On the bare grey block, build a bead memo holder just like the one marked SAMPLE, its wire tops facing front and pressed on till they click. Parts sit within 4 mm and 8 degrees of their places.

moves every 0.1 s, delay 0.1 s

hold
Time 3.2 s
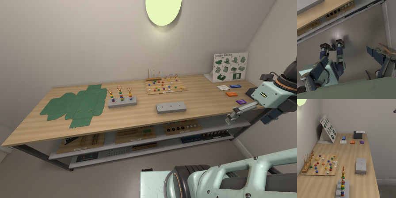C543 R599586308500600499600500503138e539500246

hold
Re505501495
Re508502492
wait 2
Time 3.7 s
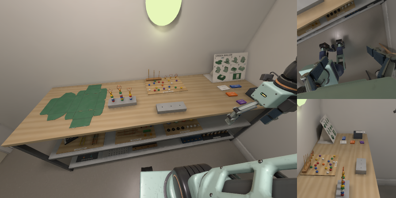C543 R599587308500600499600500503138e541501245

hold
B501501501
B504505503
B508511506
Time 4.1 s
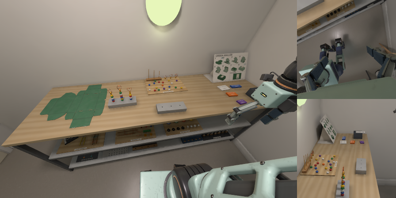C543 R599587308500600500600501503138e541501244

B512518509
B517524512
B520528515
B523531517
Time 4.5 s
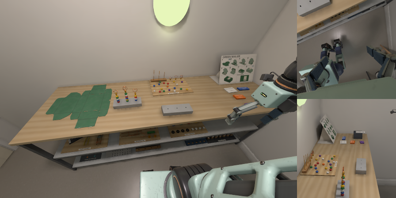C543 R599586308499600500600501503138e541501244

B524533517
B524534518
B523533518
B522531517
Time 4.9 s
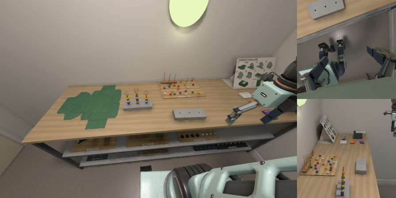C543 R599586308500600499600500503138e543501243

B520528515
B517524512
B513519509
B509512507
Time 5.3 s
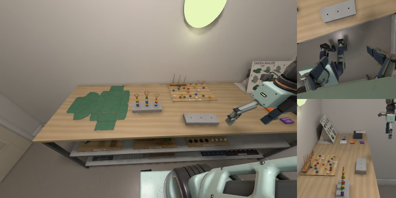C543 R599586308500600499600500503138e541501244

B505506504
hold
hold
hold
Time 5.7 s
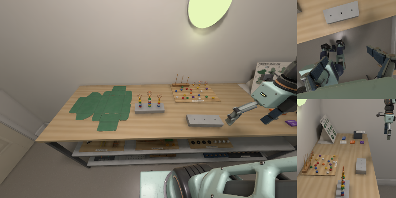C543 R599586308500600499600500503138e541501244

hold
hold
R500503500e500503500
R500511500e500511500
R500518500e500518500
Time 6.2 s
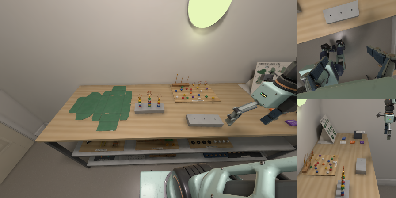C543 R599587308500600499600500503138e541501244

R500521500e500521500
R500518500e500520499
R500512500e500513499
hold
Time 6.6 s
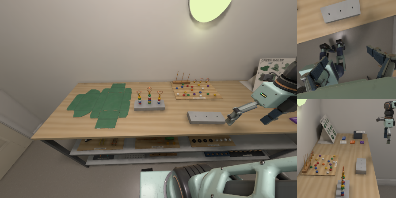C543 R599587308500600499600500503138e541500244

hold
R500500500
hold
hold
R503501506
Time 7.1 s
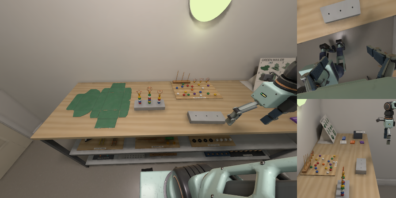C543 R599587308500600499600500503138e541501244

R506503514500500500490
R513506526502500500500
R519509535503501500484
R523511542504501499500
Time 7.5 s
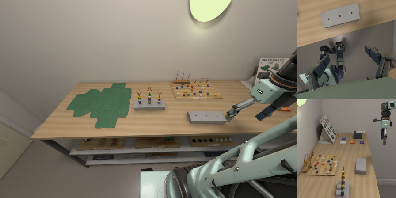C543 R603588316499600501600501503126e540500255

R525512547504501499487
R524513548505501499500
R522514550506501499485
R519513550506501499500
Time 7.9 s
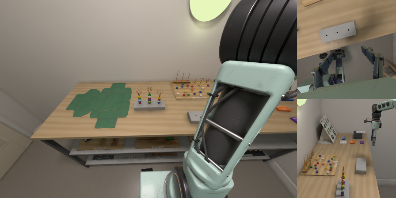C543 R615594339500600508600500501104e540506292

R517513552507501499485
R513513552508502499500
R509513553508502499485
R505514554508502499500
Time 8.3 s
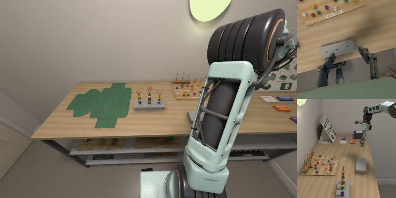C543 R621600359500599516600500499087e545513304

R502513554509502499484e505516521
R498513554510502499500e503516520
R494513555510502499485e502515517
R491513554511502499500e500513514
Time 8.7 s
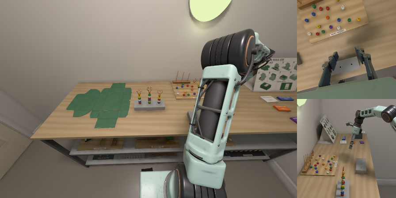C543 R621606383502596527600499496066e548521314

R488512552511502499486e498511513
R484511552511502500500e496510512
R481511552511503500486
R479511550512503499500
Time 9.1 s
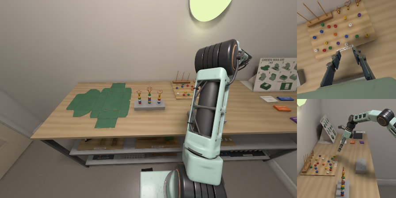C543 R616612406504591541600499493046e548527321

R476512550512502499487
R474511548511502499500
R472511547512503500487
R473510544512503500500e490510509
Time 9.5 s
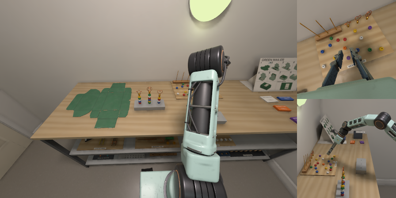C543 R604618430507582557599499489023e544533327

R478509540511503499500e492511510
R485509536507502500500e497517513
R492509531503500500500e501522515
R497509524e503521513
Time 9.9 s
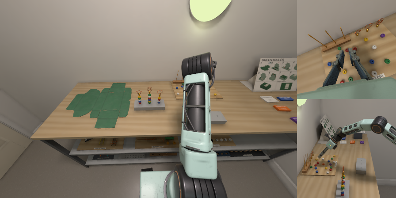C543 R598622444509576564599500486019e542538332

R500506517
R501502509
R500500503
hold
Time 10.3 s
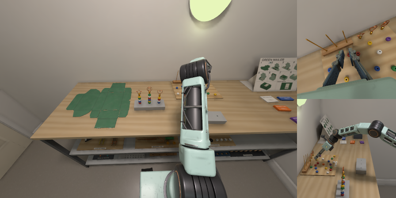C543 R597624451509576565599500487019e543546336

hold
R501502505
R503505511
R504509516
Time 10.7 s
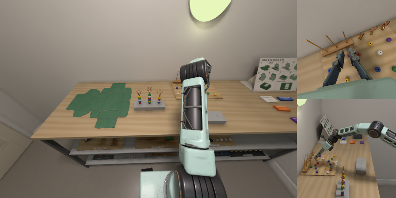C543 R598625452509576565599500487019e544547337

R505510519
R505510521
R505510522
R505510522
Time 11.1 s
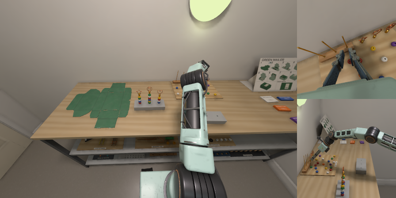C543 R600629461509576564599500487019e548558341

R504510521
R504508516
R502505510
R501502505
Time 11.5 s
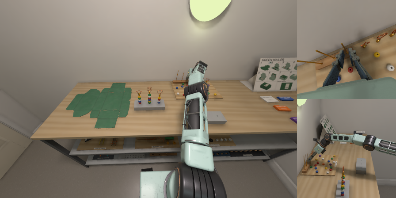C543 R602633468509576564599499486019e557576344

hold
hold
hold
hold
R499499500500500500480
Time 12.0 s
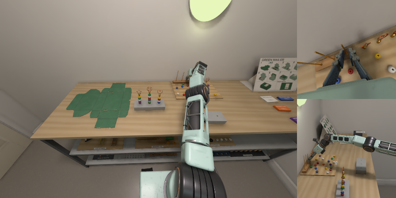C543 R602633469509576565599500487019e560579343

hold
hold
hold
hold
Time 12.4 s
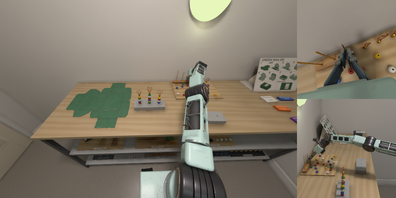C543 R601633469509576565599500487003e559579344

hold
hold
hold
R501494500
R501486500
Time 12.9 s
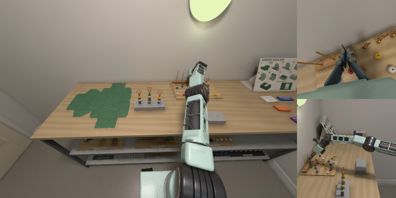C543 R602633469509576565599500487002e559579344

R501474498
R501467496
R502473490500499500500
R503485485500498500500
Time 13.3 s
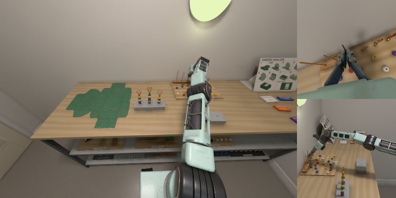C543 R602623468509576565599500487002e561575343

R502491482500497500500
R503492479499497500500
R506494468499495500500e489462488
R507497456499493500500e492455481
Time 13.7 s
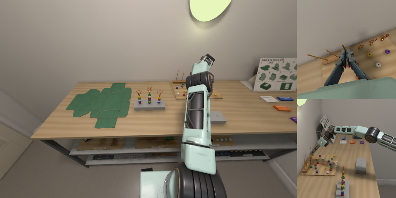C543 R604618461506575566600500491002e554558340

R507499449500493500500e497454475
R506501446499492500500
R503501446498491500500
R501501447498491501500
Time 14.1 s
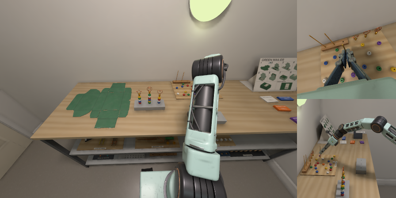C543 R606617439500575567600499501002e552538329

R499501447499492501500
R498501446499492500500e504475474
R496500446499491500500e502478475
R493500447498491501500
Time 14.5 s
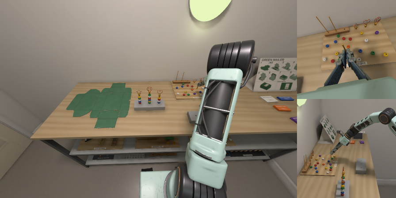C543 R605617416492575566599499514002e554524317

R492501447498491501500
R489501449499491500500
R487501448499491500500
R485500448499491500500
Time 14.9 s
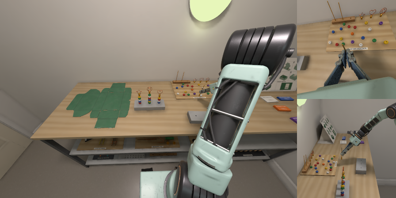C543 R601617393483575564596499527002e554516304

R483501449499491501500
R481501451498492501500
R480501453498492500500
R479501454499492500500
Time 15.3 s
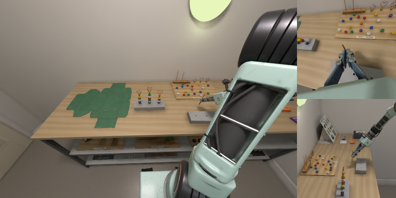C543 R593617371475575561592499538002e552509292

R482505465499493501500
R487511477499495501500
R492515489
R496514497
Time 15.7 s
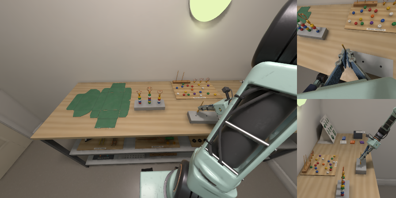C543 R584620355469575558588500547002e551506285

R499510501
hold
hold
hold
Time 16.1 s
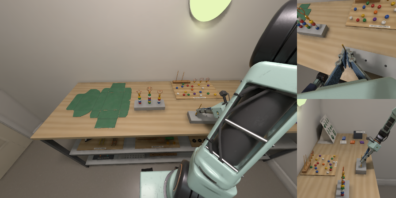C543 R583623355469575558588500548002e552506287

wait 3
R501502500
R502504500
R502505500
R502505500e501503507
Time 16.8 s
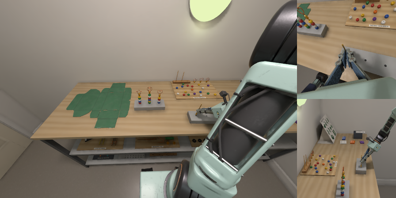C543 R584624355469575558588500547002e552507287

R501505499
R501505500
R500505500
R500505500
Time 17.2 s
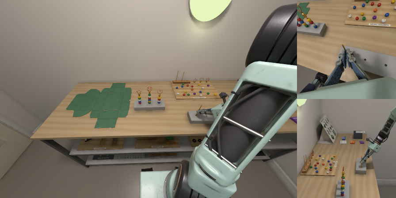C543 R584626355469575558588500547002e553508290

R499506500
R500506500
R500506500
R500505500
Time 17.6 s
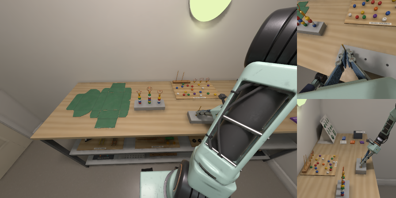C543 R584629354469575558588500547002e554509291

R500505500
R500505500
R500504501
R500502501
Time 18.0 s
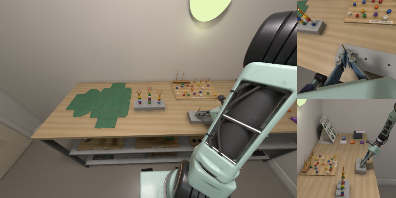C543 R584631354469575558588500548002e555510293

R500501500
hold
hold
R500501501500499500514
hold
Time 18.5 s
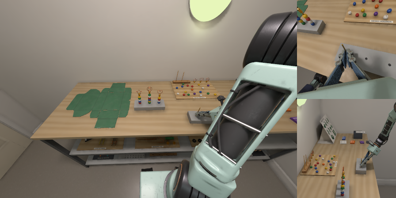C543 R584632354469575558588500547002e556510293

R501500500500500500500
hold
hold
hold
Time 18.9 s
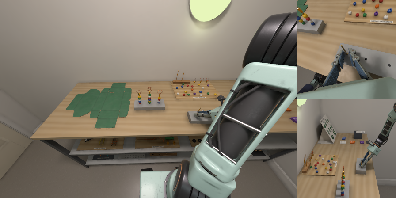C543 R584632355468575558588500548020e556510294

hold
R502496495
R505491490
R510484482
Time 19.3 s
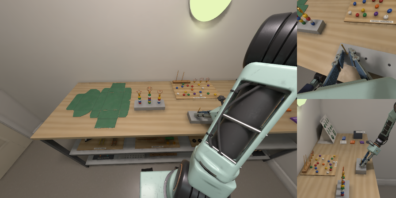C543 R585631354469575558588500548020e556510293

R514477478
R517468488500501500500
R517464506
R515469526499502500500
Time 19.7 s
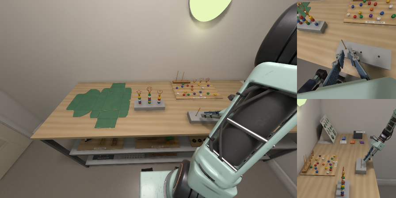C543 R590621347469575558588499547020e553506285

R514479541499504501500
R512492550500505501500
R511503552501505500500
R508507553501506500500
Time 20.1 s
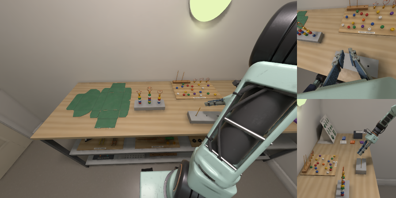C543 R597612365472576559591501542020e554509292

R506508554501507499500e502514529
R503508555501508499500e499515529
R501508554501508500500e498515527
R498508553501508500500
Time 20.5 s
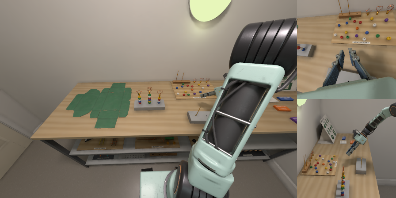C543 R600615386477576561594501534020e555514302

R496509554501509499500
R493509554501510499500
R490509554501511500500
R488509552501511500500
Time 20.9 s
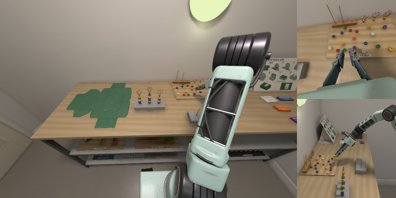C543 R598618410485576563597501523020e553522314

R486510551501511499500
R484510550501511499500e479523526
R482509549501512500500e476526527
R483509546501512500500
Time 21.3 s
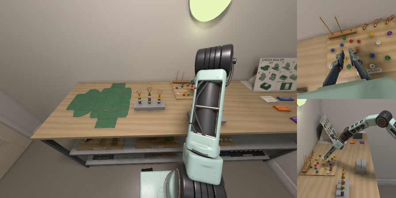C543 R592622433495576565600500507020e546531325

R486510542501510499500
R491511537501506499500
R495511532
R500509523
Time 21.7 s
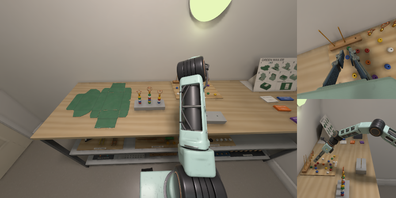C543 R586627453505576565600500493020e539548338

R501507515
R501504508
hold
hold
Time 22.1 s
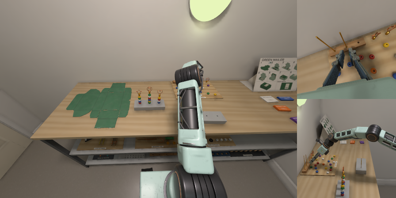C543 R586629459505576565600500493020e540553340

hold
hold
hold
R501502506
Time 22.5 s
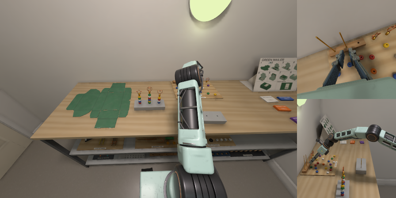C543 R586629459505576565600500493020e540553340

R501504512
R502508517
R503508520
R502507517
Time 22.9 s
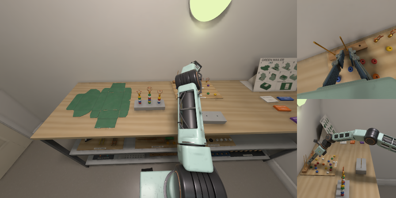C543 R587631465505576565600500493020e543559343

R500505511
R500502505
hold
hold
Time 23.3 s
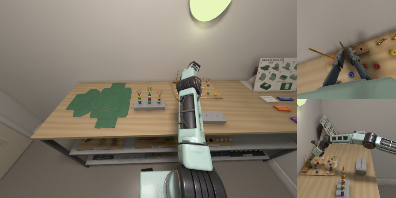C543 R587633469505576565600500493020e546568345

R500499501
hold
R500500500500500500480
R500500500
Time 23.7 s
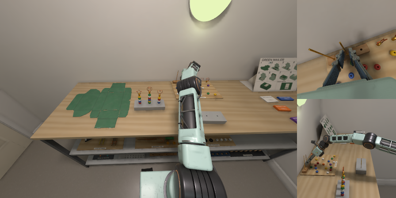C543 R587633469505576565600500493020e547568345

hold
hold
hold
hold
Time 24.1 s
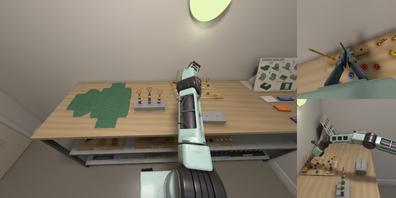C543 R587633469505576565600500493003e547568345

hold
hold
R500493500
R500485499
R501473498
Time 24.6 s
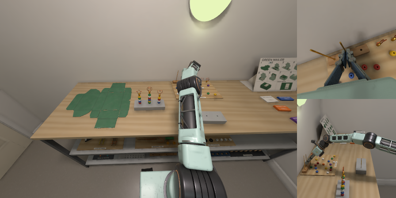C543 R587631469505575565600500493002e547568344

R503466495
R512469483
R522480469e495462486
R527490460500499500500e498459483
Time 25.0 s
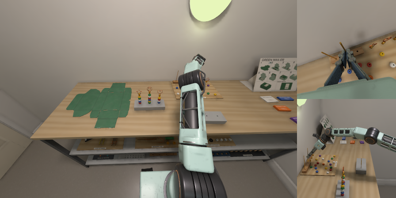C543 R591619464505575566600500493002e546559342

R528497456499498500500e504463481
R528500453e508467480
R527501452499499500500e510470479
R526501451499498500500e511473478
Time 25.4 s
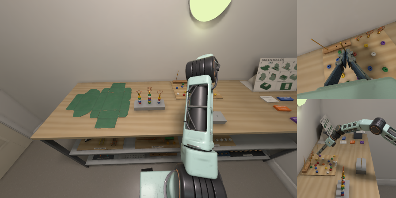C543 R603617444504575566600500494002e547542333

R524500452
R521500451
R519500449499499500500
R518501449499498500500
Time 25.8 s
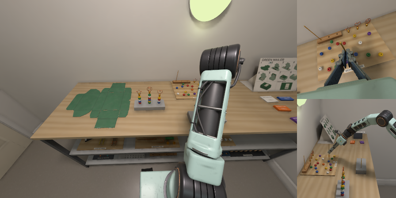C543 R612617422503575566600500496002e552529322

R516501448
R514500448499498501500e506483478
R511500448e504485479
R510501446499498500500e504485476
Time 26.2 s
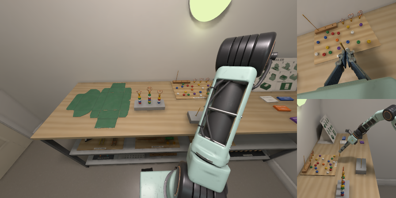C543 R619617399501575566600500499002e556521311

R507501446e504486476
R505501447e503487477
R504501447499498500500e502488477
R503500446e501489477
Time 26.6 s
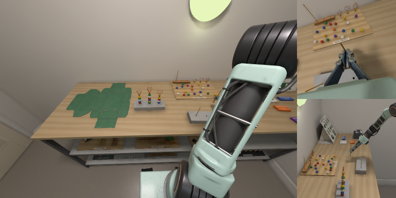C543 R621618372500575566600499501002e557512298

R500501449e501490479
R499506460499499501500e503495487
R500512473
R501515488499499500500
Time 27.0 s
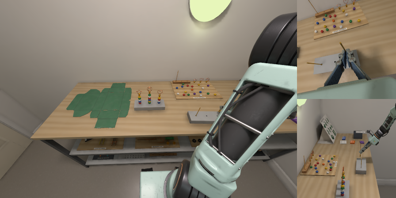C543 R621620354498575566600500502002e558510291

R501514499
R500509502
hold
hold
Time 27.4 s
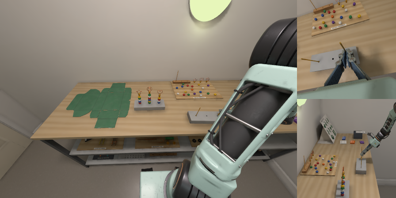C543 R621624354498576565600500503002e560511293

hold
hold
R500502500
R500504500
R499505500
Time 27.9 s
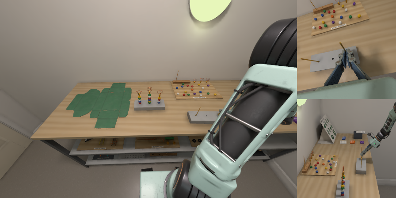C543 R621625354498576565600500503002e560511293

R499505500
R500506500
R500506500
R500506500
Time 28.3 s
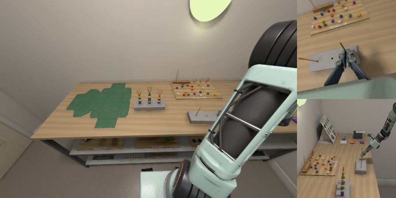C543 R621627354498575566600500503002e561512294

R500509500
R500506500
R500505500
R500505500
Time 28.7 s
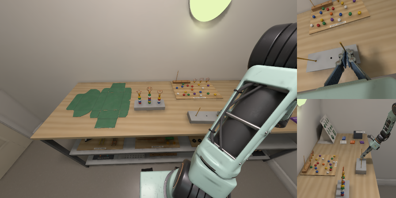C543 R620630354498576565600500503002e562513296

R500505500
R500504500
R500503500
R500502500
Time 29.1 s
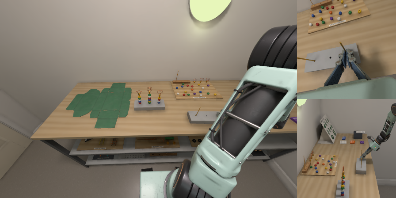C543 R620632354498576565600500503002e563514296

hold
hold
R500500500500500500514
hold
hold
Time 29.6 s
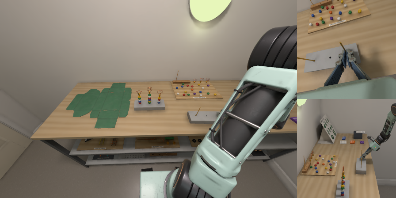C543 R620632354498576565600500503006e563514296

hold
hold
hold
R500497495
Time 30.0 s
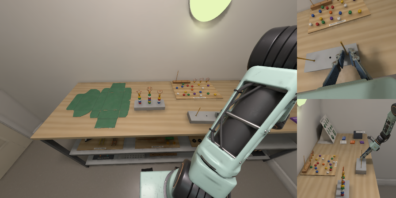C543 R620632354498576565600500503020e563514296

R501492489
R501485479
R500478474
R500468480
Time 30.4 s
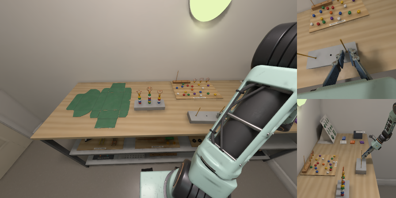C543 R620628349498576566600500503020e562512292

R500460492
R500457509500499501500
R499460526
R497471539500499500500
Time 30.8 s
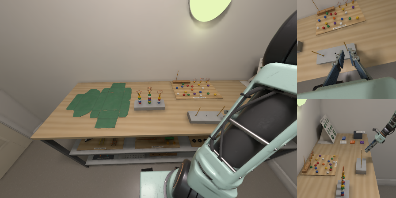C543 R621612346498575566600500503020e554506283

R494482548500498500500
R493495551500498500500
R492502552501498500500
R489506552501498500500e501511528
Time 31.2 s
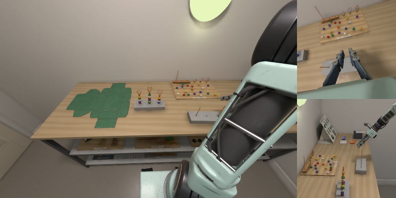C543 R619603365496576565600500506020e552507287

R488509550e499512528
R485510550501499500500e499513526
R484510548501499500500
R482511549501498500500
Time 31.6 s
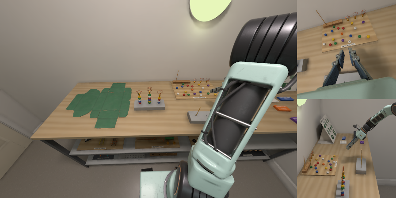C543 R613607387494576565600501508020e553512299

R480511548
R479511546501499499500
R477510545501499499500
R475511545501499500500
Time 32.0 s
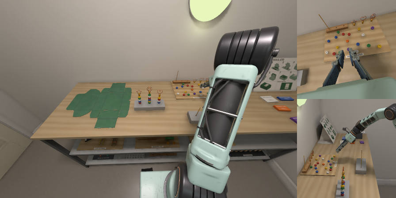C543 R605611409493576565599500511020e552519311

R474512543501499500500
R472513542501498500500e489520524
R470514541
R469515539500499500500
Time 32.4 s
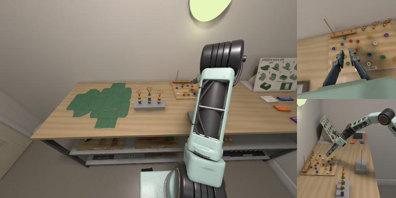C543 R593617428491576565599500513020e548527322

R469515538501499500500
R471515536501499500500
R475514533501499500500
R483513529
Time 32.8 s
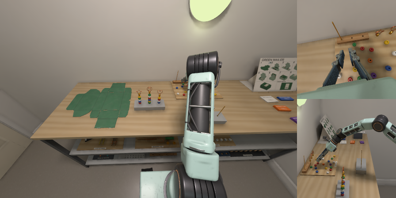C543 R578624447489576564599501516020e543540333

R489512526
R494509521
R497506514
R499502507
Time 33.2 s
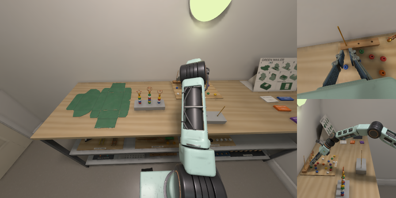C543 R574629457489576564599500516020e543548338

hold
R501500500
hold
hold
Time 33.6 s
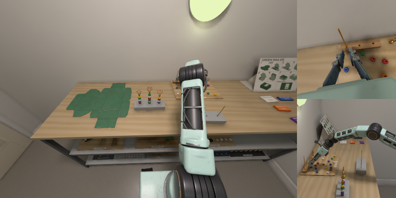C543 R574629459489575565599500516020e543550339

hold
R499502505
R499504511
R498508517
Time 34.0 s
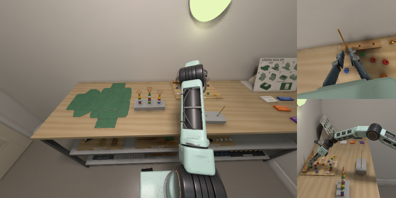C543 R573630460489575565599500516020e543551339

R498509520
R498507517
R498504511
R499501505
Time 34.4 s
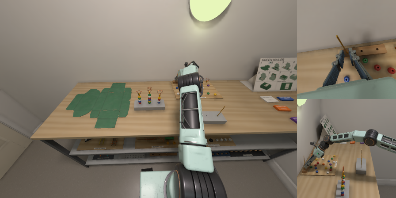C543 R573633467489576565599500516020e545562343

hold
hold
R500500500
hold
R500500500500499500480
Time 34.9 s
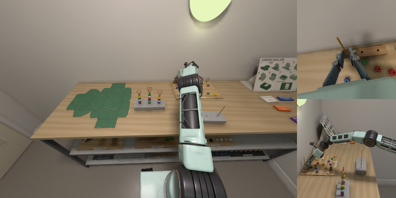C543 R573633468490575565599500516020e546564344

hold
hold
hold
hold
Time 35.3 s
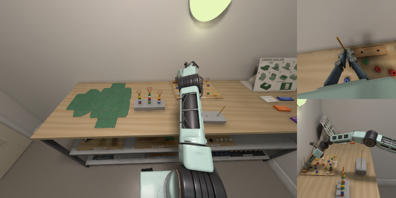C543 R573633468489575565599500517003e546564344

hold
hold
hold
R500494500
R500485500
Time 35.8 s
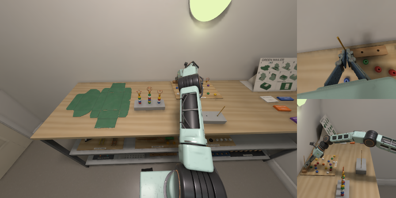C543 R573633468489575565599500517002e546564343

R501473499
R503466495
R511470483e495472490
R519478470
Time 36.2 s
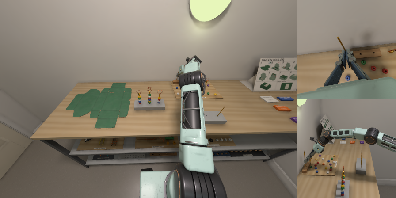C543 R574621466489575565599500517002e546559342

R525489461
R527497456499501500500
R526501453
R525501453
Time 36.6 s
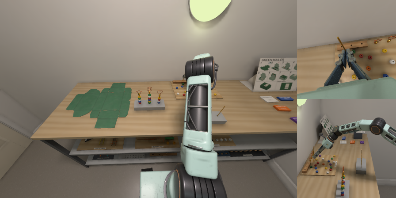C543 R586617446490575566599500515002e547538331

R524501451
R521501451e507476477
R519501451e505478478
R518501451e506479477
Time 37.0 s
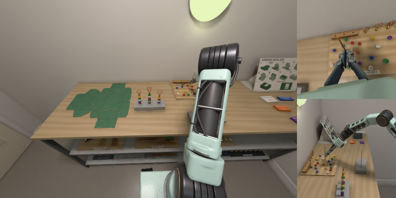C543 R594617427490575566599500515002e550528322

R517501448e506479475
R514501448499500500500e504481474
R511500449
R509501447
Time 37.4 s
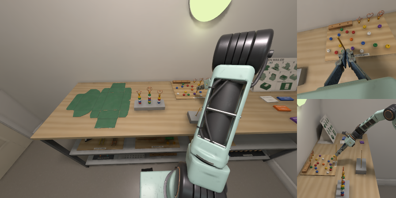C543 R601618404490575565599500515002e552519311

R507501447
R506501448
R504501447
R501501446499500500500
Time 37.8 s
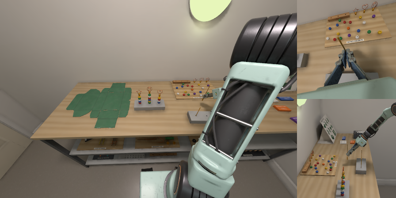C543 R603618381490575565599500515002e553512298

R499500447
R499501451
R498507462
R498513474
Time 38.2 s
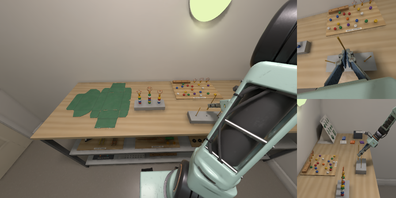C543 R602618359491575566599500514002e551506286

R500515489
R500514499
R500509502
hold
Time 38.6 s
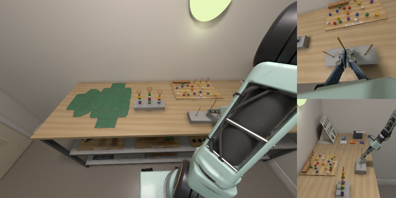C543 R601624354490575565599500515002e554507287

hold
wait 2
R501502499
R501504499
R501505500
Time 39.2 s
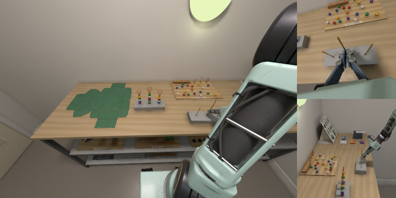C543 R602625354490575565599500515002e554507287

R500505500
R500505500
R500506500
R500500500500500500500
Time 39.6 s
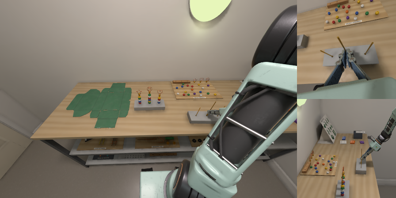C543 R602626354490575566599500515002e555508288

R500500500499500500500
hold
hold
hold
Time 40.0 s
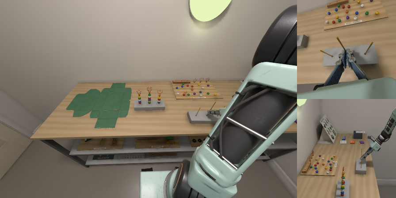C543 R602626354490575565599500515002e555508288

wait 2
R500499500
R500497500
hold
R500500499
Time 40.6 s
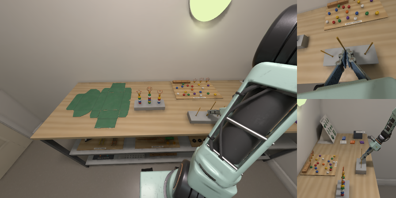C543 R602625354490575565599500515002e555507288

R499502499
R499504499
R500505500
R500505500
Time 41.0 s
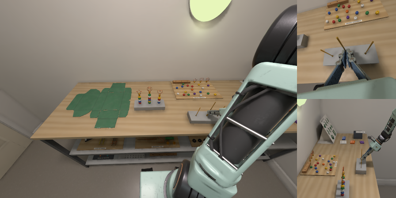C543 R602627354490575565599500515002e555508288

R500505500
R500505500
R500505500
R500505500
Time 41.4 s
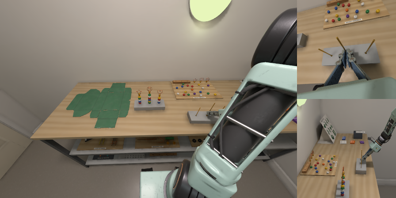C543 R602629354490575565599500515002e556508289

R500505500
R500505500
R500505500
R500504500
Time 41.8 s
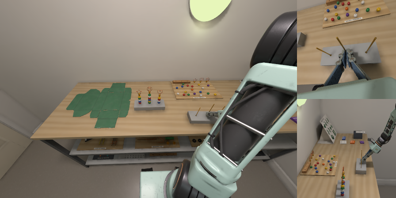C543 R602631354490575565599500515002e557509291

hold
hold
R500501500499500500514
hold
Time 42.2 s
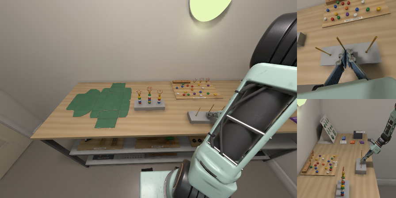C543 R602632354490575565599500515003e558510291

hold
hold
hold
hold
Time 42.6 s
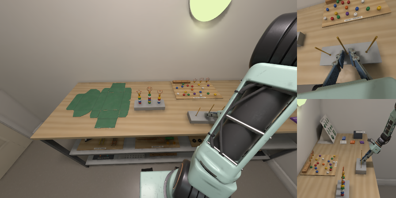C543 R602632354490576565599500515020e558510291

R501495495
R502490488
R504483478
R505476473
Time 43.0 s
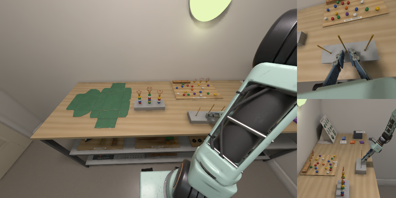C543 R602629350490576565599500515020e557508289

R507465480
R509458493500500500500
R512454509
R514456522499500500503
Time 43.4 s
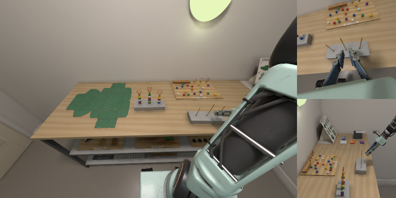C543 R606613344491575565599500514020e550503278

R517467535
R519481544499501500500
R518496549499501500500
R516505552499501500500
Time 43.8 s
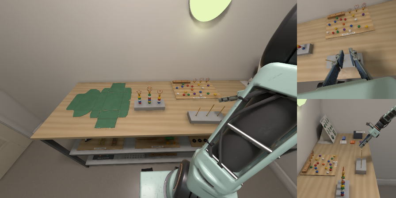C543 R614601360491577563599500514023e550504280

R512510554
R508513554500501499504
R503513553500502499500
R498514554500502499500e503521535
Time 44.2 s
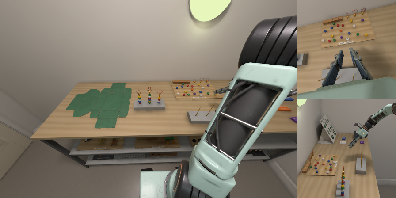C543 R619605383491579561599501513027e556512296

R492514554500501499500
R487514552499501499503
R482513549
R476514549500502500500
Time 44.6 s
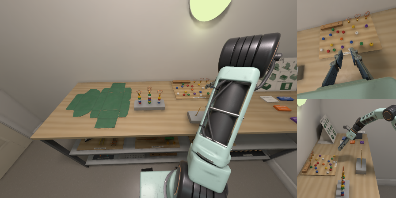C543 R615611406493580559599500512030e557521311

R471515547499502500500
R468516544
R465517540500501499500
R464517537500501499504
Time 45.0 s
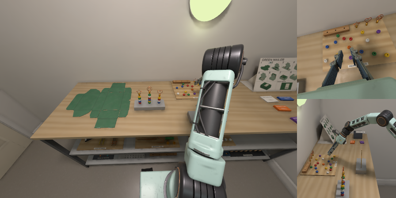C543 R602617426494581558600501510030e553529322

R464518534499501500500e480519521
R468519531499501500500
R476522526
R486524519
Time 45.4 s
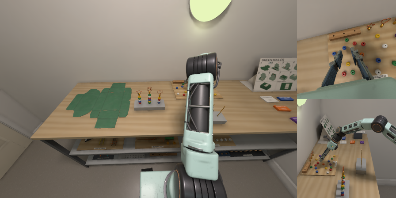C543 R588625440495582557600500509034e545538331

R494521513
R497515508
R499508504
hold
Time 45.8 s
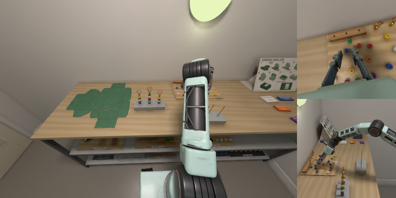C543 R585634445495582557600500509034e545545336

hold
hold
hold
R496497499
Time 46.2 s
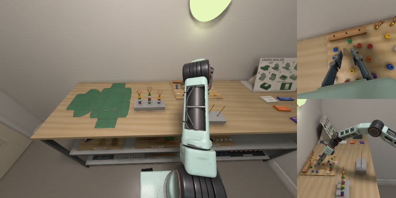C543 R585634446495582557600500509034e545545336

R490494500500501500500
R481494503500503500500
R474499506500505500500
R479504506
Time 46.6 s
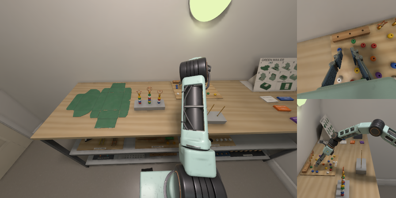C543 R577632447497582557600500504034e539543335

R489506506
R497505503
hold
hold
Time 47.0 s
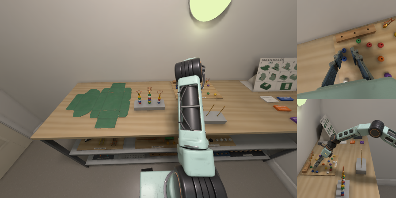C543 R574634448498582557600500503034e537544336

hold
R497500501
R494499502
R493499502
R494500502
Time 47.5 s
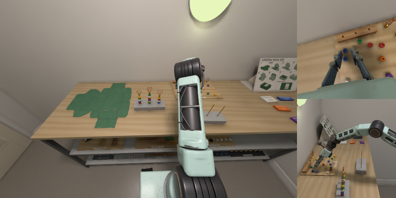C543 R573634449498582557600500504034e536544336

R496500501
hold
hold
hold
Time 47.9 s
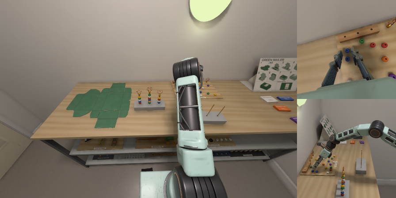C543 R571634449498582557600500504034e535544336

R501504502
R500509504
R500514506
R500515508
R500513507
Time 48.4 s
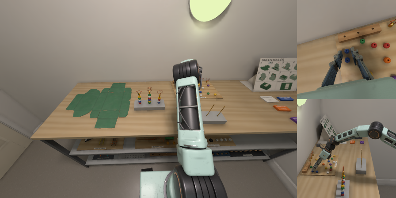C543 R571637451498582557600500504034e536547338

R499509504
hold
hold
hold
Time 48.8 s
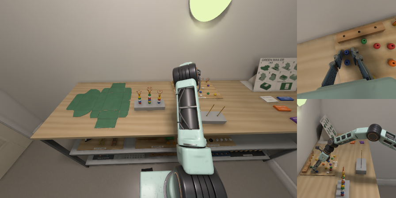C543 R571641453498582557600500504034e537551339

R500500500
R500500500500501500481
hold
R500500500500500500500
hold
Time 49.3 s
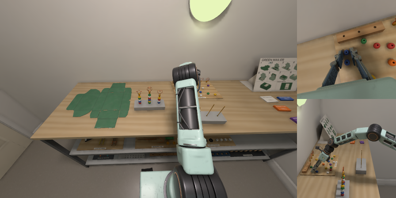C543 R571641453498582557600500503023e537550339

hold
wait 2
R500500500500500500490
hold
hold
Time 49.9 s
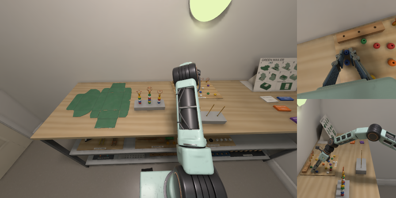C543 R571641453498582557600500503021e537550339

hold
hold
R500493500
R500485500e495496498
R503474495
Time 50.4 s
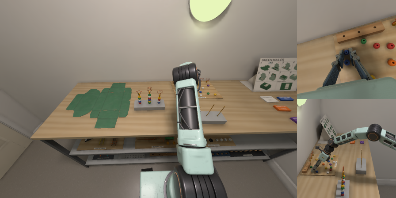C543 R571639453498582558600500503021e536549339

R507468488500499500500
R515470474500496500500
R522479461499494500500
R524484454499493500500
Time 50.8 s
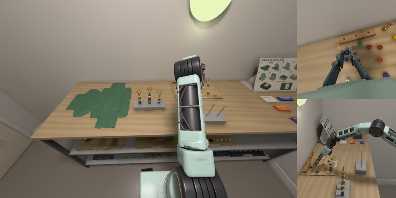C543 R575628447497582558600500505021e537541334

R523486452499493500500e516470474
R521487451499492500500e514473474
R518488450499492500500e513475473
R515488449499493500500e511476471
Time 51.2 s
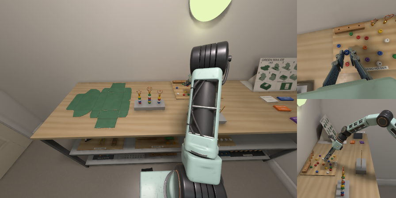C543 R585621426491582557599499516021e544526321

R512487448499493500500e508478471
R509487447499492501500
R507487446499492500500
R504487447499493500500
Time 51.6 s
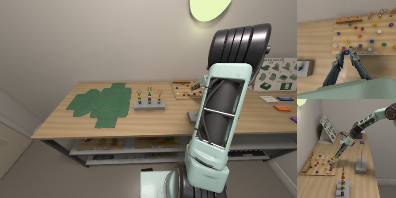C543 R590614400484581556596500528021e548513304

R500487446499493500500
R497487446498492500500
R494488447498492500500
R492488447499493501500
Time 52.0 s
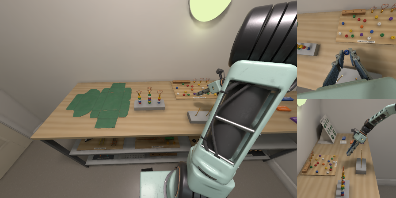C543 R590609379480582554593499537021e547507292

R490489450499493501500
R490496460499494500500
R491504471499495500500
R494510486
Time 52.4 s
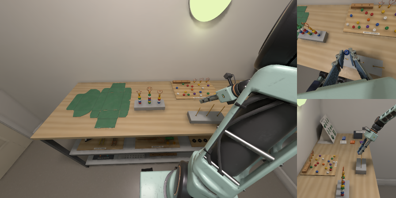C543 R585605358474581552589499545021e544502277

R497513497
R499510501
hold
R500499500
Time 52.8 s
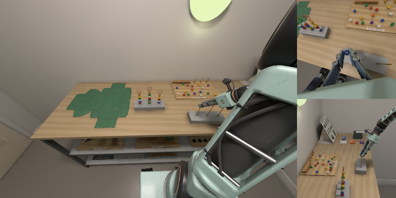C543 R583609355473582551588500548021e544502277

hold
hold
hold
R501502500
R501505500
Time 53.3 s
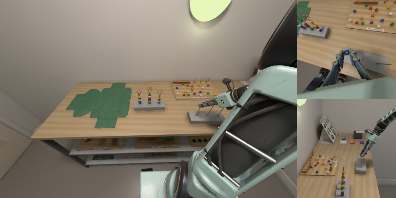C543 R584609355473582551588500547021e544502277

R501507500
R501508500
R500509500
R500511500
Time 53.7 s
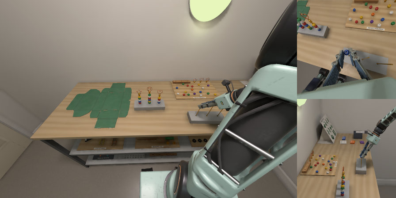C543 R584612355473582551588500547021e545503279

R500514500
R500518500
R500522500
R500525500
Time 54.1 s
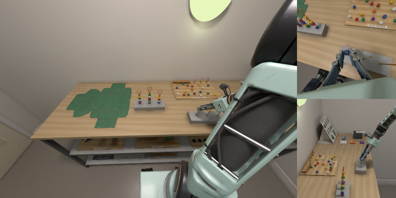C543 R584618355473582551588500548021e547504282

R500526500e508508520
R501525499e508509519
R500520500
R500515500
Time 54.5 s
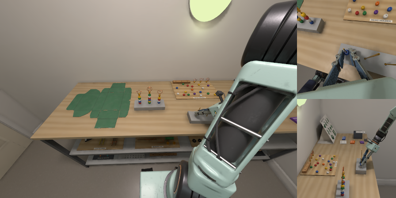C543 R584629355473582551588500548021e551508290

R500508500
hold
hold
R500500500500500500510
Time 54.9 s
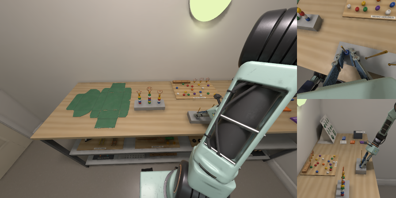C543 R584633355473582551588500547021e553509293

hold
hold
hold
hold
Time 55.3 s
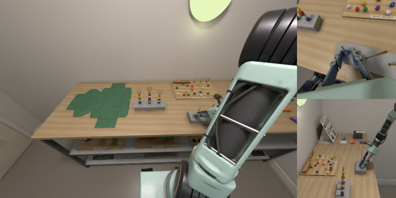C543 R584633355473582551588500547031e553509293

hold
R503498494
R507495487
R513489478
R516482473
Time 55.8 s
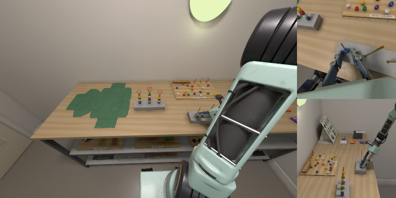C543 R586632351473582551588500547031e553508290

R514469482
R509456495499501500500
R506448504499502500500
R505447511500502500500
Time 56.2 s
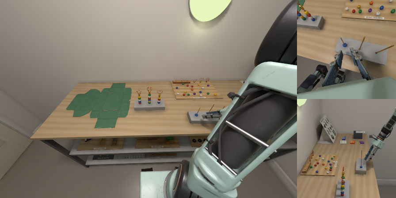C543 R592616345474582551589500546031e547503278

R508452520500503500500
R512460530500504501500
R515477538500508501500
R517494544500513500500
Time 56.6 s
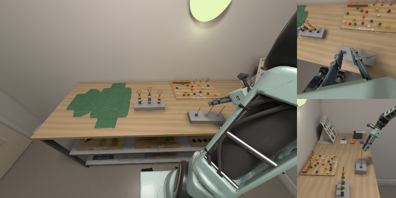C543 R595598353476582552591500542031e545502276

R519508547501515500500
R520516549501514500500
R521520550501513500500
R520521550501513500500e508518540
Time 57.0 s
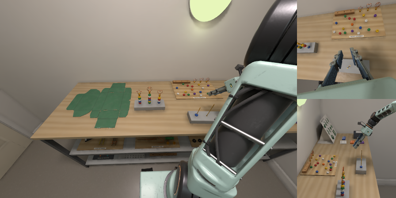C543 R604599372486582555597500523031e548506287

R520520549501513500500e506521540
R520521550501513499503
R520521550501513499500
R520520549501512500500
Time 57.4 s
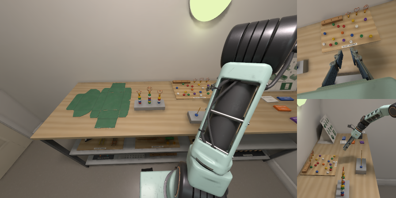C543 R613608394497583556600501505031e551515305

R520521548501512500500
R521521549501513499500
R520521549502513499500
R519521547502513499500
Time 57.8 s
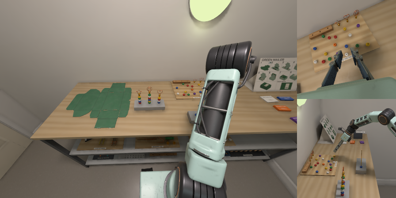C543 R623617418509583556599500484034e556533325

R517520539501512499500
R513518531501510500500
R510520525
R508525521501502499500
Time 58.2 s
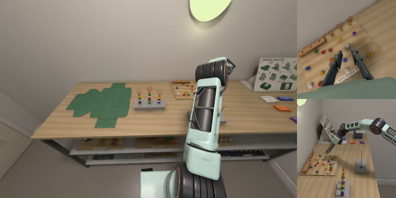C543 R630625434517583554595501469034e559550335

R506523515
R504517509
R502509504
hold
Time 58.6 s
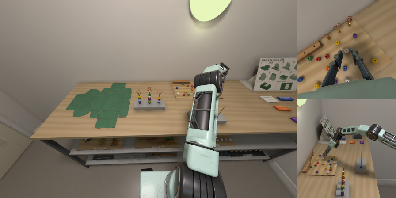C543 R632633439518582554595500468034e562557337

hold
R500504502
R500509504
R501515507
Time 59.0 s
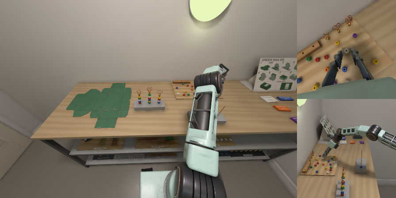C543 R632634440518582554595500468034e562560338

R502517508
R502514506
R501508504
R500504502
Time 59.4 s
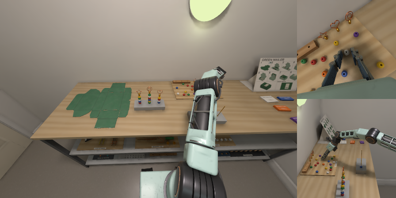C543 R632640443518582554595500468034e564565339

R500502501
hold
R500501500500500500481
hold
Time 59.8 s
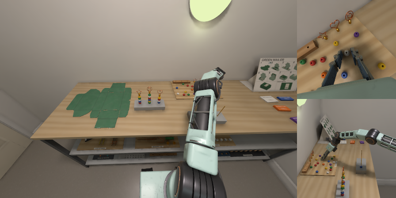C543 R633641443519582554595500468033e565566339

hold
hold
hold
hold
R500500500500500501492
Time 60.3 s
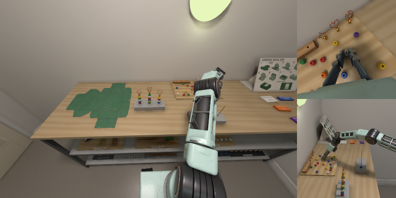C543 R632641443519582554595500468020e565566339

hold
hold
hold
R500500501500500500504
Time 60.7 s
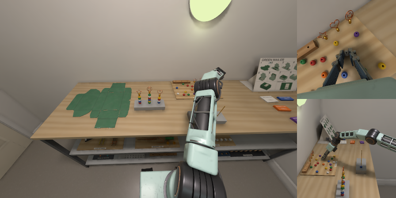C543 R632641443518582554595500468020e565566339

hold
hold
hold
R501494500e496499500
R500487499
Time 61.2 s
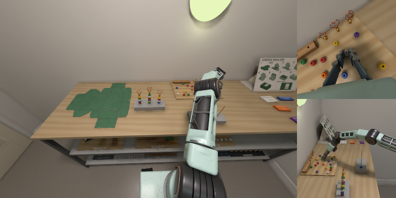C543 R632641443518582554595500468020e565566339

R499476495
R499469489500499499500
R498470475500495499500
R496478462500491500500
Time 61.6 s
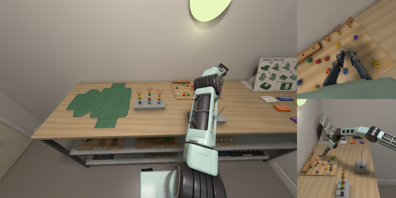C543 R632632441518582555595500469020e562560338

R494483454499489501500
R492486452499488501500
R490488451499488501500e499463472
R488488451499488500500
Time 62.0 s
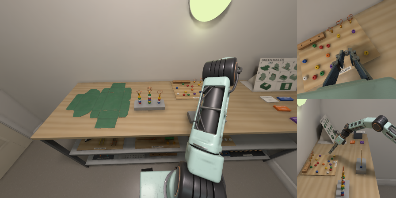C543 R630624422510581557599500483020e561538326

R485488452498488500500
R483487452499488501500
R481488453499488501500
R479488454499488500500
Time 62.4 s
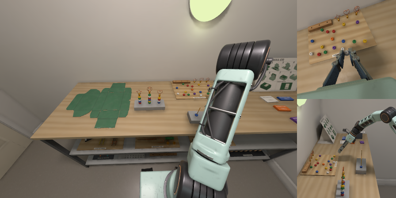C543 R623618401500581558600500501020e560523313

R476487456499488500500
R474487458499488501500
R472488459498488501500
R470488460498488501500
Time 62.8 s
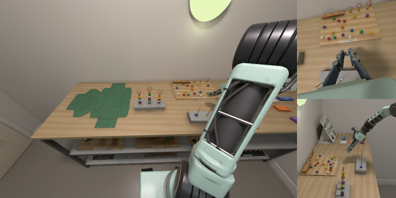C543 R612612381490581557598499518020e556512298

R467488462499488501500
R466488463499488500500
R466488466499488500500
R466490469499489501500
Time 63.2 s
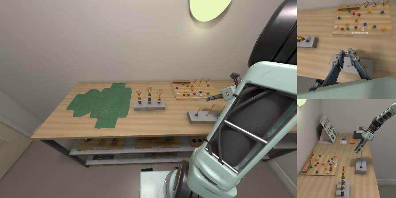C543 R598607365480582554594499535020e549505284

R473498478499492501500
R480506488499494501500
R488511496
R495512501
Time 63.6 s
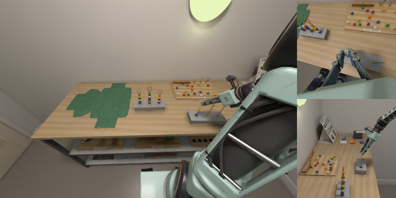C543 R585606355473582551588500547020e544502275

R499508502500499500500
hold
hold
hold
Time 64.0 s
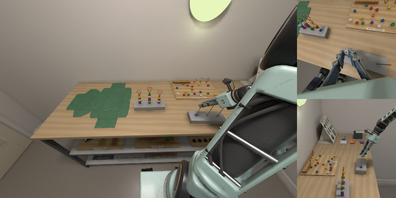C543 R584609355472582550588500548020e545502277

R500502500
R500504500
R500505501
R500506501
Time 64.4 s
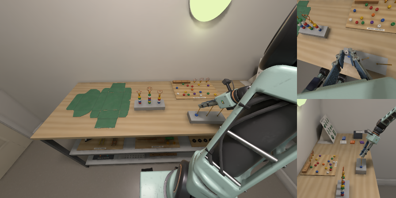C543 R584610355472582550588500548020e545502277

R500508500
R500509500
R500510500
R500512500
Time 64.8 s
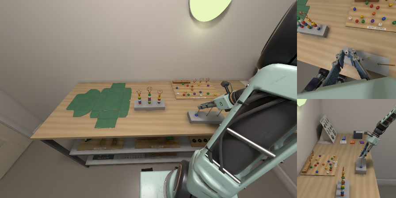C543 R584614355472582550588500548020e546503279

R500517500
R500522500
R500524500e506506517
R501523500
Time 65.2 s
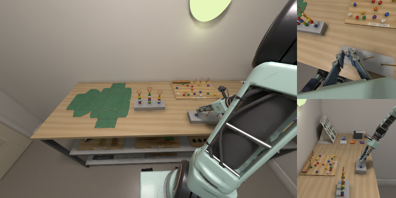C543 R584622355472582550588500548020e549505284

R500519500
R500513499
R500506499
hold
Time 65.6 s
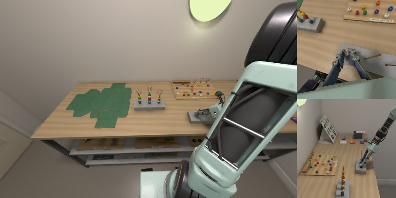C543 R584629355472582550588500548020e552507289

hold
hold
hold
R500500500500500500511
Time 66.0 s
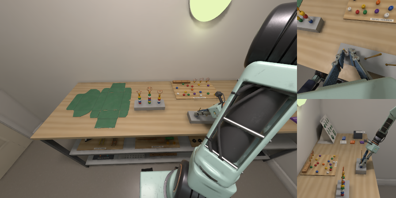C543 R584629355472582550588500548020e552507290

hold
hold
hold
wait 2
R503496496
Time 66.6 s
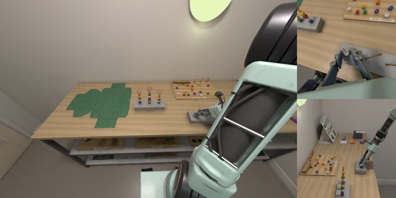C543 R584629355472582550588500548031e552507290

R506491490
R510484481
R514477476
R515468481500501500500
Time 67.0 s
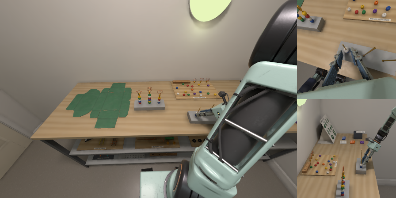C543 R587624349472582551588500548031e551505283

R515460490500502500500
R513455502499503500500
R513453513499504500500
R515462525500505500500
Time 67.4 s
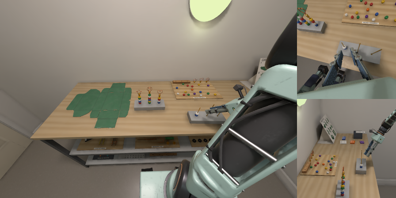C543 R593608346474582551589500545031e547502276

R520474535500508501500
R522493542500510501500
R521507547501511500500
R519515549501512500500
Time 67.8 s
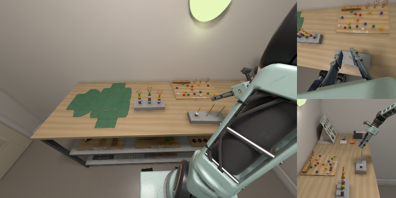C543 R601597360480582553594501535031e548503280

R517518549501512500500
R513518550501512499500
R510518550501512499503
R506518551501512499500e500518534
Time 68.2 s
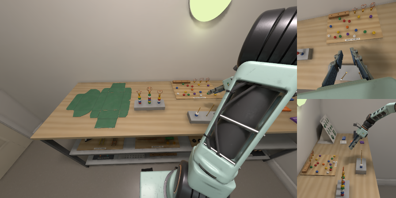C543 R609604381489582556598501518031e552510295

R504518551501512499500e497520534
R500519552501512499500e495521533
R497519551501511500500e494522533
R493520551501511500500e492525533
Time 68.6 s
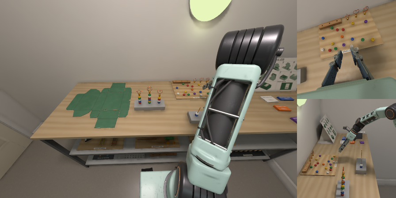C543 R611611404499583556600500501034e552518310

R492522549501511499500e490527532
R492523546501510499500e489529532
R493523542501509499500e490530530
R495522537501506500500e495531525
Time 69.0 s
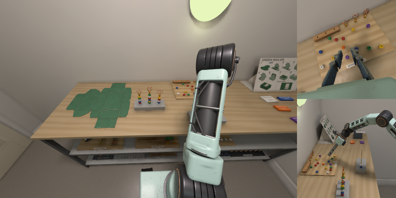C543 R608621425508583556599500485034e548531325

R499519531501503500500
R503519528
R505518526
R505515521
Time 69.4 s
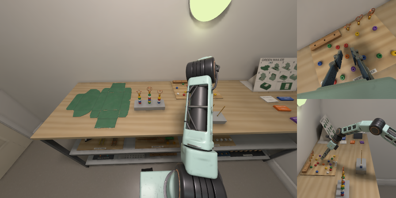C543 R607630441511583555598501479034e549548337

R504510514
R502505507
hold
hold
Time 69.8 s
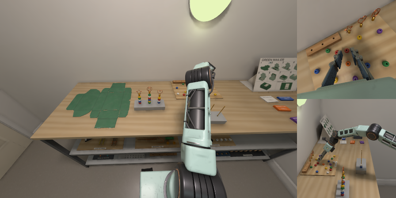C543 R609634446511582555598500479034e551554339

hold
R501504502
R501508504
R501513507
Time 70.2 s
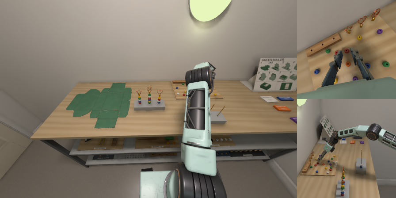C543 R609634447512582556598500479034e551554339

R501515508
R501513506
R501508504
R500504502
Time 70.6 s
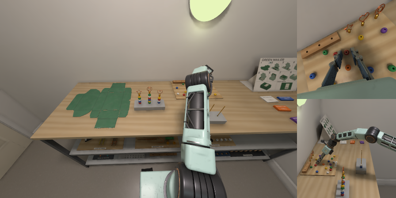C543 R609640450512582556598500479034e553560341

hold
hold
hold
R500500500500500500481
hold
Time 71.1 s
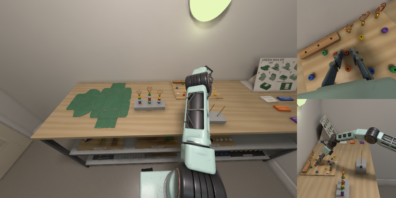C543 R609641450512582556598500479034e554561341

hold
hold
hold
hold
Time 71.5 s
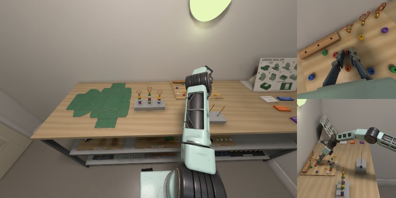C543 R609641450512582556598500479021e554561341

hold
R500500500500500500490
hold
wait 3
R500493500
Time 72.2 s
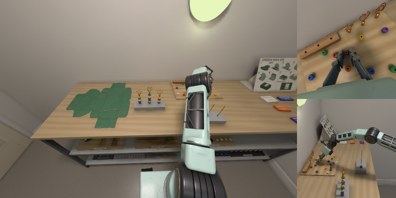C543 R609641450512582556598500479021e554561341

R500485499
R500473494
R502467486500498500500
R505470471500494500500e498463483
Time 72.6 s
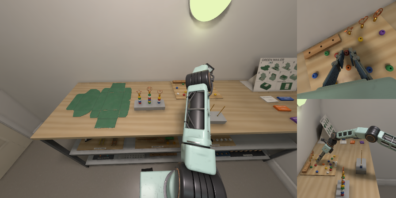C543 R609633448512582556598500480021e552553338

R507479456500491500500
R505485450500490500500
R503486447499489500500
R501487447498489501500
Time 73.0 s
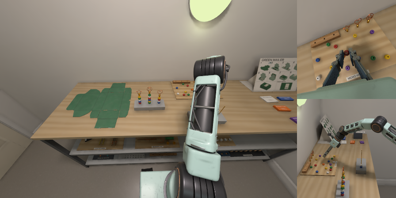C543 R612624432506581558600500491021e553538329

R499487445498489501500
R495487447499489500500
R492487447499488500500e499474468
R489487446499488500500
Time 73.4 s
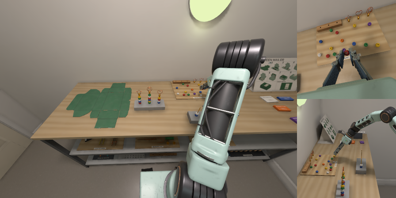C543 R610618406495581558600499509021e556520310

R486487448499489501500
R484486449499489501500
R481487450498488500500
R477487451498488500500
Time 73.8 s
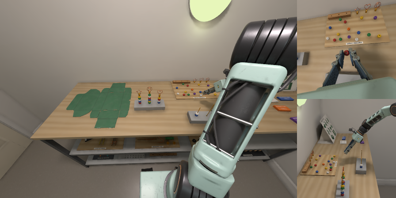C543 R604612386487581557597499523021e554512298

R475487452499489501500
R473488454499489501500
R472490458499490500500
R476496467499491500500
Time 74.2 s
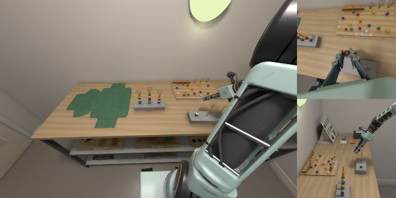C543 R593606365478581554592499539021e548504282

R481503477499493501500
R489510490
R495513499
R498510502
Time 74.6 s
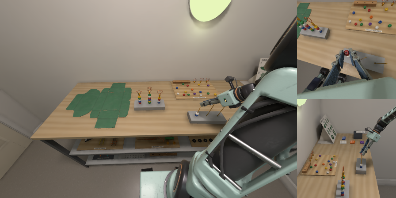C543 R585607355473581551588500547021e545502275

hold
hold
hold
R500502500
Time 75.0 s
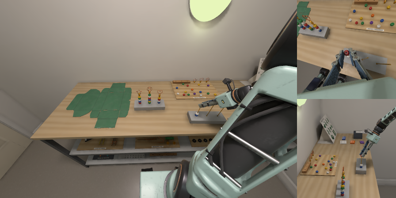C543 R584609355472582551588500548021e545502276

R500504500
R500506501
R500507501
R500508500
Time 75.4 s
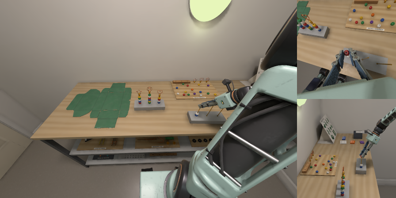C543 R584611355473582551588500547021e546502277

R500510500
R500512500
R500514500
R500519499
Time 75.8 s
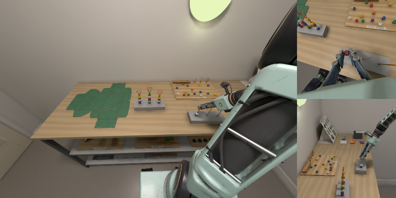C543 R584616355472582551588500547021e548504281

R500522500
R500519500
R500514500
R500507499
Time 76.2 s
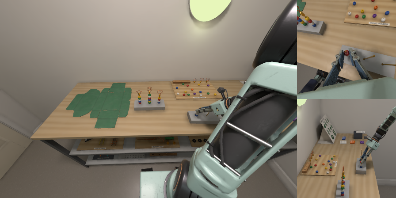C543 R584624355472582551588500548021e551506285

R500502500
R500500500
hold
R500500500500500500510
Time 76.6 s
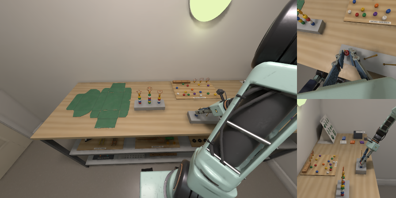C543 R584625355473582551588500547021e551506286

hold
hold
hold
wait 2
R503499495
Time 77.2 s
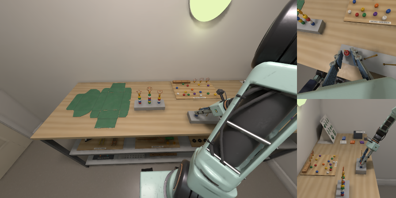C543 R584625355473582551588500547031e551506286

R507498487
R513496476
R518493468
R522490465
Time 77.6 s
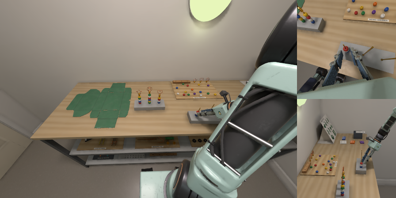C543 R588624347473582551588500547031e552505282

R523486470
R524475490500503500500
R523464512500505500500
R522460525500506500500
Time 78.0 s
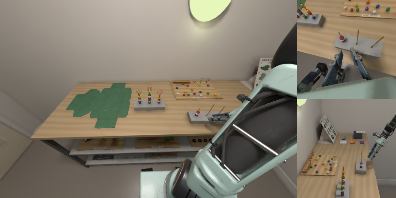C543 R597617338474581552589500546031e552504278

R522462532501507500500
R522471538501508500500
R523482544501509500500e506507521
R523496548502510500500e509510528
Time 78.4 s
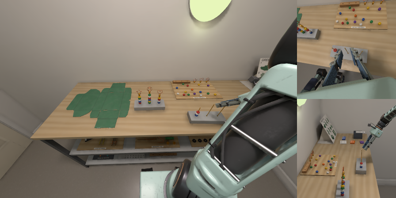C543 R607601352479581555593500536031e551504280

R522506549503511500500
R521511550503511500500
R519513550502511500500
R516514551502510500500
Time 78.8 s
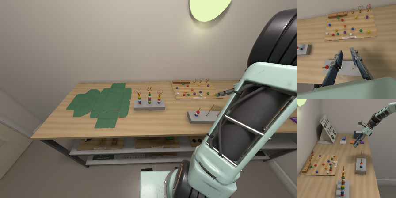C543 R617602373487580559598500521031e556510292

R514515552503510499500
R513516551503511499500
R510516552502511500500
R508516553502510500500
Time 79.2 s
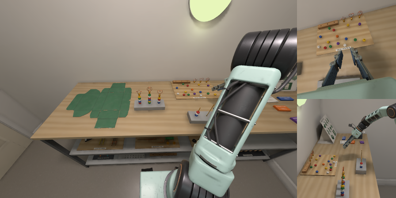C543 R624608395496579562600500507031e560518306

R507515552502510499503e499527532
R505515552503510499500e496529532
R503516553503510499500
R502517552502510500500
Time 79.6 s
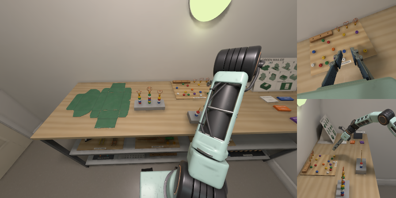C543 R627614419505578563600500492034e561531320

R500518551502510500500
R499519548502510499500
R499520544502509499500
R501523534502506499500
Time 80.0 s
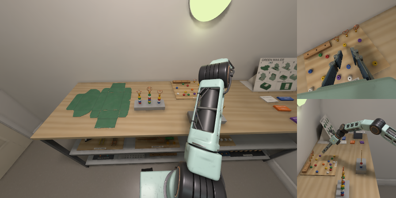C543 R627622441514577563597500478034e560548333

R502524524
R503520515
R503516509501500500500
R502509504
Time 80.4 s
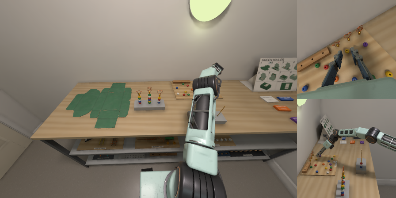C543 R627631452518576563596500473034e563564339

hold
hold
hold
R500504502
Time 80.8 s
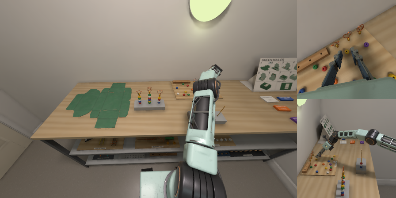C543 R628634454518576563596500473034e564567340

R501509505
R502515507
R502516509
R502513507
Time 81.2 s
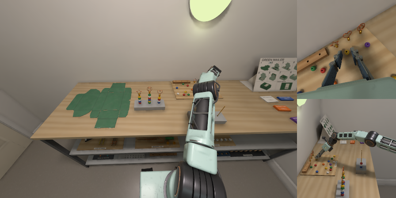C543 R628637455518576563596500473034e566572340

R502509504
hold
R500501501
hold
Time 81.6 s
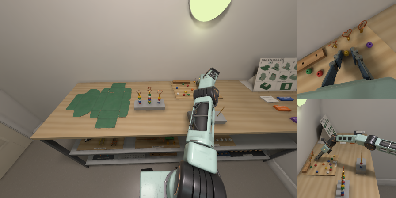C543 R629641457518576563596500473034e569579340

hold
R500501500500500500481
hold
hold
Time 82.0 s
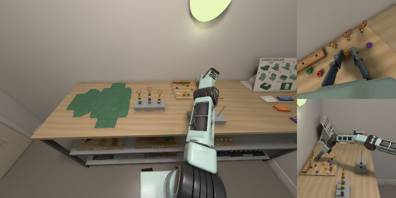C543 R629641458518576563596500473033e569579340

hold
hold
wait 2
R500500500500500500490
hold
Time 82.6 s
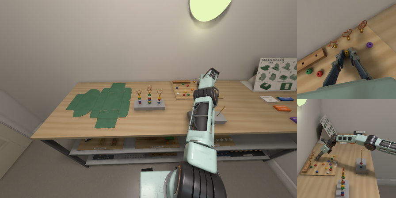C543 R629641458518576563596500473021e569579340

hold
hold
hold
R500493500
R500485499
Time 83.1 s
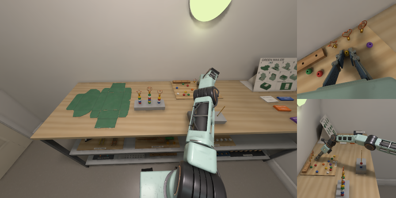C543 R628641458518576563596500473020e568579340

R500474494
R500467486500499500500
R499470472500495500500e484446491
R498481461499492500500
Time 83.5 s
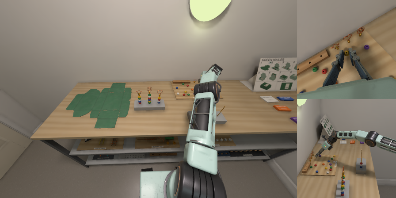C543 R629631455518575564596500473020e566568339

R496487453499490500500
R495488448499490501500
R493488447499489501500
R491489447499489500500
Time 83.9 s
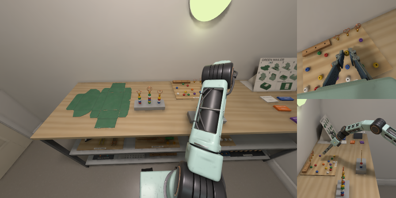C543 R627624435509575566599500486020e563543329

R489488447499489500500
R487488448499489501500e499470471
R484488448498488501500
R482488449498488501500
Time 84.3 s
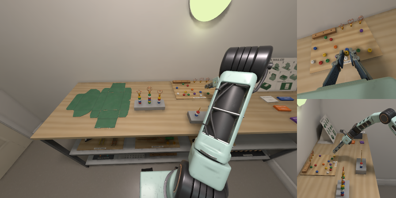C543 R622619412499575567600499502020e563526314

R480488449499489501500
R478489451499489500500
R476489452499489500500
R474488453499489501500
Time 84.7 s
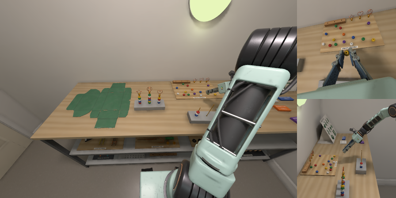C543 R612613390488575565598499519020e560515300

R472488453499489501500
R470488456499489500500
R468488457499489500500
R467489459498489501500
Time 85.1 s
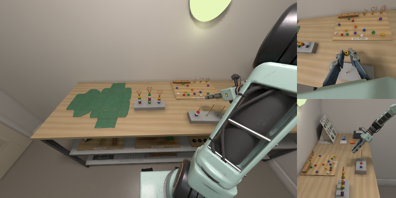C543 R599608370478575563594499534020e553506286

R471495467498490501500
R478503477499493501500
R487509489499496501500
R493513498499498500500
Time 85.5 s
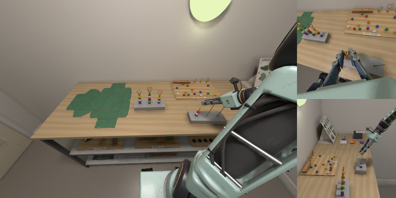C543 R585606354469575558588500547020e547502275

R497511502
hold
hold
hold
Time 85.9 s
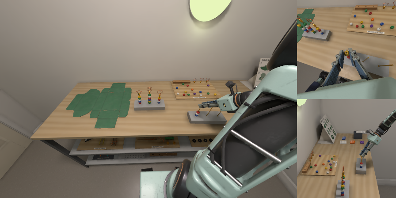C543 R584610355469576557588500548020e548503277

hold
R501502500
R500505501
R500507501
R500507501
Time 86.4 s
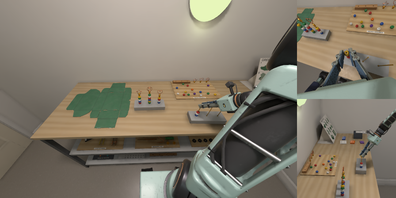C543 R584611355469576557588500548020e548503277

R500508500
R500510500
R500514500
R500517500
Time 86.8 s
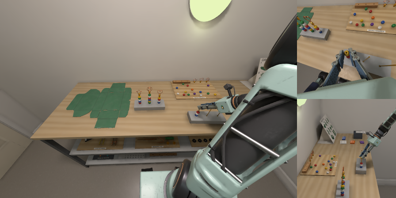C543 R584614355469576557588500548020e550504279

R500516500
R500513500
R500508499
R500502500
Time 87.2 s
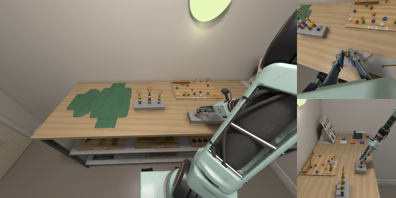C543 R584621355469576557588500548020e553506283

hold
hold
hold
R500500500500500500510
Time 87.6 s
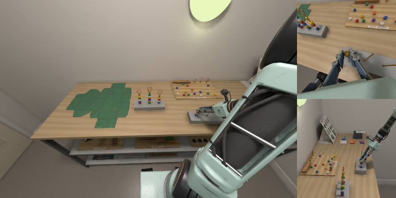C543 R584622355469576557588500548020e553506283

hold
hold
hold
hold
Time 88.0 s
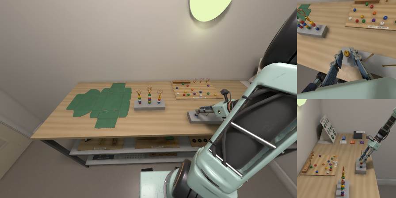C543 R584622355469576557588500548031e553506283

hold
R503498494
R507495487
R513489479
R517483476
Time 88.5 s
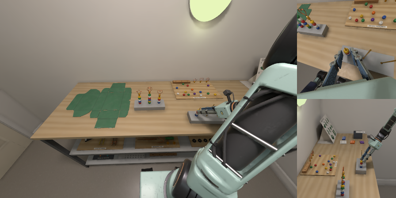C543 R586620351469576557588500548031e553505282

R513470492500501500500
R508461514500503500500
R505468535500505500500
R505483547500506501500
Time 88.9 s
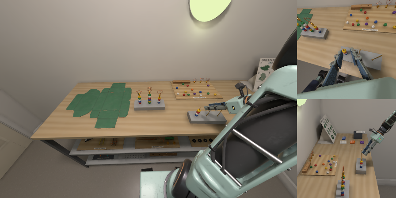C543 R592606351471576559590500544031e550503276

R505496554500506501500
R504505554501506500500
R504510555501506500500
R505513555501506500500e507515535
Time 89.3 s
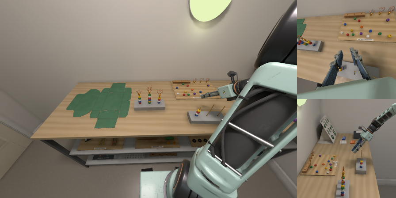C543 R594605374476576561593501537031e551505284

R506514555501506499500
R505514554501506499503
R505514553501505500500
R505515554501505500500
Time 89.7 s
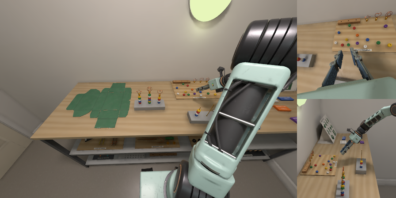C543 R596611398480576562596501529033e555513300

R505515554501505500500
R504515554501504499500
R505516554501504499500
R505517553
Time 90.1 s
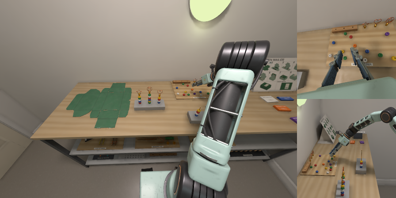C543 R598617422484576563597501524034e558525315

R505518549502503500500e504539532
R504519545502504500500
R502522536
R501524526
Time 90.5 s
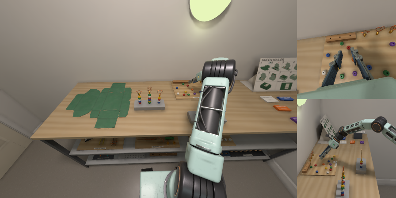C543 R600625442486576564598501520034e560542329

R501521516
R500516509
R500509504
R500503501
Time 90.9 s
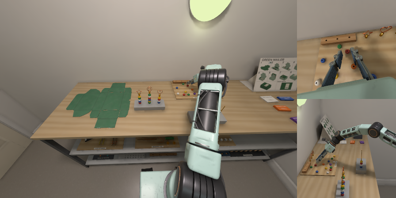C543 R600633449487576564598500520034e562552335

hold
hold
R500504502
R500509504
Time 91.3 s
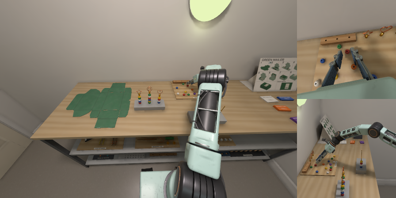C543 R600634449487575565598500519034e562553335

R499514506
R499516507
R499513506
R500508504
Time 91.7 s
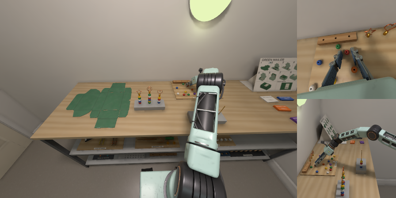C543 R599640452487575564598500519034e563558337

R500503502
hold
R500500500500500500481
hold
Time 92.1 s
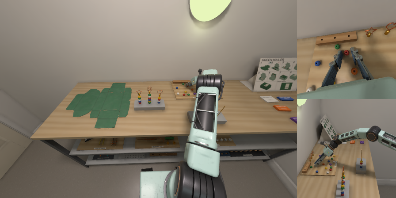C543 R599641453487575565598500519032e563560338

hold
hold
hold
hold
R500500499500500500493
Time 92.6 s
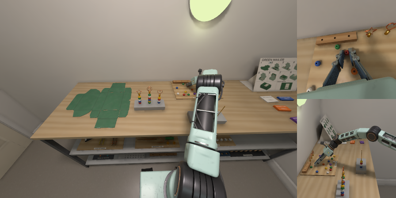C543 R599641453487575565598500519020e563560338

hold
R500500500
R500500501500500500504
hold
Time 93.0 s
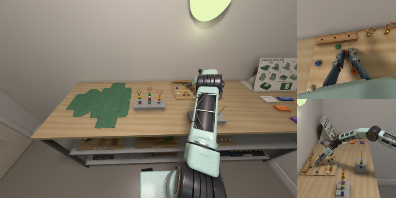C543 R599641452487575565598500519020e563560337

hold
hold
R500494500
R500487499
R502476496
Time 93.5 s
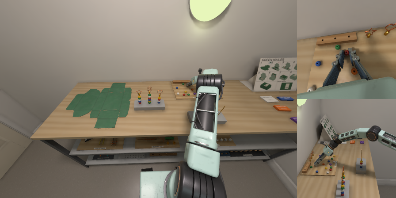C543 R599639452487575565598500519020e563559337

R506469491
R514470479499501500500
R521477468499502500500
R525482461500502500500e503469481
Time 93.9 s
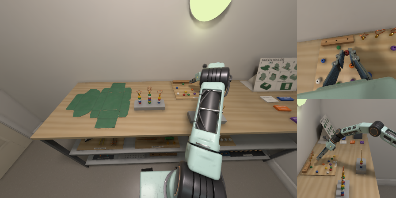C543 R605626444489575565598500517020e563547331

R525485458
R524487457499502500500
R522487456
R519486454499502500500
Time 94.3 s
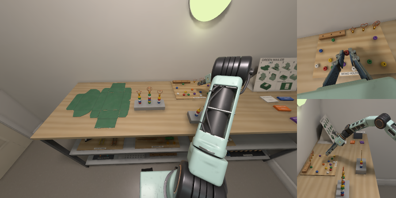C543 R614621427491575565599500515020e564537324

R517486452499502501500
R514486453499502501500
R512487453499502500500
R510486451499502500500
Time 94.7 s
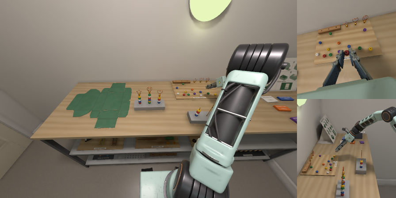C543 R621614406493575566599500511020e565525312

R507486452499502500500e492480475
R505487451e490481475
R503487451499502501500
R501486450499502501500
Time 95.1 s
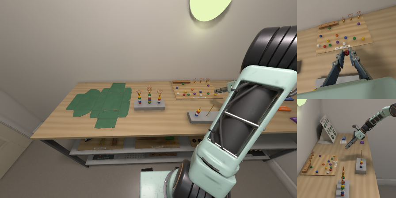C543 R624608384495575566600500508020e562515299

R498486450499502500500
R495487452499502500500
R494489454
R495496463499501501500
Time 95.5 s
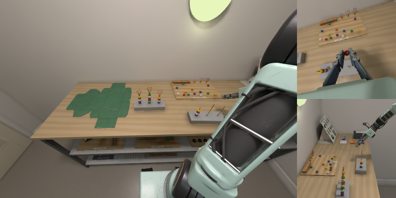C543 R623602363498575566600500504020e556507285

R496504474
R498511489
R500512499
R500508502
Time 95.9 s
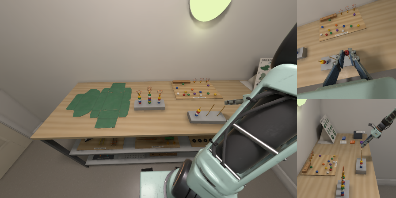C543 R621604354497575566600501503020e554505279

hold
hold
hold
R499502500
R498505500
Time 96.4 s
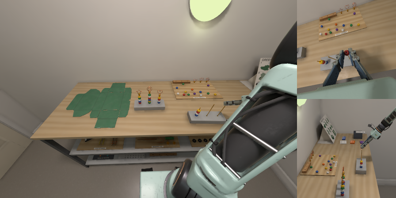C543 R621606354497576565600501503020e554505280

R499508500
R500510500
R500511500
R499513499
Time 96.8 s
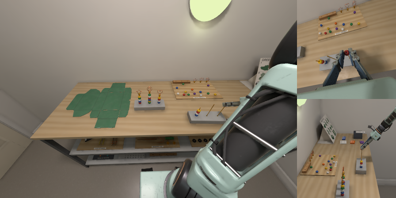C543 R621609354497576565600501503020e555506281

R500519499
R501524500
R500527501
R499527500
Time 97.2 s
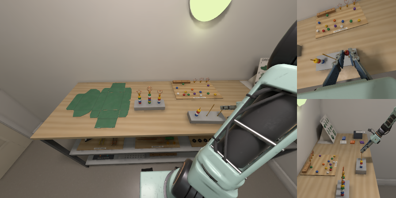C543 R621617354497576565600501503020e559508285

R500527499500501499500
R501525499
R500522500
R500517500500500500500
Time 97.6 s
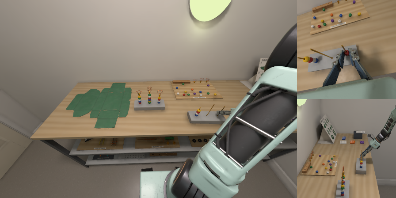C543 R620629354498575566600500503020e565511289

R500508500
R500502500
hold
hold
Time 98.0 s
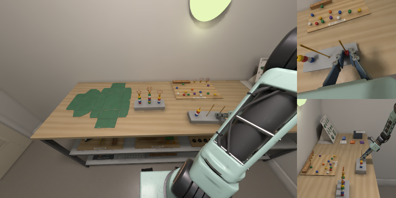C543 R620633354498575566600500503020e567513291

hold
R500500500500500500511
hold
hold
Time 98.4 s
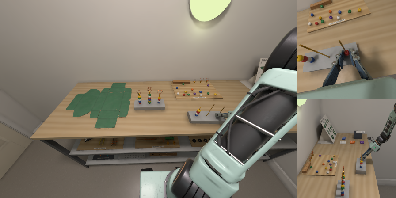C543 R620633354498576566600500503027e567513291

hold
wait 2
R500494495
R500488490
R501479482
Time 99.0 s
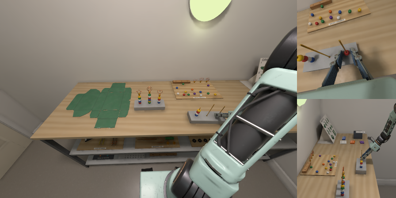C543 R620631352498576566600500503031e566512289

R501471477
R501463479
R501460489
R502459510
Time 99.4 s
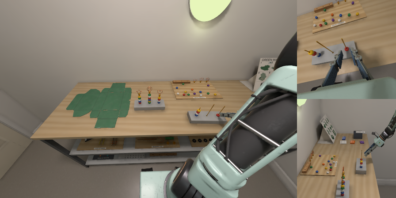C543 R621620344499575566600500502031e560507282

R503462530499499500500
R502475544498499500500
R500489552
R498501555499500501500
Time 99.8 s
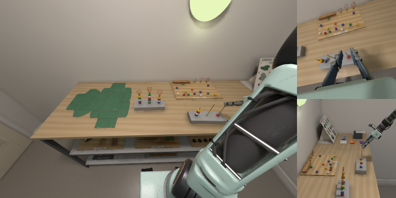C543 R622604358498577564600500503031e555506283

R497506554e505512531
R495510555500501500500
R492511555499501499500
R490511553
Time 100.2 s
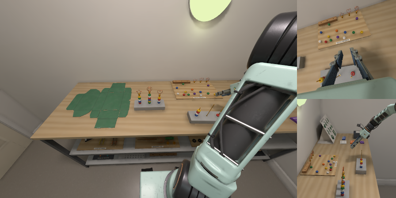C543 R621607379497578563600501503031e557511294

R488511554500500499503
R486511553500500500503
R484512552499500500500
R481512551
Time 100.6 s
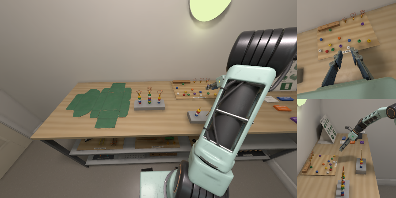C543 R616611402497579561600501503034e558518307

R479512550
R477512549500500500500
R476513548499500500500e488527531
R473514547
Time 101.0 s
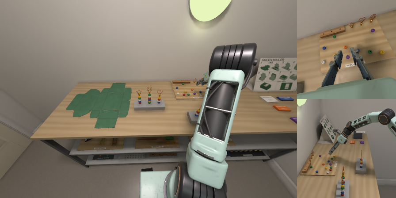C543 R607617424497580559600501504034e556529320

R471514546500500499500
R474514542500501499500
R475516539499501500500
R482519530500500500500
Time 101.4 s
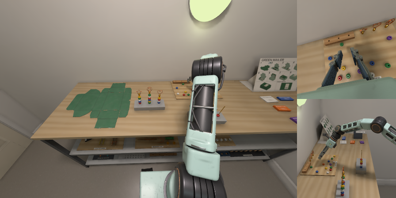C543 R595623444498582558600500503034e550543333

R489522523
R495520515
R499515509
R501507504
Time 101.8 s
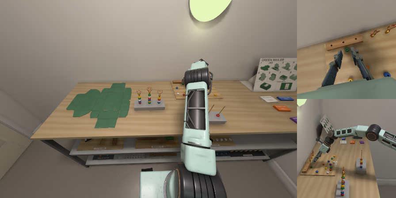C543 R589632455498582557600500503034e550555340

R500502501
hold
hold
R501504502
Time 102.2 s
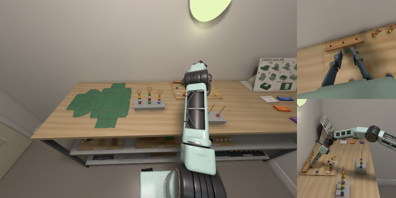C543 R589634456498582557600500503034e551557340

R500509504
R500514506
R500515507
R500513506
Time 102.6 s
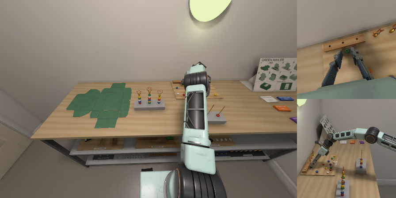C543 R589637458498582557600500503034e551561341

R500508504
R500503502
hold
hold
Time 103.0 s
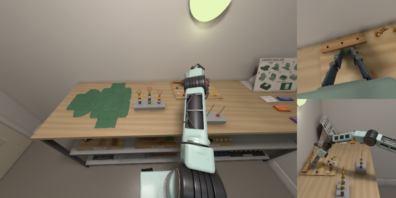C543 R589641460498582557600500503034e552565343

R500501500500500500481
hold
R500500500
hold
hold
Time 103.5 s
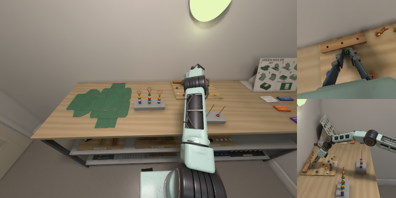C543 R589641460498582558600500503021e552565343

hold
hold
R500500500500500500490
hold
hold
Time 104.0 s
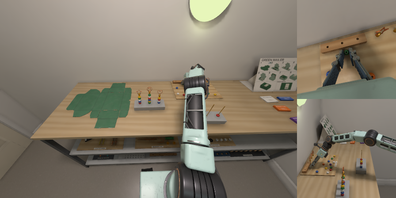C543 R589641460498582558600500503021e552565343

hold
hold
R500494500
R500486499
R502474495
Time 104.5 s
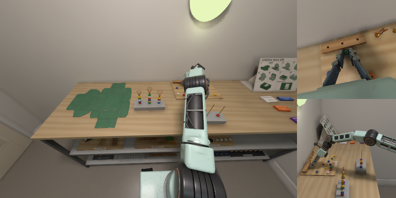C543 R589639460498582558600500503021e552565342

R506467489
R513468476499498500500e499467486
R520476463499496500500e503461481
R522482456500495500500e507459476
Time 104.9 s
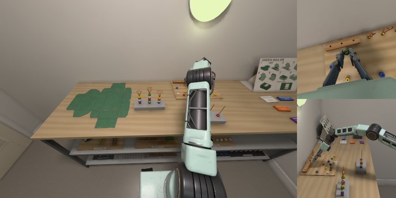C543 R595626450497582558600500506021e552549336

R521484453500495500500
R519485453499495500500
R518485452498496500500
R516484451499496501500
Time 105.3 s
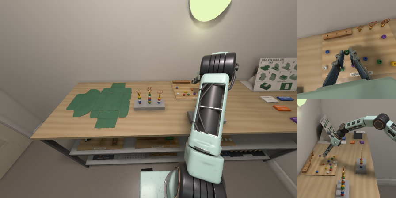C543 R602619431494581558599499512021e555536327

R514484450499495501500
R511484449499495500500
R508485449499495500500e499476472
R506484449499495500500
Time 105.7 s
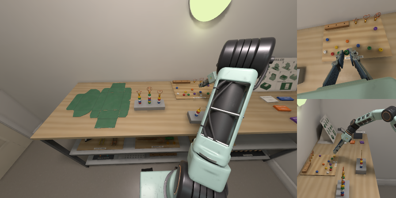C543 R607612409490581557598499518021e558523313

R504484448499495500500
R502485448499495500500
R499485448499495501500
R496485449499495501500
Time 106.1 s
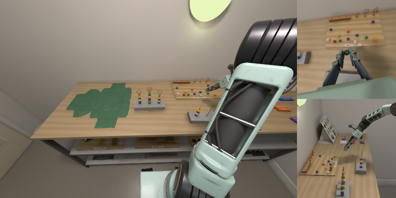C543 R608605386486581557597499525021e556513299

R495485449499495500500
R493485449499495500500
R491487452498495500500
R491494460498496500500
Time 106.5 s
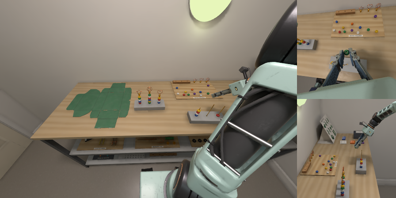C543 R605599364482581555595499531021e551505284

R492502472499497501500
R495509487
R498512498
R499509502
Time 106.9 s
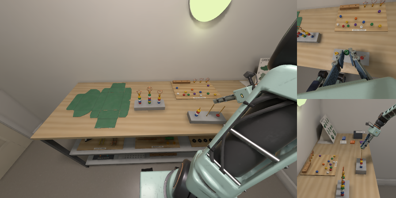C543 R602600354480582554594500535021e548503277

hold
hold
R501502500
R502505500
R502507501
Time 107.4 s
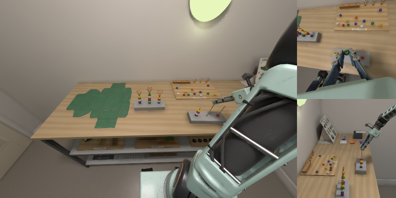C543 R602602354480582554594500535021e550503278

R501508501
R500509500
R500511500
R500517500
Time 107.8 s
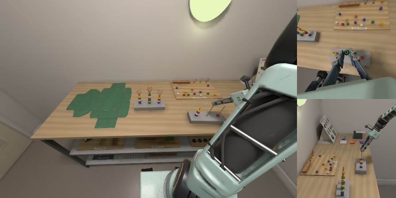C543 R603605354480582554594500535021e551504280

R500522500
R501524499
R500526499
R500527500
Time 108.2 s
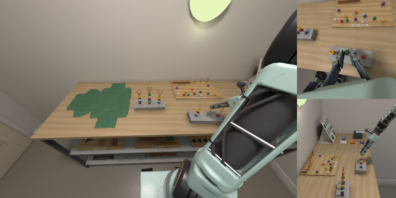C543 R603614354480582554594500535021e554506283

R500527500
R500527499
R500526500e509509514
R501522500
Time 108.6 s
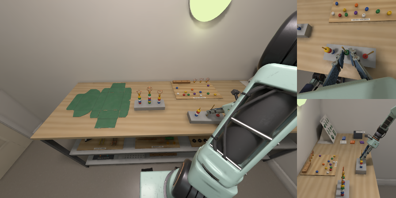C543 R603626354479582554594501535021e559509289

R500517500
R500509500
hold
hold
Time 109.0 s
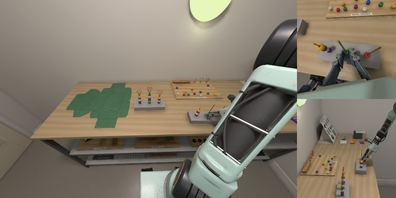C543 R603633354480582554594500535021e562512293

R500500500500500500510
hold
hold
hold
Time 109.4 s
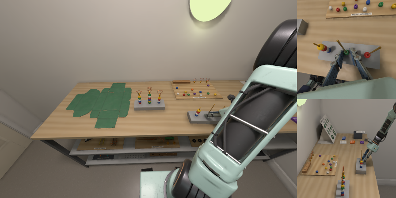C543 R603633354480582554594500535031e562512293

hold
hold
R502495496
R504489491
R506480484
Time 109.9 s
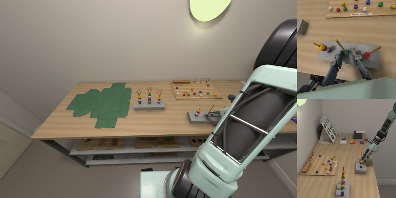C543 R603633354480582554594500535031e562512292

R508472479
R509466479
R508463484
R505458498
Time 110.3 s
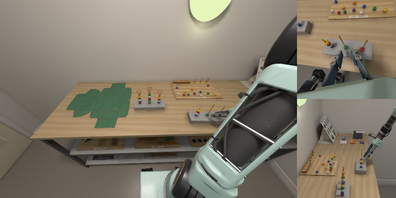C543 R606621346480582554594500535031e557507284

R503454514500501500500
R501459529
R499468540500502500500
R497485548500503500500
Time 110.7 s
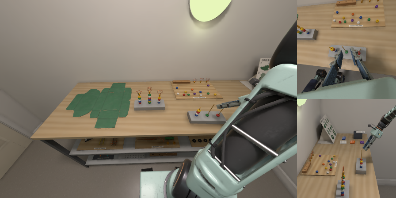C543 R608602350481582554594500534031e552504279

R495498552500503500500
R493508552500503500500
R491512552501503500500
R488514551501503500500
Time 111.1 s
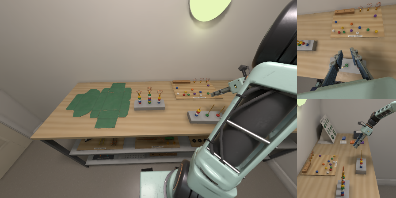C543 R606600372483583554596500530031e552507287

R486515549501503500503
R482516549501503500500e496513528
R480516548501504500500
R478516547501504500500
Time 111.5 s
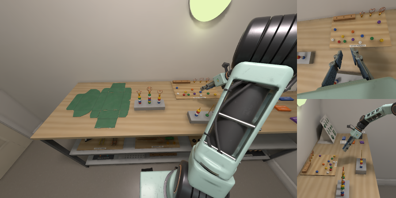C543 R600606394485582555597501526034e553512300

R476516545501503500500
R473517544501503499500
R472518541501504499500
R470519539501503500500
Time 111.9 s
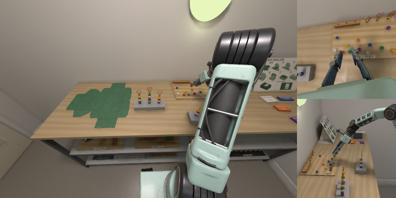C543 R590613414488582555598500521034e550519311

R468521538501503500500
R471521534501503500500
R474522531501503500500
R482525525e490520520
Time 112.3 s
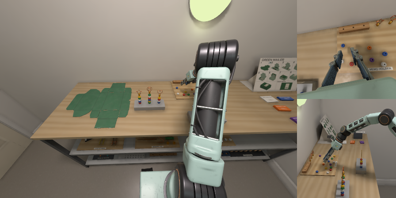C543 R575623432491582556599500516034e543529324

R489525518
R495521512
R498515507
R499507503
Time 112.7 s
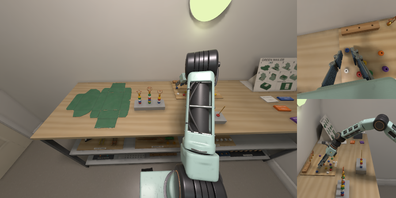C543 R571632439491582556599500515034e542535329

hold
hold
hold
R500504502
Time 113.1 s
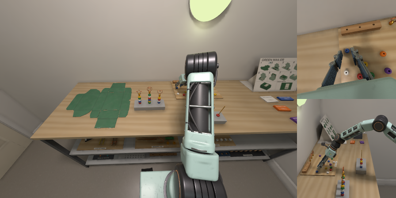C543 R570633440491582557599500515034e542536330

R500508504
R499513506
R499516507
R500514506
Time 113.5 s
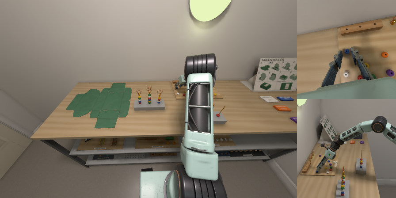C543 R570637442491582557599500515034e543539332

R500508504
R500503502
hold
R500500500
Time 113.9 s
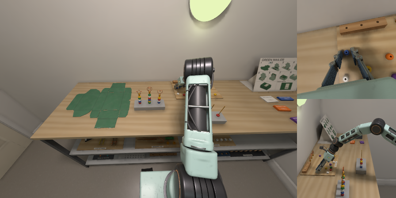C543 R570641444491582557599500515034e544542334

R500500500500500500481
hold
hold
hold
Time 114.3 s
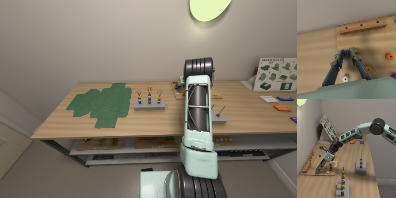C543 R570641444491582557599500515020e544542334

hold
hold
R500500500500500500493
hold
R500500500500500500504
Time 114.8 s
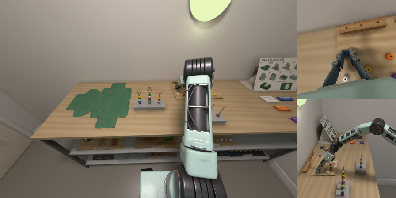C543 R570641444491582557599500515020e544542334

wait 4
R500494500
R500486499
R503476497
R509469493
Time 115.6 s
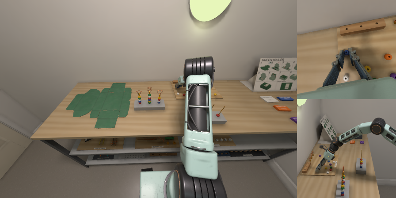C543 R570638443491582557599500515020e543540333

R520471483
R530477474500501500500
R536482469500502500500e511481482
R536485467499502500500
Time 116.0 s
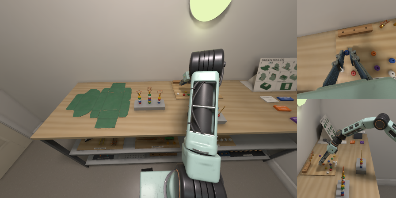C543 R580625435492581558599500514020e547530324

R535487466
R535487464500502500500
R533487461
R530486460499501500500
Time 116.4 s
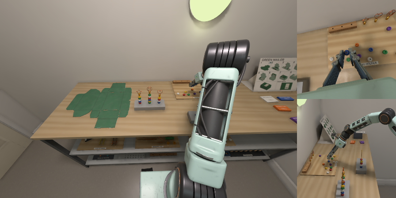C543 R594619421494581558599500511020e551524317

R528486459499502500500
R526487457499502500500
R524487455
R522486455499501500500e500486478
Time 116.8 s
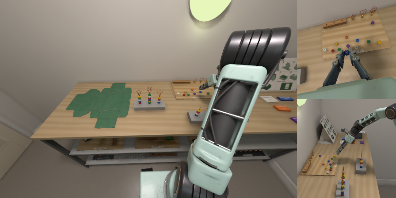C543 R607613402495581558600500508020e555517306

R520486453499502500500
R517486453499502500500
R515487452
R513487451499501500500
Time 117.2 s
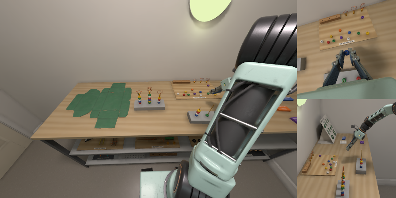C543 R615607382497582558600500506020e554510295

R510487452500502500500
R509489454
R507496463499501501500
R505504474
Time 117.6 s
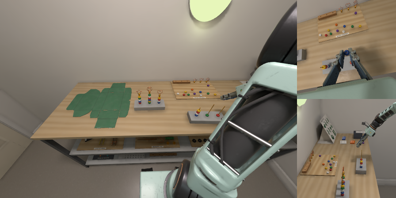C543 R620602361498581558600499504020e552505283

R502510488
R501512498
R501508502
R500503501
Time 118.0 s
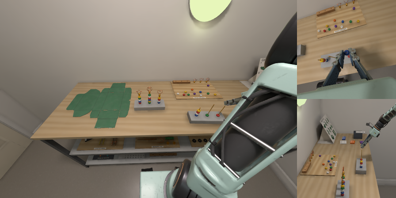C543 R621605354498582557600500503020e553505281

hold
hold
R499502500
R499504500
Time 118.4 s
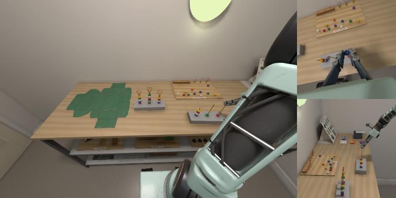C543 R621606354498582557600500503020e553505282

R499506500
R499508500
R499509500
R500511500
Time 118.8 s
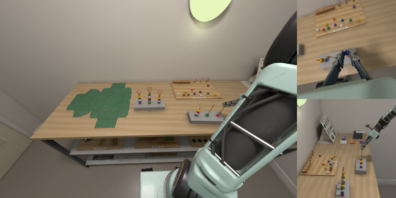C543 R620608354498582557600500503020e554505282

R500515500
R500519500
R500522500
R500524500
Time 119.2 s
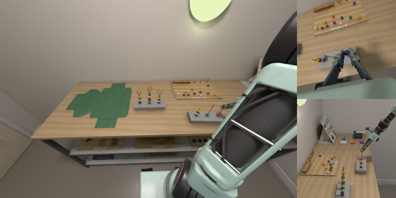C543 R620615354498582557600500503020e556507285

R500525500
R500524500
R500520499
R500514500
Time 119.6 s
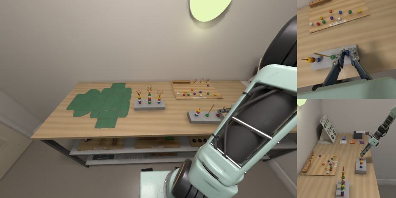C543 R620625354498582557600501503020e561510289

R500507500
hold
hold
R500500500500500500511
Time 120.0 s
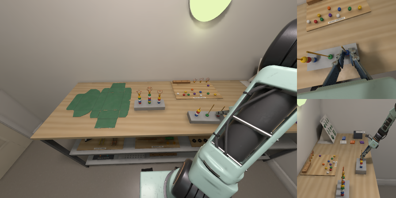C543 R620629354498582557600500503020e563511290

hold
hold
hold
hold
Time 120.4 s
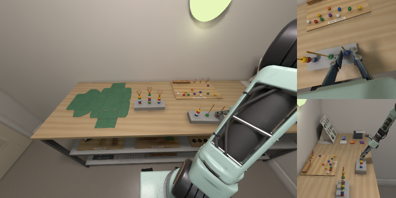C543 R620629354498582557600500503031e563511291

hold
R501498493
R501495485
R501489475
R502482471
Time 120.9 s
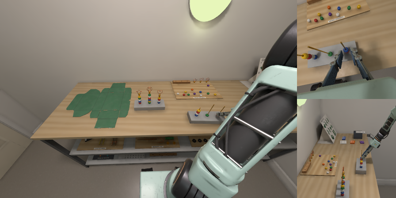C543 R620628349498582557600500503031e562510289

R504468482500501500500
R505457499500502500500
R507452515499502500500
R510454525499502500500
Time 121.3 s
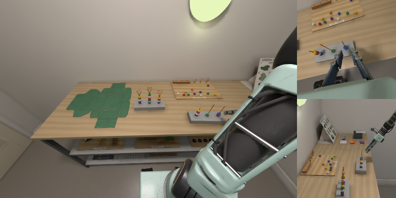C543 R623613344500582558600500501031e556505280

R513469536500504500500
R517484545501506500500e505509524
R519502549501506501500
R519515549500507500503
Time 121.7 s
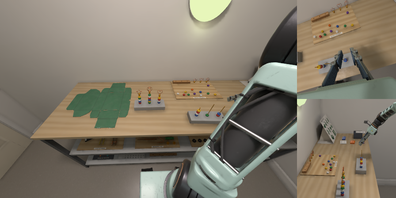C543 R629601361503582557600500494031e554506284

R519521547501507499503
R518523548501506499500
R518524547501506500500
R518524547501507500500
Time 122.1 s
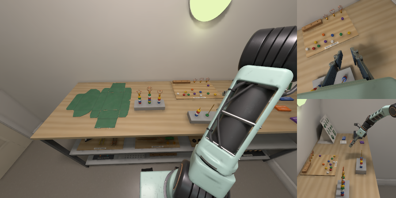C543 R637610382508583556599500485034e561515300

R519523546501507499500
R518523546501506499500
R516524542501506499500
R514524536502506499500
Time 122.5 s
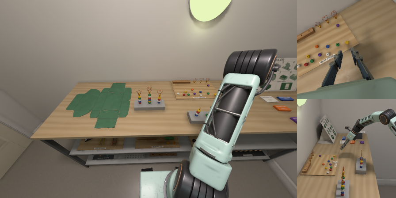C543 R645620402513583555597501476034e568530315

R512524528502504499500
R509525521
R506521514
R504515508
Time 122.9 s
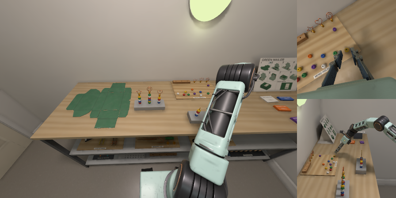C543 R650630413516582555596500472034e572543324

R502508503
hold
R500500500
hold
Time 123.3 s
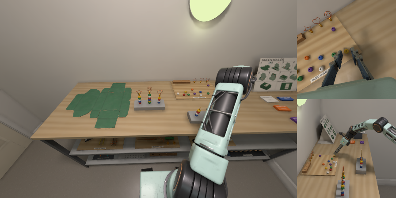C543 R650633415516582555596500472034e574546325

R500502500
R500505502
R500509504
R501513507
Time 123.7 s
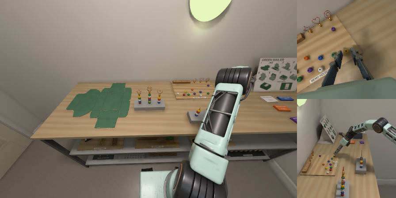C543 R650636416516582555596500472034e574548326

R501516508e501515508
R500514507
R500509505
hold
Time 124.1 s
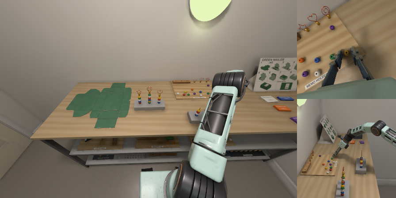C543 R650641419516582555596500472034e575552328

hold
hold
hold
R500501500500500500481
hold
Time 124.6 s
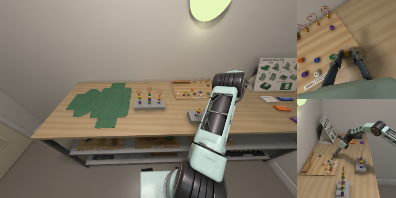C543 R651641419517582555596500472034e575553329

hold
hold
hold
R500500500
R500500500500500500493
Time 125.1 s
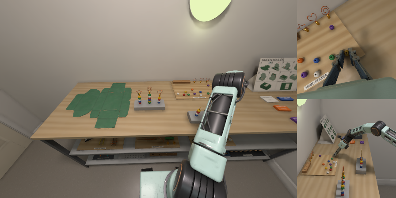C543 R651641419517582555596500472020e575553329

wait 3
R500500500500500500504
hold
hold
R500493500
R500485500
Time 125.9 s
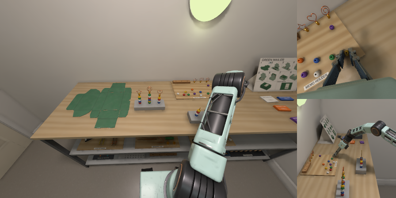C543 R651641419517582555596500472020e575553329

R497474496
R493468491499499500500
R487467481500495500500
R481474473500491501500
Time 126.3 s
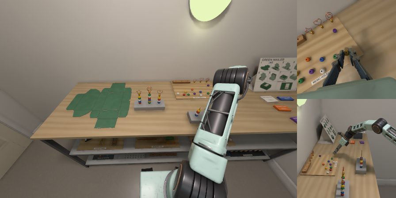C543 R649631417517582555596500472020e572546326

R476478466499489501500
R472479461499488500500
R470480459499488500500
R471480459499488501500e486469471
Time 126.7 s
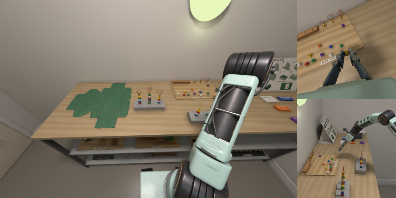C543 R639620403508581558599499487020e568529314

R471480459499488501500
R470480458499488501500
R471480459499488501500
R470480459499487501500
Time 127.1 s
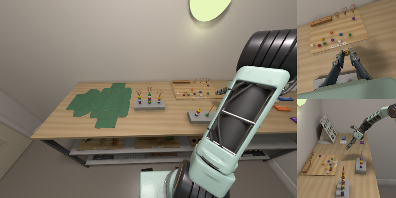C543 R624610382497581558600499506020e560513297

R471480459499488501500
R471480458499488500500
R471480459499488500500
R473482463499489501500
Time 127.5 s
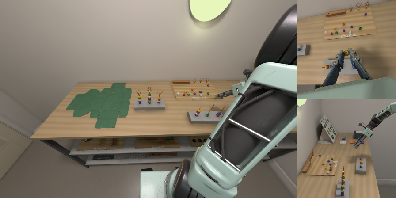C543 R613602366489581557598499521020e554506285

R479492472499491501500
R485502482499493501500
R492509494
R496512501
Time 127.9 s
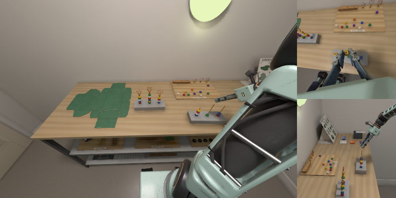C543 R603598354481581555594499534020e548503276

R498509502499499500500
hold
hold
R500502501
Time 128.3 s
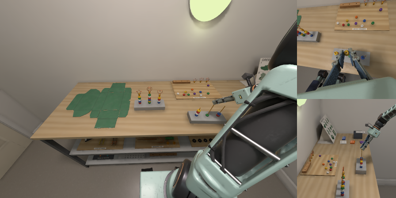C543 R602602354480582553594500535020e549503277

R501504501
R501506501
R501507501
R500508501
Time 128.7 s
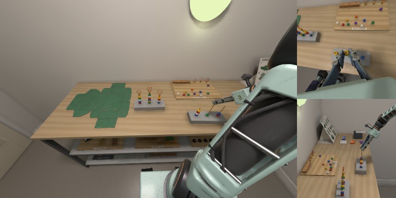C543 R602603354480582553594500535020e550503278

R500510500
R500513500
R500517500
R501520500
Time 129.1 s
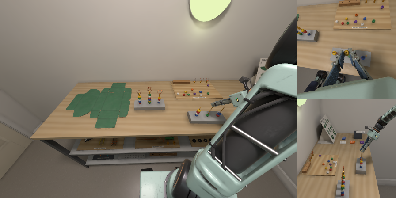C543 R602609355480582553594500535020e552505281

R501522500
R500525499
R500525499
R500525500
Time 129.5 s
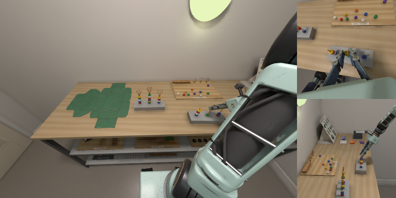C543 R602617354479582553594500535020e555506284

R500524500
R501520499
R501514499
R500507500
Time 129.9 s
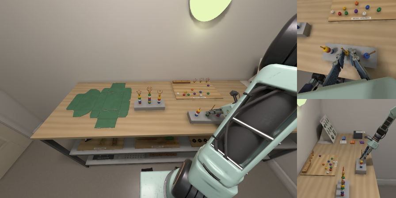C543 R602628354479582554594500535020e560510289

hold
hold
R500500499500500500511
hold
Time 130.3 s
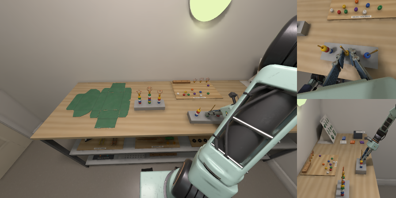C543 R602630354480582553594500535020e561510290

hold
hold
hold
hold
R502498495
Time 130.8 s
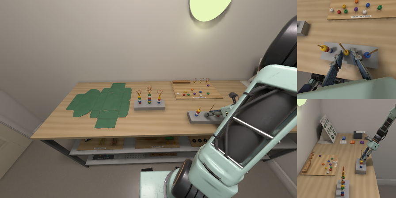C543 R602630354480582553594500535031e561510289

R505496488
R509491478
R512485472
R513471481500501500500
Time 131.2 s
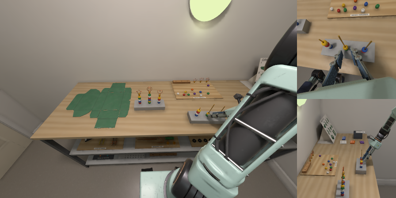C543 R605627347480582554594500535031e561509287

R513460495500502500500
R513456510500502500500
R515457521500503500500
R519467532500506500500
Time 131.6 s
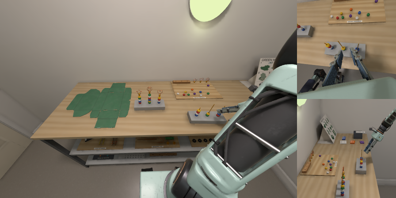C543 R611609347482582554595500532031e556506280

R521479539500509500500
R522492546500510501500e507510525
R521501548501510500500e510513530
R518509549501509500500
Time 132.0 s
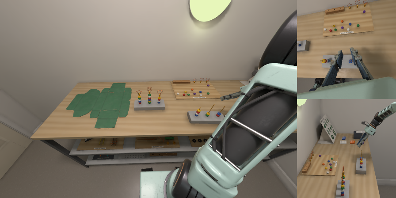C543 R621602365488582555598501520031e557508287

R514512550501509500500
R509515551501509499500
R503517551501509499503
R499518550501510499500
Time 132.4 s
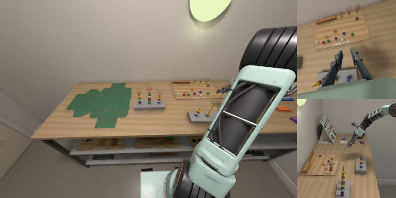C543 R626607386496582556600501507031e562515300

R496520550501509499500
R493523548501508500500
R491527545501508500500
R490528540501508499500e492523528
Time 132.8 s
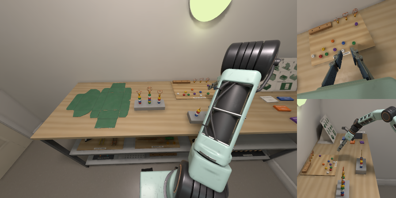C543 R624616408503582557600501494034e562524313

R491528534501507499500e492522525
R495528526e498521520
R498527520
R499523513
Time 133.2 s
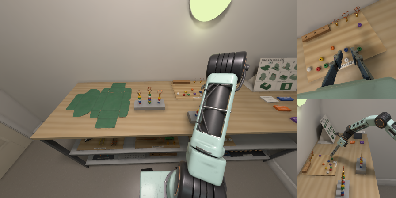C543 R621629422507582556599500487034e560536325

R501516507
R501508502
hold
hold
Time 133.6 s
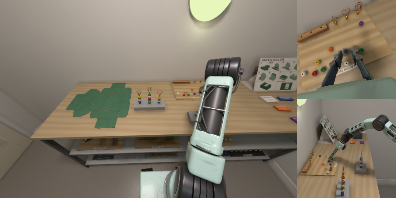C543 R621634424508582557599500487034e561539327

hold
R500504502
R499508504
R499513506
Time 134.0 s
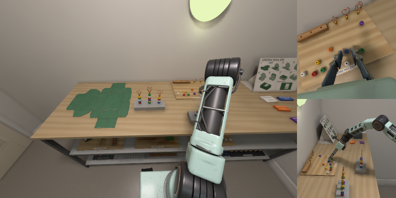C543 R621635425508582557599500487034e561540328

R499515507
R500513505
R500508503
hold
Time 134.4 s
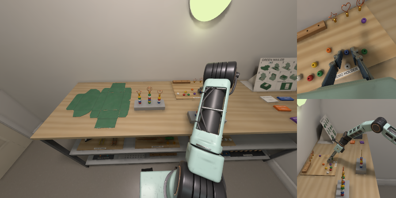C543 R621641427508582557599500487034e562544330

R500501500
R500501500500500500481
hold
hold
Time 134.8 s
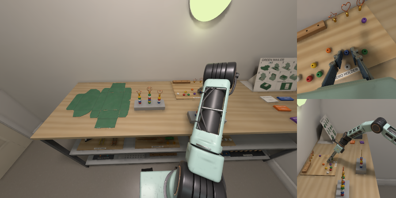C543 R621641427508582557599500487031e563544330

hold
hold
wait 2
R500500500500500500490
hold
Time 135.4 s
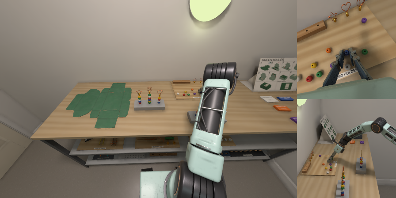C543 R621641427508582557599500487021e563544330

hold
hold
hold
R500494500
R500486499
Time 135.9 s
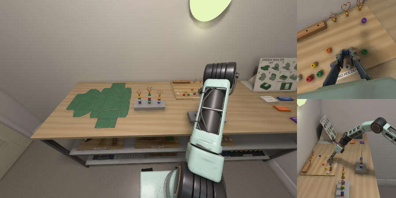C543 R621641427508582557599500487020e563544330

R501475495
R502468490
R505468477500496500500
R508472464500493500500
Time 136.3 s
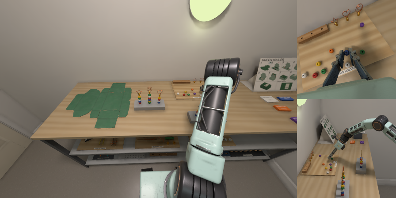C543 R622631425508582557599500487020e561539327

R510476456500492501500e507474473
R508480453499491501500
R504481453499491500500
R501480451499491500500
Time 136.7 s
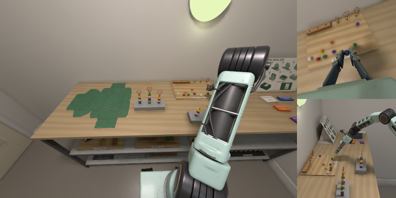C543 R625619405501582558600500500020e563524311

R496480451499491500500
R492481453499491501500
R488480454499490501500
R485480454499490500500
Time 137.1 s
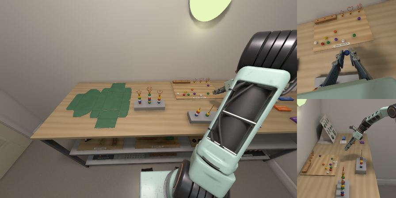C543 R623611386494581558599500511020e562516301

R480480455499491500500
R476480457499491500500
R473481461499491501500
R472483464499491501500
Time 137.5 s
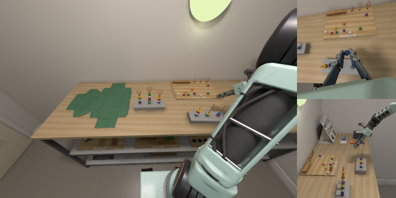C543 R615602367487582556597499524020e556507286

R476492472499493501500
R481501481499495501500
R488509492
R495512499499498500500
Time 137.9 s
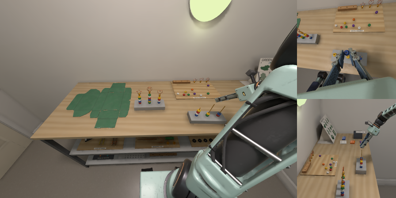C543 R604598354481582554594500534020e549503276

R499508502
R500502501500500500500
hold
hold
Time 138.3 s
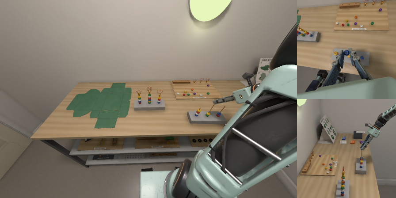C543 R603601354480582553594500535020e550503277

R500503500
R499505501
R499507501
R500508501
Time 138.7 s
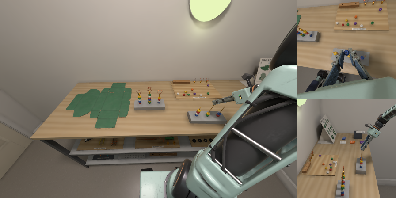C543 R603602354480582554594500535020e550503277

R500509500
R500510500
R500514500
R500519500
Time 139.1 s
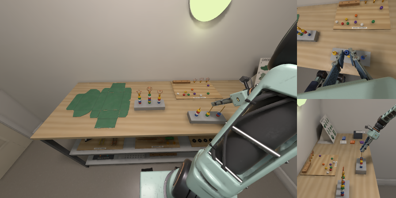C543 R602606355480582554594500535020e551504279

R500522500
R500524500
R500526500
R500524500e508506513
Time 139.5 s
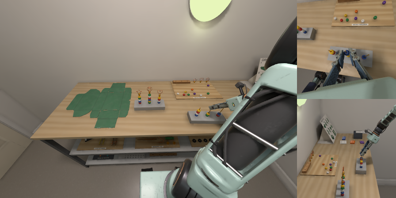C543 R602616355480582554594500535020e555506283

R500520500e506506512
R500515499
R500507499
R500502500
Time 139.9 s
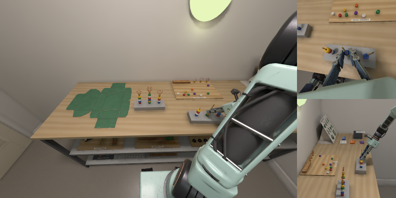C543 R602625354480582554594500535020e558508288

hold
hold
R500500500500500500510
hold
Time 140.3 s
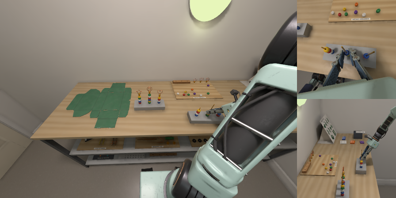C543 R602625355480582553594500535020e558509288

hold
hold
hold
hold
R502498494
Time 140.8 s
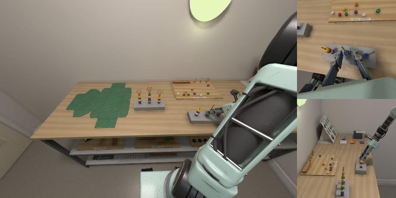C543 R602625355480582554594500535031e558509288

R505495487
R510490477
R513483473
R513468484500502500500
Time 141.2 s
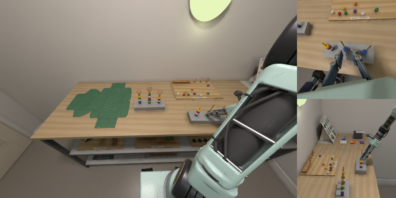C543 R605623349480582554594500535031e558508285

R511457502500505500500
R510452516499507500500
R510455525499508501500
R511469536499510501500
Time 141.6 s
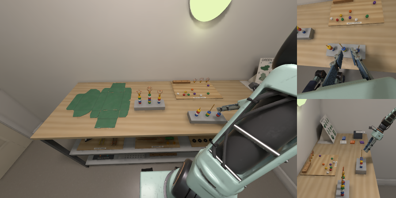C543 R611603349485582555596500527031e551504278

R512484544498514501500
R509498547498517501500
R505507546499518500500
R500513545499518500500
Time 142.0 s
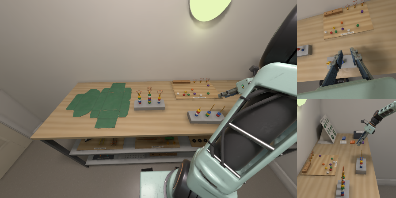C543 R615597365494584554600502509031e551505283

R496515545499519500503
R490515543499519500500
R483516540499519500500
R476516538499519500500
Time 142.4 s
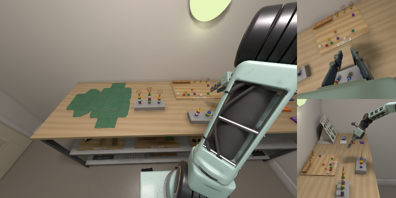C543 R613603385508585551598502481034e549509294

R471517535498519500500e468511529
R465517531498519500500e461514530
R459519529499518500500e457516528
R457521525499517500500
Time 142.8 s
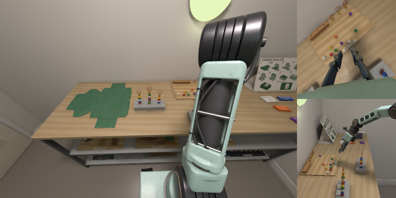C543 R599611402523587543587502451034e531515310

R456524521498516500500
R459526517498516500500
R465526515499514500500
R477527513500509501500
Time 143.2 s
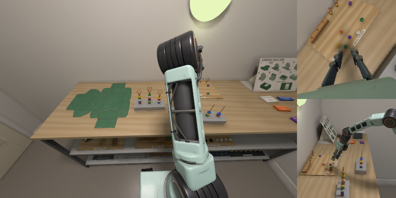C543 R583620410532588535575500433034e517524318

R490527511500504501500
R499523508
R502516505
R501507502
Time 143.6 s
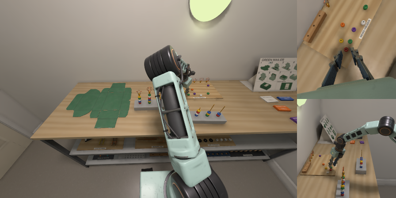C543 R577632415534588532568500427034e511533325

hold
hold
R501500500
R501501500
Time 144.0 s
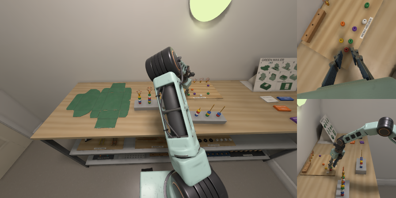C543 R577633416534588532569500427034e511534326

R502504501
R503508503
R505513506
R505516506
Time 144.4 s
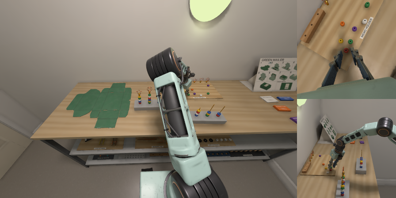C543 R578635416534588532569500427034e512535327

R504513505
R503508504
hold
hold
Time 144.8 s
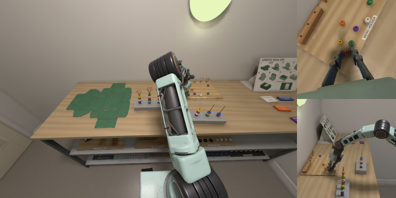C543 R579641419534588532569500427034e514538330

R500501500500500500481
hold
hold
hold
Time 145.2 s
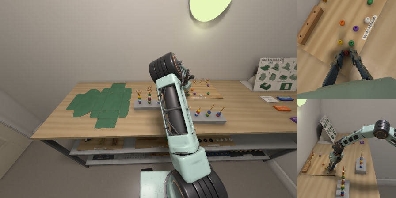C543 R580641419534588532569500427021e514539330

hold
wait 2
R500500500500500500490
hold
hold
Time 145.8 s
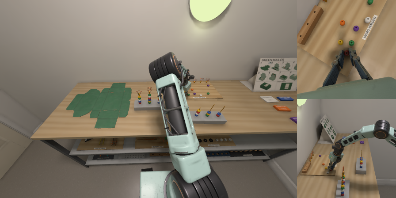C543 R580641419534588532569500427021e514539330

hold
hold
R501494500
R501485499
R505474498
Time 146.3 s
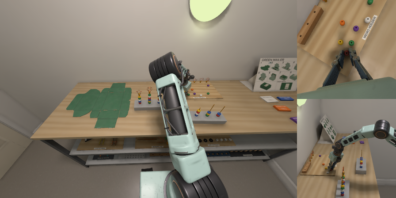C543 R580640418534588532569500427020e514538330

R512467496500498500500
R525468491500492500500e520479487
R536476486500486500500e534475484
R542480482500483500500
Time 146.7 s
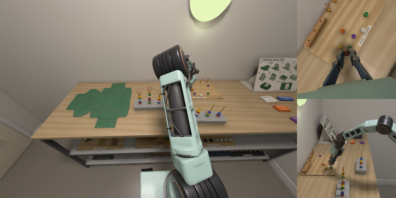C543 R585627416532588534572500431020e518531325

R543481478500482500500
R540481475500482500500
R536480472500482500500
R529480470500482500500
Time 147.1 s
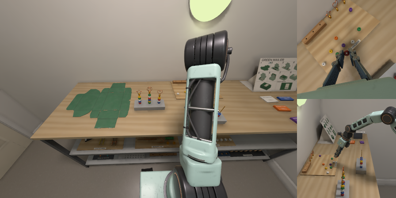C543 R605618405521588542590500456020e542518312

R523481468500481500500
R517482465500481500500
R511481463500481500500
R503481461499481500500
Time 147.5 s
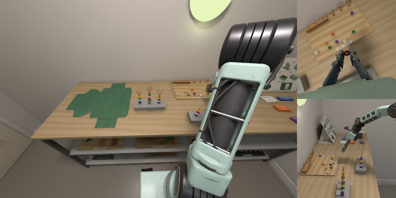C543 R614611392510588546598500479020e551513302

R498482459499482500500
R491483455499482500500
R486482454499481500500
R481482454499482500500
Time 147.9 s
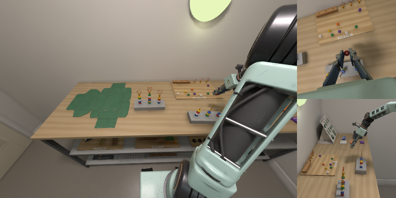C543 R613603374497588547600499507020e553507289

R478486456499484501500
R481495467499487501500
R486503481499490501500
R492511493
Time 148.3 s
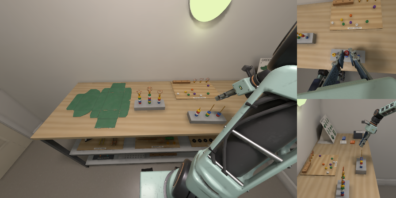C543 R605596356486588546595499531020e549503277

R496513500499499500500
R498509501
hold
hold
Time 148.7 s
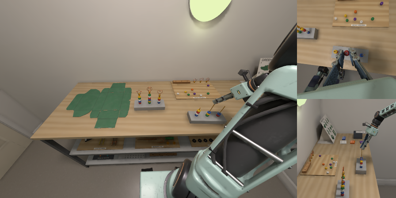C543 R602601354484588544594500535020e549503277

hold
R500502501
R500504502
R500506502
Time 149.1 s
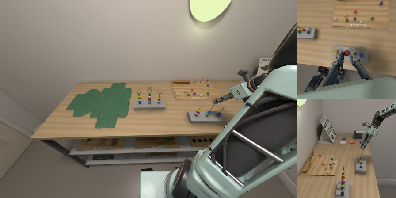C543 R602601355484588544594500535020e549503277

R501507502
R501508501
R500509500
R499509500
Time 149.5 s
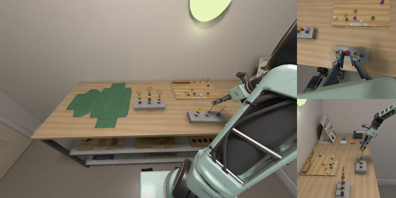C543 R602605355484588544594500535020e550504278

R500511500
R500516500
R500522500
R500525500
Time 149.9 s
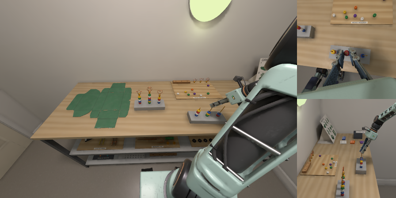C543 R602611355484588544594500535020e551504280

R500524500
R500520500
R500515500
R500508499
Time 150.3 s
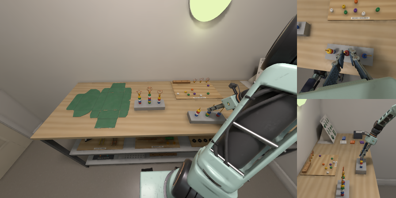C543 R602621355483588544594500535020e555506284

hold
hold
hold
R500499501500500500510
hold
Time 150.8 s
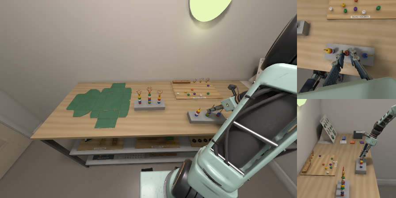C543 R602622355484588544594500535020e556507285

R500500500
hold
hold
hold
R502496495
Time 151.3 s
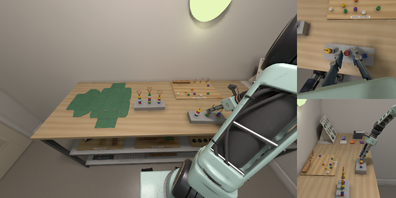C543 R602622355484588544594500535031e556507285

R505491489
R508483479
R510476475
R509466486
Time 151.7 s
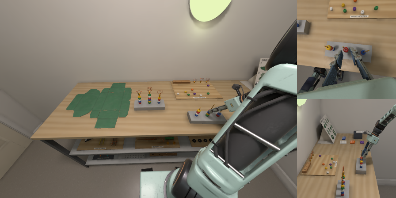C543 R604618350484588544594500535031e554505281

R506460503
R500466526501500501500
R496479543502500501500
R492494553502500501500
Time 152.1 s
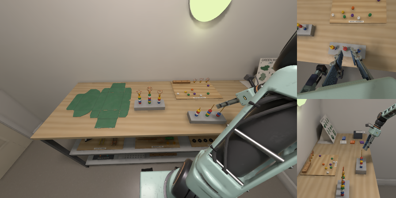C543 R607602351484588545594500534031e551503278

R490503555502501501500
R487509554503501501500
R484513551503501501503e503511527
R480517549503501500500
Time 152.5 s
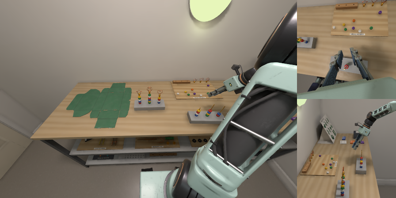C543 R603602374483586547594501534031e554507288

R476519546503501500500
R472521543503502501500
R469522540503502501500
R465523537503501500500
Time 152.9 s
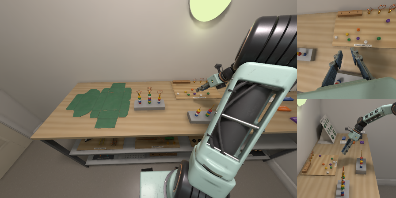C543 R593610395482585550595501532034e554512299

R464524534503501500500
R464526530503501501500
R468526526503501501500
R477526521
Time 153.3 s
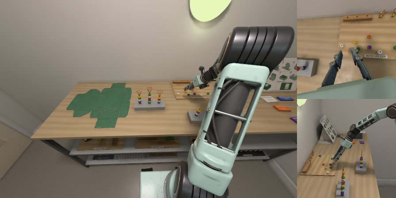C543 R577621410482583553595501531034e552517308

R483527517
R491522511
R496515507
R499508503
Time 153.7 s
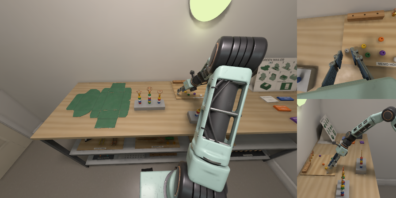C543 R569632418482582554595500531034e553523316

hold
hold
hold
R500504502
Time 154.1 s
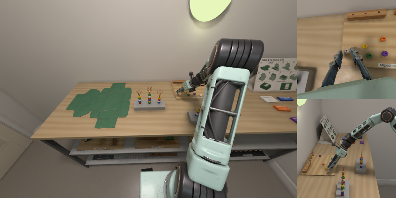C543 R569634418482582555595500531034e553524316

R499509504
R498514506
R497516506
R498513505
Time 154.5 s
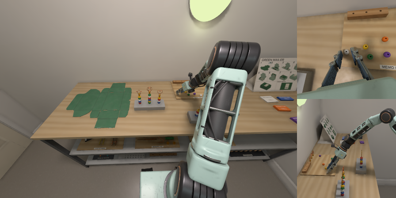C543 R569638420482582554595500531034e555527319

R499508503
R499504502
hold
hold
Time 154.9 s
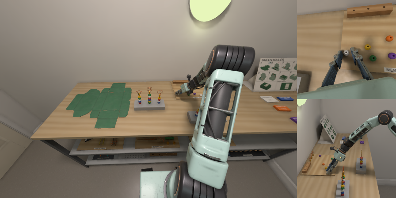C543 R568641422482582555595500531034e555528320

R500500500500500500481
hold
hold
hold
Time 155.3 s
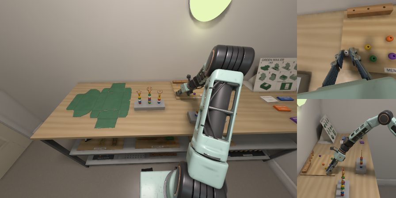C543 R568641422482582555595500531021e555528320

hold
hold
hold
R500500500500500500492
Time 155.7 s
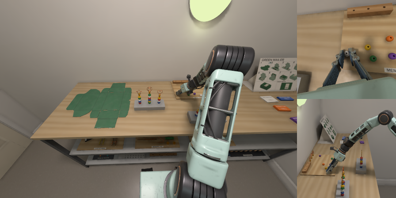C543 R568641422482582555595500531020e555528320

hold
hold
hold
R500500500500500500504
hold
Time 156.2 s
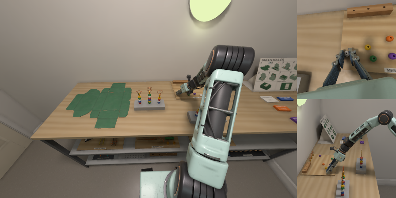C543 R568641422482582555595500531020e555528320

hold
R500493500e493497499
R500486499
R503475497
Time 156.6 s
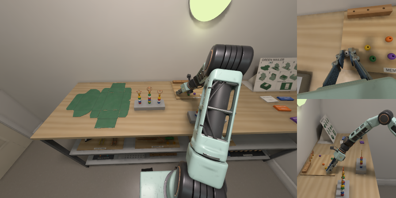C543 R568638422482582555595500531020e553527320

R509468494
R520468486
R530473478500499500500
R536477472
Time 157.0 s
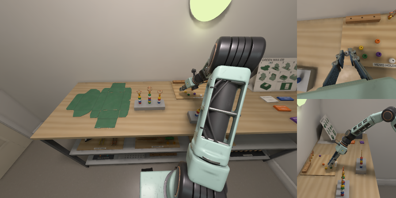C543 R576625416482582555595500531020e553520312

R535480469
R533481466499499500500
R532480464
R528480461499499500500
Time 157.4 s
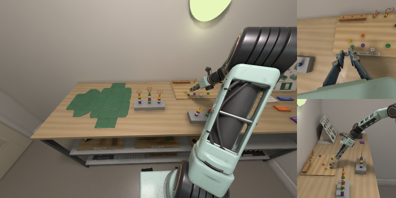C543 R591616401482582555595500532020e557515302

R525480459
R521479457500499500500
R517479455500498500500
R513480454
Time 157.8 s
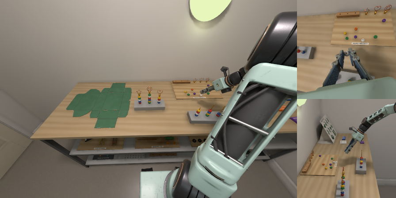C543 R599608384481582555594499533020e557510293

R509481454
R506481453499499500500
R503483455
R500491462
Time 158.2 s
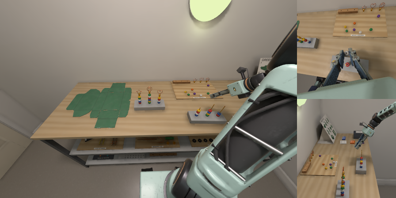C543 R603599364481582555594499534020e553505281

R499500472499499501500
R499508488
R499512499
R499509502
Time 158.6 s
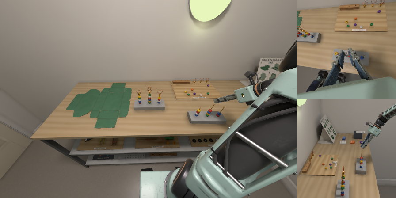C543 R603600354480582554594500535020e550503275

hold
hold
R500502501
R499504502
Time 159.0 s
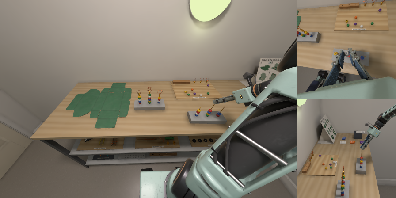C543 R603601354480582554594500535020e551503275

R499506502
R499506502
R500508502
R500510501
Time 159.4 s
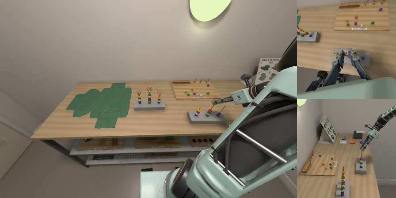C543 R602604355480582554594500535020e552503276

R500511500
R500513500
R500519500
R500523500
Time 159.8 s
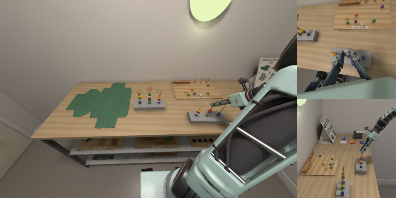C543 R602609355480582554594500535020e554504278

R501520500
R501515499
R500508499
R500502500500500499500
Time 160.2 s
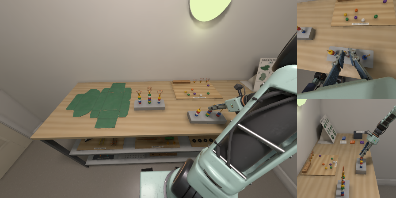C543 R602617355480582554594500535020e557506281

hold
R499500500
R499500500500500500511
hold
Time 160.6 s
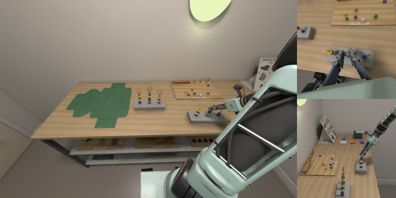C543 R602618355480582554594500535020e557506281

R500500500
hold
hold
hold
R502498495
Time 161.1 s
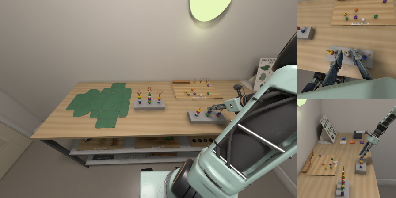C543 R602618355480582554594500535031e557506281

R505496488
R509490478
R511483474
R505471490500501500500
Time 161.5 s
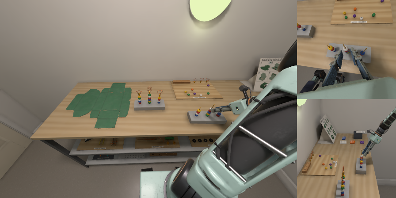C543 R605614348480582554594499535031e556505279

R499463513500502501500
R493467533499502501500
R491479544499502500500
R489496549500503500500
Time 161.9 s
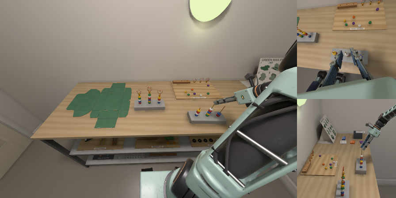C543 R604600356481582554595500532031e551503276

R489510550501505500500
R490519549501505500500
R490524546501504500503
R490527546501504500500
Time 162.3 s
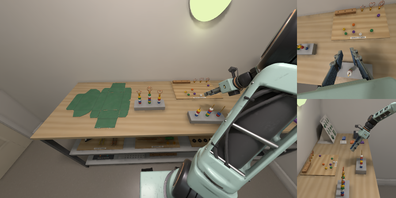C543 R600605378485582555596500526031e553506285

R490526546501504500500e504515533
R490527546501504499500
R490527544501504499500
R491525539501504500500
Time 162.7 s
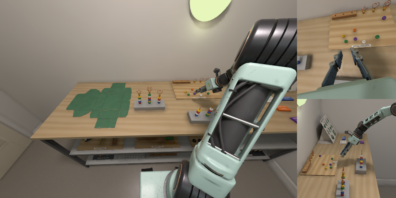C543 R595617398488582555598500521034e556513299

R493524533501503500500
R495525526
R497525520
R498521513
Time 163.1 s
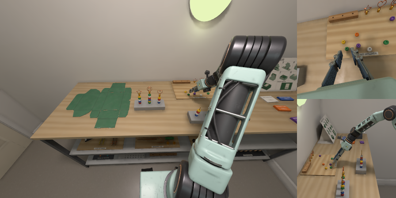C543 R592629412489582556598500518034e559523313

R499516508
R500508503
R500502501500501500500
hold
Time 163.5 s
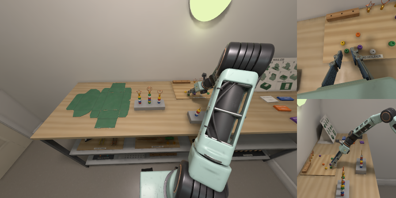C543 R592634415490582557598500518034e560525315

R500500500
hold
R500504501
R499508503
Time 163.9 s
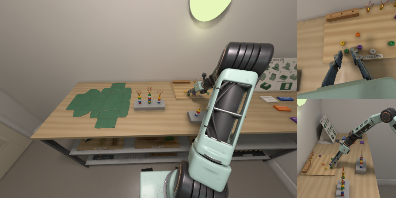C543 R592634415490582556599500517034e560525315

R498514506
R498516508
R498513506
R499508503
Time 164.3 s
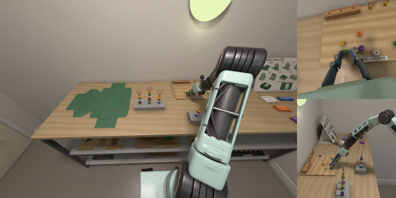C543 R591640417490582556598500517034e561529318

hold
R500501501
hold
R499500500500500500481
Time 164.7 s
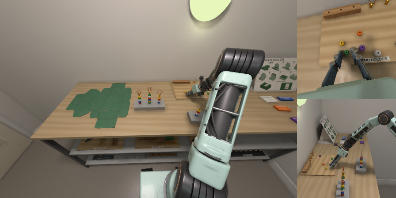C543 R591641418490582556598500517034e562530319

R500500500
hold
hold
hold
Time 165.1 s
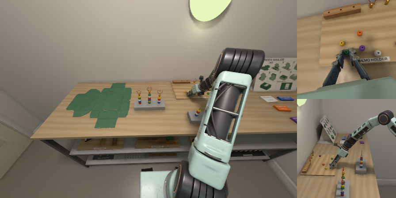C543 R591641418490582556598500517020e562530319

hold
R500500500500500500493
hold
R500500500500500500504
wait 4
R500494500
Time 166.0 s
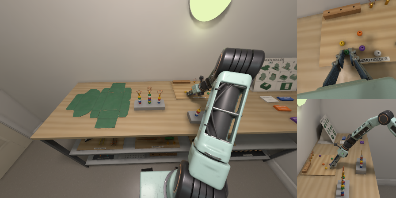C543 R591641418490582556598500517020e562530319

R500486499
R503475496
R507468492
R516467482500498500500
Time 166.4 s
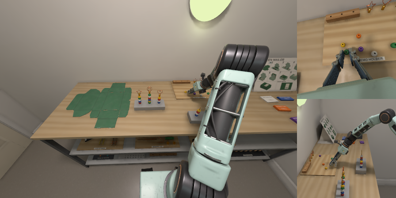C543 R592633417490582557599500517020e560527317

R524471472500496500500
R528475464500496500500
R527477461500496500500
R523477458499496500500e502486477
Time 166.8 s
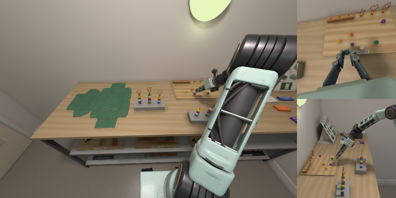C543 R602620404488582556598499522020e561520307

R519477456499496500500e499485477
R513477455499496500500e497484474
R508477453500496500500e494484472
R502477453500496501500
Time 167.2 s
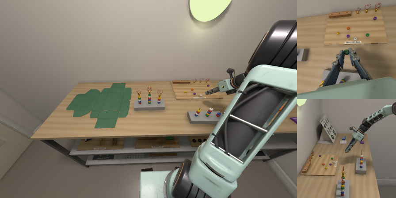C543 R609610384485582556596499527020e561513296

R497477453499496501500
R492478453499496500500
R488481456499496500500
R487488463
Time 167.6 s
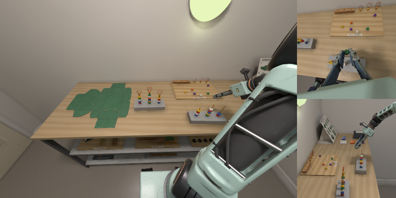C543 R607600363482581555595499532020e555506282

R489498474499497501500
R492507488
R496511498
R499509502
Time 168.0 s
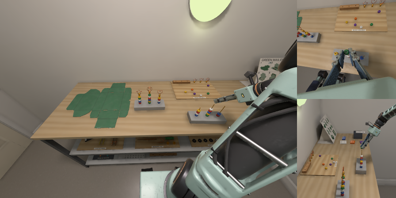C543 R603600354480582554594500535020e550503275

hold
hold
hold
R500502499
R500505499
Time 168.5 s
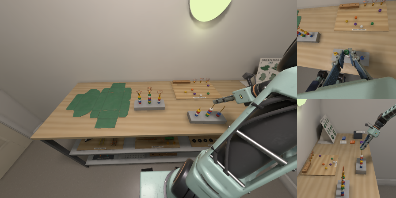C543 R603601354480582554594500535020e551503276

R500507499
R500507499
R500508500
R500510500
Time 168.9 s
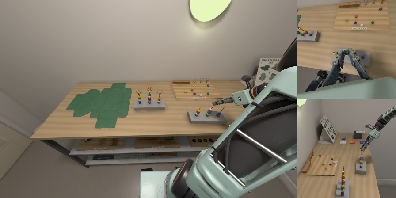C543 R603604354480582554594500535020e552503276

R500514500
R500516500
R500516500
R500513500
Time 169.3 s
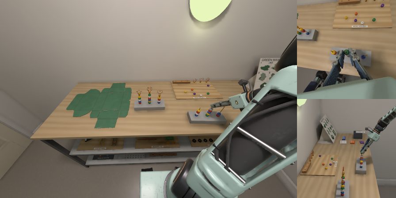C543 R603611354479582554594500535020e554504278

R500507500
hold
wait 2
R500500500500500500511
hold
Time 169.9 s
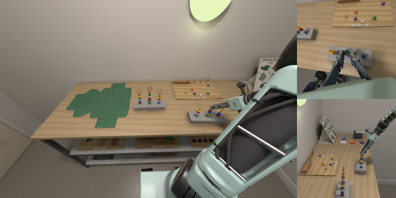C543 R603613354480582554594500535020e555505280

hold
hold
hold
hold
R502498495
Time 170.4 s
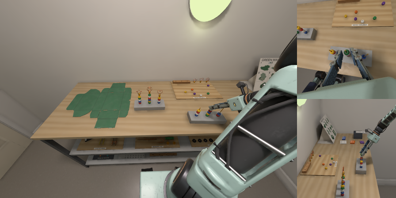C543 R603613354480582554594500535031e555505280

R505496488
R510493479
R515489476500501500500
R522482491500504500500
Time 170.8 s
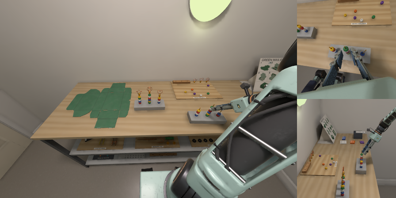C543 R605612349480582554594500535031e555505278

R527479512500507500500
R528486530499509500500
R526495540499510500500
R521506545500510500500
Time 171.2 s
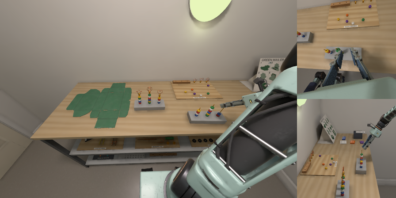C543 R616604352485582555597500526031e557505279

R517514546501511499503
R510518547501511499503
R505519547501510500500
R500520547501510500500
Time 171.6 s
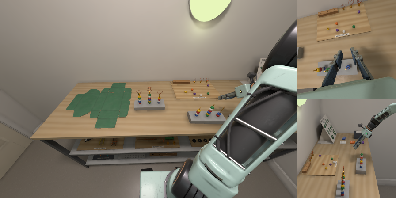C543 R624609372493582556599500511034e562511290

R496521547501510499500
R490520547501510499500
R487521546501510499500
R487520541501509499500
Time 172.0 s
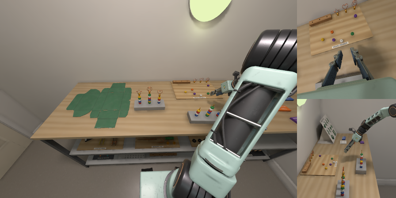C543 R622618392502582557600501497034e563517302

R488521536501508500500
R491523528500505500500
R495524522
R499519513
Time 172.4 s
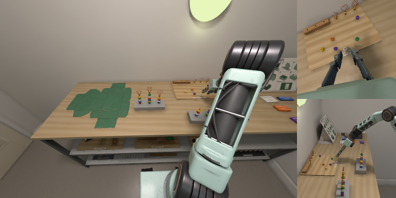C543 R618629409508582556599500486034e562526315

R499513507501500500500e502508508
R500506503
hold
hold
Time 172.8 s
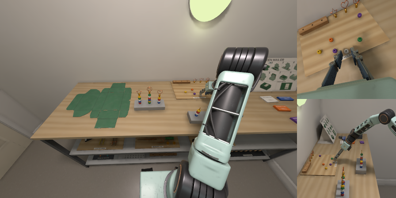C543 R617633412508582557599500486034e562529317

hold
R499504502
R499509504
R499515507
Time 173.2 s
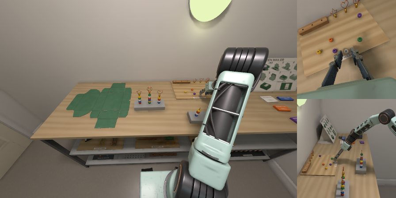C543 R617635413508582557599500486034e563530318

R500517507
R500514506
R500508504
hold
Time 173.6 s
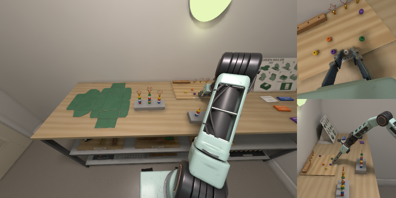C543 R617641415508582557599500485034e564533320

R500501500
hold
R500500500500500500481
hold
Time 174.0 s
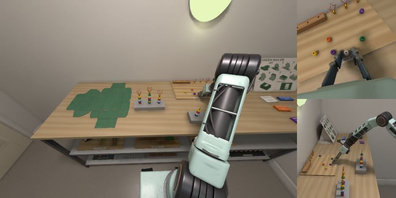C543 R617641415508582557599500486034e565534321

hold
hold
hold
hold
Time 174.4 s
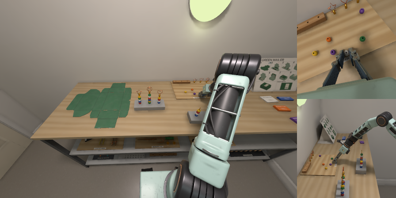C543 R617641415508582557599500486021e565534321

hold
R500500500500500500490
hold
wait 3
R500494500
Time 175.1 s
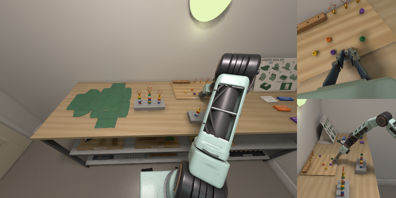C543 R617641415508582557599500486021e565534321

R500485499
R500474495
R500466488
R502465474500498500500
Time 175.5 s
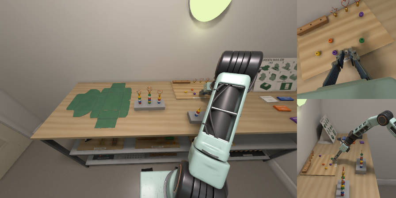C543 R617635415508582557599500485021e563530319

R503471462500496500500
R504474454500496500500
R503476451499496500500
R503477450499496501500
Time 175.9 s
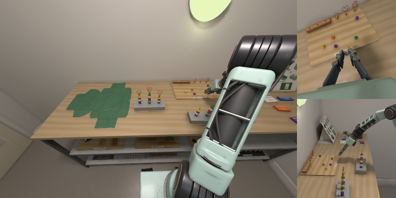C543 R618621400507581558599499489021e561519306

R504477449499495501500e491481469
R504478450499495500500e490484470
R503478451499496500500
R504477450499496500500
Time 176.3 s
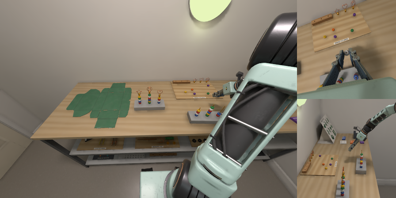C543 R619611378503581558600500496021e557509291

R503478452499496501500
R503487461499496501500
R502496471499496500500
R502506485
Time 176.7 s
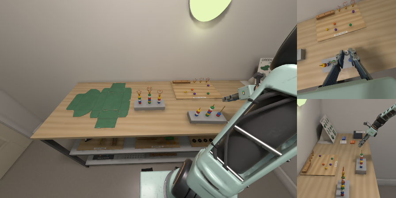C543 R620602358500582558600500501021e553504279

R501512497
R501509502
R500503501
hold
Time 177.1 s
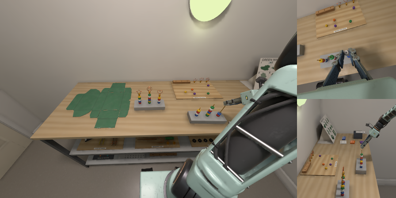C543 R621605354498582557600500503021e554505279

hold
R500502500
R499504500
R499505500
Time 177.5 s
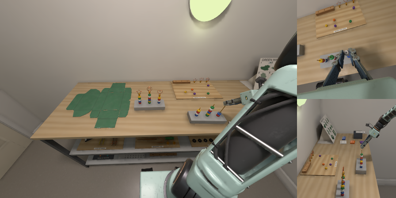C543 R621606354499582557600500503021e554505279

R499506500
R499508500
R500509500
R500511500
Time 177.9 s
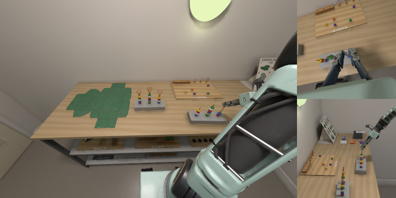C543 R620608354499582557600500503021e555505279

R500513500
R500517500
R500521500
R500523500
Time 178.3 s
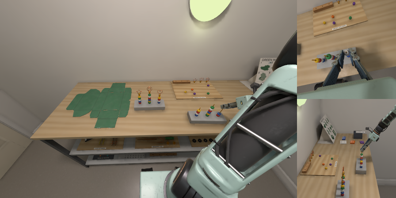C543 R620614354499582557600500503021e557506282

R501522500
R500518500
R500513500
R500507499
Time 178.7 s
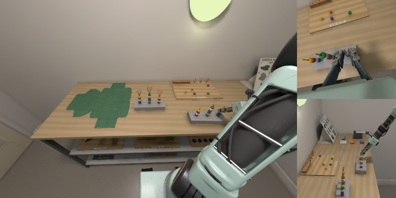C543 R620624354498582557600500503021e562509285

hold
hold
hold
R500500500500500500510
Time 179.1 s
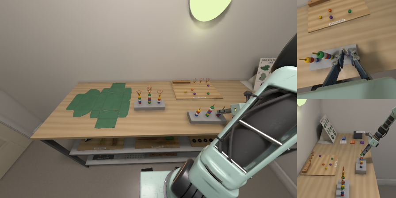C543 R620625354499582557600500503021e563509285

hold
hold
hold
hold
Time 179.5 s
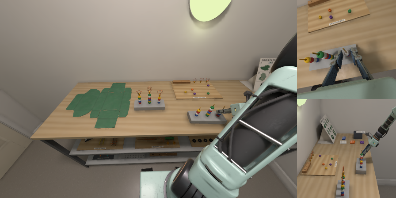C543 R620625354499582557600500503031e563509285

hold
R500498494
R501495487
R502490476
R503484471
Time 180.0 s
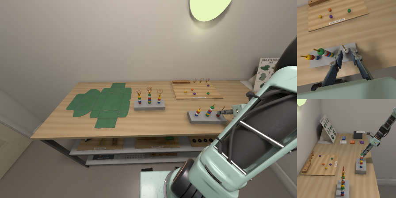C543 R621624350499582557600500503031e562508284

R509471483500501500500
R514461502500502501500
R517459519500502501500
R521464529500503500500
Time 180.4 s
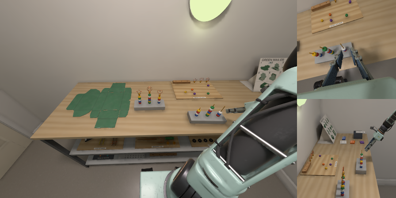C543 R625610346500582558600500501031e557505278

R523479538500504500500
R524493545500504500500
R522505548500505500500
R519511550501505500503
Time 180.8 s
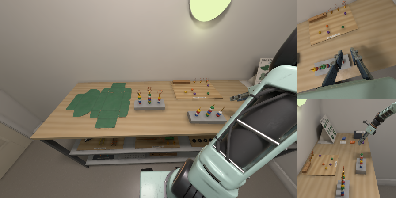C543 R635602363502582557600500495031e561509285

R513514550501505499503
R508517550501505499500
R502518551501505499500e505521532
R499520551501505499500e501521532
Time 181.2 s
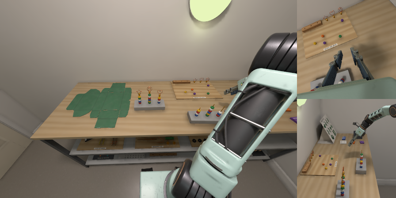C543 R641610388507583556599500487034e568520303

R494522549501505499500e500521530
R492525546501505500500e499523529
R491527542501505500500e498523527
R491528537501504499500e498522524
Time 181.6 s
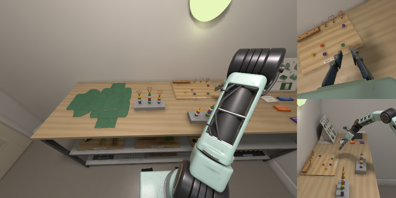C543 R638619406510583555598501481034e568528313

R494528529e501522520
R497527521e504520515
R500522513e505516510
R500515508e504511506
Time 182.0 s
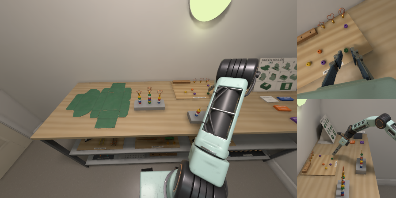C543 R636631418512582555598500479034e569539323

R501508504501500500500e502505503
hold
hold
hold
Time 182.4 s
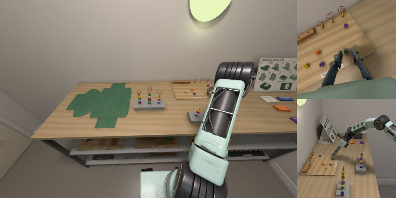C543 R637634419512582556598500479034e570541324

R500504501
R500509503
R500514506
R500516507
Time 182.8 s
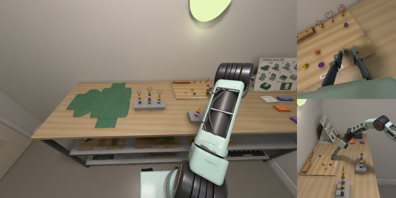C543 R637636420512582556598500479034e570542325

R500513506
R500508504
hold
hold
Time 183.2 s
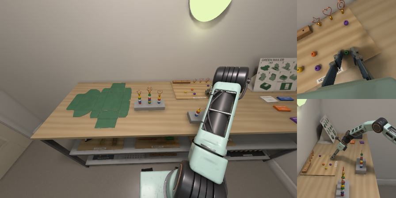C543 R636641422512582556598500479034e571546327

hold
R500500500500500500481
hold
hold
hold
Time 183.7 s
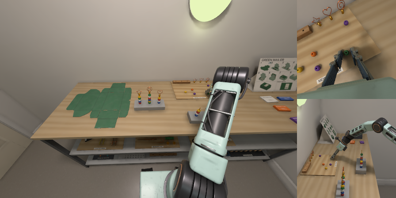C543 R636641422512582556598500479028e571546327

hold
hold
R500500500500500500493
hold
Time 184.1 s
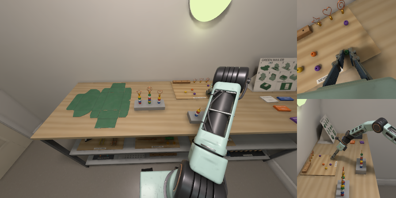C543 R636641422512582556598500479020e571546327

R500500500500500500504
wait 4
R500494500
R500485499
R501474495
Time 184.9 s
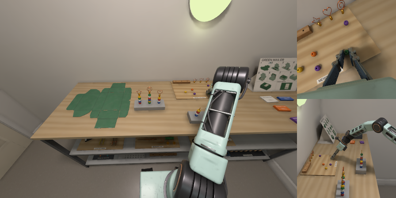C543 R636640422512582556598500479020e571546327

R503466487
R507468473500498500500
R511473460500496500500
R511478453500495501500
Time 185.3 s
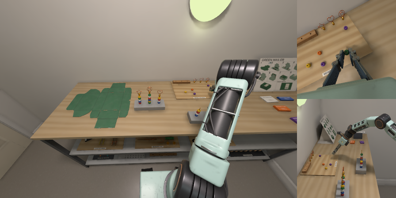C543 R639626414512582557598499480020e571534318

R508479450499495501500
R502480449499495501500e498475471
R498481449499494500500e494475470
R493480450499494500500e491475469
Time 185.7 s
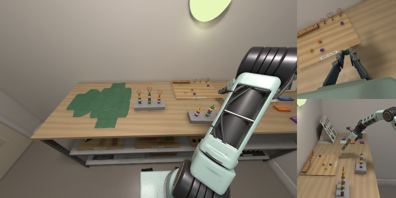C543 R641618394508582557599500487020e571524307

R488480451499495501500
R482480453499495501500
R478480455499495500500
R474481457499495500500
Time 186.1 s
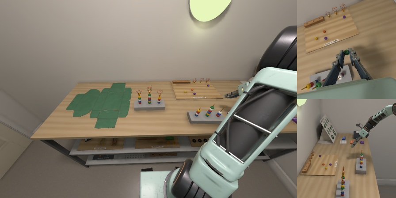C543 R636609373504581558600500494020e565513292

R471483460499495501500
R474491469499495501500
R478499478499496501500
R487508490
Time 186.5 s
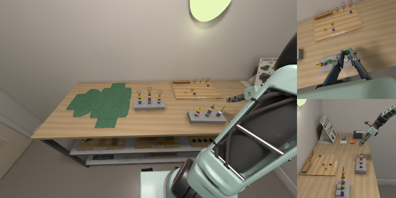C543 R624602356500581558600499501020e555505279

R495512499
R500509502
R500503501
R500500500
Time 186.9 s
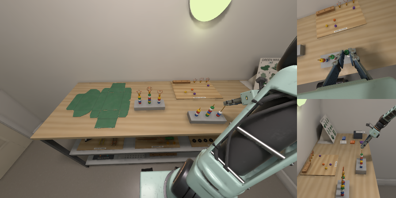C543 R620605354498582557600500503020e554504278

hold
hold
R500502500
R500504500
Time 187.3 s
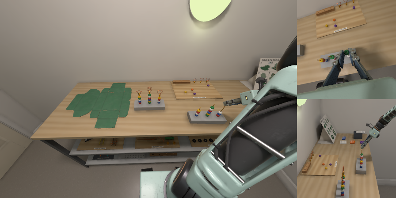C543 R620605354498582557600500503020e554504278

R500505500
R500505500
R500505500
R500506500
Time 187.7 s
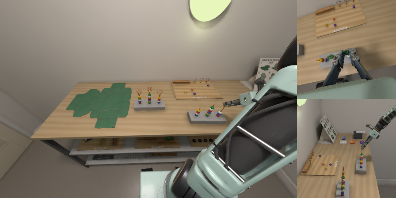C543 R620608354498582557600500503020e555505279

R500506500
R500505500
R500505500
R500504500
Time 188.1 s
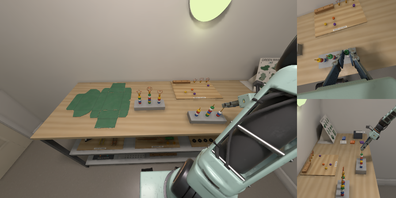C543 R620610354498582557600500503020e556505279

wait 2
R500500500
hold
R500501500
R500505500
R500511500
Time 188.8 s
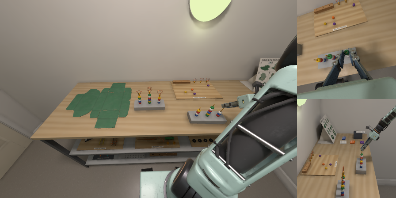C543 R620611354498582557600500503020e556505280

R500517500
R500521500
R500519500
R500513500
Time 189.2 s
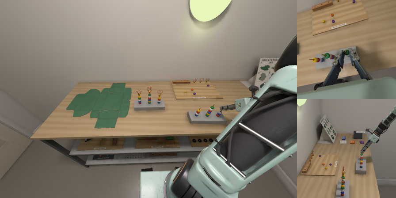C543 R620618354498582557600500503020e559507282

hold
hold
R500500500
hold
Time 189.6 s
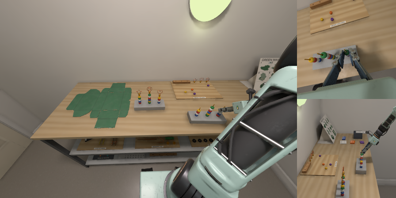C543 R620621354498582557600500503020e561508283

R500500500500500500511
hold
hold
hold
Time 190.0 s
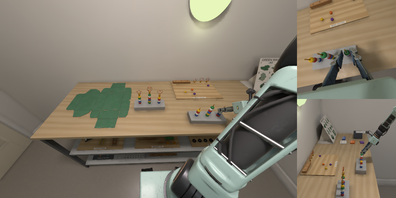C543 R620621354498582557600500503031e561508283

hold
hold
R501498494
R501496487
R501492481
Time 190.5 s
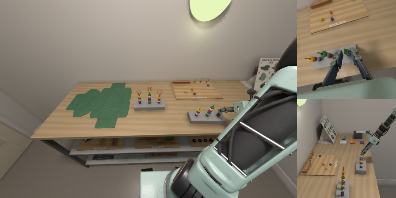C543 R620621352498582557600500503031e561508283

R502489483
R501491510
R499497540
R495503555
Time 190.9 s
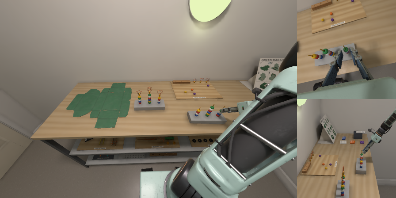C543 R621617352498582558600500503031e559506280

R493503555
R490503555
R487504553501499500503
R483504552
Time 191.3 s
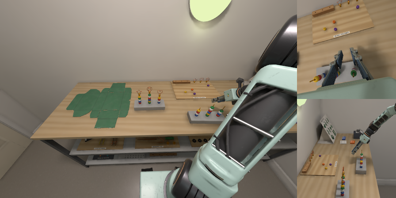C543 R618619376498582557600500503031e561511291

R478504552
R474505549e490510526
R471506546
R467507545
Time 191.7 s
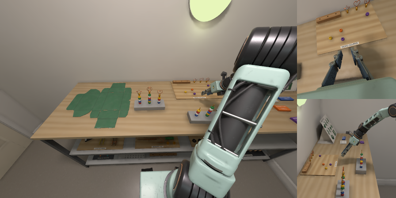C543 R608621398497582557600500504034e559516302

R466507541
R465508537
R466511534
R475516527
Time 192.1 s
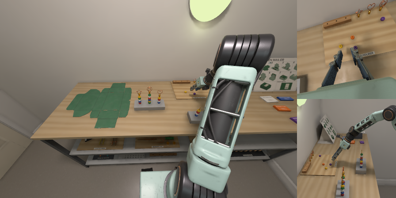C543 R593625415498582557600500504034e554521312

R485520520
R493519514
R497515509
R500507504
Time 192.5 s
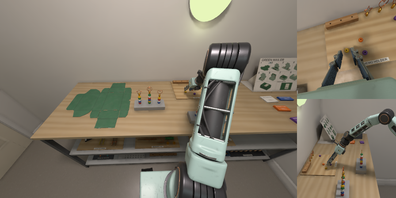C543 R587633424498582557600500504034e552526319

hold
hold
R500504501
R499509504
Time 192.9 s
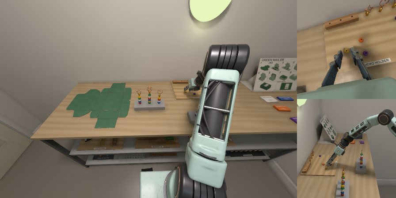C543 R587634424498582558600500504034e552528321

R499514507
R499516508
R500513506
R500508503
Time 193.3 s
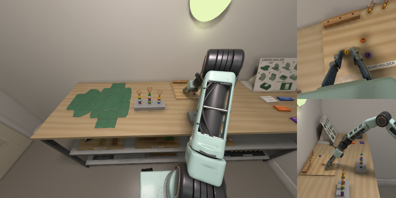C543 R586640427498582557600500504034e554531323

R500503502
hold
hold
R499500500500500500481
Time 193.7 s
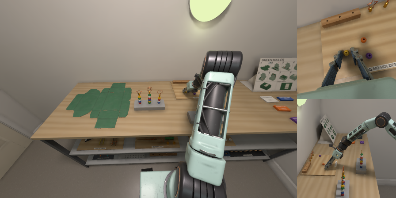C543 R587641428498582557600500504034e554533325

hold
R500500500
hold
hold
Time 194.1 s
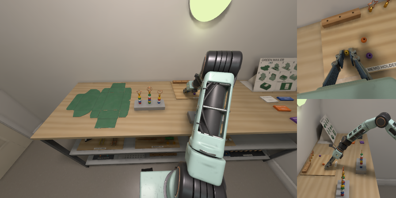C543 R586641428498582557600500504021e554533325

hold
hold
R500500500500500500490
hold
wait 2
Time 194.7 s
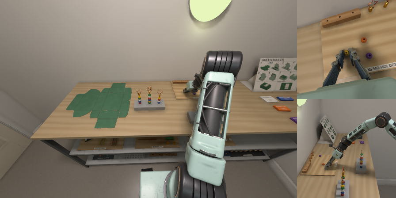C543 R586641428498582557600500504021e554533325

hold
R500494500
R501486499
R504474496
R509467492
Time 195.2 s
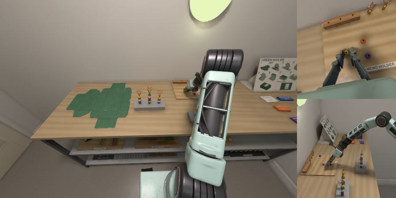C543 R587637427498582558600500504021e554532324

R519469483
R531475474e507486482
R536480467e511487480
R536482464
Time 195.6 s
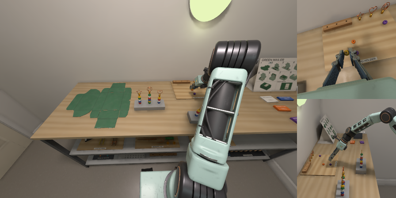C543 R597624419498582558600500504021e554524317

R533483462
R531482459
R526483458
R523482455
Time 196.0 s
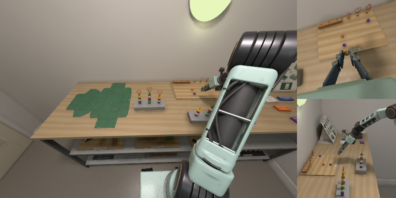C543 R612615399498581558600500504021e559516303

R520482453
R516483453499500500500
R512483451
R509483451
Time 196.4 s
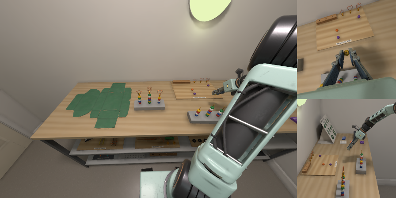C543 R619608381498581558600500503021e559511294

R506483449
R502485451
R499493461499500500500
R499501472
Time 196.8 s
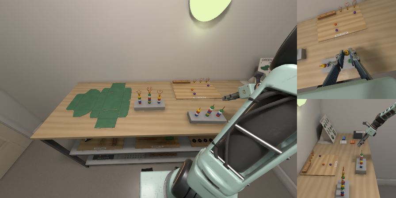C543 R621601359499581558600499503021e555505281

R500509486
R500512498
R500509502
hold
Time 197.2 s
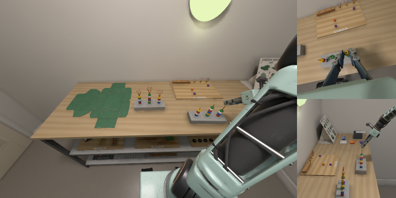C543 R620605354498582557600500503021e554504278

hold
hold
R500502501
R500505501
R500507501
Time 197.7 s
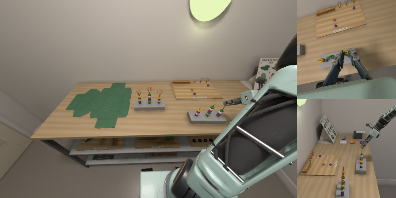C543 R620605354498582557600500503021e554504278

R501507500
R500508500
R500510500
R500514500
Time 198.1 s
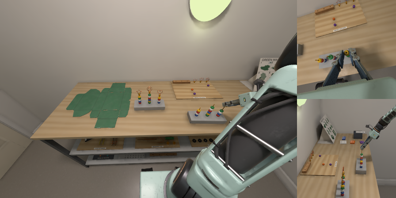C543 R620609354498582557600500503021e556505280

R500517500
R500516500
R500514500
R500508500
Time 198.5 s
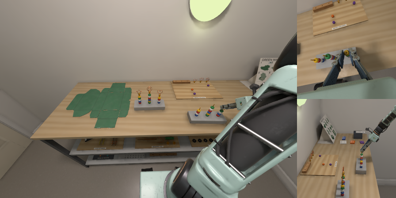C543 R620615354498582557600500503021e558507282

R500502500500501500500
hold
hold
R500500500500500500510
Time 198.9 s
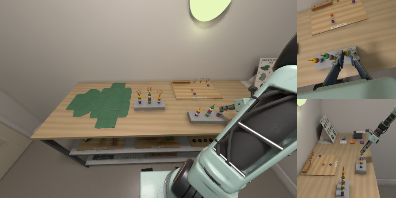C543 R620617354499582557600500502021e559507282

hold
hold
hold
R500499497
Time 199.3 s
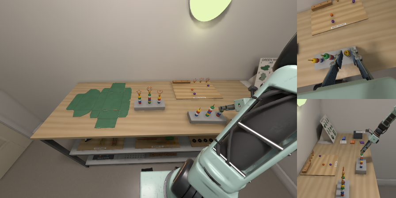C543 R620617354499582557600500502031e559507282

R500498493
R501495484
R501491474
R501485472
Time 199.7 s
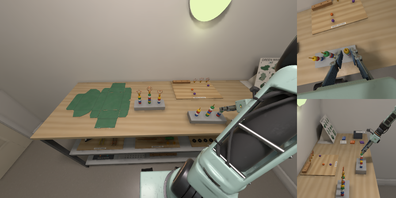C543 R620616351499582557600500502031e558506280

R501477478
R501476486
R500481493
R499490499
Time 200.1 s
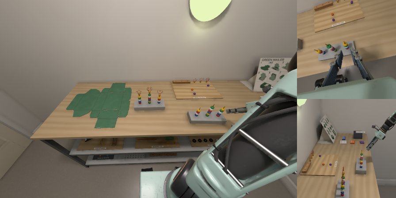C543 R621606341499582558600500502031e552503273

R500496501
hold
hold
hold
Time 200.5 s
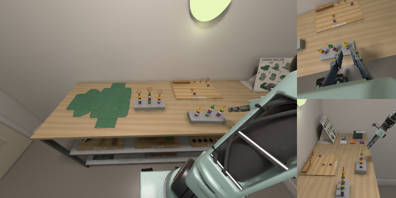C543 R621605340499582557600500502031e551503272

B500499501
B499497503
B497494504
B496491506
B496489508
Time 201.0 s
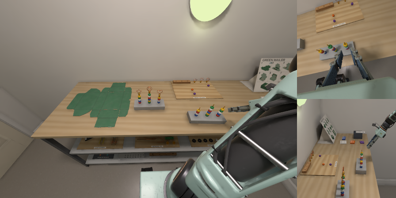C543 R621605341499582557600500502031e551503273

B495487510
B494485512
B493483513
B492481515
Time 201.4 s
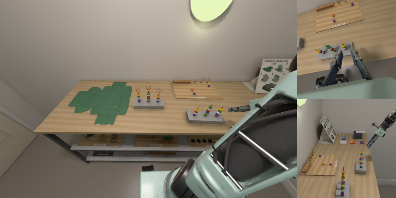C543 R621605341499582557600500502031e551503273

B491478517
B491476518
B490475519
B489473521
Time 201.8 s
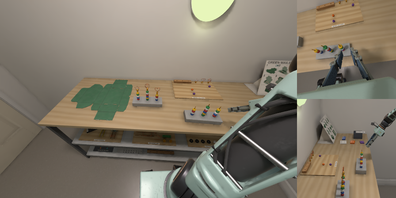C543 R621605340499582557600500502031e550503273

B489471522
B489469523
B488468525
B487466526
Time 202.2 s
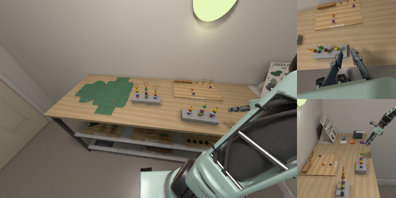C543 R621605340499582557600500502031e550503273

B486466526
B486465527
B486463529
B486462529
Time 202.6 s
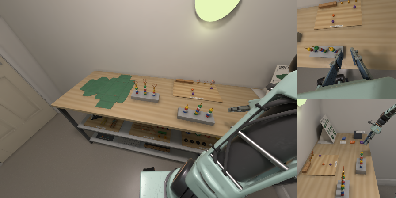C543 R621605341499582557600500502031e551503272

B485461530
B485461530
B485460530
B485460530
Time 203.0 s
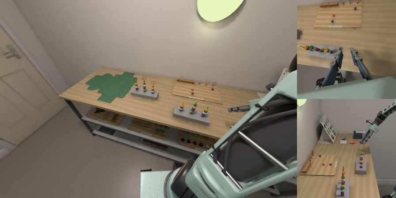C543 R621605341499582557600500502031e550503273

B485461530
R500500500 B485461531
B485460531
B484460530
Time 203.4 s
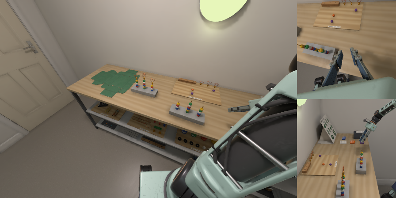C543 R621605341499582557600500502031e550503273

B485461530
B485461530
B485461529
B486462528
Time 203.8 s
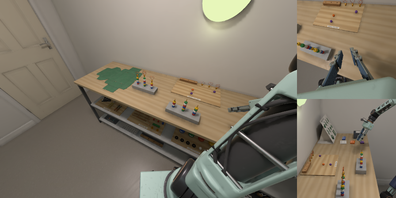C543 R621605340499582557600500502031e550503273

B487464528
B487466527
B487467526
B487468525
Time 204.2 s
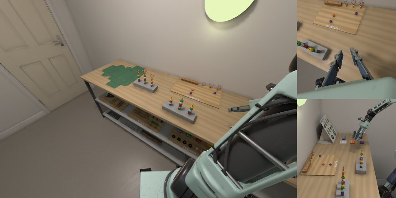C543 R621605341499582557600500502031e550503273

B488469524
B488471522
B489472521
B490474520
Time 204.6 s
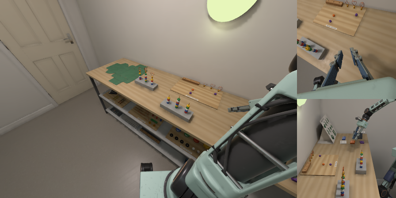C543 R621605340499582557600500502031e550503273

B491476518
B491478516
B492480515
B493483514
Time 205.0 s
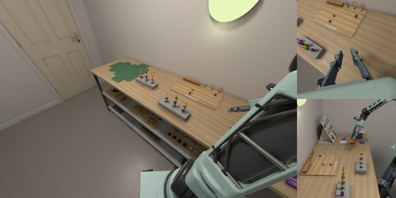C543 R621605341499582557600500502031e551503273

B494485512
B495487510
B496489508
B496491507
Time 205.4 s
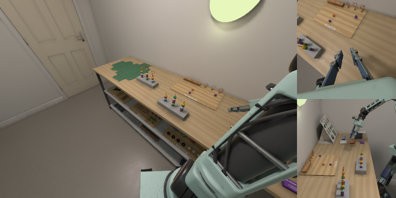C543 R621605341499582557600500502031e551503273

B497494505
B498496503
hold
hold
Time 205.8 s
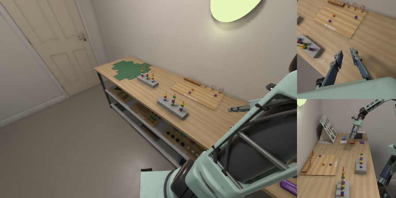C543 R621605340499582557600500502031e551503272

hold
R503501505
R507503511500501500503
R514506520501505500500
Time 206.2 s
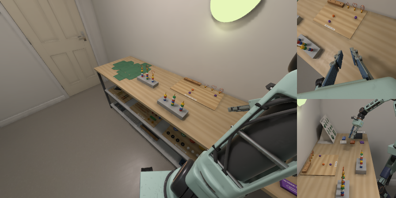C543 R622605342499582557600500502031e552503273

R520508528502510500504
R525510535502512499500
R527511541502512499500
R526512544502513499500
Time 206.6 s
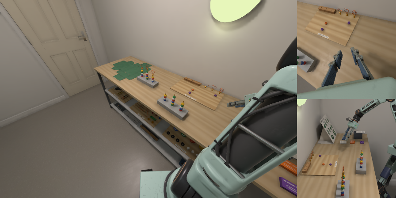C543 R631609355507581559599500488036e558506280

R523512546502514499505
R519511547503514498500
R516512549503514498500
R512512550503514499500
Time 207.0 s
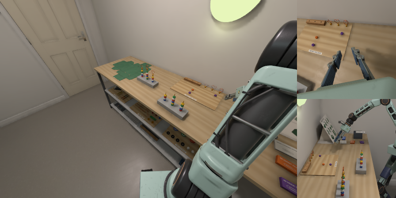C543 R641615375520579558595499469041e563513293

R508512550503514499504
R504512550502514498500
R501512551502514498503
R497512551503513499500
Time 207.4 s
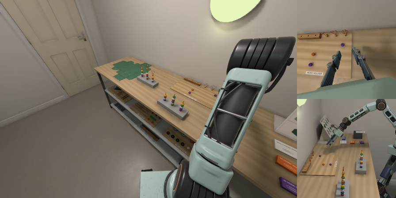C543 R644621400534577554585499448048e561525314

R495512550503513499500
R495511548502513498500
R496511544502511498500e473544540
R502511536502507499500
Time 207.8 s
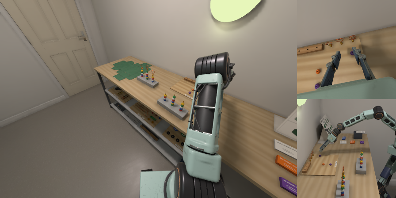C543 R643626421544575549574500433048e550542333

R508511529501503499503
R511508519
R509506512
R505502506
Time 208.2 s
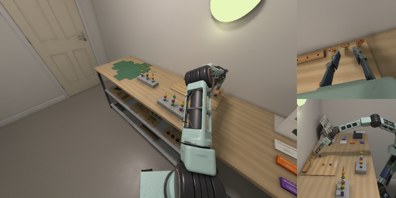C543 R646630430546575548572500431051e551553338

R501501502501499500500
hold
hold
hold
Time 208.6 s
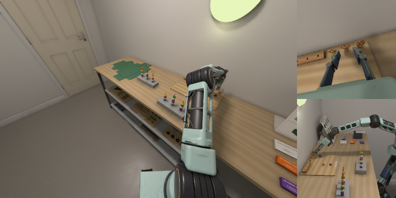C543 R646630431546574549573500431051e553554339

hold
R503502503
R507504507
R511508510
R511509512
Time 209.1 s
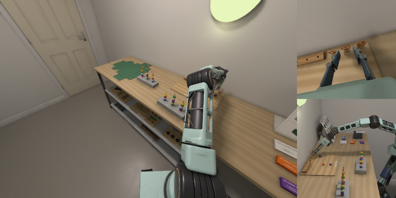C543 R648631432546574549573500431051e555557339

R510507510
R506504507
R503501503
hold
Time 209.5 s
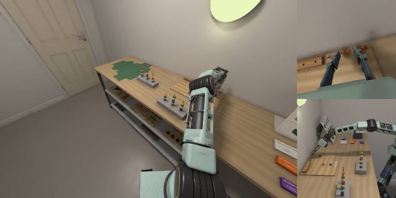C543 R652634436546575548573500431051e560565340

hold
hold
hold
R500500500500500500475
hold
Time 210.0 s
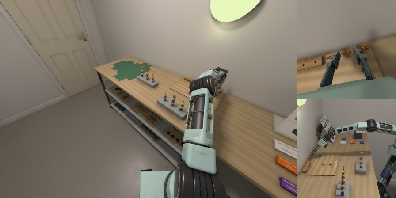C543 R652634437546574549573500431051e561565340

hold
hold
hold
hold
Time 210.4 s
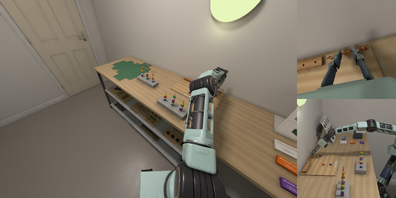C543 R652634437546574549573500431039e561565340

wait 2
R500494500
R499487500
R497474500
R492466500
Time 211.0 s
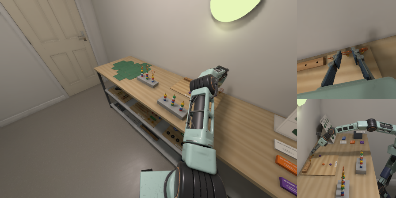C543 R652628437546574549573500431039e560562339

R478468499
R463476498
R453484498
R450490496499501500500e452479498
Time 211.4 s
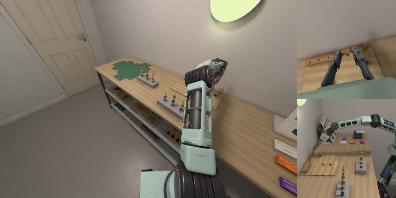C543 R637617436546574549573501432039e547550338

R448492494499502500500
R447491494
R448491492
R448492491
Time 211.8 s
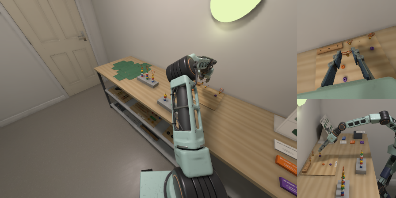C543 R617613434546574549572500431039e531543336

R448492489499501500500
R449491487
R449491485e457491480
R450491483
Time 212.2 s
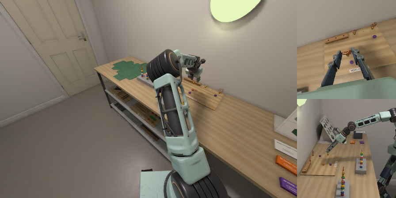C543 R594609428547574548572500430039e512536328

R451491482499501500500
R451491480
R451491479
R453491478
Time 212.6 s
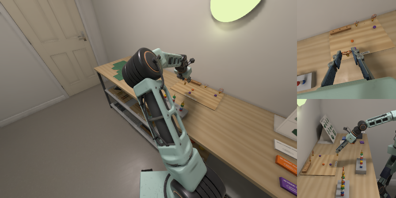C543 R572605420547574548571500430039e495532317

R454492476499502500500e463502469
R454492474e463504467
R454491472e466503464
R456491471
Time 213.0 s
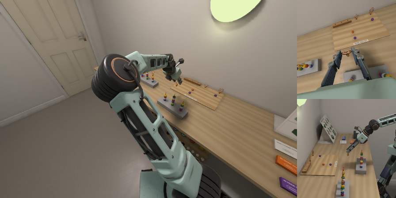C543 R552602409547574547570500429039e480531302

R457491471
R459493472
R468499477500501499500
R478506484
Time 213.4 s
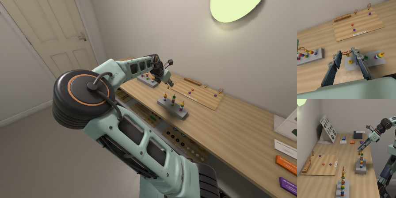C543 R534598396547574547570500429039e468532285

R490511494499501500500
R498512500
R501508502
hold
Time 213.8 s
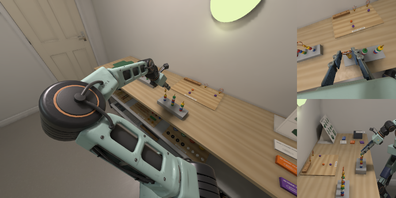C543 R530603393548574546569499428039e464535281

hold
hold
R500501500
R501502500
R503503500
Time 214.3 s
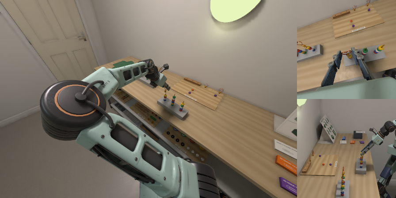C543 R530603394548574546570500428039e464535281

R503503500
R502504500
R501505500
R500505500
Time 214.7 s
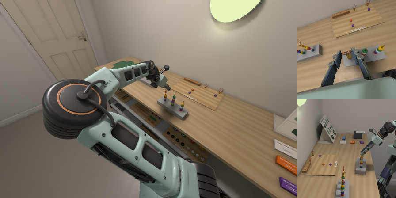C543 R531605394548575546569500428039e464535282

R500504500
R500504500
R500504501
R500503501
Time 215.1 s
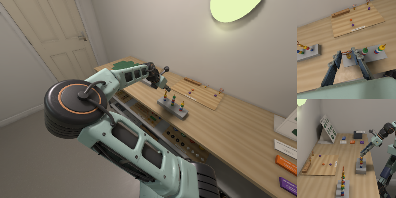C543 R531607394548574546569500428039e464536283

hold
hold
R500500500500500500511
hold
hold
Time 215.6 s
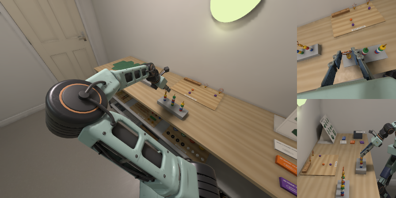C543 R532607394548574546569500428040e464536283

hold
hold
hold
R498494498
R498486497
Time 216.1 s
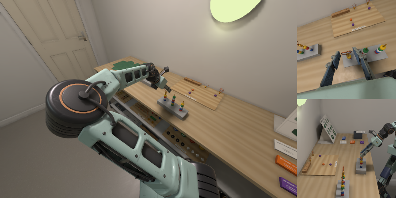C543 R531607394548574546569500428050e464536282

R502478501
R510475509e508494506
R523489521499499500500e515495524
R535504531499499501500e522496539
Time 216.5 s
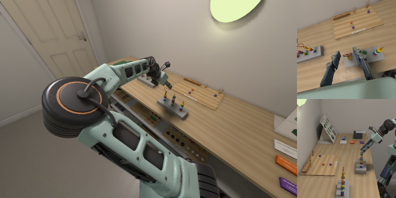C543 R533599395548574546570500428050e466533283

R541511535
R542512534500499501500
R542512532500499501500
R545512530500499501500
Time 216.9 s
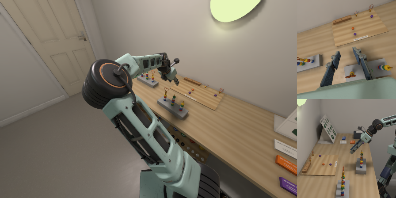C543 R549602409547576545570499429050e477533301

R546513526500499501500
R548513523500499501500
R549514520
R550513517500499501497
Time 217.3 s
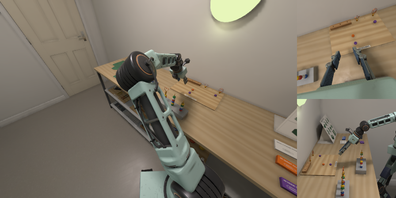C543 R570608421546577544570499429050e492534317

R552513513e540506524
R553514508500499501500e539507521
R552514504
R553514501500499501500
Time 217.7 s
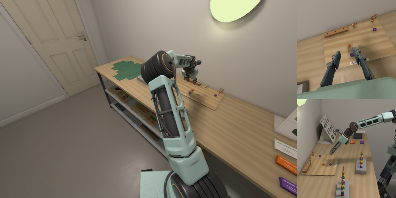C543 R592613427544578544571499430047e510538328

R553513497500499501500
R554513494500499501500
R553512491500499501500
R551512488500499501500e539506503
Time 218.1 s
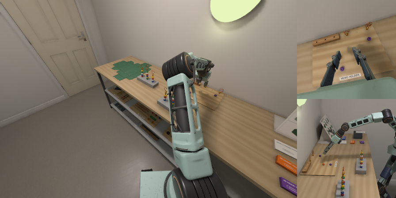C543 R616619426543579543572499430047e529540333

R551512484
R550512483
R548511484500499501500
R544511487499499501500
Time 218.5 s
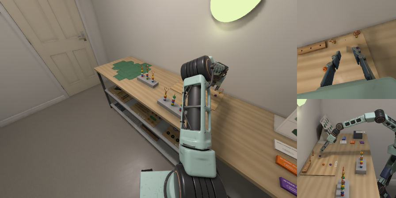C543 R638625419542580543572500431047e546543334

R537511496
R529512505
R521510510
R514507509
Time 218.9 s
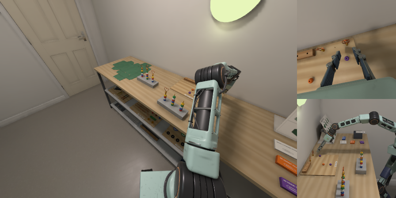C543 R655630417540581543573500432047e561550334

R506503506
hold
hold
hold
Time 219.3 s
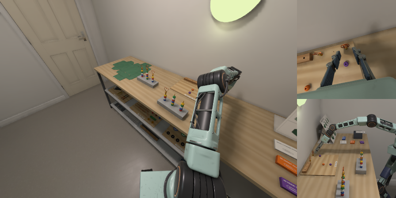C543 R659632420540581543573500432047e565556335

R503502503
R506504507
R509508510
R511508512
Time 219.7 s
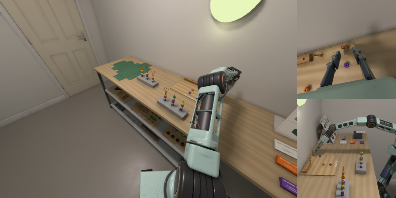C543 R660633421540581543573500432047e566558336

R509507510
R506504506
R503502503
R501501501
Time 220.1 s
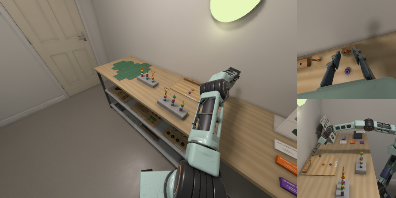C543 R663636425540581543573500431047e572567336

hold
hold
hold
R500500500500500500478
hold
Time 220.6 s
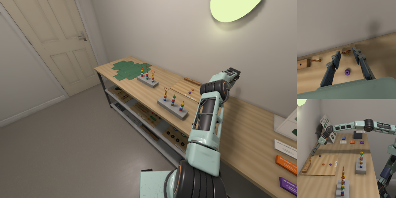C543 R664636426540581543573500432047e572567336

hold
hold
hold
hold
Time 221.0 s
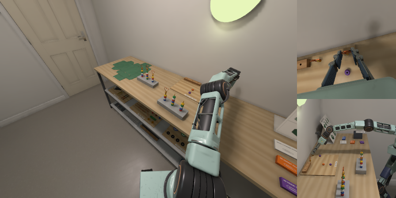C543 R664636426540581543573500432036e572567336

hold
hold
R500494500
R500485500
R497473500
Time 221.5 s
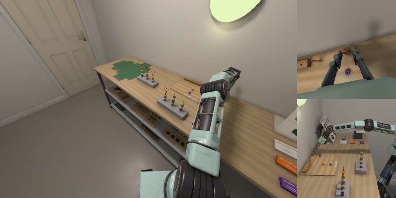C543 R664634426541581543573500432035e572567336

R493466499
R479467499
R465474497e461467503
R454481497499501500500
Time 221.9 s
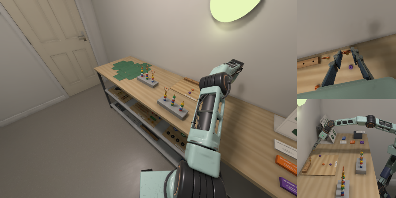C543 R657621425540581543573500432035e567558335

R449485495
R448487494499501500500
R448488493
R448488491499501501500
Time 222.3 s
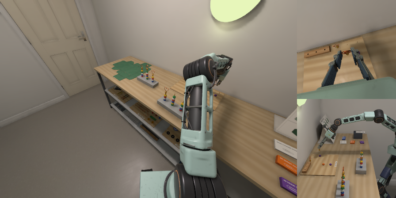C543 R635614423541580543572500431035e546543334

R449488489
R449488488499501500500e456481485
R449487487e456483483
R449487484499501500500e459483479
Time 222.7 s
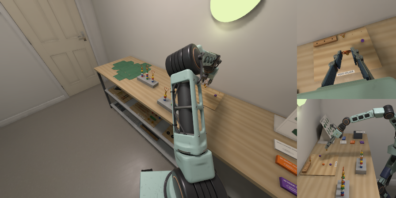C543 R613608418541580543572500430035e527532327

R451487482e462484476
R452488481e463486474
R452488480499501500500
R453488478
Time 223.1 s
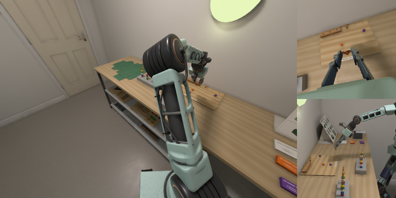C543 R591603410542580542571500430035e510524316

R454487477499501500500
R455487475
R455487474499501500500
R456487472e468498464
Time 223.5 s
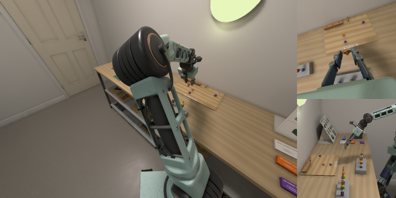C543 R571597399542581542571500429035e496519301

R458488471499501500500e469501463
R458488469e471503460
R461489471499501500500e474505462
R469495477
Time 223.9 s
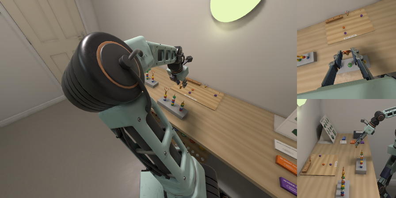C543 R552592386542581542570501429035e483518283

R478503484
R489510492499501500500
R497512499
R501508502
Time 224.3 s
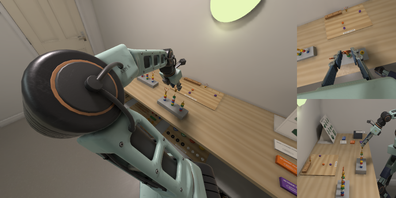C543 R544595380543581540569500428035e476521275

hold
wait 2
R500500500
R500501500
R500503500
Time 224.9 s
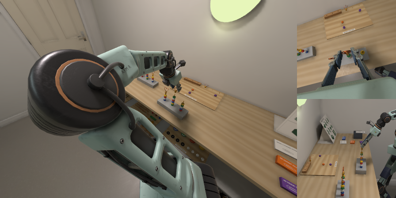C543 R545595380542581540569500428035e476521275

R500504500501499500500
R500505500
R500505500
R500506501
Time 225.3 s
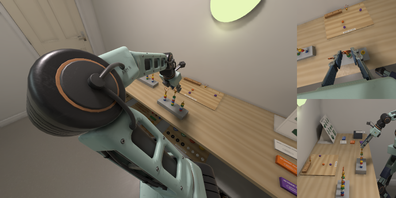C543 R545597380542581542570500429035e476520275

R500506500
R500506499
R500505500
R499505501
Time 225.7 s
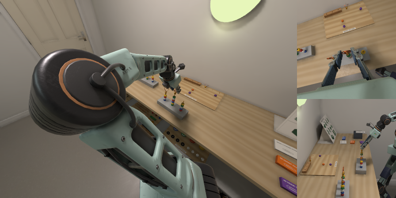C543 R545600380542581541570500428035e476521276

R499504500
hold
R500500500
hold
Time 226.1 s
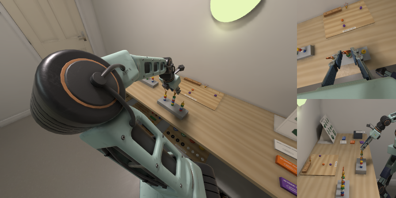C543 R544601380542581542570500428035e476521276

hold
R500500500500499500511
hold
hold
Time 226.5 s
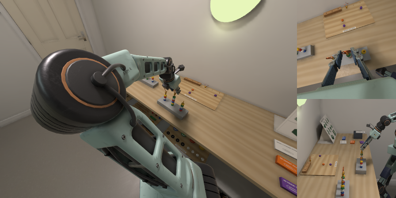C543 R545601380542581542570500429040e477521276

hold
hold
hold
R498494498
R497487498
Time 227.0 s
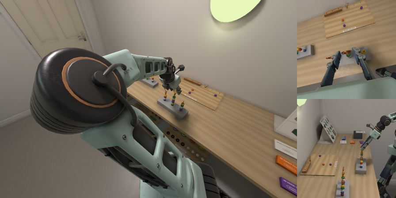C543 R545601380542581542571500429047e477521276

R501480503
R507478512
R517492525500500499500
R527510537501500499500
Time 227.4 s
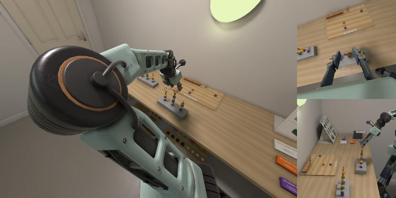C543 R545593382542581542571500429047e478520276

R532518542
R534518540502499499500
R535518538
R537519536502499499500
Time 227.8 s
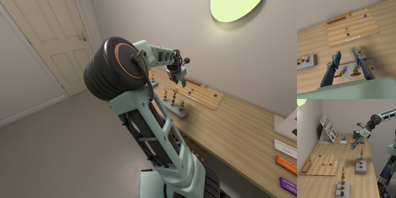C543 R558599399543580542571500429047e486522295

R539519534502499499500
R540519532502499499503
R541519530502499499500e528515534
R543519528503499499500e530517533
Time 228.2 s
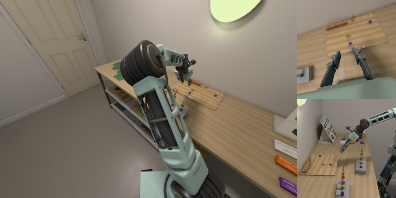C543 R577608415544579544571500430049e500529317

R545520526e534516530
R547519523502499499500
R547519521502499498500
R549519519502499498500
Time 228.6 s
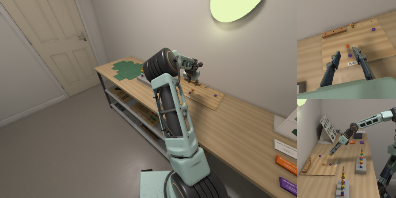C543 R594616425544577545571500430050e512535327

R550519516502499499500
R550518514502499499503
R547517513502499499500
R541516513502499499500
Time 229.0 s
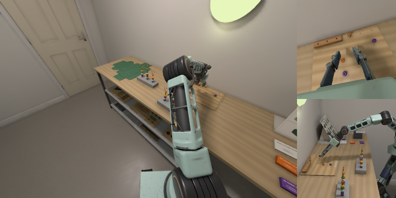C543 R616624433546576547572499431050e530545336

R534514515
R527514516
R519511514
R512507510
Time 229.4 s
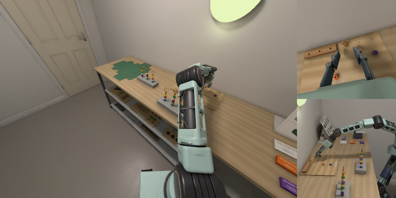C543 R633631440546575548573500431053e546558341

R505503506
hold
R500500500
hold
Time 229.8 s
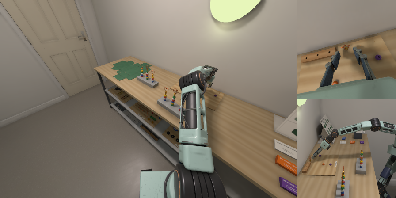C543 R635632442546575548573500431053e548561342

R501501501
R503502504
R507504507
R511507510
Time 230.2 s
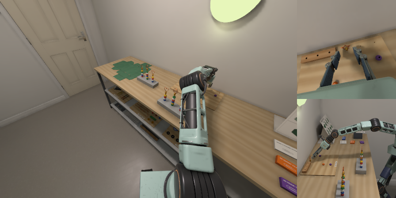C543 R635633443546574548573500431053e549562342

R512509512
R510508511
R506505507
R503501503
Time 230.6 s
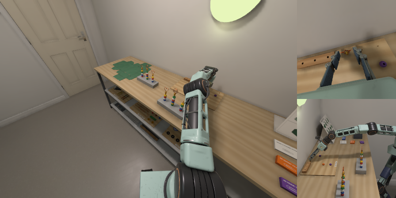C543 R640636447546575548573500431053e556572343

R501500501
hold
R500500500500500500473
R500500500
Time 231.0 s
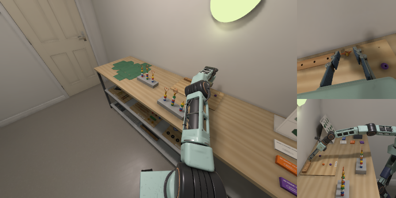C543 R641637448546574548573500431053e558573343

hold
hold
hold
hold
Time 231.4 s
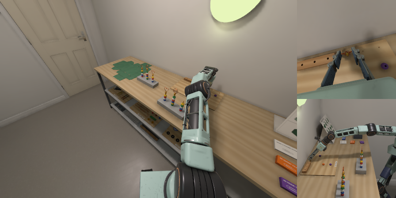C543 R641636448546574548573500431041e558573343

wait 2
R500494500
R500486500
R498473499
R493465497
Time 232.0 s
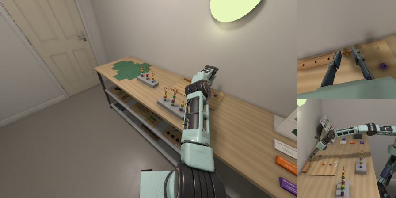C543 R640634448546575548573500431041e558572343

R480466491e472467498
R467473484
R458480480500501500500
R455485476
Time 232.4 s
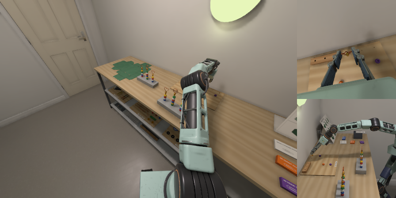C543 R632620444546574549573500432041e547557341

R454488474499501500500
R455488473
R455488471499501500500
R457488469499502500500
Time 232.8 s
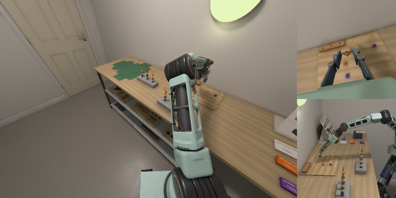C543 R610613432546574549572501431041e522536330

R458487468e459478473
R460487466e461480470
R461487464
R464487464499501500500
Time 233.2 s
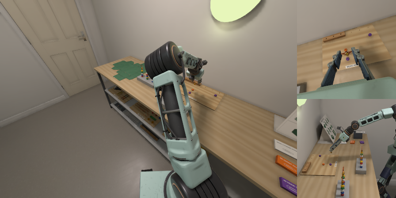C543 R594608419547574549572501430041e509528320

R465487462
R466487460499502500500
R468487459
R470487459
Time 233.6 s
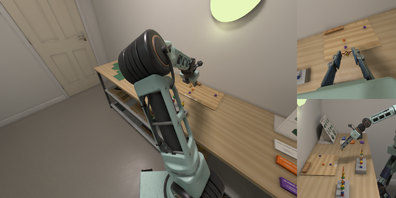C543 R578602402547574548571501430041e496520302

R472488457
R473489455
R474490455499502499500e470505454
R476492456e470510455
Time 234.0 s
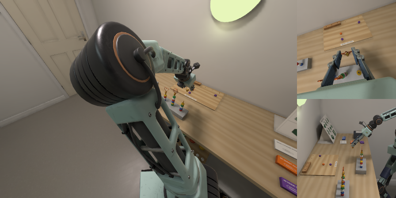C543 R565597383547574548571501429041e486516281

R482499465e478509465
R490506475e486508478
R496510489499501500500e494504493
R500511498
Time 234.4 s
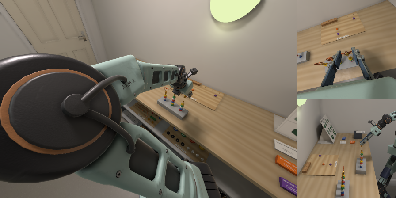C543 R557598367548574547570500428041e476519265

R502508501
hold
hold
hold
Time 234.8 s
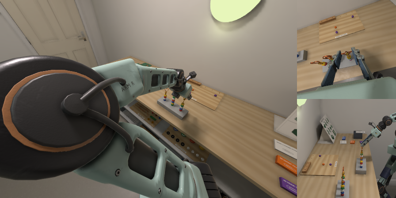C543 R557601366548574546569500428041e476519266

hold
R500502501
R501504501500499500500
R501505501
R501504501500499500500
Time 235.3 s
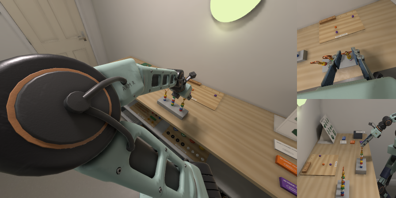C543 R557602366548574546570500428041e477519266

R500505501
R500505500
R500505500
R500506500
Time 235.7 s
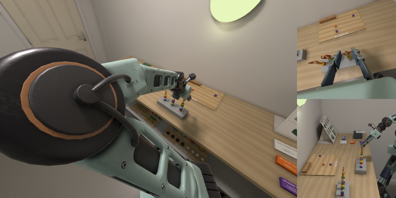C543 R558604367548574547570500429041e478518268

R500506499
R500504499
R500502500
hold
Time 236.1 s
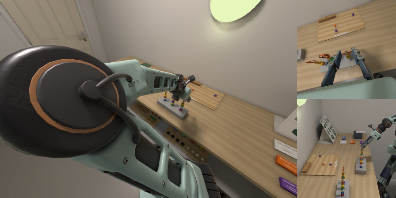C543 R558606367548574547570500429041e478518268

hold
hold
R499500500500500500511
hold
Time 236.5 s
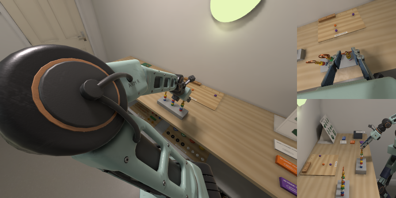C543 R558606367548574547570500429041e478518268

R500500500
hold
hold
hold
R499494499
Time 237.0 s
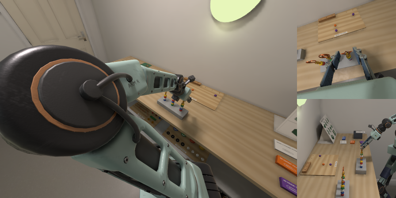C543 R557606367548574547570500429052e478518268

R497487497
R496478496499500500500
R496474496498501502488
R498481498494503507500
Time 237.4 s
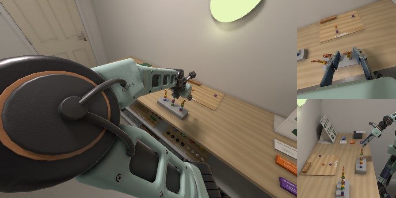C543 R556599365547575546570500429052e477518265

R500491500491505511478
R503497501489506513500
R502498501489506514486
R503499502489506514500
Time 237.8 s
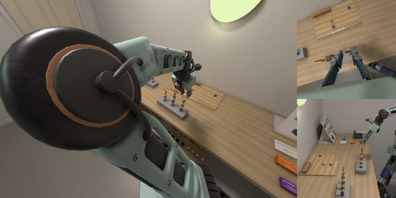C543 R556595365536588532565501424028e483515270

R503499503490506514485
R502500503490505514500
R502500502490505514486
R502500501491505512500
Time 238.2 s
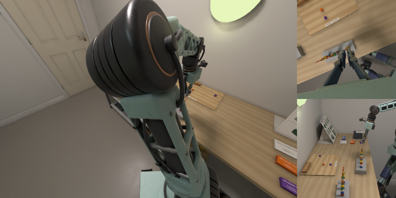C543 R557595366516598512556501417003e498511286

R501501501492504510500
R501506502495502507500
R502509502498501503500
R502506501
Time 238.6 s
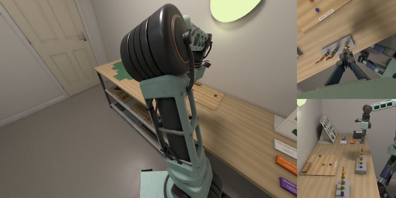C543 R558597367506600503553499415000e503512294

hold
hold
hold
hold
R500502500
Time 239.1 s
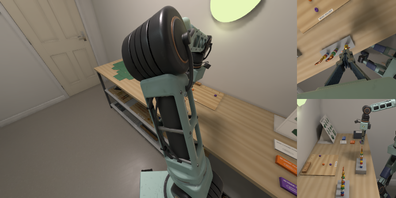C543 R558597367506600504553500415000e503512295

R500504501
R500505502
R500505501
R500505500
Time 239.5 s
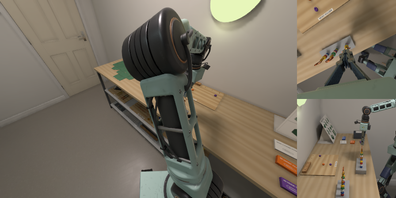C543 R558599368506600503553500415000e503513295

R500505500
R500505501
R500507500
R500509500
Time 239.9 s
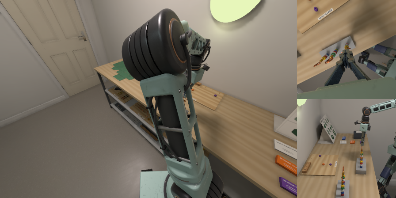C543 R558600368507600504553500415000e503513296

R499511500
R499514500499500501500
R500501501500500500500
R499501500499500500500
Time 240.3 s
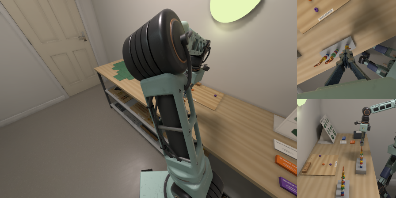C543 R559600368507600505553500415000e503513297

hold
hold
hold
hold
R499497499499500501500
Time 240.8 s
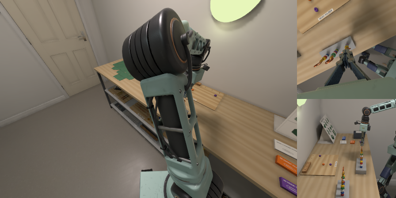C543 R558600368507600504553500415000e503513296

R498492500
R495484504
R489480510
R480483519
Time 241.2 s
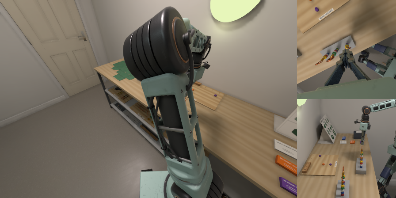C543 R557596369506600503553500415000e503513295

R475488524
R476493523
R482497517
R489503511
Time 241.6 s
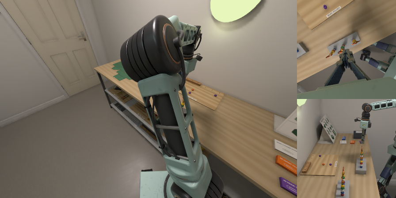C543 R548591378506600503553499415000e501516299

R495507505
hold
hold
R500500500
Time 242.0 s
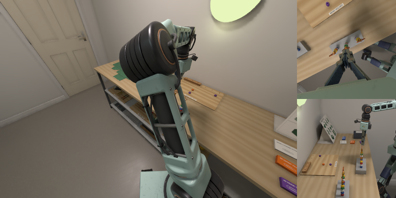C543 R545592381506600503553499415000e500517301

hold
hold
R500502501
R500503502
R500504502
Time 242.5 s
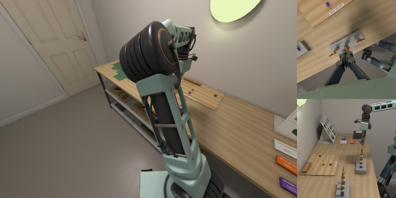C543 R545592381506600503553500415000e500517301

R501505502e497503503
R501505501e496503503
R500505500
R500505499
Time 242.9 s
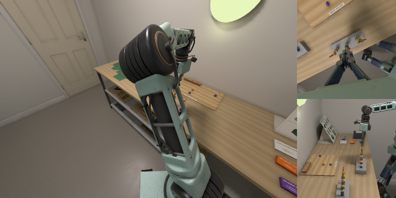C543 R545595382506600503553500415000e499518302

R500507500
R499509500
R499511500
R499513500
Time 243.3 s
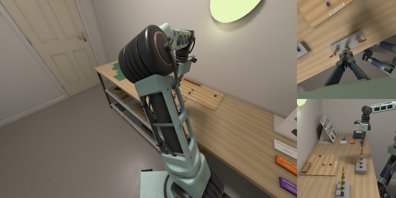C543 R545595382506600504553500415000e499518303

R499514500
R499501500499500500500
hold
hold
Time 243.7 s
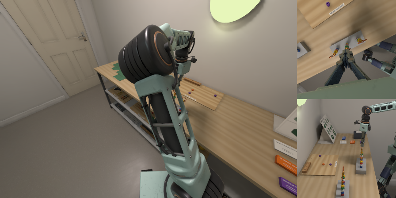C543 R545595382507600504553500415000e499518302

hold
hold
hold
R499497499
R498493500
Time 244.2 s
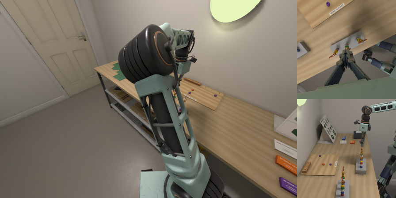C543 R545595382507600504553500415000e499518302

R492491506500500501500
R485494514
R479504521
R476513524
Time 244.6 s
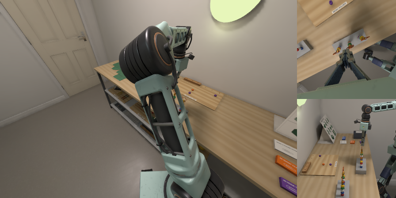C543 R541592386506600504553500415000e499519303

R478516521
R485514514
R492512507
R496510504
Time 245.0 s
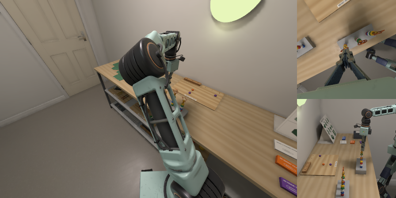C543 R533599394506600503553500415000e496525310

R499506502
hold
hold
hold
R500501500
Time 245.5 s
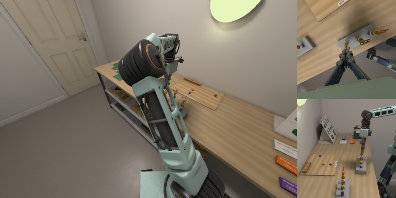C543 R532601394506600504553500415000e495526310

R500502502
R500504502
R500505501
R500505500e496504503
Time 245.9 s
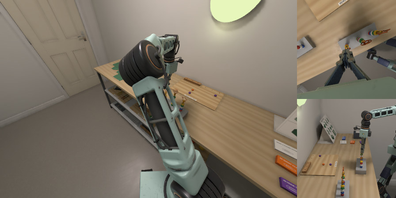C543 R532602395506600504553500415000e495526311

R500506500
R500506500
R500507500
R500509500
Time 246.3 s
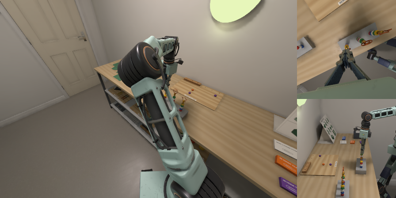C543 R532603395506600504553501415000e494527312

R500511500
R499513500
R499515500
R500501501500500500500
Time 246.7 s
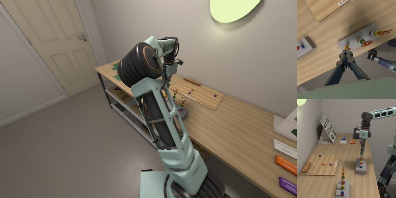C543 R533604396506600505553501415000e494528312

R499501501499500500500
hold
hold
hold
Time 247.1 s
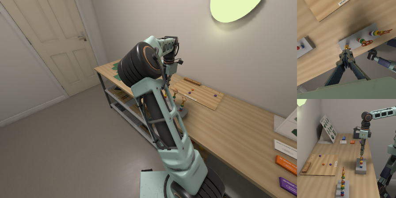C543 R532603395507600505553501415000e494527311

hold
R499502499499500501500
R499498499
R499492499499500500510
R496484497501500498508
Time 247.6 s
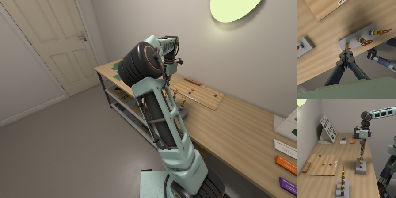C543 R532603395506600504553500415000e494527311

R490479494502500497535
R481478488504500493500
R474479484507500488540e470492460
R469479481508500487540e466496454
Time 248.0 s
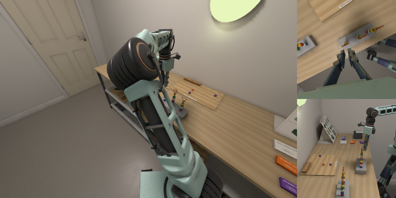C543 R526594391514599509553500415019e491524304

R468479480508500487540e467500454
R473482483507500488540
R476485485505500490536
R483489490503500493500
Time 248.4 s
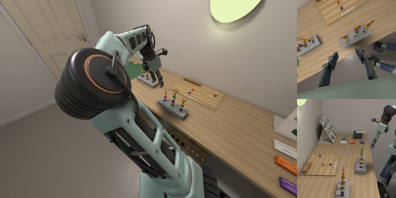C543 R513585383532593521553501415075e477523284

R490494494502500495500
R496498498
hold
R501500500
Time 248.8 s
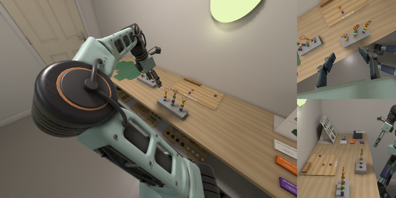C543 R509582381537590524553500415090e472525277

hold
hold
hold
hold
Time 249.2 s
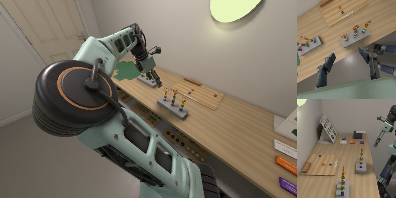C543 R509583381537590523553500415090e472525278

hold
hold
hold
hold
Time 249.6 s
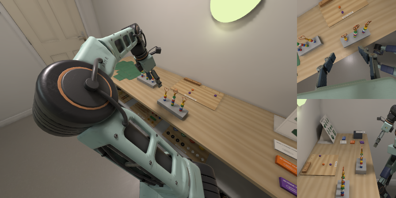C543 R509583381537590523553500415090e472525278

done
